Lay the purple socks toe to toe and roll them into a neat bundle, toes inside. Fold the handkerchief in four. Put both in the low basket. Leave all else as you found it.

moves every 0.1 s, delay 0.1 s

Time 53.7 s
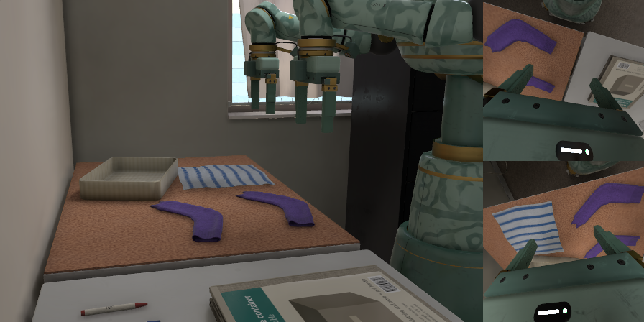C513 R515533563500600500526500404110e587487559 L536532483500600500526500403110e601482452

hold
R500500500500499500500
R498499502502496501500
R495498505505492502500
R491498507508486502500
R487497510511480502500
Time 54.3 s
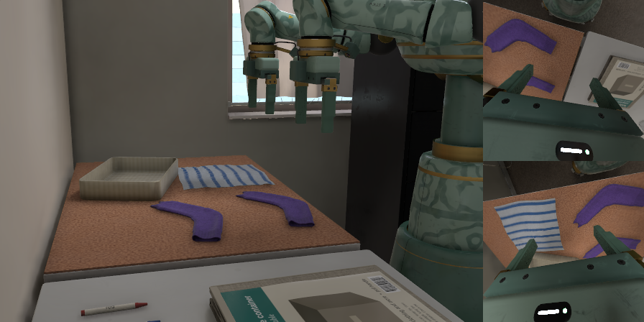C513 R513533564498600505534505406110e587487559 L536532483500600500526500403110e601482452

R483495513515473503500
R479492515519468503500
R475489516523463502500
R471486516527457501500
R468483514531453498500
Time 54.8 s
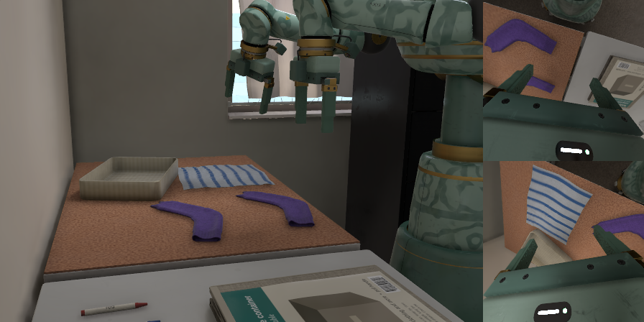C513 R501529573481591536582535455110e582486568 L536532483500600500526500403110e601482452

R466479512537450496500
R464476508542447493500
R463474502548445490500
R463473494555444488500
R464475483563441488500
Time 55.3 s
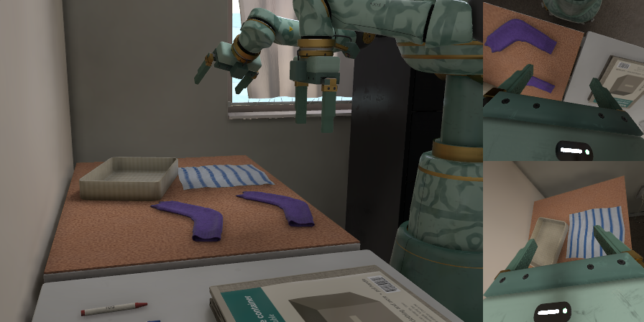C513 R482516575442554560575509565110e576483580 L536532483500600500526500403110e601482452

R466480467570439489500
R470486446571440493500
R473487422564443498500
R476484402554445502500
R484484393550447505500
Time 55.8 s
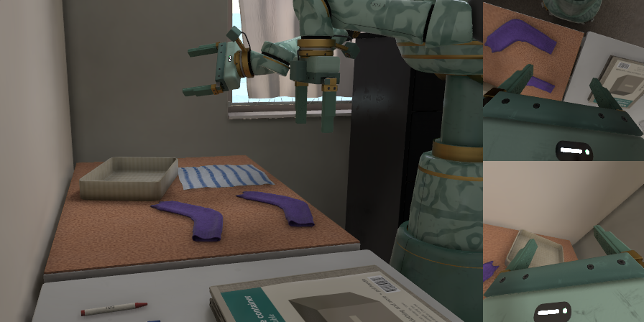C513 R467508549402513517500419558110e570478588 L536532484500600499526500403110e601482452

R498489395549449509500
R512497403550449513500
R523507415550450516500
R531517431550451518500
R536527449549451520500
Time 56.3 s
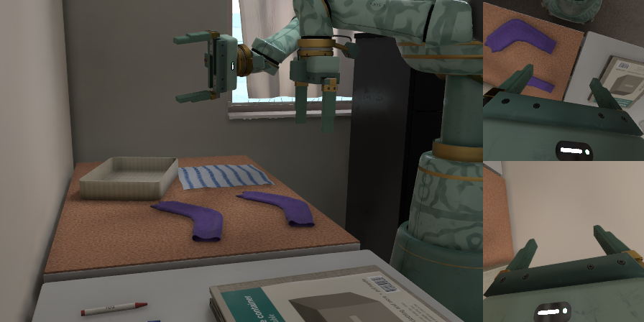C513 R472509496425519437514411457110e551469584 L536532483500600499526500403110e601482452

R537534469547452521500
R536538487545453520500e476478497
R531539505543455519500e477477497
R525536520540456518500e478476497
R518532531538458516500e480476497
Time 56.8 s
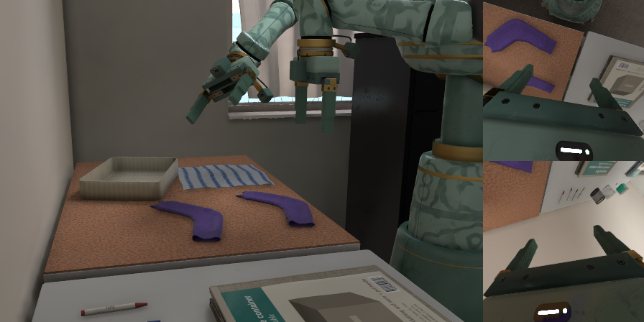C513 R488529492473561426582475449110e539458583 L536532483500600500526500403110e601482452

R511526540536460514500e481477496
R504519546533463511500e483478496
R499513549530466509500e485479496
R495507550528470507500e487480496
R492502549525473505500e489481496
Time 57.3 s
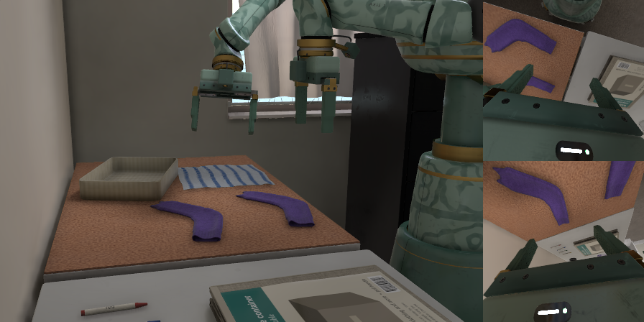C513 R490539517495593463599508508110e531447582 L536532483500600500526500403110e601482452

R491498546522477503500e491483497
R491495541520481502500
R492493535517484501500
R493493527513488500500
R494494519509492500500
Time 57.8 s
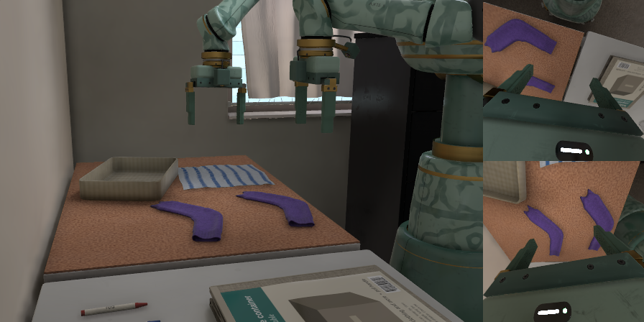C513 R486538538500600494590503543110e528440582 L536532483500600500526500403110e601482452

R496496512506495500500
R499497505503497500500
hold
hold
R500500500
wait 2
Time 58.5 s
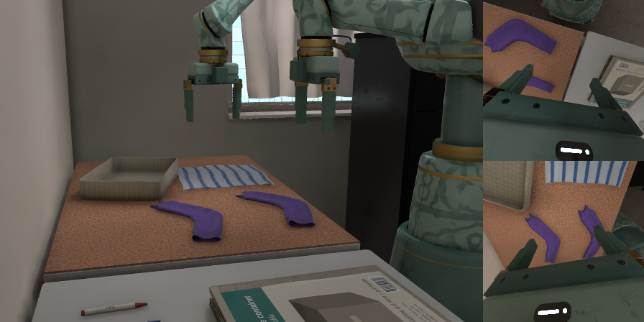C513 R485537542500600500588500548110e528439582 L536532483500600500526500403110e601482452

L499499504501503500500
L496498513502510501500e492497498
L492497524504520502500e483494494
L491498531506528502500e476490491
L491499533506535501500e470485490
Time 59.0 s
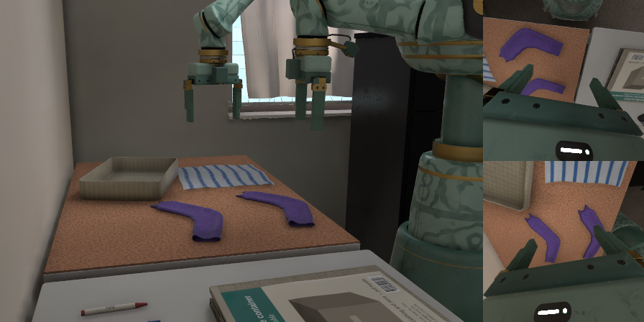C513 R485537542500600500588500548110e528440582 L533532492499600505500505400110e594479450

L493502530506539501500e465480488
L493506521504541500500e463475486
L492510506502540500500e462471485
L487511490500537500500e464468484
L481510475499531500500e467466484
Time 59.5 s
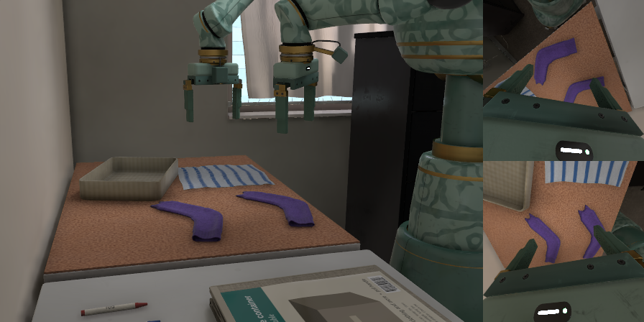C513 R485537542500600500588500548110e528439582 L529536499504600508436509424110e575466444

L474507464498526501500e470466485
Re498497498 L469503458497520503500e475468486
L469498459497515504500e481472489
L473495465497510504500e486477491
L480495475497506504500e491485494
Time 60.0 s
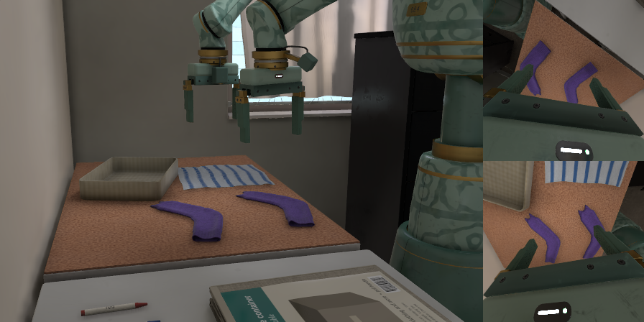C513 R485537542500600500588500548110e527439581 L514537479502600501413502450110e563451438

L489497487498503502500e496491498
L497498496e499497499
Le501500500
hold
hold
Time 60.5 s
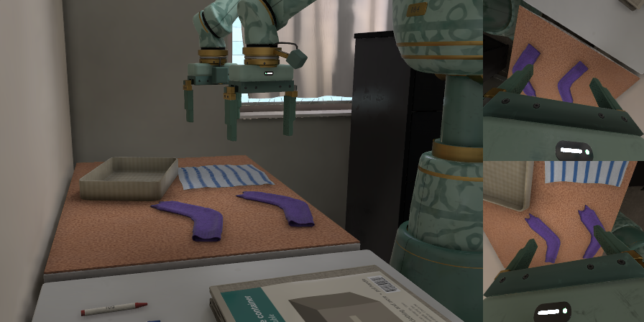C513 R485537542500600500588500548110e527439581 L511536476500600500412500452110e562449437

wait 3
L500499500
Re499501502 Le499501496
hold
R501499500e499503504 Le498503493
Re499503505
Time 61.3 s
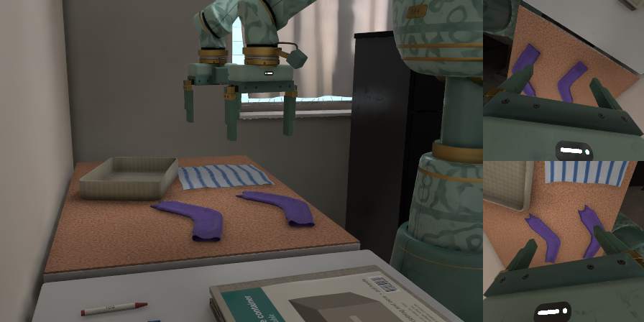C513 R485536542500600500588500548110e527439582 L511536476500600500412500452110e562449436

R501499500e499504505 L501499500e498505492
Re498503505 Le498505492
Re498504505 Le498506492
Re498504506 Le497506492
Re498505506 Le497506491
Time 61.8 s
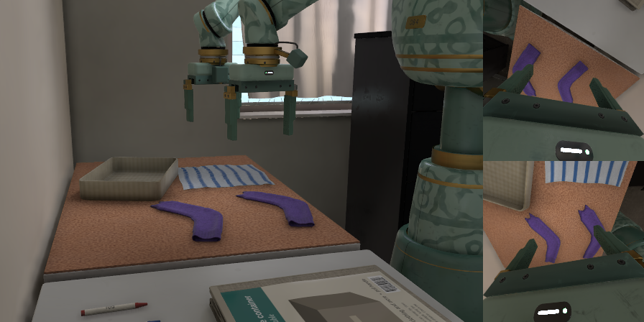C513 R485536541500600500588500548110e526441585 L511536476500600500412500452110e560452432

Re498506507 Le497507491
R500499500e498506507 Le496507491
Re498507507 L500499500e496507491
Re498507507 Le496508491
R500499500e498508507 Le496509491
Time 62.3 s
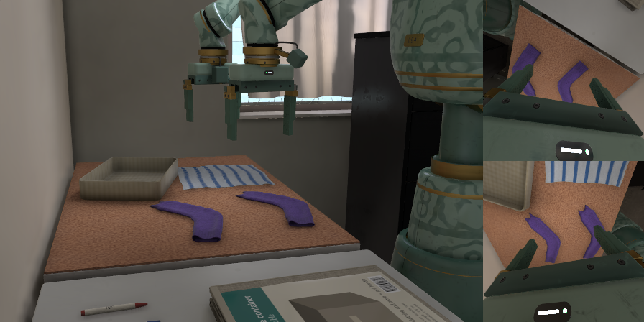C513 R485536541500600500588500548110e525444589 L511536476500600500412500452110e559456428

Re498509507 Le496509491
Re498509507 L501499500e495509491
Re498509507 Le495509491
Re498510507 Le495509491
R500499500e498510507 Le495509492
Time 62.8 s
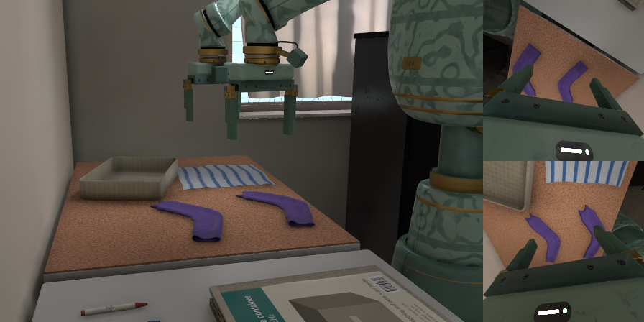C513 R485536541500600500588500548110e524448593 L511536476500600500412500452110e556460423

Re498510507 Le495509492
Re498511507 Le495509492
Re498511506 Le495509493
Re499511506 L500499500500501500500e495508493
Re498511505 Le495508494
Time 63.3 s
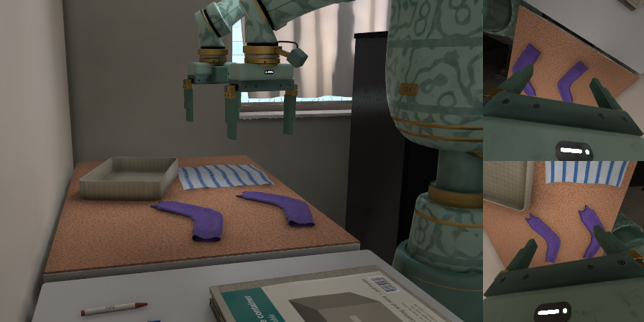C513 R485536541500600500588500548110e523455597 L511536476500600500412500452110e553466419

Re498511505 L501499500500500500500e495508494
Re498510505 Le495508494
Re498511505 Le494508495
Re498512505 Le494508495
Re498512505 L501500501e494508495
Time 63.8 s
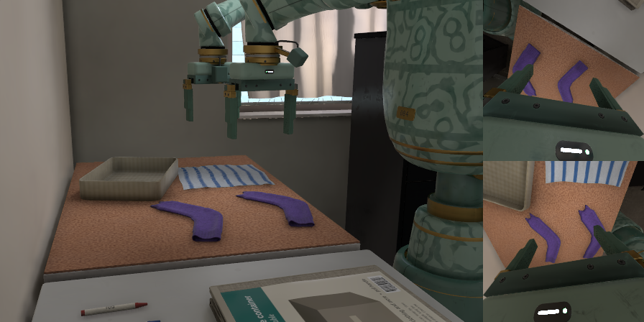C513 R485536541500600500588500548110e523460599 L511536476500600500412500452110e550470416

R500499501e498512504 L501500501e494508495
Re498513504 Le494508495
Re498513504 Le494508495
Re497513503 Le494508496
Re498513503 Le494507496
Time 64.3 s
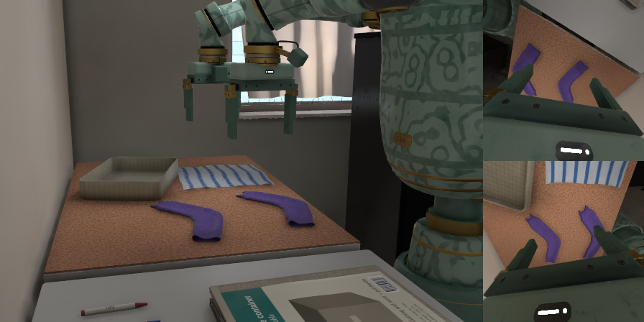C513 R485536542500600500588500548110e522466602 L511536476500600500412500452110e547474414

Re497513503 L501500500e494507496
Re497513502 Le494508496
R500501500e497512502 Le495507497
Re497511502 Le495506498
Re498510501 Le496505498
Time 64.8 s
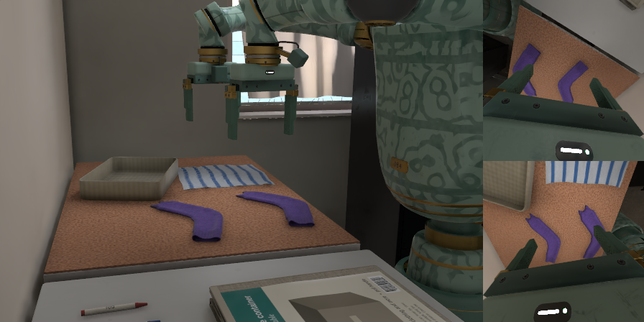C513 R485536541500600499588500548110e520474604 L511536476500600500412500452110e544478411

R501500500501500500500e498509501 Le496505498
Re498508501 Le497504498
Re498508501 L501501500e497505498
R500500500e499507501 Le497504499
Re499506501 Le497504499
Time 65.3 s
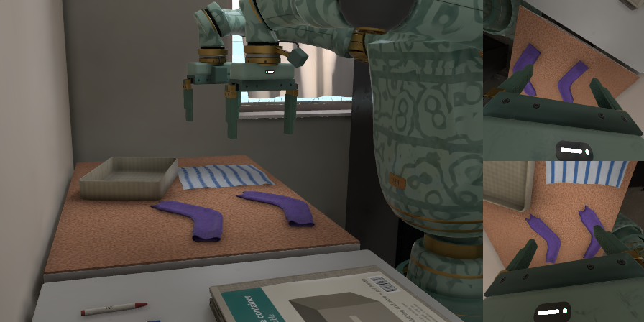C513 R485536541500600500588500548110e519478605 L511536476500600500412500452110e542481410

hold
Re499505501 L501501500e498502499
R501500500
hold
hold
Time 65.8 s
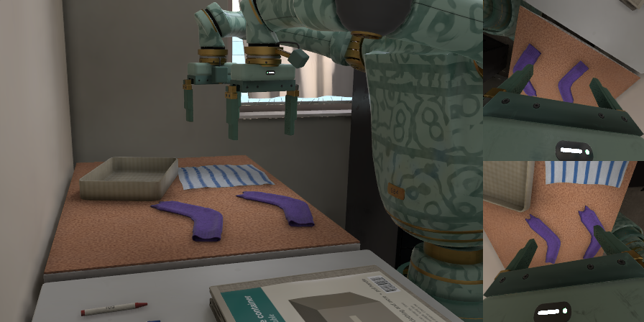C513 R485536542500600500588500548110e519480605 L511537476500600500412500452110e541481410

hold
hold
hold
R494507497500500500489 L495506500501500500489
R488515492500500499460 L488514500501500499460
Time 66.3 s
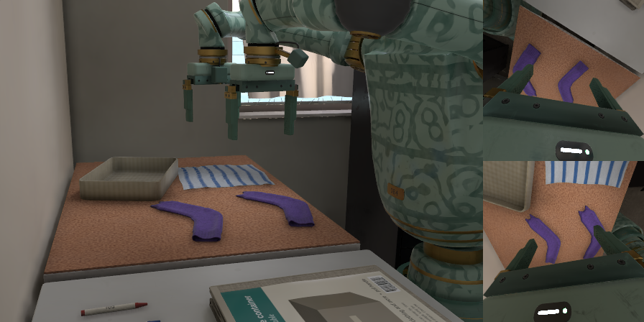C513 R485536541500600500588500548110e519480605 L511537476500600500412500452110e541481410

R477527485500500498500 L476527499502500498468
R468537479500500497468 L467537499502500498471
R463543476500500497500 L462544499503500499500
R461545475500500497491 L460546500503500499494
R462544475500500498500 L460545499503500499500
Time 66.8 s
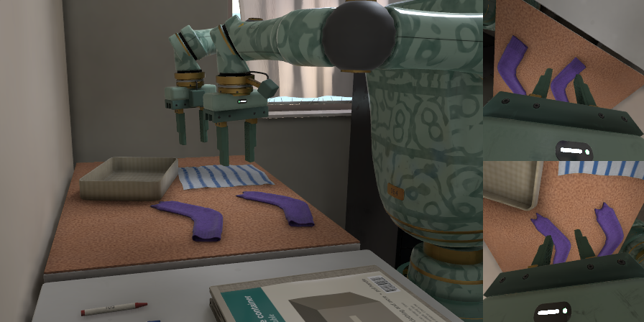C513 R470554532506600501588495548035e507490587 L495554476504600504412505452037e537498417

R465541477500500498500 L463541499502500499500
R474532482 L473532499502500500500
R483521488500499500500 L483521500
R492509494 L492509500
R497502498
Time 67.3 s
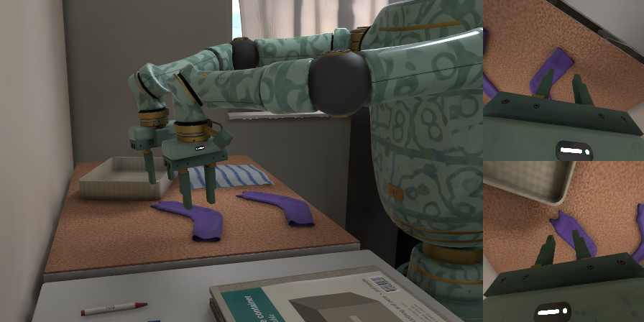C513 R455571523510600501587491548034e502501570 L481571476506600507412509453037e536509429

L500500500
hold
R500501500 L501502500
R499509500 L501509500
R499518500 L500519501
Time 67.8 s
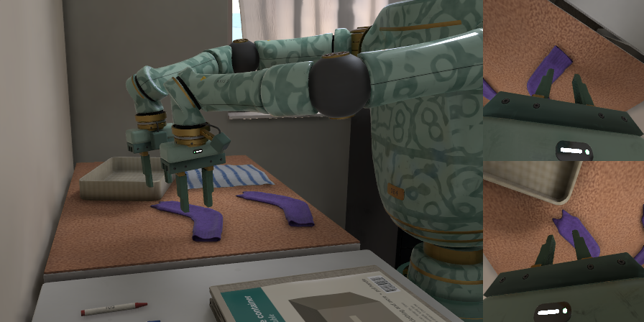C513 R455571523509600501587492548034e502502569 L481571476505600507412508453037e536510429

R498528500 L500529501
R498533499 L501533501
R499527499 L501527501500500500500
R500516500 L500516501
R500506501 L500506500
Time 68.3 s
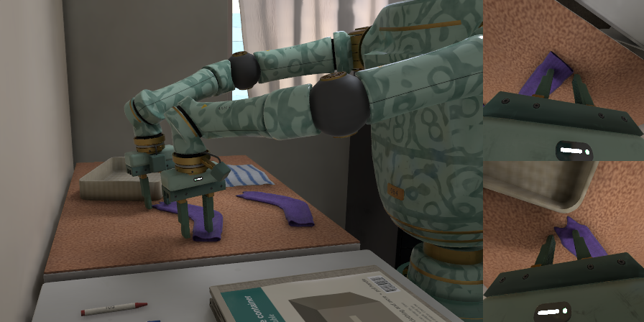C513 R454585522509600501587491548034e503509565 L481585476506600507412508453037e537517432

hold
R500506501
hold
R501506501500500499494 L501503500500500499493
R501504502 L502503501
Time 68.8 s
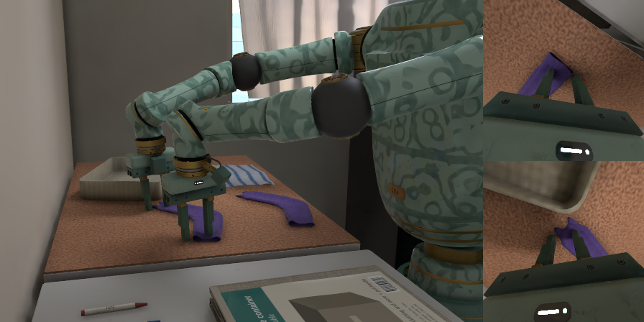C513 R454585522507600501587493548033e503509566 L481585476505600507412507453037e537517433

R503503503500500498492 L503503502501500499488
R504503504 L505503503
R506503504501500499490e498497503 L506503504501500499490
R506503504e499497504 L507503504
R505503503501501499495 L505503503501499499493
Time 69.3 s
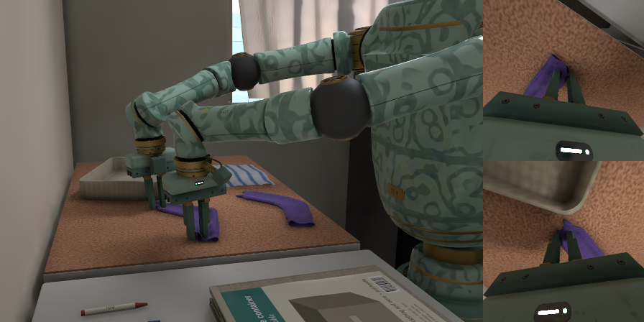C513 R454585523508600500587493549012e503509567 L481586476504600507412507453014e537517432

R505503503 L505503503
R503503502500500499495 L503504502500500499495
R504503503 L505504503
R504503503 L505504503
R505503503 L505504503
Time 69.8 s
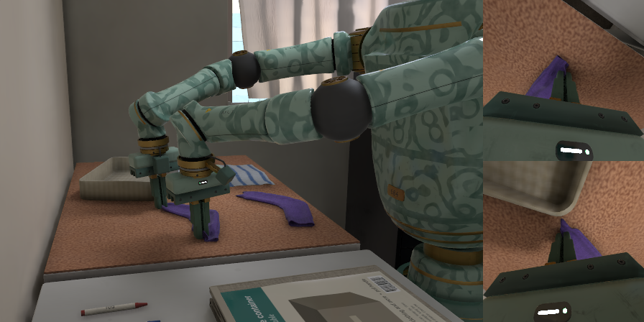C513 R456585524508600500587493548003e503508569 L483586477505600507412507452003e537518431

R505503503 L506504503
hold
hold
hold
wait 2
Le503510501
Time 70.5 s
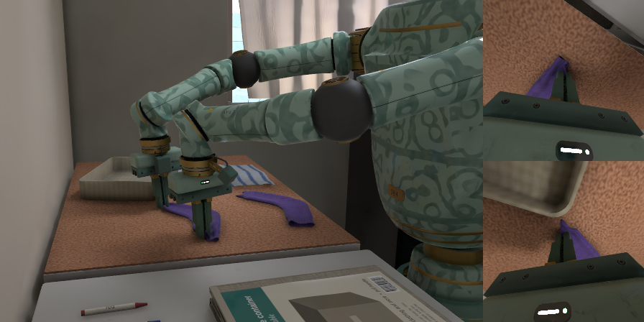C513 R456585524508600500587493548003e503508570 L484586478504600507412507452003e537518430

Le506518503
Le507522505
Le508522506
Le508522507
R503501502 L503502501
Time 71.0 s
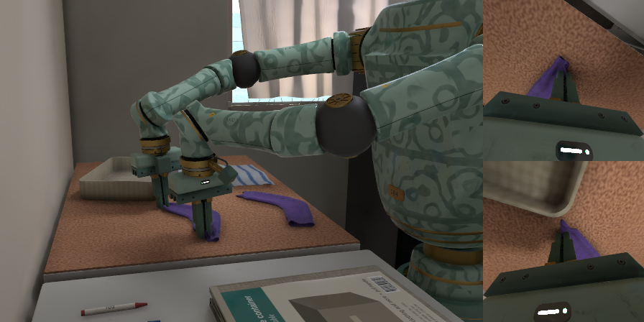C513 R456585524508600500587493548003e503508570 L484586478505600507412508453003e540525432

R504498503500500500500 L504499501500500500500
R506490504499500501500 L505491503499500501500
R508481505498500503500 L508482504498500503500e501499492
R513472507498500504500 L514472507498500504500
R520468511498500503500 L521467510498500503500
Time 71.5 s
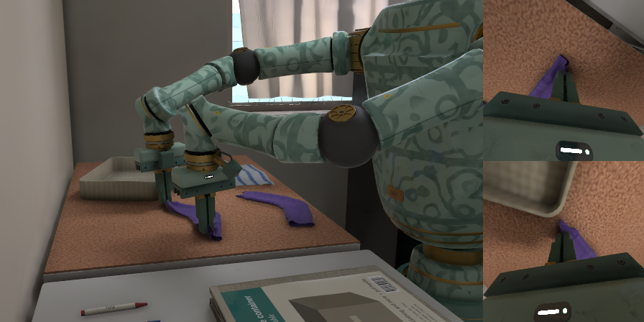C513 R459580526505600499588496548003e504503578 L486581479502600505412504453003e541527429

R529466515498500502500 L528465514498500502500
R536467518499500501500 L535467517499500501500
R543471521 L542471520
R547475522 L547475520
R551479523500501499500e524485537 L550478522
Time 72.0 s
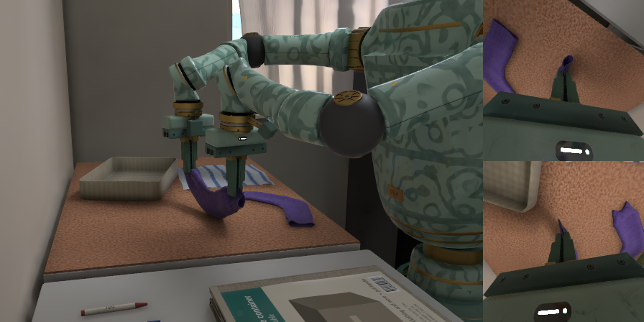C513 R474564533501600496588501548003e511495595 L501566487498600504412500452003e540521423

R552481523 L551481522500501499500
R554485524501501499500 L552485523e494486507
R554490524 L553490522e494489512
R554497524500501496500 L553496522499501499500e494491516
R554502523499501492500 L553502522e495494520
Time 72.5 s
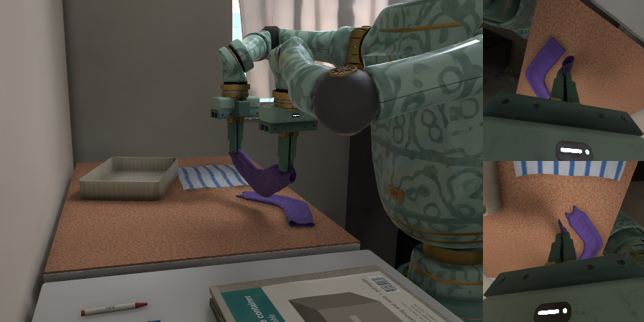C513 R504556546501600496588501547003e528491617 L530557499498600504412500453003e536512426

R549508521500500488500 L547508520501501497500e497503519
R541513517501500485500 L539514516502501495500e501513514
R527520510503500488500 L525520509504501492500e506525504
R513525504507500495500 L511524503506501490500e512535493
R496528496509499496500 L495528496507500487500e518541482
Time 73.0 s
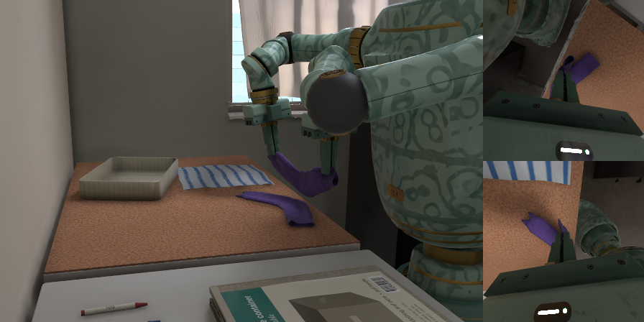C513 R524563554520598498587483546003e534495621 L549563507506600507411509455003e538521430

R482530489510499493500 L482529490509500484500
R474528486510499488500 L474528486509500483500
R472525485509499486500 L471526484509500484500
R474519486507500487500 L473520486508500487500
R479515488506500490500 L478515488506500490500
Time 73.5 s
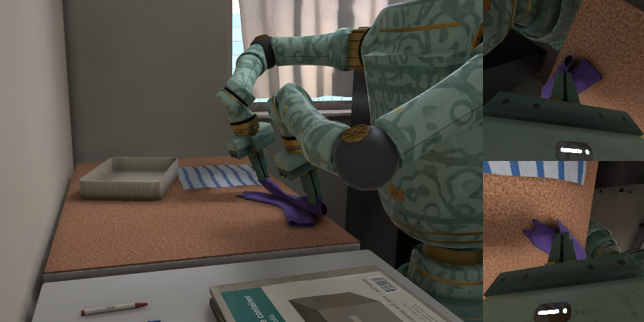C513 R513577548538591515581459543003e514499600 L539578501535591521418541459003e547536422

R485510492504500493500 L485510492504500493500
R490506495502500496500 L490506495502500496500
R495503497 L495503498
L499501499
hold
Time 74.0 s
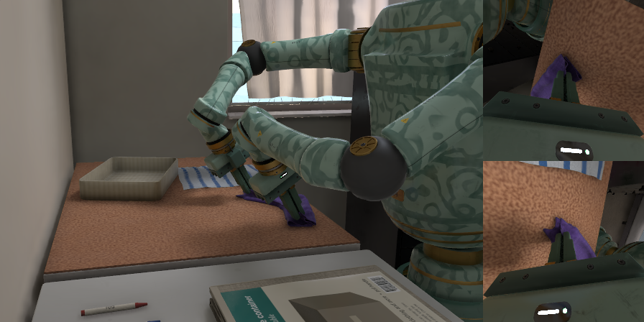C513 R507581545546586520577450540003e509501592 L532582498543587526423550461003e548538423

hold
R499499500500500501511 L499500500500500500511
R498499499499500502519 L498499499500500501519
R496499498498500503500 L496499498499500503500
R495498497498500504500 L494498497498500505500
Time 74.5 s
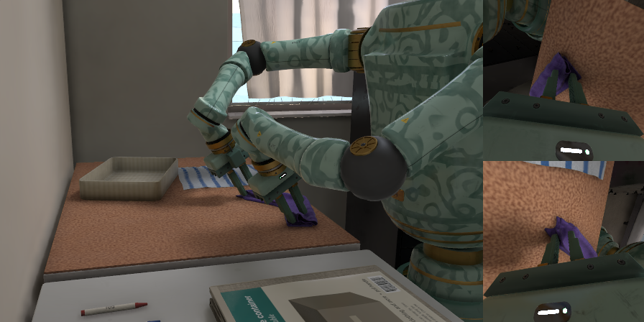C513 R506581545545587519577451541022e510501592 L532582497542587526422549461022e548538422

R491496495497500506500 L491496495496500506500e498497500
R489493494496501507504 L490493493495500507503
R493488497497504507500 L493488493496500507500
R499483500499508506509 L498481492497500506500
R503476502501516507500 L501470486497500506500
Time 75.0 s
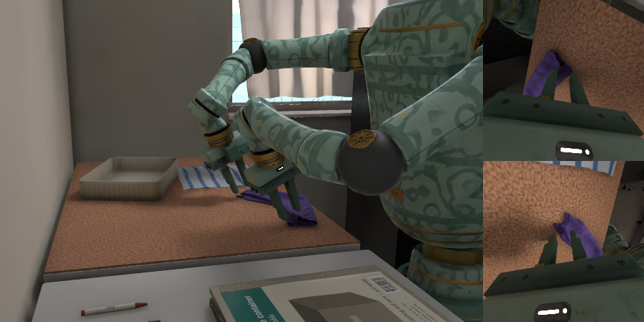C513 R502578543536592514583462541026e511499595 L528579495533592520417538459025e547535421

R504473505501526509512 L501462477496500507505
R505480507502535511500 L501465464495500507500
R506490508502542510511 L502474454495500506504e508476462
R506499507501544508500 L502483445496500505500e517485457
R506503507500541507504 L502489440496500505504e525489455
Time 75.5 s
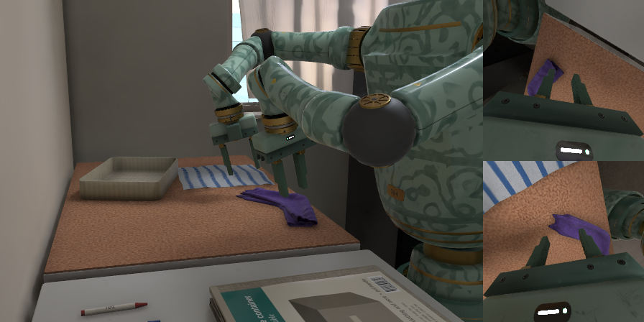C513 R505568546522598499596478484058e521492610 L528562477520597513413524456034e548520402

R505504505500531505500 L502492437496500505500e530489455
R503502504499521502500 L502492436496500505505e534489457
R501501502499510501500 L502493436496501505500e536491461
R501500501500503500500 L501493437496501505504e538491465
R501500500 L502493437496500505500e540492469
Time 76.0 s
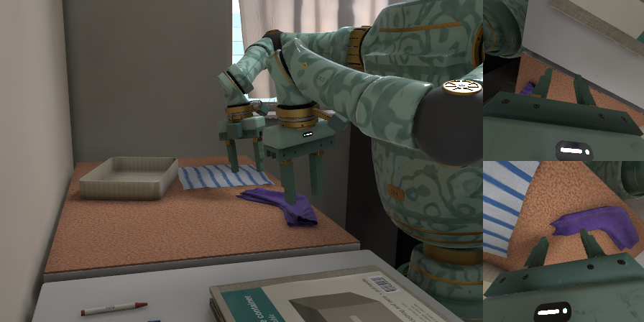C513 R506570548514599490583483447062e527493615 L528558445510599507411512455047e566515380

L502492437496500505504e541492472
R500500500500500500500 L502493439496500504500e540493477
L501494445496500504500
L501495458497500503500
L502497473498500502500
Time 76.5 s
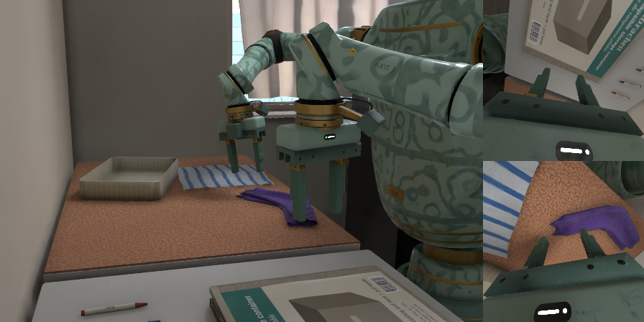C513 R506570548514599491583483447062e527493615 L528554414502600502411502455051e585512369

L501498487
L500499496
hold
hold
R501510499
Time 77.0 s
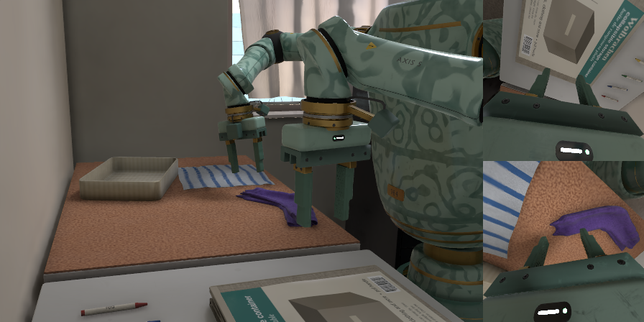C513 R506570548514599491583483447062e526493615 L529554409501600500411501455051e587511368

R501521498
R501529498
R501531498e492509492
R501525498
R501515499
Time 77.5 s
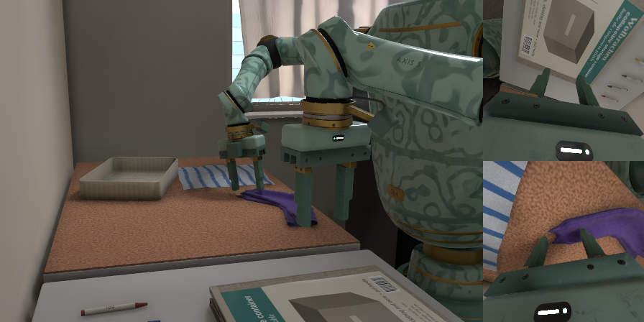C513 R506583547514599491583483447062e523498612 L529554409501600500411501455051e587511368

R501506500
hold
hold
hold
R502504500499500499490
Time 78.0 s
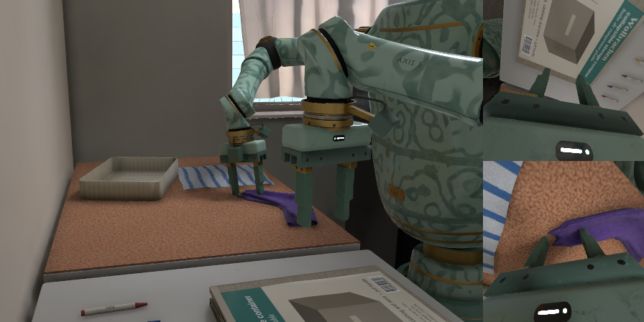C513 R506584547513599492583485446061e523498612 L529554409501600500411501455051e587511368

R503503499499500499480
R505503498499500498500
R506502497499500498490
R507503496
R506503496499500498490
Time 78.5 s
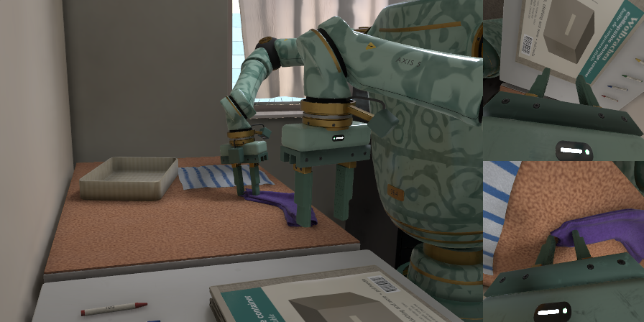C513 R507584546513599492583485446034e523498611 L529554409501600500411501455051e587511368

R507503496499500498490
R506503496499500499490
R507503496499499498490
R507503496499499498490
R505503497499500499492
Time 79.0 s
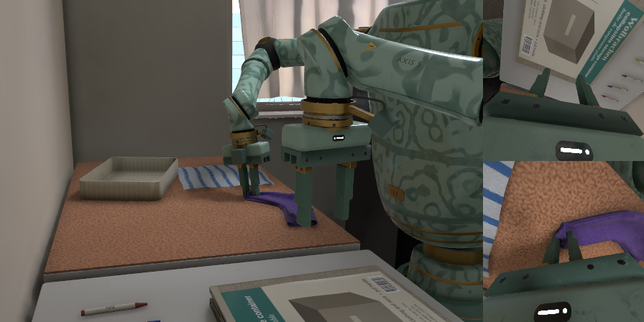C513 R508585545513599492583485446017e522498611 L529554409501600500411501455051e587511368

R506504496499500499492
R507504496499500498491
R505503498
R504503498500500499495
hold
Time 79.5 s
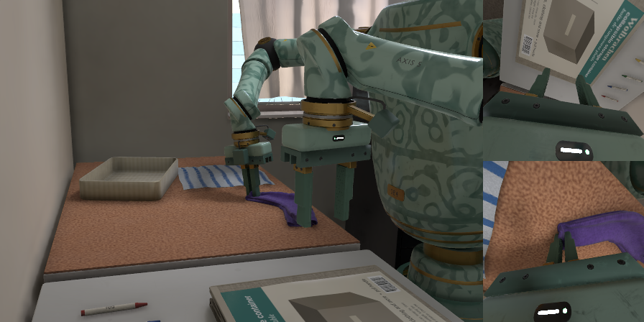C513 R510585544514599491583484446005e522499611 L529554409501600500411501455051e587511368

hold
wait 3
R502500500500500500500
R503495500500500501500
R504486499502500504500
R504477498505500508500
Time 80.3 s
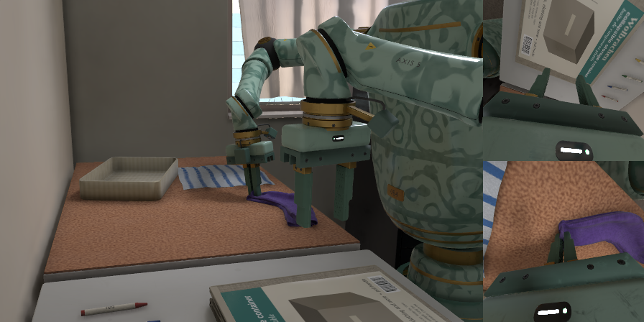C513 R511582544511599492583486446005e522498611 L529554409501600500411501455051e587511368

R508475496508500512500
R512479493511500514500
R515486491517500512500
R516493490522500510500
R517500489523500512500
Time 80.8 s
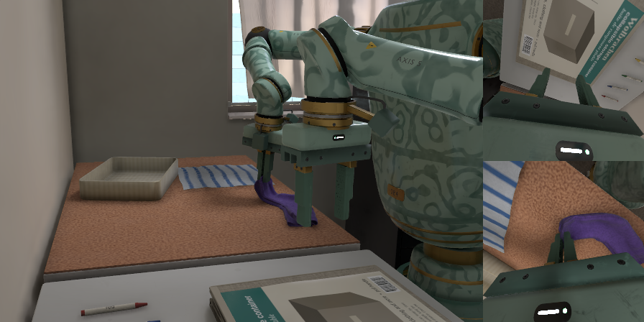C513 R516573541492599513583514447005e516492603 L529554409501600500411501455051e587511368

R517505489522500516500
R517510490516499519500
R516513490510498519500
R513512492504498514500
R509508495501499509510
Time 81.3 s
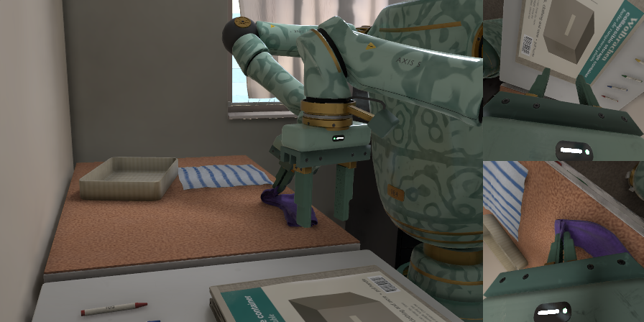C513 R524578535464584541574552458004e502488556 L529554409501600500411501455051e587511368

R506504497499500503500
R505500497499500498514
R505498496499501495500
R507497496499501494500
R510495495498502491500
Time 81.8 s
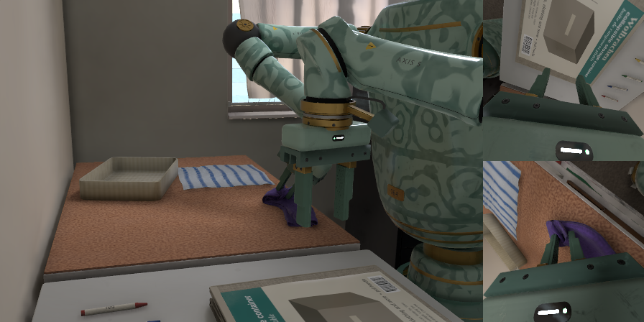C513 R527579533464584540573553457021e502490547 L529554409501600500411501455051e587511368

R512492493498502489508
R511484494500502488500
R508477495501502489500
R503480498500502490500
R498488502497502491505
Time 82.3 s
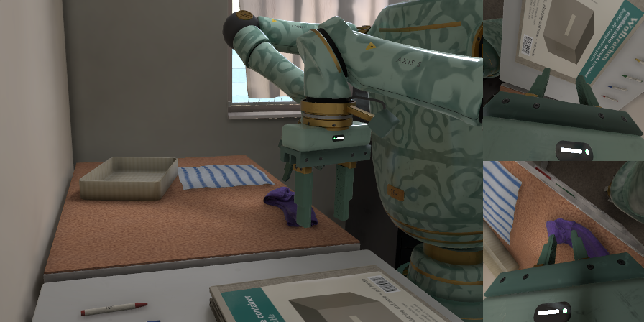C513 R532570530483590540581536454029e502484556 L529554409501600500411501455051e587511368

R493491506492502488500
R490491508488502485507
R487493509483502485500
R485497511479502487505
R485501512478502491500
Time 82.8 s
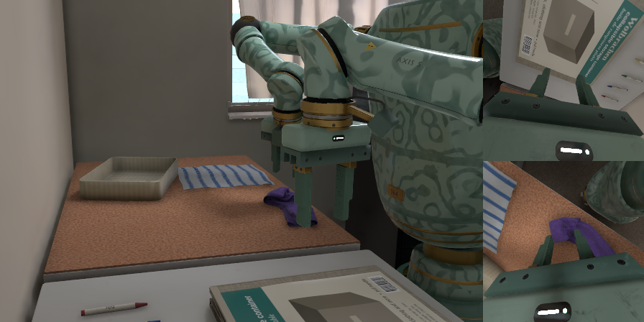C513 R527567533505598520584506446046e506486583 L529554409501600501411501455051e587511368

R486503511479501494500
R489503508484501496500
R493501505491500497500
R497500502496500498500
R499500501499500499503
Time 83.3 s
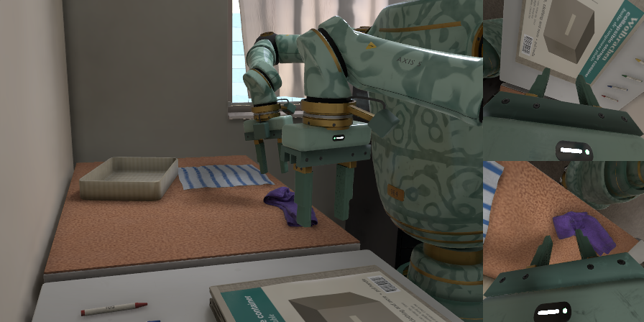C513 R522568538515599492583483447046e522495611 L529554409501600500411501455051e587511368

hold
hold
hold
hold
R501510499
R501521499499500501500
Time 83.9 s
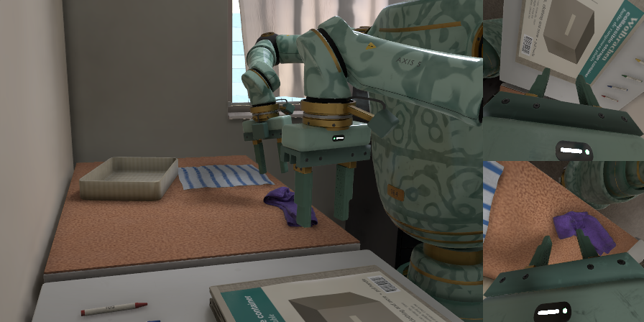C513 R521568538515598491583482447049e523495612 L529554409501600500411501455051e587511368

R502532498
R502535498
R502528499
R501517500500500500490
R502507499
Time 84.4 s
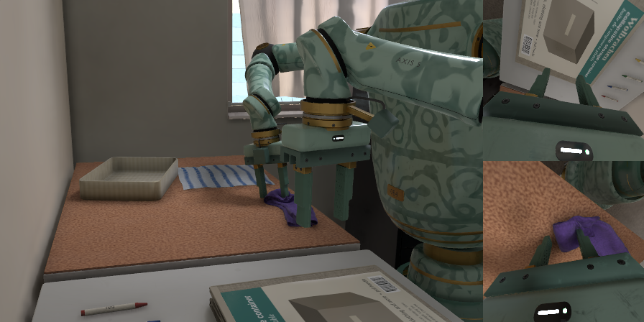C513 R522583537515598491583482447049e521502609 L529554409501600500411501455051e587511368

R504503498500500500487
R505502497
R504501497500500500490
R505502497
R504502498500500501490
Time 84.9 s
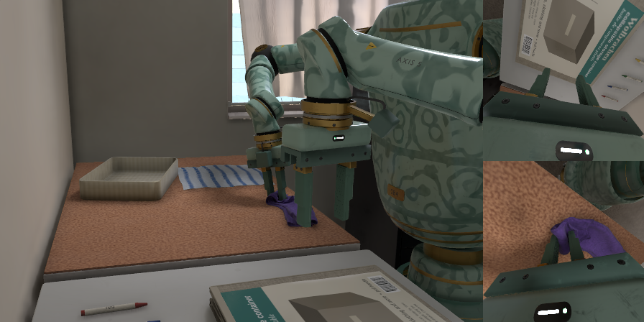C513 R524584536515598491583482447019e520504608 L529554409501600500411501455051e587511368

R505502497
R505502498500501500494
R506501498500501500494
R505501497500500500500
R505500497
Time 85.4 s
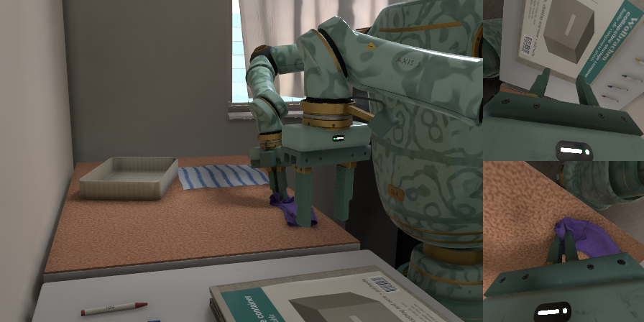C513 R526584534514598490583483446007e520504607 L529554409501600500411501455051e587511368

R505500498
R504500499
hold
hold
hold
R502496500502503500500
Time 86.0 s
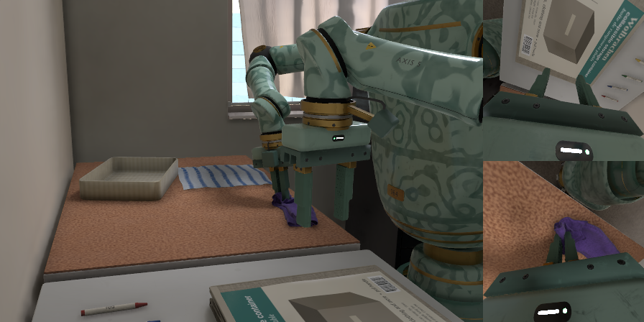C513 R527584534514598490583483447007e519504607 L529554409501600500411501455051e587511368

R503490499504507501500
R505482497511515503500
R508476494518524505500
R509477490522530509500
R511483487523532513500
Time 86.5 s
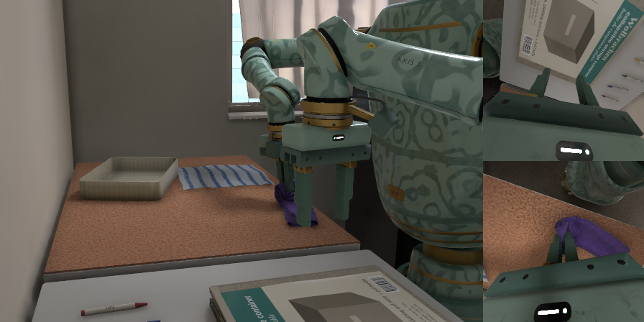C513 R529576532509599506566499425007e513499598 L529554409501600500411501455051e587511368

R511491485523529515500
R509497483522526515500
R505502481523523511500
R502506479523520507500
R501509478520515505500
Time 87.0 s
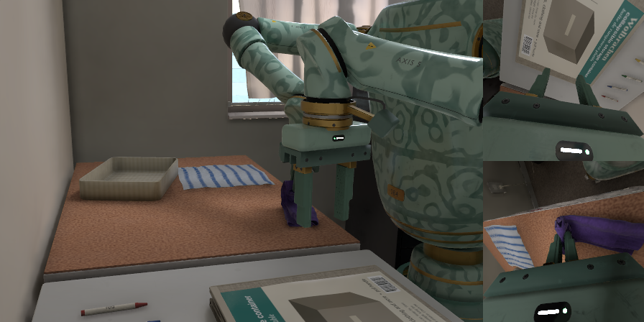C513 R533573523499589546520545413007e502486554 L529554409501600500411501455051e587511368

R501511479516509504500
R501510483510504502500
R501508488505501500511
R501505494500500500500
R500503496498500500519
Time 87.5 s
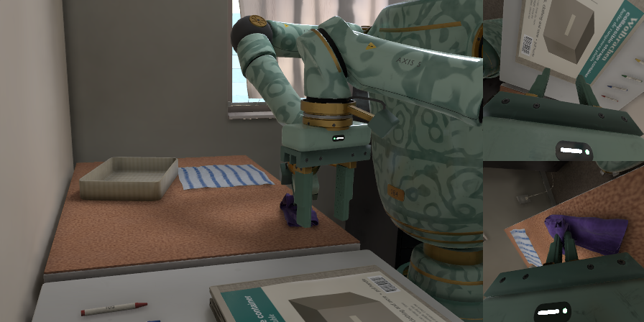C513 R533579514502577564508563423018e507490528 L529554409501600500411501455051e587511368

R500501496496500500500
R500499494494500500500
R500498492492500500500
R501497490491500500504
R500494488489500500500
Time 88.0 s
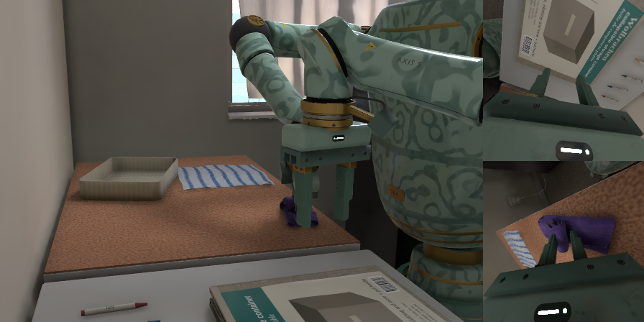C513 R533578510502584555508554416030e506489532 L529554409501600500411501455051e587511368

R500491487488500500504e495496516
R500483488489500501500e496491516
R500477491490500500500
R500480497491499499500
R501489504491498499506
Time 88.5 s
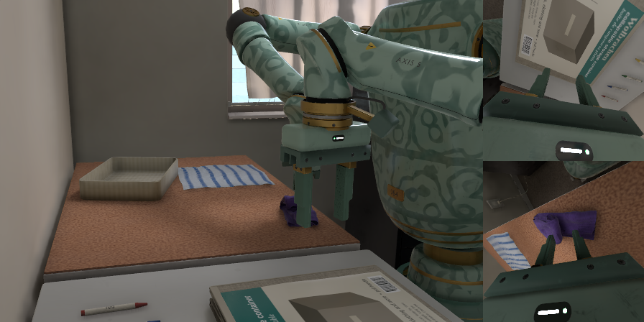C513 R533570505501593537508537407034e504484541 L529554409501600500411501455051e587511368

R501492512486497499500
R501491518481497498506
R502493524478499495500
R502496527477500491506
R502498528478501485500
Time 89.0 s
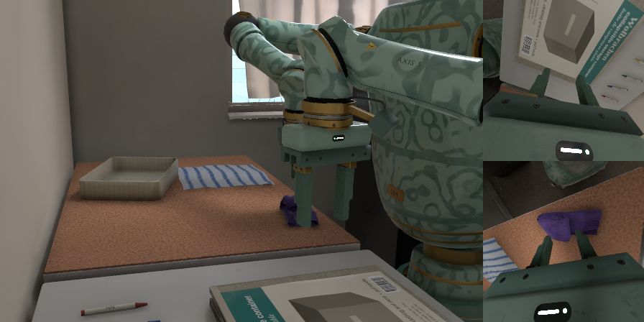C513 R533566515508600504513503401052e504488576 L529554409501600501411501455051e587511368

R502499526480501482500
R501499520485501485500
R500500514490501491500
R500500506495500496500
R501500502499500499503
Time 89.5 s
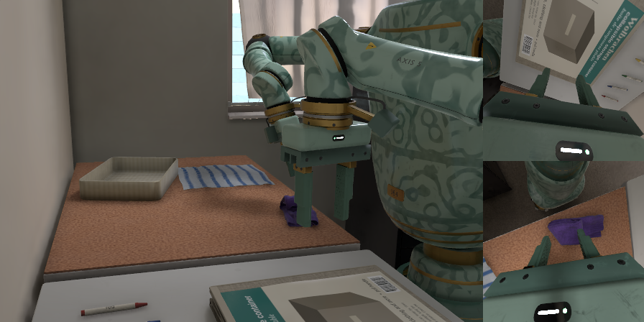C513 R534566524528594479509476403052e517497605 L529554409501600501411501455051e587511368

hold
hold
R500500500500500500500
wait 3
R501509502500500501500
R501521503499500503500
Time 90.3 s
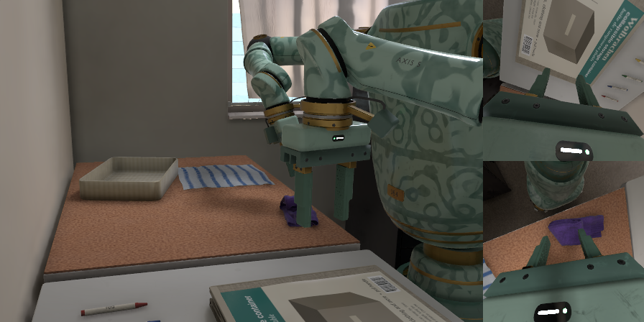C513 R534566524528594479509476403055e517497605 L529554409501600500411501455051e587511368

R501532503499501506500
R501536503499501508500
R501529502499501507500
R501518501499501505488
R500508498
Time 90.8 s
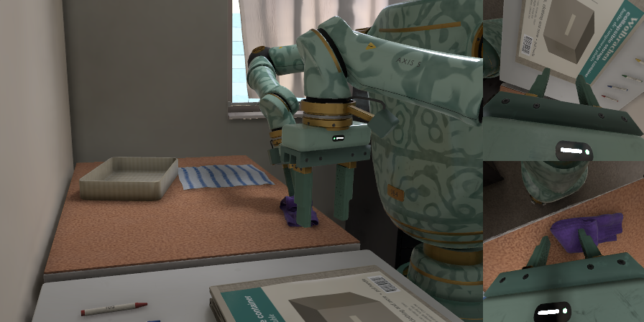C513 R534582525518596478511476404051e518506605 L529554409501600500411501455051e587511368

R501504496500500502491
R501502495500500502500
R501501495500500501490
R501501494500500501500
R501501495500500501490
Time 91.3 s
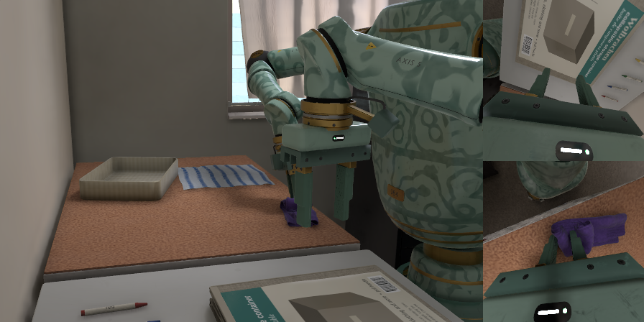C513 R534583523515596478511476404025e517508603 L529554409501600500411501455051e587511368

R501500495
R501500495500501500492
R501500495
R501500495500500500495
R501499495500500500495
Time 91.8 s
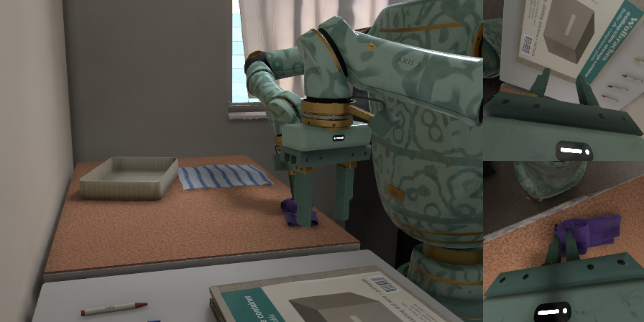C513 R535583521514596477511476404009e515508600 L529554409501600500411501455051e587511368

R501498496
hold
hold
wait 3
R501497499501500500500
R500492497503501500500
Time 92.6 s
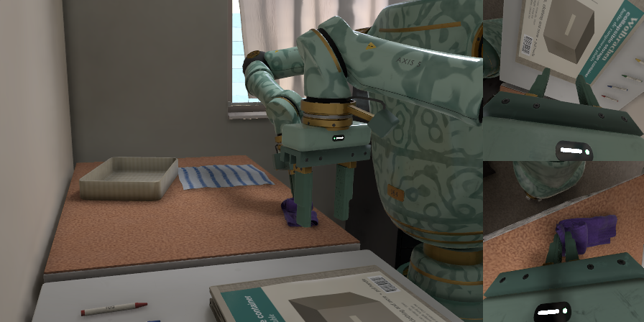C513 R535582519514596477511476404008e514508599 L529554409501600500411501455051e587511368

R499486494509503502500
R498481490515505504500
R498479487519506508500
R497481485521506510500
R498487485523504508500
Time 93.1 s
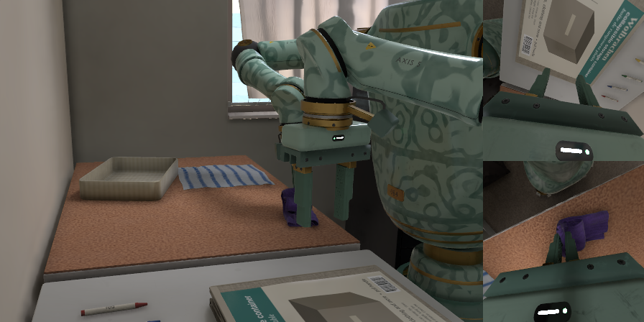C513 R534575515508600496505495400008e505499582 L529554409501600500411501455051e587511368

R499492486525502504500
R500496485525501501500
R500500484524500500500
R500504482523500499500
R501508480521500499500
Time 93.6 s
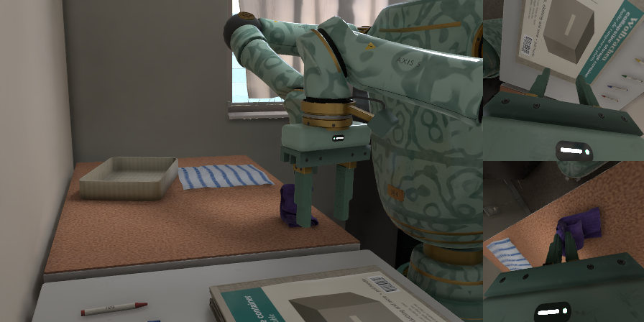C513 R533571507501592539501539408008e503486542 L529554409501600500411501455051e587511368

R501511479517500500500
R501512480513500500500
R501510485508500500500e513515475
R501507490
R500503496501500500500
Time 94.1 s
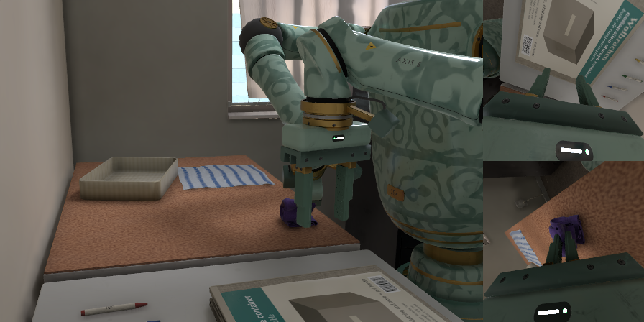C513 R533577497502577564501564423008e513493517 L529554409501600500411501455051e587511368

R500501499
hold
hold
hold
R500500497497500501510
R500500494495500501520
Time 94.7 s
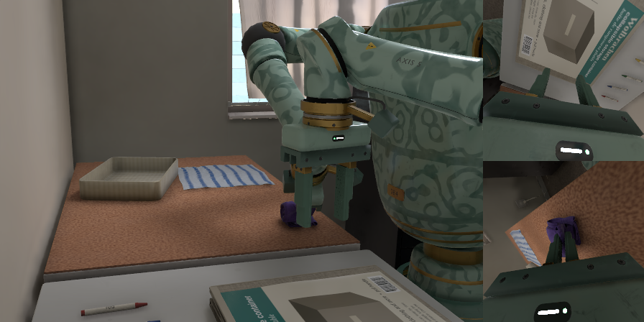C513 R533578496502577564501564423008e513493517 L529554409501600500411501455051e587511368

R500500493494500500500
R500500492493500500500
R500498490490500500500
R500493488488500500506
R500483488488500500500
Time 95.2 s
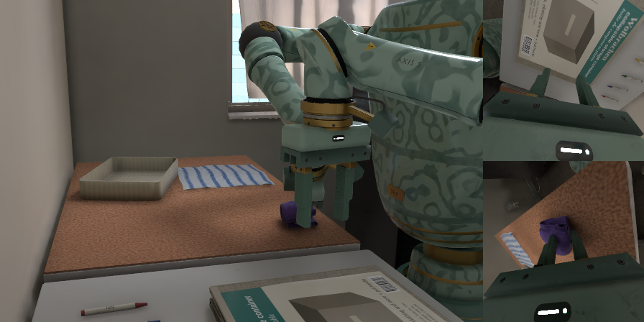C513 R533577491502585552501552415034e510492521 L529554409501600500411501455051e587511368

R499476490489500501500 L500500502
R497477497491504502500 L499501509500499500500
R492482506493509504500e491486524 L496502520500498500500
R484485518492513505500 L492503537500497500500
R476486526490516506505 L489505552500496500500
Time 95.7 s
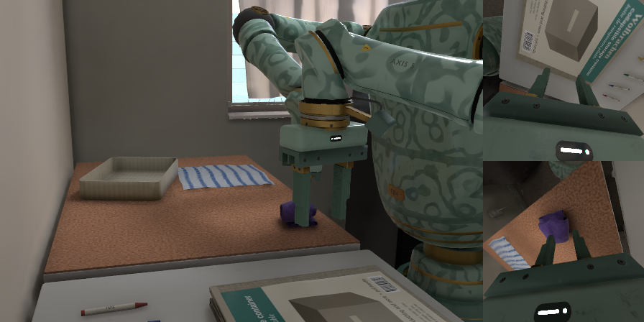C513 R530567490501593536491536407034e506483533 L527555415501600500412501453051e581512371

R469489533490516506500 L487506562500496500500
R465494538492515505500 L487507565500496500500e452508533
R463498540493514503500 L487507565500495501500e453508538
R462500541494514503505 L487507565500495501500e456506542
R461501542494513503500 L486507565500495500500e459504546
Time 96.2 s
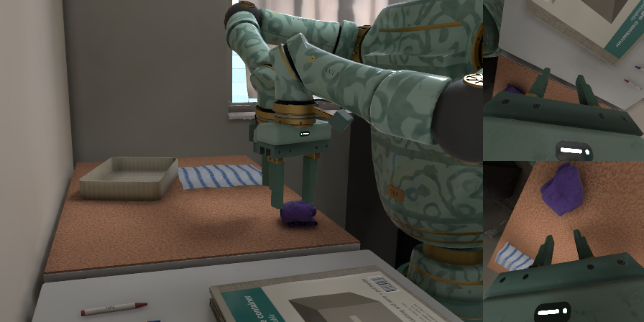C513 R513563508501598520463519409044e503480566 L521559447500600500416500446051e556515389

R461501542494513503500 L487507565501495500500e463504550
R462502543494513502500 L487507565501495500500e467504552
R462502542494513502505 L486507565501495501500e472504556
R462502541495513502500 L486507565501495501500e477504558
R462501540495512502500 L487507564501495500500e482504560
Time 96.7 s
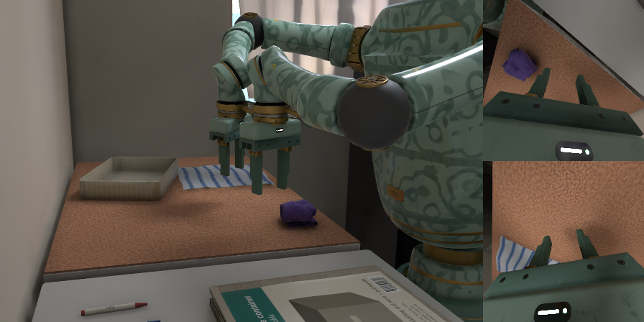C513 R494564529501600509443508418049e509484589 L514562478500600499421500439051e542516412

R464501537495512501500 L487507561501496500500e488503560
R468501534495511501503 L488506557500496501500e494502558
R476501526496508501500 L491504544500497501500
R485501517497505501500 L494503529501498501500
R492500508 L496502513
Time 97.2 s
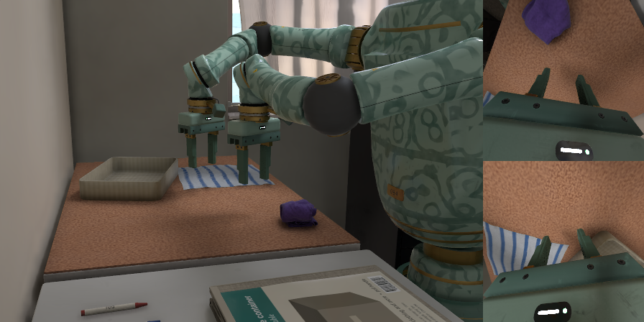C513 R476565548500600499427500431052e517489604 L508566510500600498426499433051e536517445

hold
hold
hold
hold
hold
R501498499500501500500
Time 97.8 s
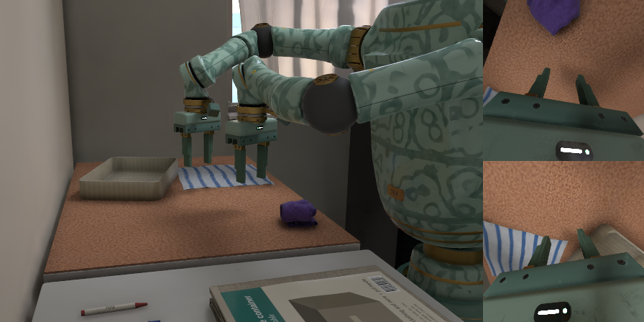C513 R475565550499600499427499432052e517489605 L507566512499600500426499433051e537517445

hold
hold
hold
B500499497
B500497486
B501493471
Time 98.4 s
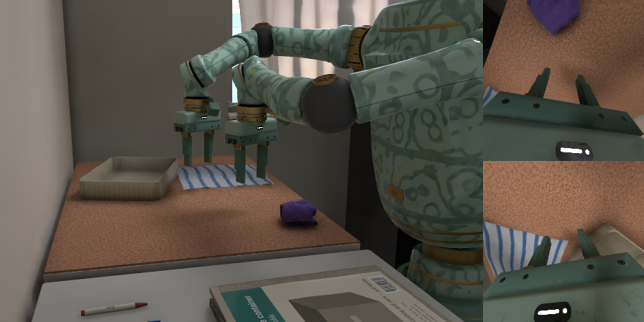C513 R475565550499600499426499433052e517489605 L507566512499600500426500433051e536517446

B501489456
B501486444
B501483434
B501482429
B501482427
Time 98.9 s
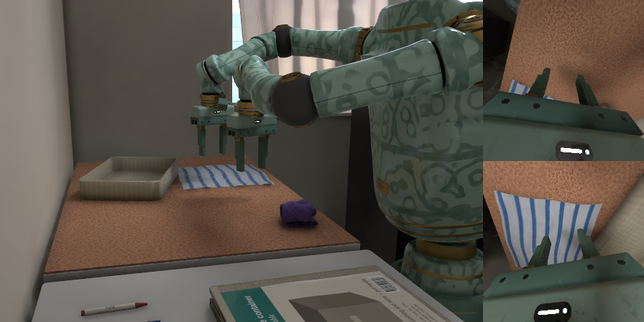C513 R484565584499600499414499448052e534489626 L509566540499600500414500449051e526517466

B501482428
R501499499 B501483432
B501485440
B501488452
B501491466
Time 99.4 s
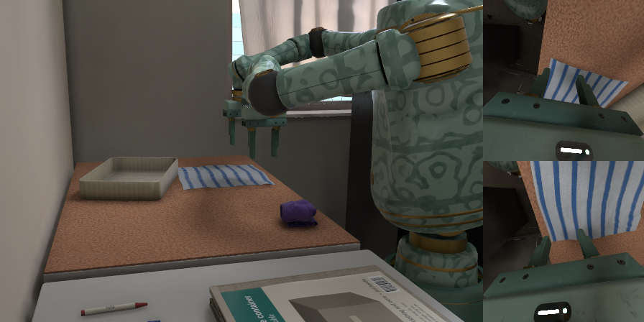C513 R505565623499600499404499471052e564489653 L518566575499600500404499471051e516517500

B501495481
hold
hold
hold
hold
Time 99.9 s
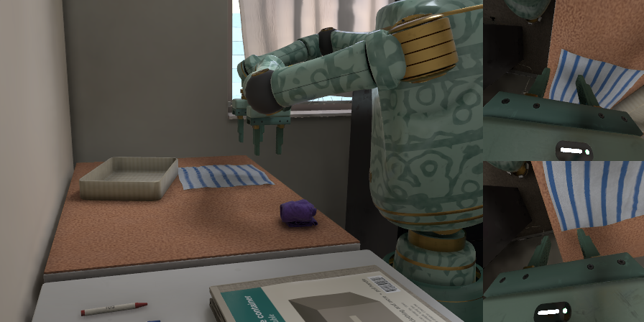C513 R510565629499600499403499475052e573489658 L520566581499600500403499476051e515517509

hold
R499507499 L500507499
R498517497500501500500 L499516498500501500500
R497528496500502500500 L499527497500502500500
R496534496500502500500 L499534496500502500500
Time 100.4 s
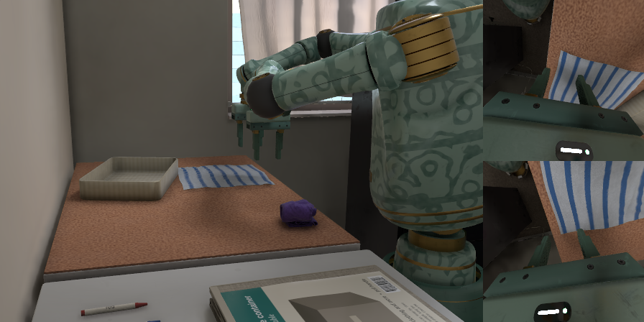C513 R509572629499600499403499477052e571492657 L520573580500600500403500477051e516522508

R497535495500502500500 L499535496500502501500
R497530496 L498531497
R499520498500501501500 L499521498
R500511499 L500512499
R500504500
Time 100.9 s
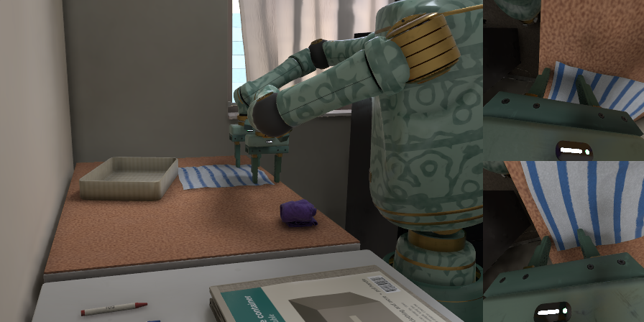C513 R508585627499600499402499479052e567498655 L519586579499600500402499479051e519529507

hold
hold
R499503499500500499492 L499503499500500499492
R497503499500500499483 L497503499500500499484
R496503499 L496502499
R498503499500500499490 L498502499500500499490
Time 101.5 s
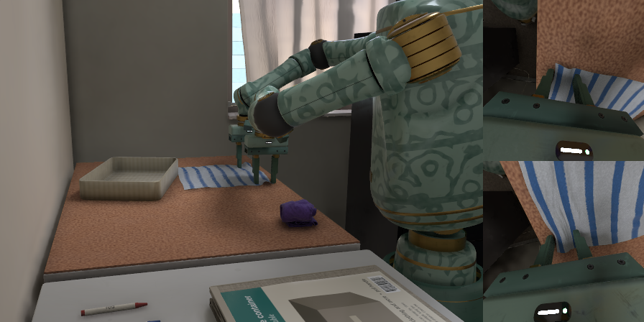C513 R506585627499600499402498479034e566499655 L518586579498600500402498479035e519529507

R496503499500500500490 L496503499
R497503499500500499490 L497503499500500499490
R496503499 L495503499
R496503499500500499496 L497503499500500499492
R495503499 L496503499
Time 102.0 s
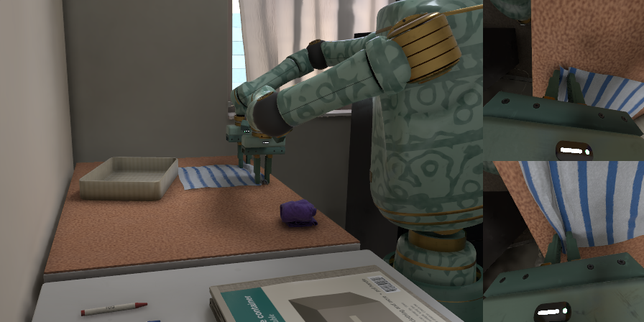C513 R505585627499600500402499479011e564499654 L516586578498600499402498479011e519529506

R495503499500500500495 L496503499501500499495
R495503499500500500495 L494503499501500499495
R494503499500500500495 L493503499500500500495
R494503499 L493503498
R495503499 L494502498
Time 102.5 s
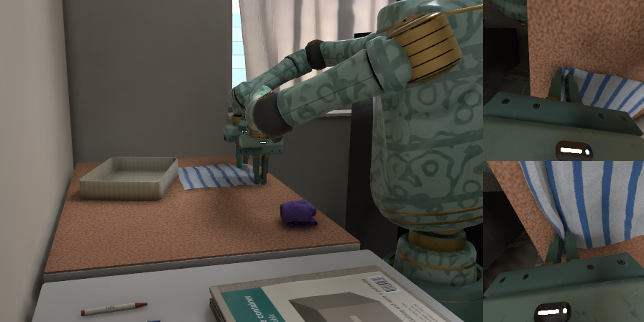C513 R503585626499600500402499479010e562499653 L515586578499600500402499479009e519529506

hold
hold
hold
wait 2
R498498500 L498498499
R498491499 L497491499500500499500
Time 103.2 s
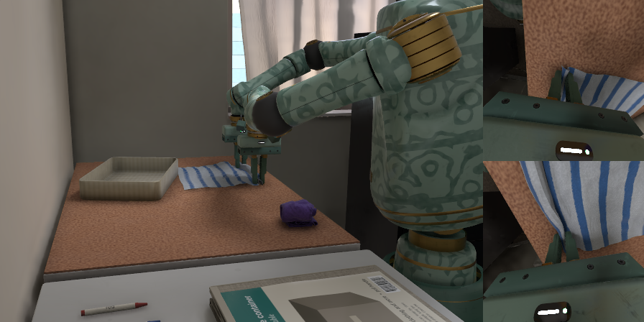C513 R502585626499600500402499479010e562499652 L514586578499600500402499479010e518529506

R495479499500500499500 L495478499
R492467498501500498500 L492467498501500498500
R482461495501500497500 L483461496501500497500
R473462493501500497500 L472462493500500497500
R464471491501500496500 L462471491500500497500
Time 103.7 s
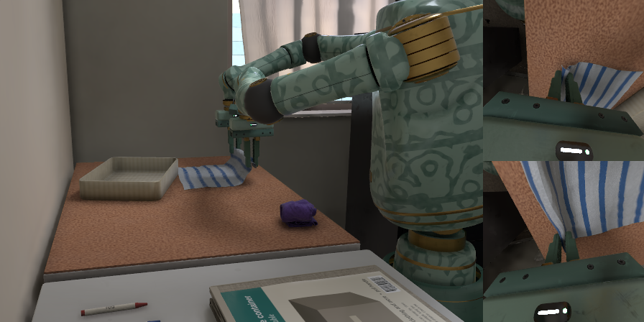C513 R494569624503600500402503479010e557492648 L506570576503600501402503479010e513519504

R459483491501500496500 L458482490501500496500
R458500490501499496500 L457500490501500496500
R460516490501499497500 L457516491501500497500
R463528491502500500500 L462528492502500499500
R467532492502500503500 L466532492503500501500
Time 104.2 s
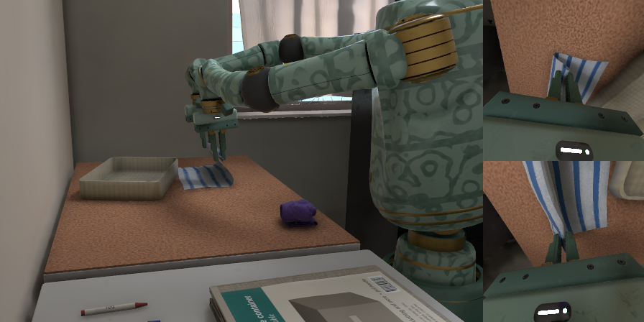C513 R473571620510600502403510479010e538499626 L484572572510599502403510479010e514516507

R473530494503500506500 L472530494504499503500
R478526495504500509500 L477525495504499505500
R484518497504500509500 L485518497504500505500
R491511499503499506500 L491511498503500503500
R496506500 L496505500
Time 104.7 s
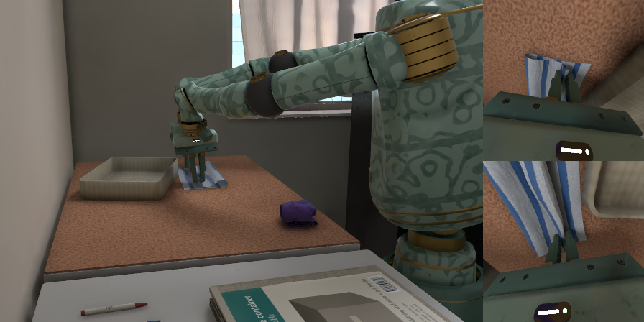C513 R463582617499600506402500479010e533507614 L474583569506599508402507479010e515519508

R499502500501500502500
L501500500500500501500
hold
hold
R499499500500500500510 L499499500501500500510
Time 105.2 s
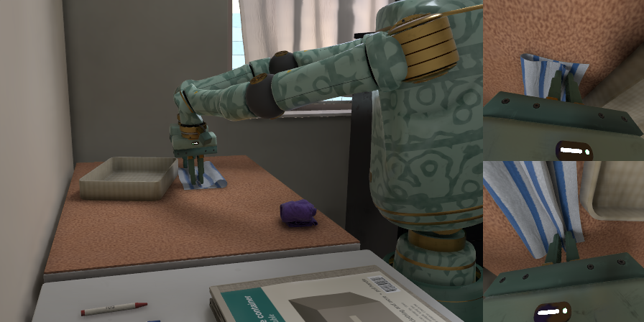C513 R462583617497600508402499479010e533508615 L473584569505599509402506479010e515520508

R497498499500500501511 L497498499501500501511
R494496498500500503500 L494496498
R492494498501500504500 L492494498501500502500
R491489498501500504500 L490489498501500503500
R490485496501499504500 L490484497500500502503
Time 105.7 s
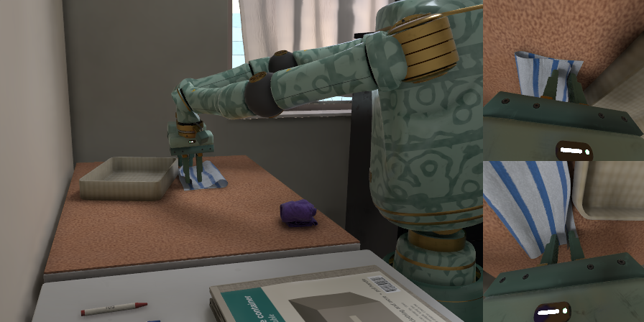C513 R459581617493599508402495479021e533507614 L470582569503599511402505479021e515519507

R495482494500496501500 L494480494498500500500
R502480491499491496507 L501477491496500498511
R509476481498480492500e496485495 L506469481494500497500
R514474469497470489509 L509462471493500497519
R519480458497460491500 L511465458495500499500
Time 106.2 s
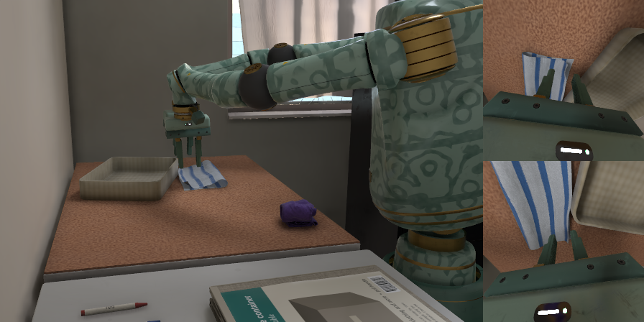C513 R459571611497600505409499459036e532502613 L469569563504600504402505479048e512515504

R522490451497454494508 L515474448498500501520
R524497447498450497500 L518482440499500501500e485502426
R525499445499448499508 L519485436499500501519
R525500445500449500500e499497498 L519486437498500501500
R523501449500452500503 L518487441498501501507
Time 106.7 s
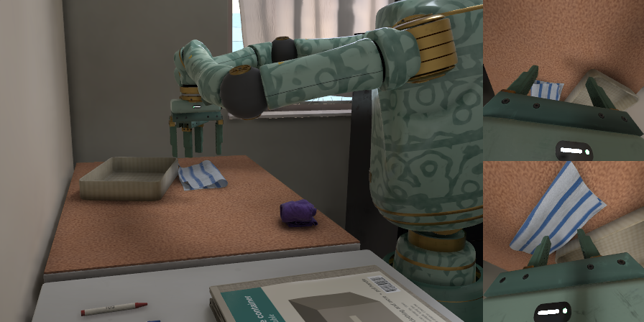C513 R471567584501600503473503404053e533498615 L477557534501600501402501479093e503515471

R518501460500463500500 L515490453
R512501473499475500500 L510494468499500500500
R506500488499488500500 L506497484
R503499497500496499500
R501499500
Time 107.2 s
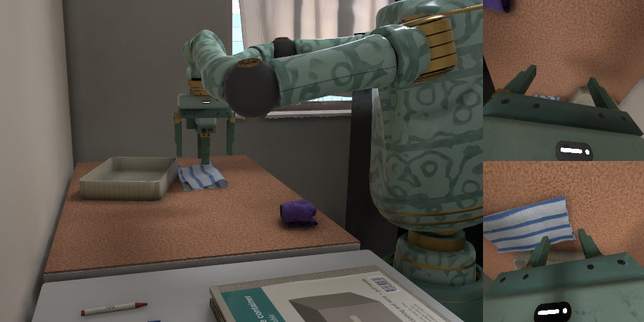C513 R477567569499600503522503402056e532498613 L482553516499600500402499479100e506512449

hold
hold
R501506500
R500513501
R500523502
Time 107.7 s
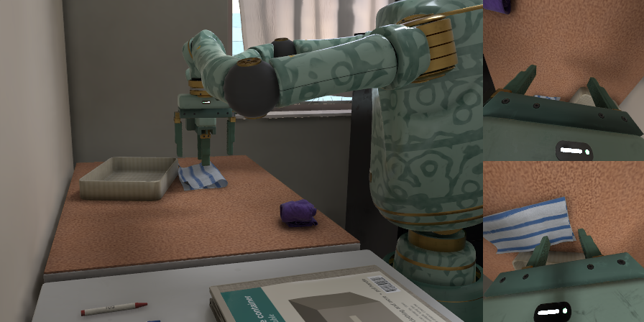C513 R477569569500600503522503402056e532499612 L482553516500600500402500479100e505511449

R500531502500499501500
R500532502
R500528502
R500519501
R501511500
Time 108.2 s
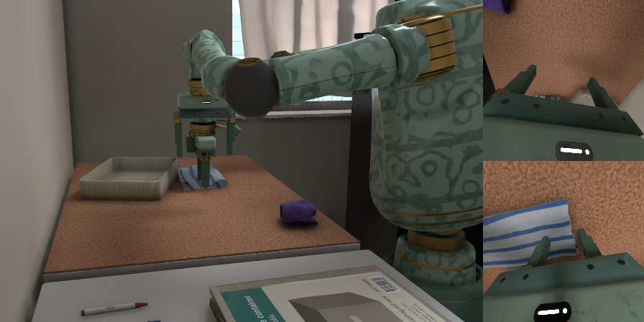C513 R477585570499600503523504403056e532509610 L482554516500600500402500479100e505511449

R500504500
hold
hold
R500503502500500500491
R500503504501500500482
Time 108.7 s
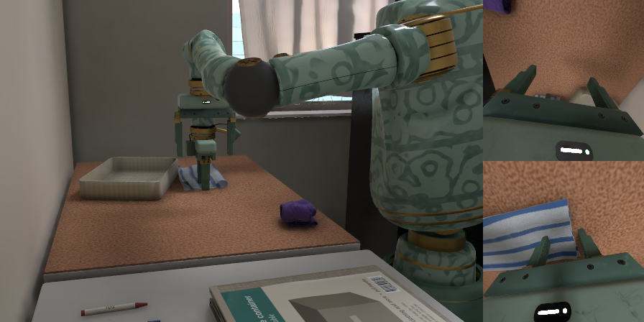C513 R477585570499600503523503403055e532509610 L482553516500600500402500479100e505511449

R499503506
R499502506502500500490
R499502508
R499503507502500501490
R499503509 L500499500
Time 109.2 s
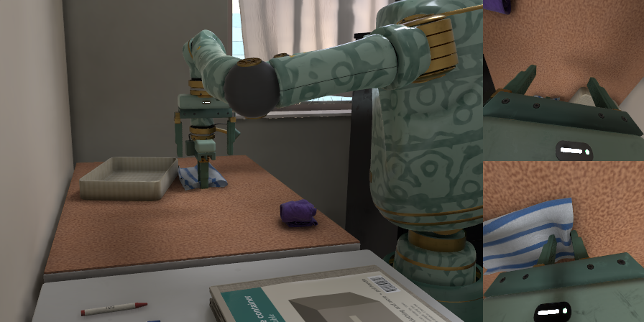C513 R476585572499600504523504403020e532510610 L482554516500600500402500479100e506511449

R499503507502500500491
R499503508
R499503507501500500495
R499503508500500500495
R499503508
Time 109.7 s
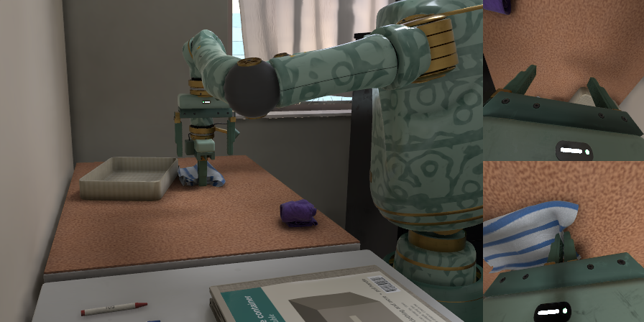C513 R476585574498600505523505403005e533509612 L482553516500600500402500479100e505511449

R499503507
R500503507
R500503505501500500490
R500503504
hold
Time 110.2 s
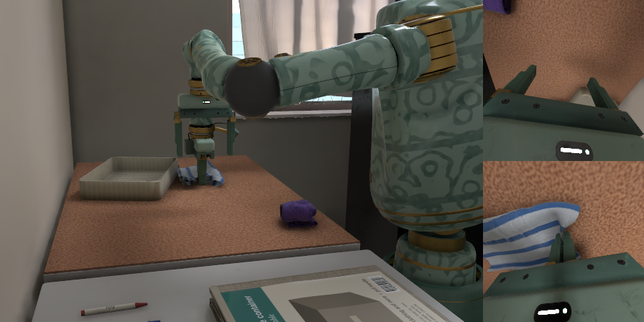C513 R475585576498600505524505403003e533509612 L482553516500600500402500479100e505511449

hold
R500499504500501500500
R500493505498501499500
R499480507494500498500
R498469510490500498500
R496464519487500497500
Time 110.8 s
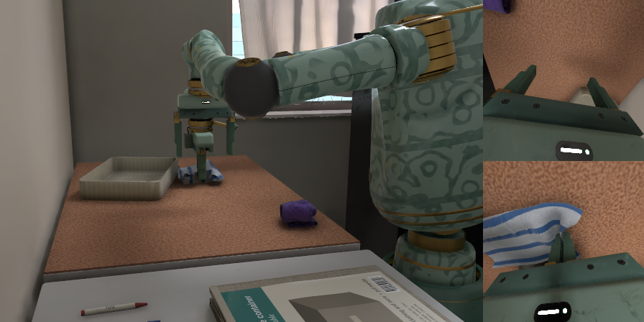C513 R475580578500600499523499403003e534508615 L482553516500600500402500479100e505511449

R494465529487500496500e508487521
R491473538487500496500e507491517
R490483542488500497500
R490500543489500498500
R490514541490500499500
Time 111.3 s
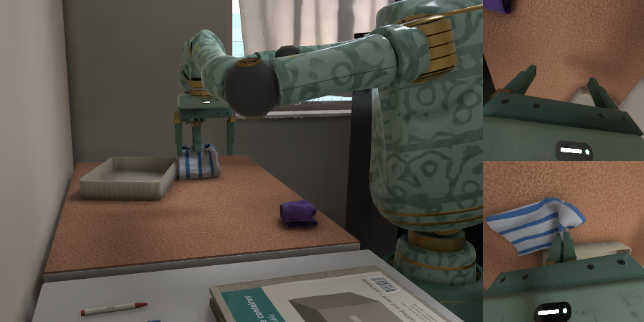C513 R470567598506596474522474406003e537505625 L482553516500600500402500479100e505511449

R492525536493501502500
R493529532497501506500
R494527527500501508500
R495523521501501508500
R496516514502501506500
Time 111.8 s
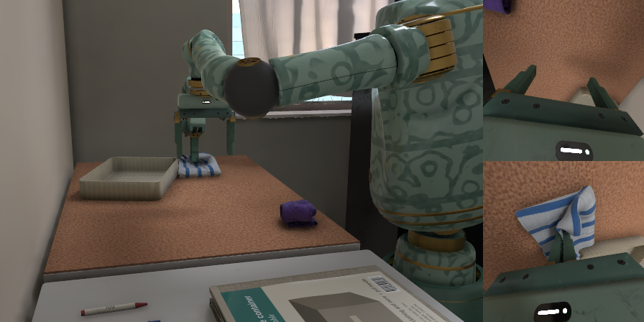C513 R467579613498595468524469408003e538512623 L482553516500600500402500479100e505511449

R497508509501501504500
R499503504
hold
hold
hold
R500498501501500501511
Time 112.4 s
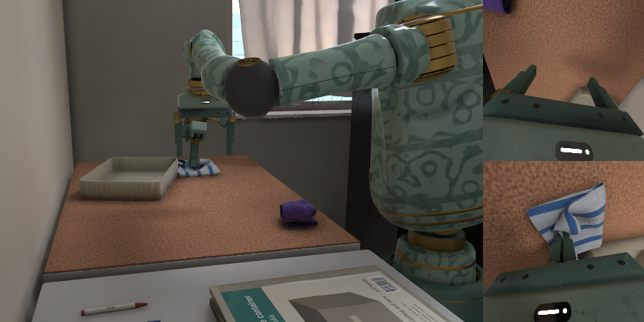C513 R466583616493595469524471407003e539515625 L482553516500600500402500479100e505511449

R500498504502500501513
R499498509504501501500
R497498513505501502500
R496498516507500502500
R496498519508500502500
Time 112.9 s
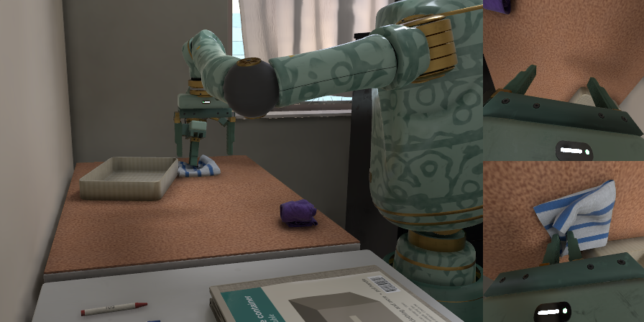C513 R465582621491596475524477406016e540513626 L482553516500600500402500479100e505511449

R496497518508501502500
R497495516507501502503
R499490507505499500500
R501485498503496497506
R504477487503494494500
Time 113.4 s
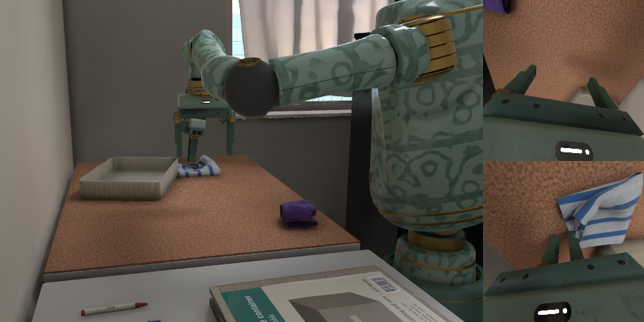C513 R463579627490598486525489404024e539510626 L482553516500600500402500479100e505511449

R506471479504492493512e494481494
R509474469507493494500e498480501
R512481462509495497513e501483506
R514492458509497499500e502488505
R513498458508499501504
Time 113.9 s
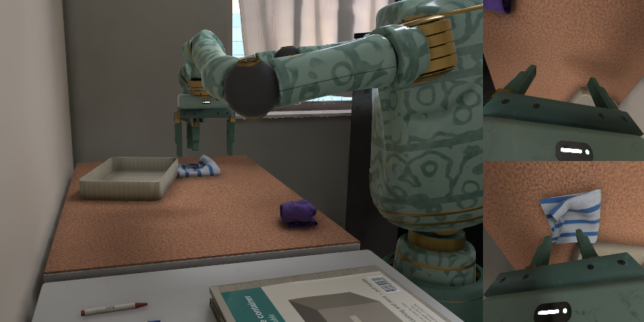C513 R467568613499600497535497406049e538502626 L482553516500600500402500479100e506511449

R511501466506500501500
R507500478503500501500
R504500490
R502500497500500500500
hold
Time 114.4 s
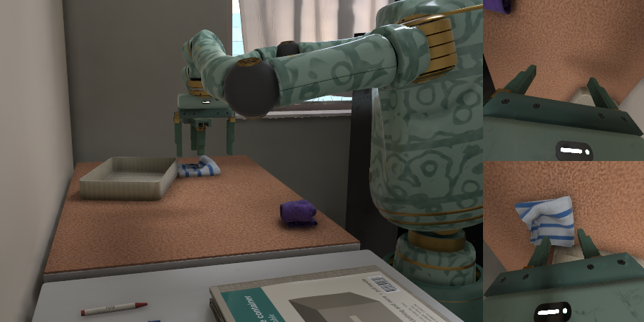C513 R471568600498600505535505406053e538500626 L482553516500600500402500479100e505511449

R500499499
R500499500
R501499501 B500500501
R502499503 B500500502
R503499504500501500500 B500500504
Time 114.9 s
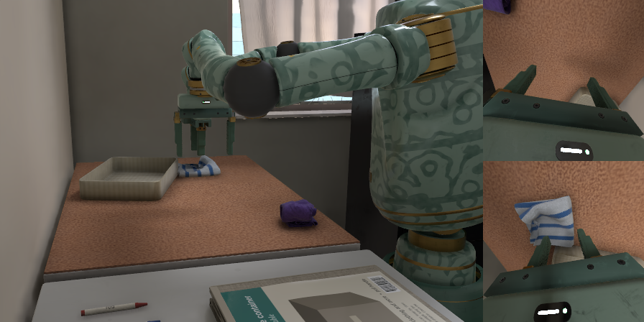C513 R471568600498600505535505406053e537500625 L482553516500600500402500479100e506511449

R504499507500502500500 B500500507
R505500509500502500500 B500500509
R506500510500502500500 B500500510
R507499511500502500500 B500500511
R507499514500503500500 B500500513
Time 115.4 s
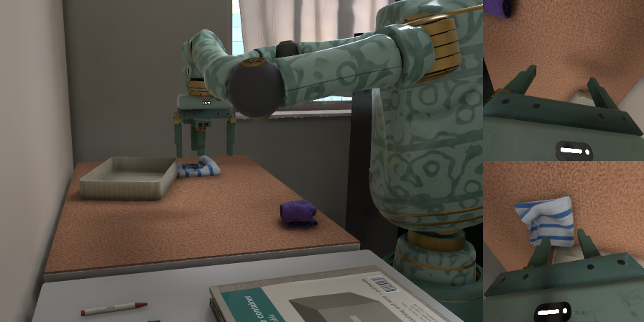C513 R471568600498600505535505406053e537500627 L482553512500600500403500476100e508511445

R508499515500503500500 B500500515
R509499516500503500500 B500500516
R510499517500503500500 B500500517
R511500519500504500500 B500500519
R511500520500504500500 B500500520
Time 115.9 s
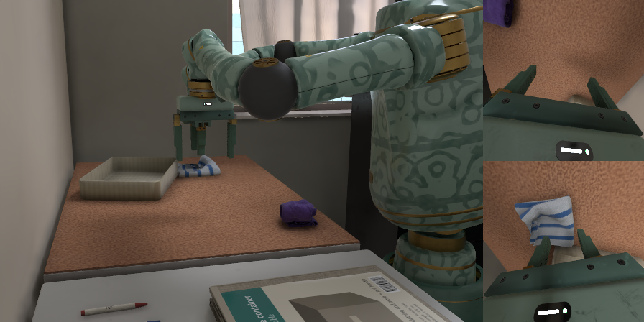C513 R471568601498600505535505406053e535499630 L483553504500600500404500471100e513511439

R512499521500504500500 B500500521
R513499522500504500500 B500500522
R513499523500505500500 B500500523
R513499524501505500500 B500500524
R513500524501505499500 B500500525
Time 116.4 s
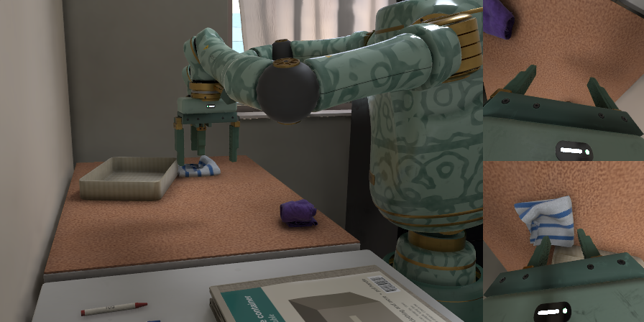C513 R471568600498600504535505406053e534499633 L485553495500600500407500464100e519511432

R514500524500505499500 B500500525
R514499525500505500500 B500500525
R514499526500505500500 B500500525
R514500525500505500500e516495518 B500500525
R514500524500505500500 B500500524
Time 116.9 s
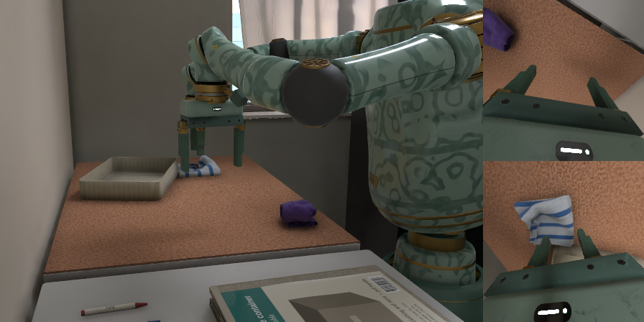C513 R471568600498600505535505406053e531498635 L488553482500600500411500454100e529511422

R514499524500505500500 B500500524
R514499525500504499500 B500500524
R513499524500504500500 B500500524
R512499522500505500500 B500500523
R512499522500505500500 B500500522
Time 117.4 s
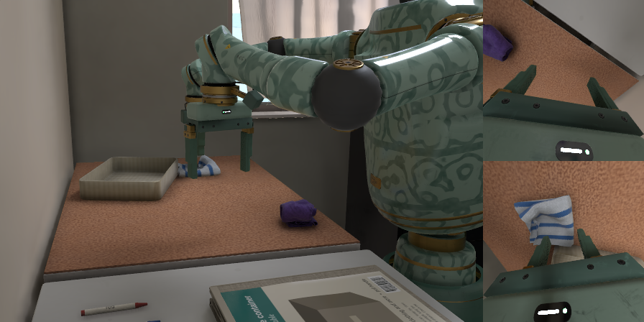C513 R470568600498600505535505407053e530497637 L492553470500600500415500447100e539511415

R512500521500504500500 B500500521
R511500520500504500500 B500500520
R511499519500504499500 B500500519
R510499518500503499500 B500500518
R509499516500503500500 B500500517
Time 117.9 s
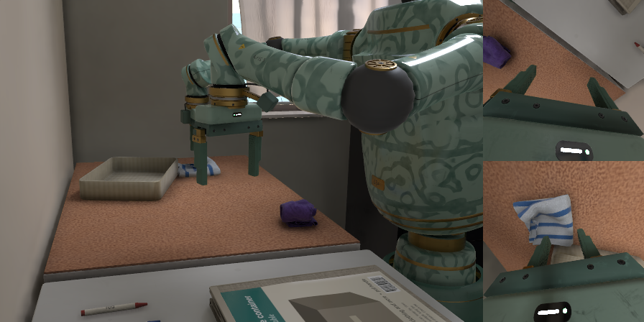C513 R470568600498600504535505407053e529497637 L497553461500600500420500441100e547511409

R508500514500503500500 B500500515
R507500513501503500500 B500500513
R506500512501502500500 B500500512
R506499510500502500500 B500500510
R505499508 B500500508
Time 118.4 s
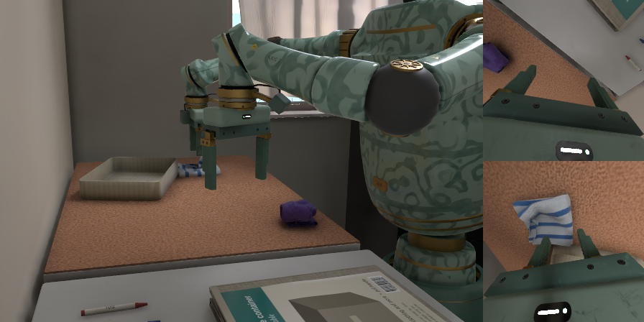C513 R470568599498600505536506407053e529497637 L500553456500600500422500437100e551511406

R504499506500501500500 B500500506
R502500504 B500500505
R502500503
hold
R501499501
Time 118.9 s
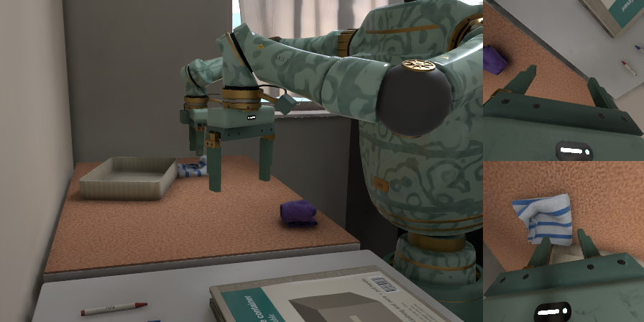C513 R470568599498600505536505407053e529497637 L501553453500600500424500435100e554511405

hold
hold
R502510500500503500500
R503522500500506500500
R504533500500507500500
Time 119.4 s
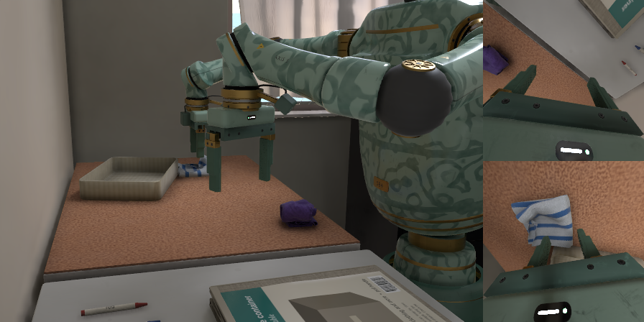C513 R471571599498600505533505406053e529497637 L501553453500600500424500435100e554511405

R504537500500508500500
R503530500
R502518501500502501490
R500507502500501501500
R500501504501501500488
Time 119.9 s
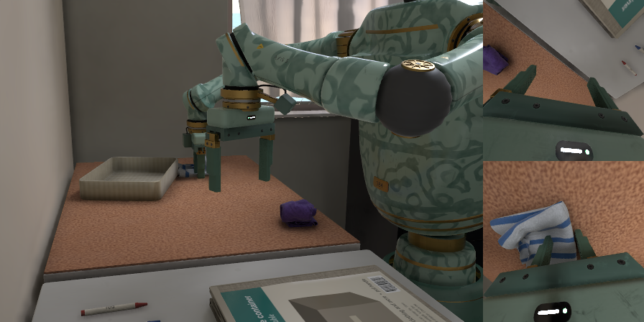C513 R472585599498600505525505403043e527502635 L501553453500600500424500435100e554511405

R499501506502500500500
R499501506502500501490
R498501507502500501500
R499501507503500500490
R499502507502500500490
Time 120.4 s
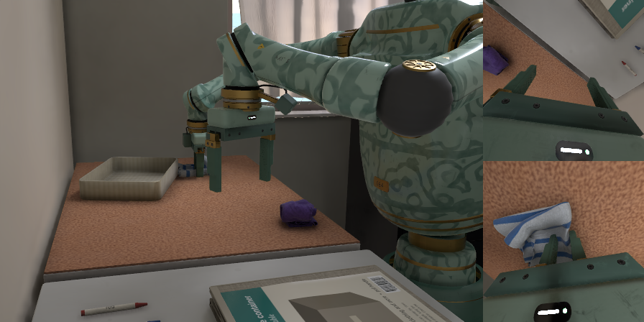C513 R471585601498600507525507403016e527502635 L501553453500600500424500435100e554511405

R499502507501500500492
R499502508501500500492
R499503507
R500503506
R500502506
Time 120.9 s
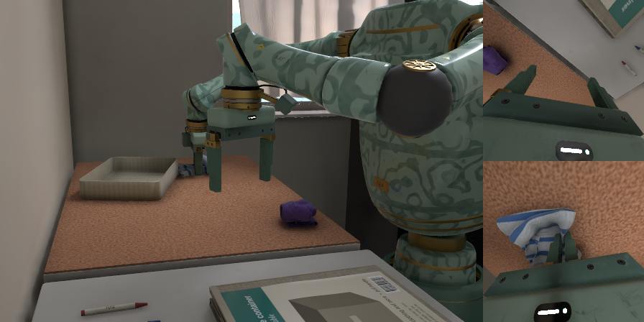C513 R470585603498600508525509404007e527502635 L501553453500600500424500435100e554511405

hold
hold
hold
R500499503500500500500
R500495503
R500486503498500500500
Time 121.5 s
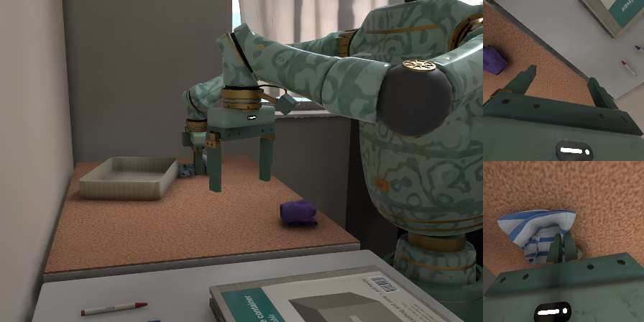C513 R470585604498600508525509404006e528502636 L501553453500600500424500435100e554511405

R500476503497500499495
R499464504496501499500
R499455504496501499500
R499448504496501499500
R498445504497501499500
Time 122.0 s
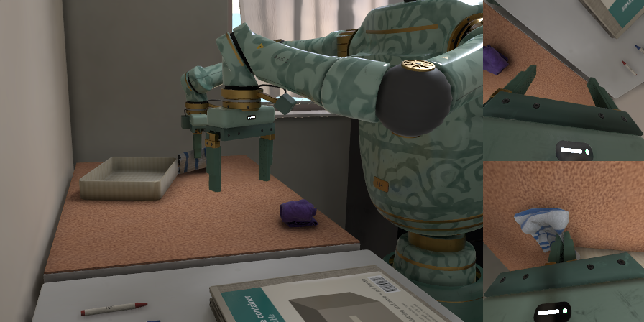C513 R470568607499600502524502403003e533497640 L501553453500600500424500435100e554511405

R493445501499502499500
R487449497500504499500e489484492
R478459492500505499500
R469469488500507500500
R459482483500509500500
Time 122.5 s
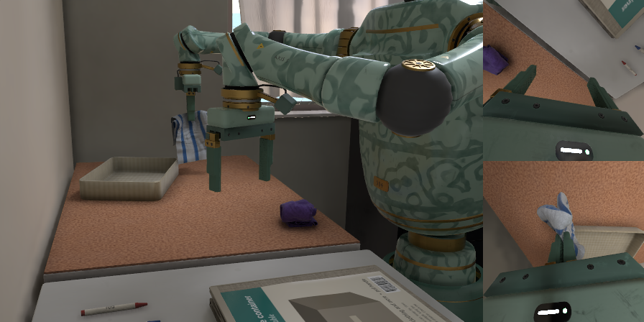C513 R464544606500600500519500402003e529491637 L501553453500600500424500435100e554511405

R452492480500510501500
R451501480501510501500
R454508481502509501500
R462517484503508502500
R471525487505507502500
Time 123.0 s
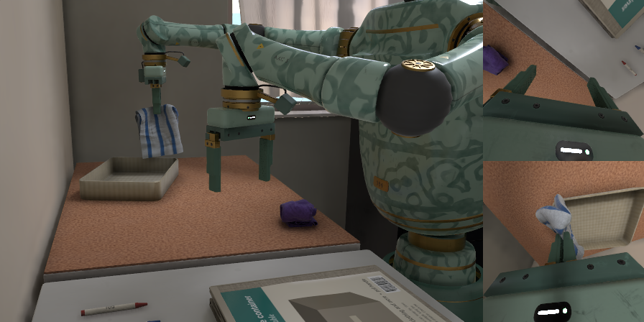C513 R441540597501600500502500400003e510489615 L501553453500600500424500435100e554511405

R481532489507504502500
R489537489509502501500
R495539487511501501500
R499539483512500501500
R500537478511500501500
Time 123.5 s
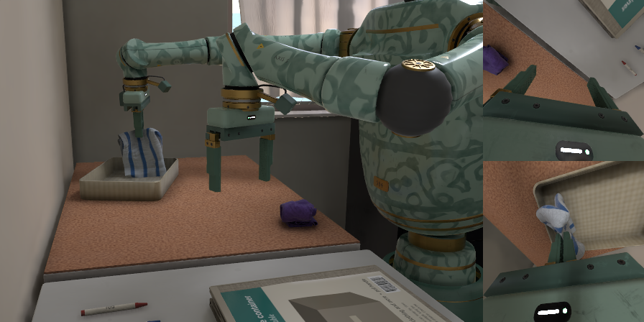C513 R431559589500599516495516401003e501499595 L501553453500600500424500435100e554511405

R499534474510500501500e495515466
R499530473509499503500e495513468
R499526474507499504500
R500521478504500504500
R501518483502500503500
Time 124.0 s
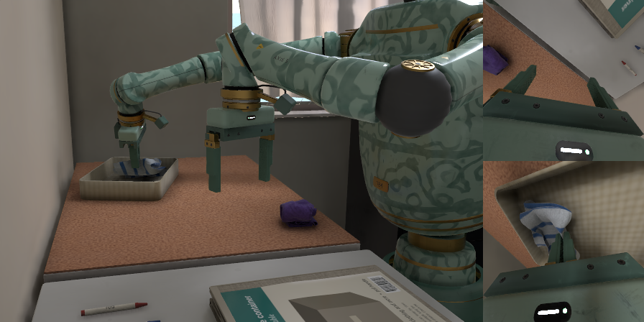C513 R430574577497595531495530405003e499505581 L501553453500600500424500435100e554511405

R500512488501499503500
R500507492
R500502497
hold
hold
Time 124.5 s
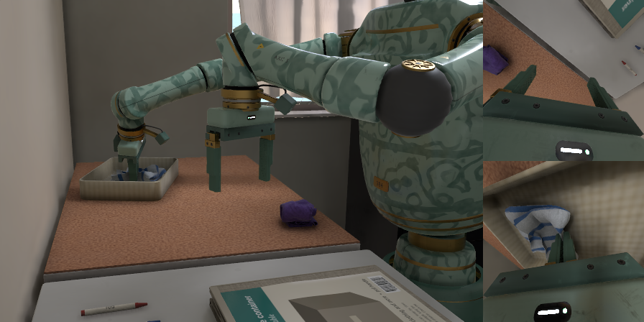C513 R430580571493594533494532406003e499509577 L501553453500600500424500435100e554511405

R501499499501500500511
R501498498501500500519
R500495497
R500491497
R500486495
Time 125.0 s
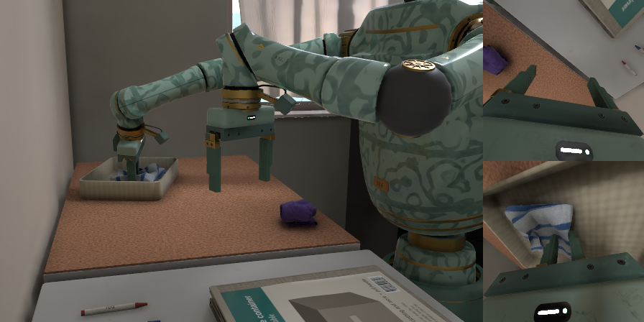C513 R430579570493594533494533406022e499508576 L501553453500600500424500435100e554511405

R501480494499501499513
R504475494494501496500
R506472495489501494510
R507471496487500495500
R507472496487500497500
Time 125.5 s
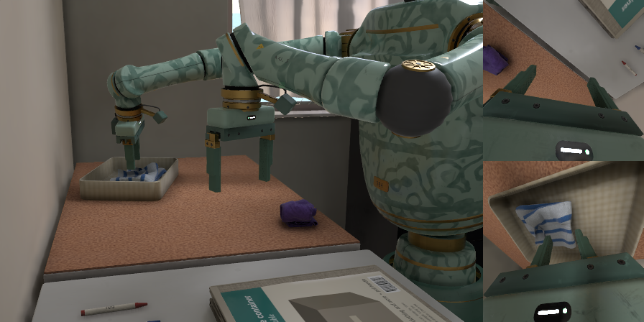C513 R432566567499598521495521402045e499501582 L501553453500600500424500435100e554511405

R506482498491500499500
R503493500
hold
hold
hold
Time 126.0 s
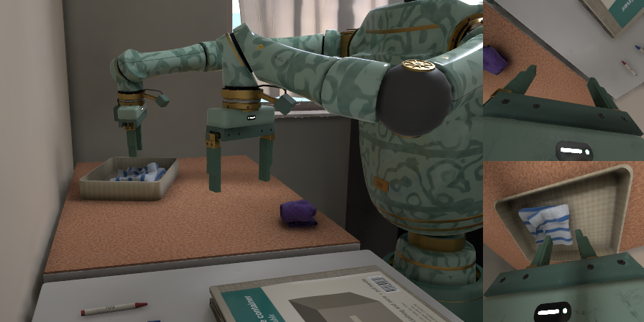C513 R433562566500599513495513401045e499498587 L501553453500600500424500435100e554511405

hold
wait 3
R493534513509500504463
R486561525515500507475
R486544527506499506500
R488504524493499503515
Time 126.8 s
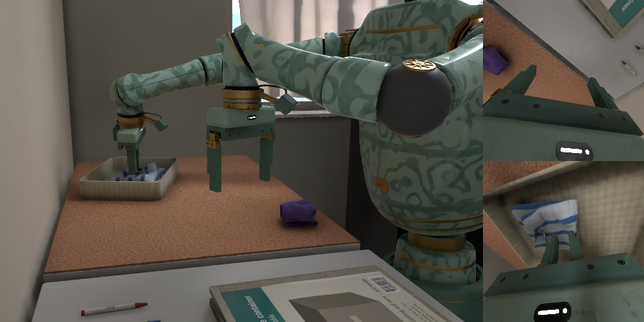C513 R429578574495597524495524403020e500508582 L501554453500600500424500435100e554511405

R490483524485499503500
R491483521484499503505
R492488516487500503500
R495492511492500502500
R498495506496500501500
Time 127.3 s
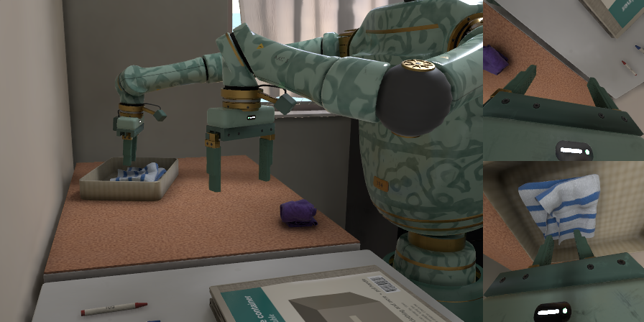C513 R425571583490599503495502400040e501505592 L501553453500600500424500435100e554511405

hold
hold
hold
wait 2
R500506500500500501497e500499501
R499513500500500502494
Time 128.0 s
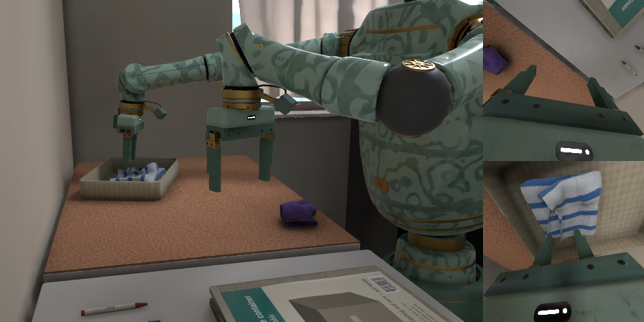C513 R424571584489599501495500400038e501505593 L501553453500600500424500435100e554511405

R498520501500500503500
R498523501500500504500
R499518500
R500511500500500502492
R500504501
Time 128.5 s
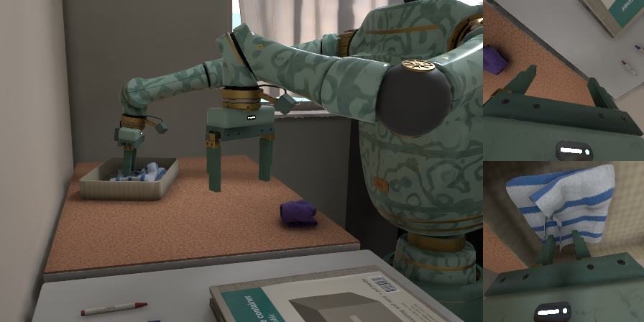C513 R423580584485599501495500400034e502509593 L501553453500600500424500435100e554511405

R501501503500500501491
R501499504
R501499504500500500492
R501499503
R501500503500500500495
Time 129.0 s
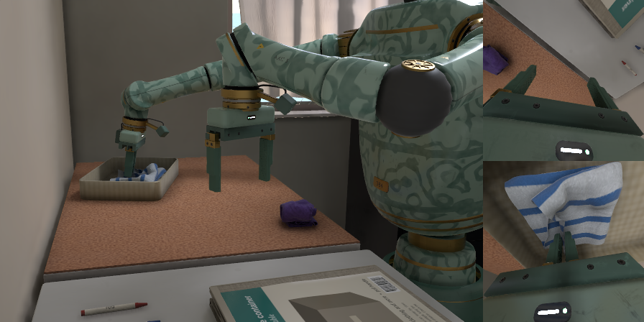C513 R424581586484599501495500400008e502510595 L501553453500600500424500435100e554511405

R500500503
R500499503
hold
R501499501
hold
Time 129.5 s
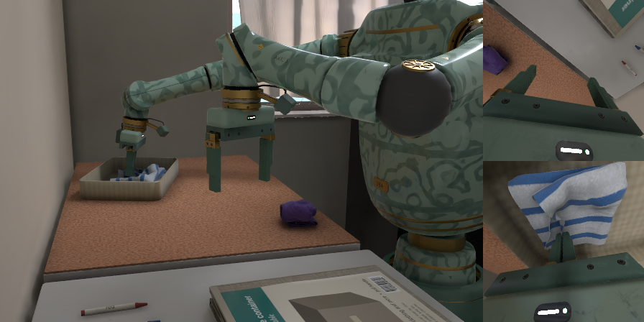C513 R423582587484599501495500400002e502510595 L501553453500600500424500435100e554511405

hold
hold
R501497503500500499500
R502495507
R503495512500500499500
R504497515500500499500
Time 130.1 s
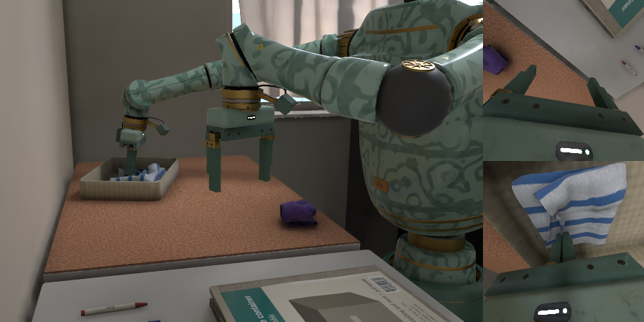C513 R424581588485599501495500400002e502509596 L501553453500600500424500435100e554511405

R503500513
R503502510
hold
R501500502
hold
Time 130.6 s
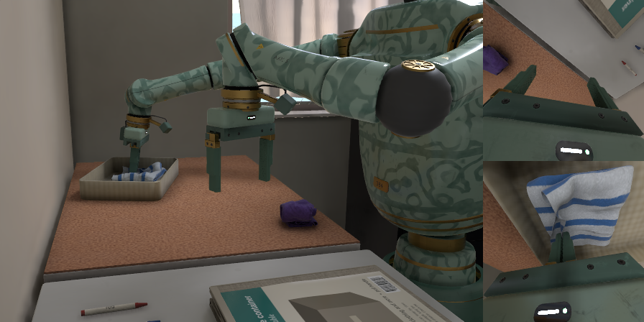C513 R425581594486599501495500400002e503509599 L501553453500600500424500435100e554511405

hold
R501500502501500500500
R502500504503500499500
R502500506504500499500
R502500505504500499510
R501500504503500500508
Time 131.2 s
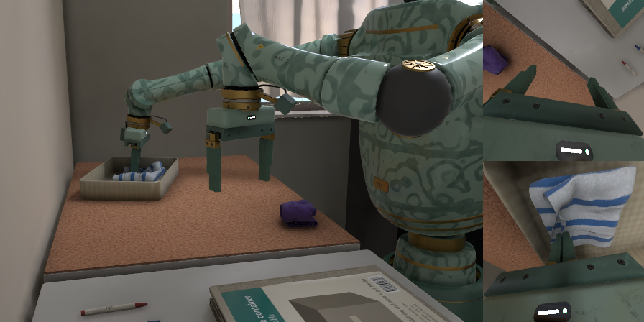C513 R426581596487599505495504400003e503509598 L501553453500600500424500435100e554511405

R500500504502500500500
R501498504501501500503
R501495502501500500504
R501489501500500499500
R501483499499500498512
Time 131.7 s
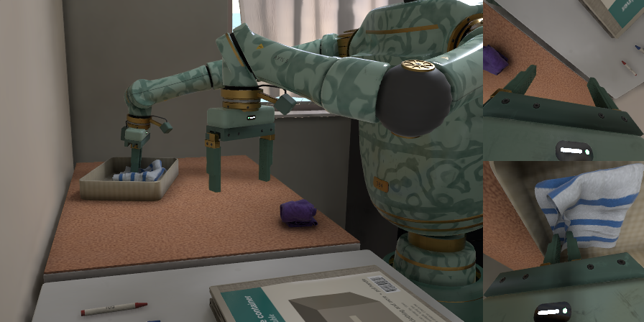C513 R426580597487599508495507400014e503508599 L501553453500600500424500435100e554511405

R502474492497500496500
R504467485496500495510
R505471482496500496500
R504479484496500497500
R502489490
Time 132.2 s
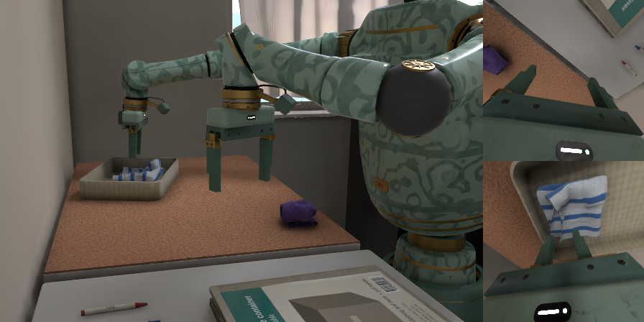C513 R427567591493600502495502400036e502502598 L501553453500600500424500435100e554511405

hold
hold
hold
R508502499500500498495
R515504498500500496483
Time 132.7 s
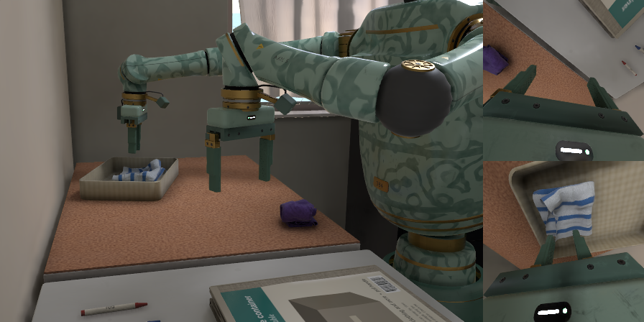C513 R428565589495600500495500400036e502502598 L501553453500600500424500435100e554511405

R524508498500500496500e508496524
R530512498500500497495
R530517500
R523521504
R514522508
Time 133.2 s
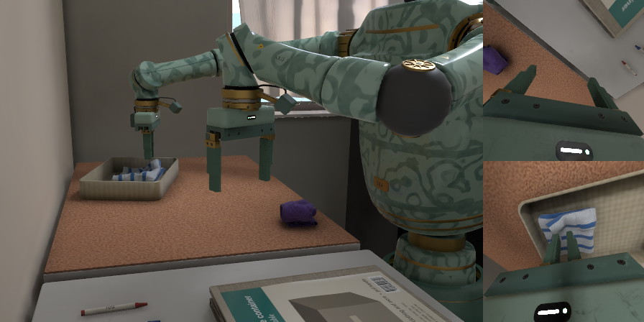C513 R439571588500600501495501400014e507501610 L501553453500600500424500435100e554511405

R508521511
R505517512499500500500
R504514511
R502509508
R502505505
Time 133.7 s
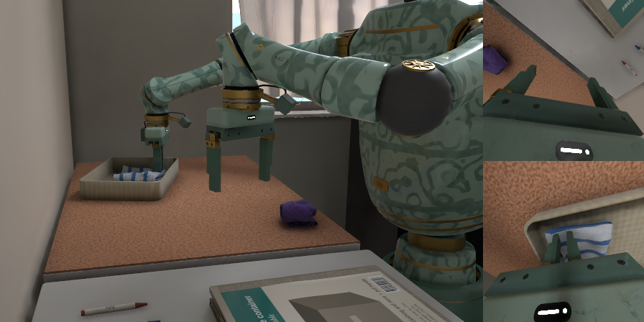C513 R444582594500600500495500400014e510506615 L501553453500600500424500435100e554511405

R501502503
hold
hold
hold
R500492500
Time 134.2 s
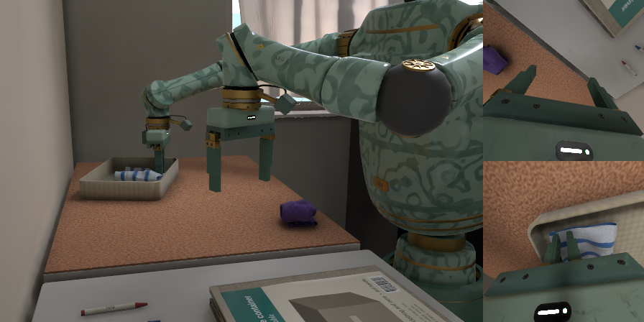C513 R444583595500600500495500400014e510506615 L501553453500600500424500435100e554511405

R501484500
R502479498
R505476495500500500504
R509466490500499500500
R515458485500499500508
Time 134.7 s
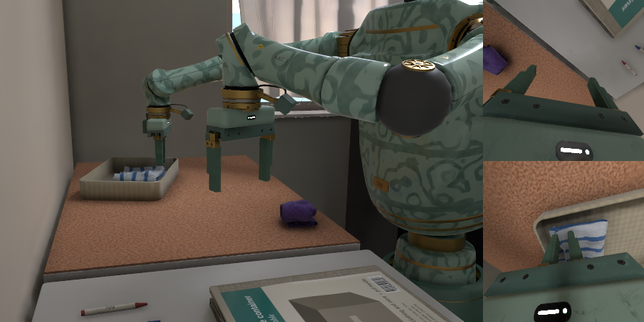C513 R445573594500600500495500400018e511503617 L501553453500600500424500435100e554511405

R523462476
R532473467500499499512e506483509
R539486459
R544495454500500499511
R546499452
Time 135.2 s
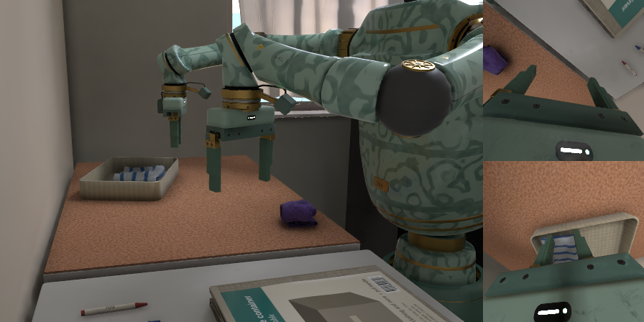C513 R460559577500600500497500400048e515494623 L501553453500600500424500435100e554511405

R546500451500501500511
R546500451
R547500451499500499511
R547500451
R547500451500500499511
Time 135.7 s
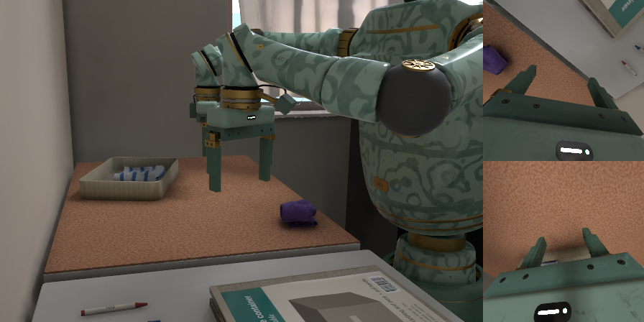C513 R484559552499600500496500400071e512492619 L501553453500600500424500435100e554511405

R547500451
R546500451499500499512
R546500451
R547500451499500500510
R547501451
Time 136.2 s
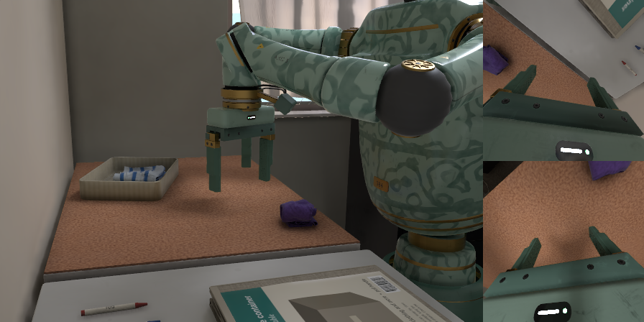C513 R509559524499600500496500400104e501488593 L501553453500600500424500435100e554511405

R546502452500500499504
R543507454
R539513459
R530514469499499500500
R520511480
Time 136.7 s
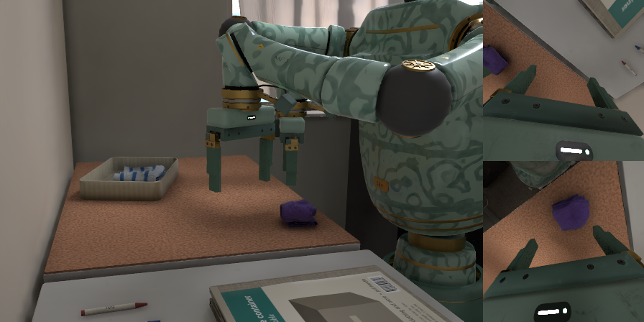C513 R528563503500600501496501400108e499487568 L501553453500600500424500435100e554511405

R510507490
hold
hold
hold
R501506500
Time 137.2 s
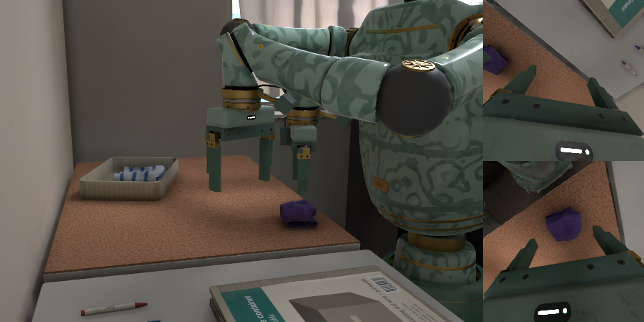C513 R532565500500600500496500400108e500489560 L501553453500600500424500435100e554511405

R502515499
R502526498
R502534497
R502534497
R502529498
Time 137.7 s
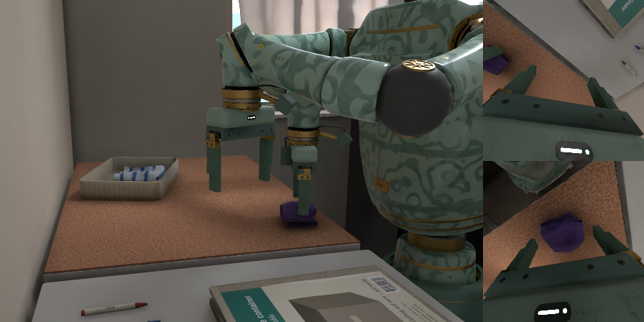C513 R532579498500600501496501400108e500499557 L501553453500600500424500435100e554511405

R502520499499500500500
R501511500499500500478
R500504501
R500501501500500500467
R501500500
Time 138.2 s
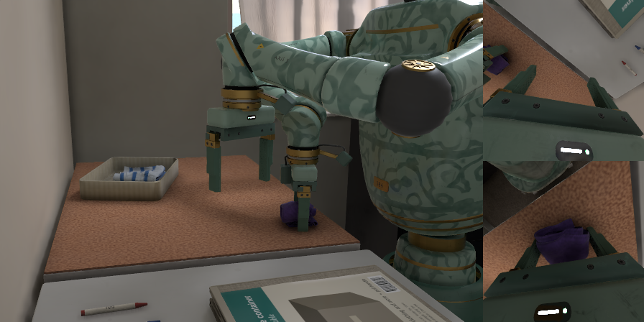C513 R533585498500600500496500400064e501504557 L501553453500600500424500435100e554511405

R501499498500500500490
R500499500500500500490e500503501
R500498501500500500490
R500498501500500500490
R500498499500500500490
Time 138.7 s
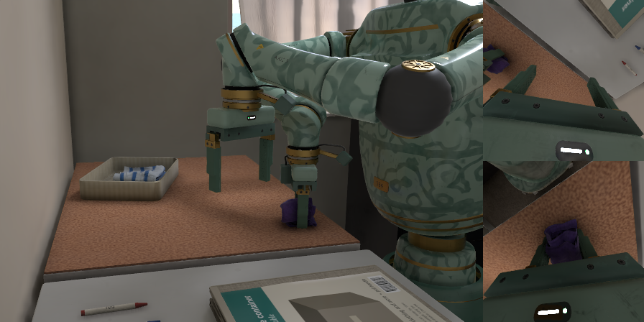C513 R533585498500600500496500400044e501504557 L501553453500600500424500435100e554511405

R501497500500500500490
R501495502
hold
hold
hold
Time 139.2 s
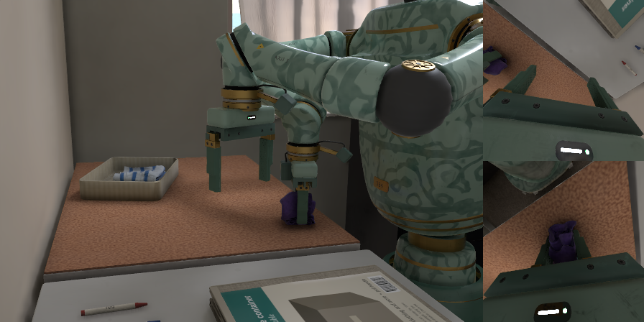C513 R533583498500600500497500400035e501503558 L501553453500600500424500435100e554511405

R499494501500499500500
R497487502500497500500
R491476504500493500500
R484467508500489500500
R473466514500483500500
R461471520500478500500
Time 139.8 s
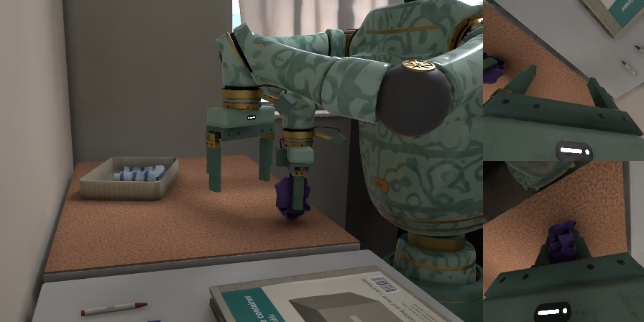C513 R528572501500600500509500400035e499494566 L501553453500600500424500435100e554511405

R451481525500474500500
R445488529501472500500e500506545
R442492531501472500500
R441493531500472501500
R441494530500472501500
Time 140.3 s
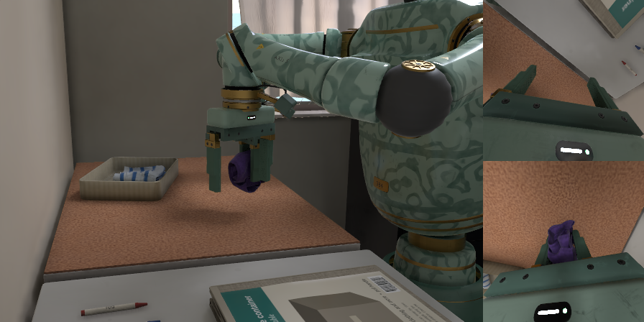C513 R500564515501600500554499416035e499496588 L501553453500600500424500435100e554511405

R441495531501473501500
R441498531501474500500
R440500531500476501500
R440501531500477501500
R441500530500477501500
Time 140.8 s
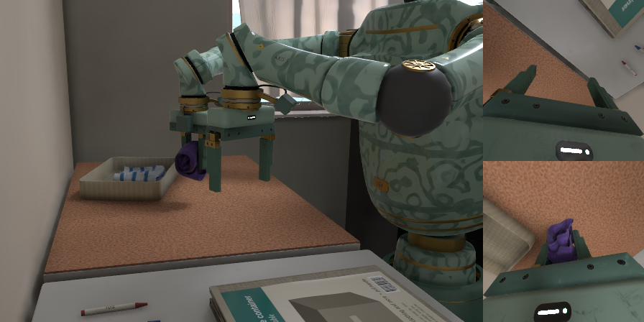C513 R469563532501600499586499449035e501501596 L501553453500600500424500435100e554511405

R441501530500477501500
R441502529500478501500
R444506527501480502500
R450512524501482504500
R463522519501488507500
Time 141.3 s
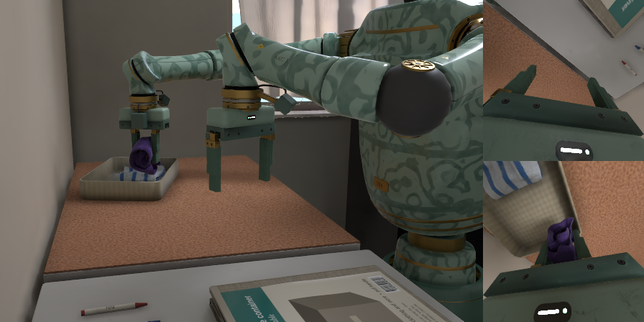C513 R441564547501600499599499483035e500505588 L501553453500600500424500435100e554511405

R475531513501494509500
R485534506501497508500
R492532502500499507500
R497523499500500506500
R500514499
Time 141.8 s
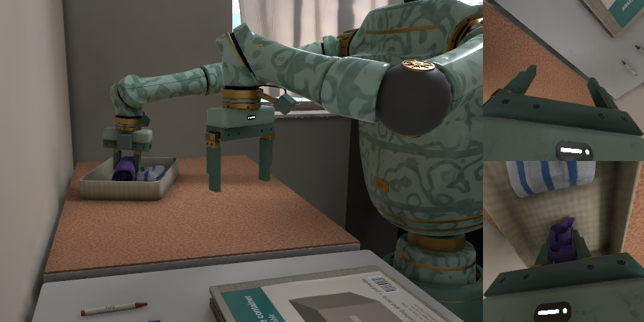C513 R429578554490600500599510495035e500512581 L501553453500600500424500435100e554511405

R501507498
hold
R500500499
hold
R501499500500500501520
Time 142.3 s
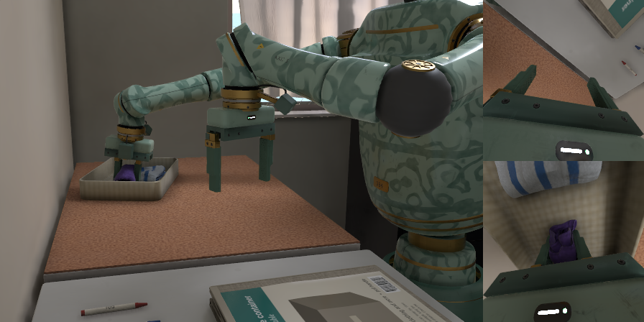C513 R429582553487599500599513495035e501515582 L501553453500600500424500435100e554511405

R503499500500500500500
R506499500500500499527
R507496500
R507492500500500499506
R505486500500500497500
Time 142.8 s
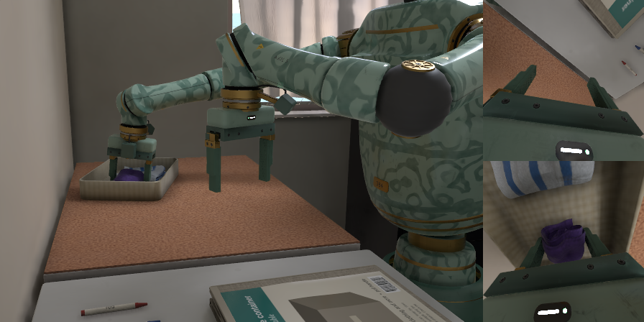C513 R431582553488599500599512495078e501514585 L501553453500600500424500435100e554511405

R503480500500500495504
R502471499500500495500
R502466500500500495500e496481496
R501470501e497482498
R502476501500500498500
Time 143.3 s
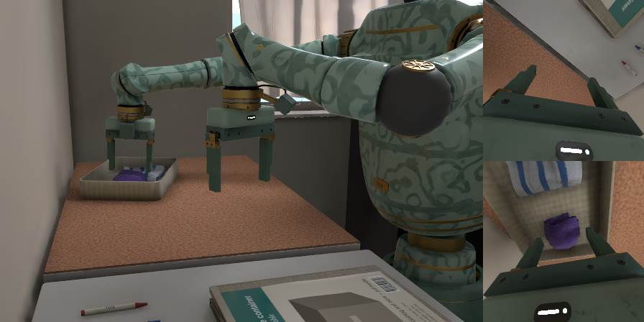C513 R432568553496600500600504495083e500508584 L501553453500600500424500435100e554511405

R507473501
R515467502500500498505
R529467505
R543473507500500499506
R554479510500500499500
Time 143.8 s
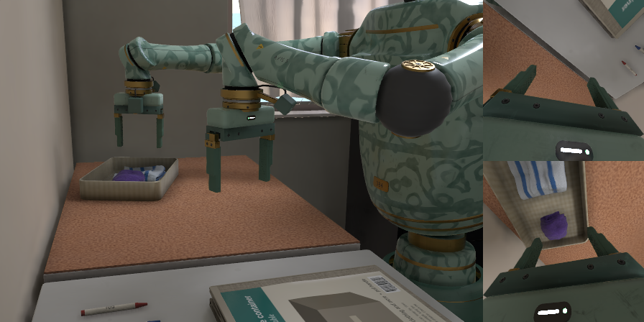C513 R441554554497600500600503495093e501501593 L501553453500600500424500435100e554511405

R559482510500500498505
R559484510
R555486509
R542490507500500498500
R528493504
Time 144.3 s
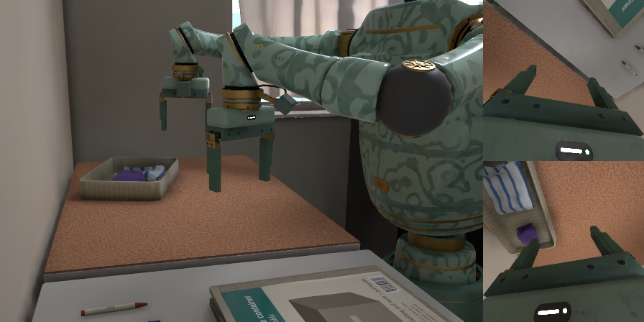C513 R471545559498600500600502495099e512495619 L501553453500600500424500435100e554511405

R514497502
hold
hold
hold
hold
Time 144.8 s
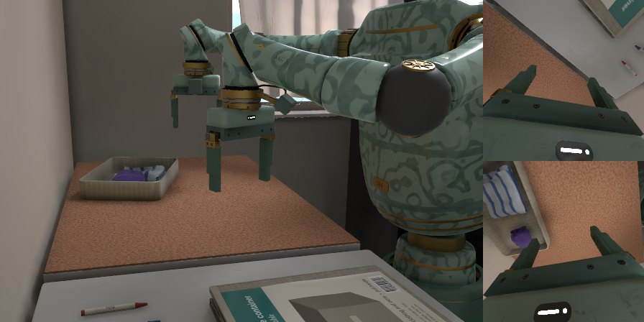C513 R474544560500600500600500495099e513495620 L501553453500600500424500435100e554511405

hold
R501499500
hold
hold
hold
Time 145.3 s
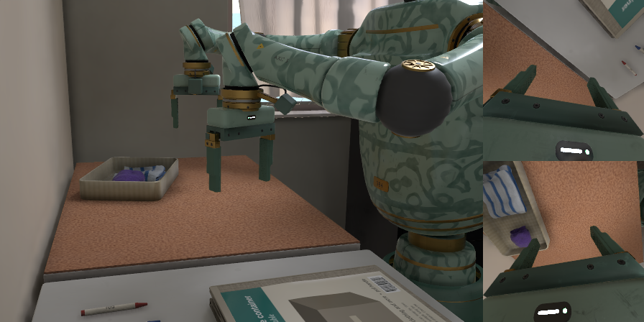C513 R474544560500600500600500495099e513494620 L501553453500600500424500435100e554511405

hold
hold
hold
hold
hold
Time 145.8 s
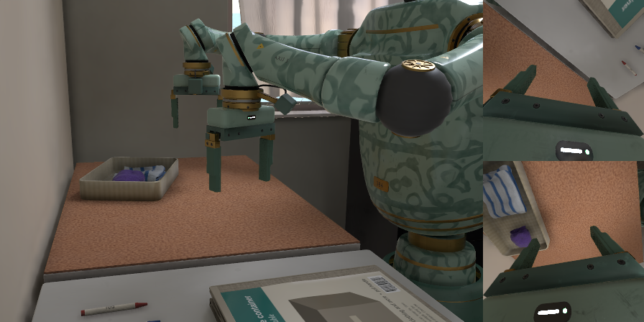C513 R474544560500600500600500495099e513494620 L501553453500600500424500435100e554511405

done
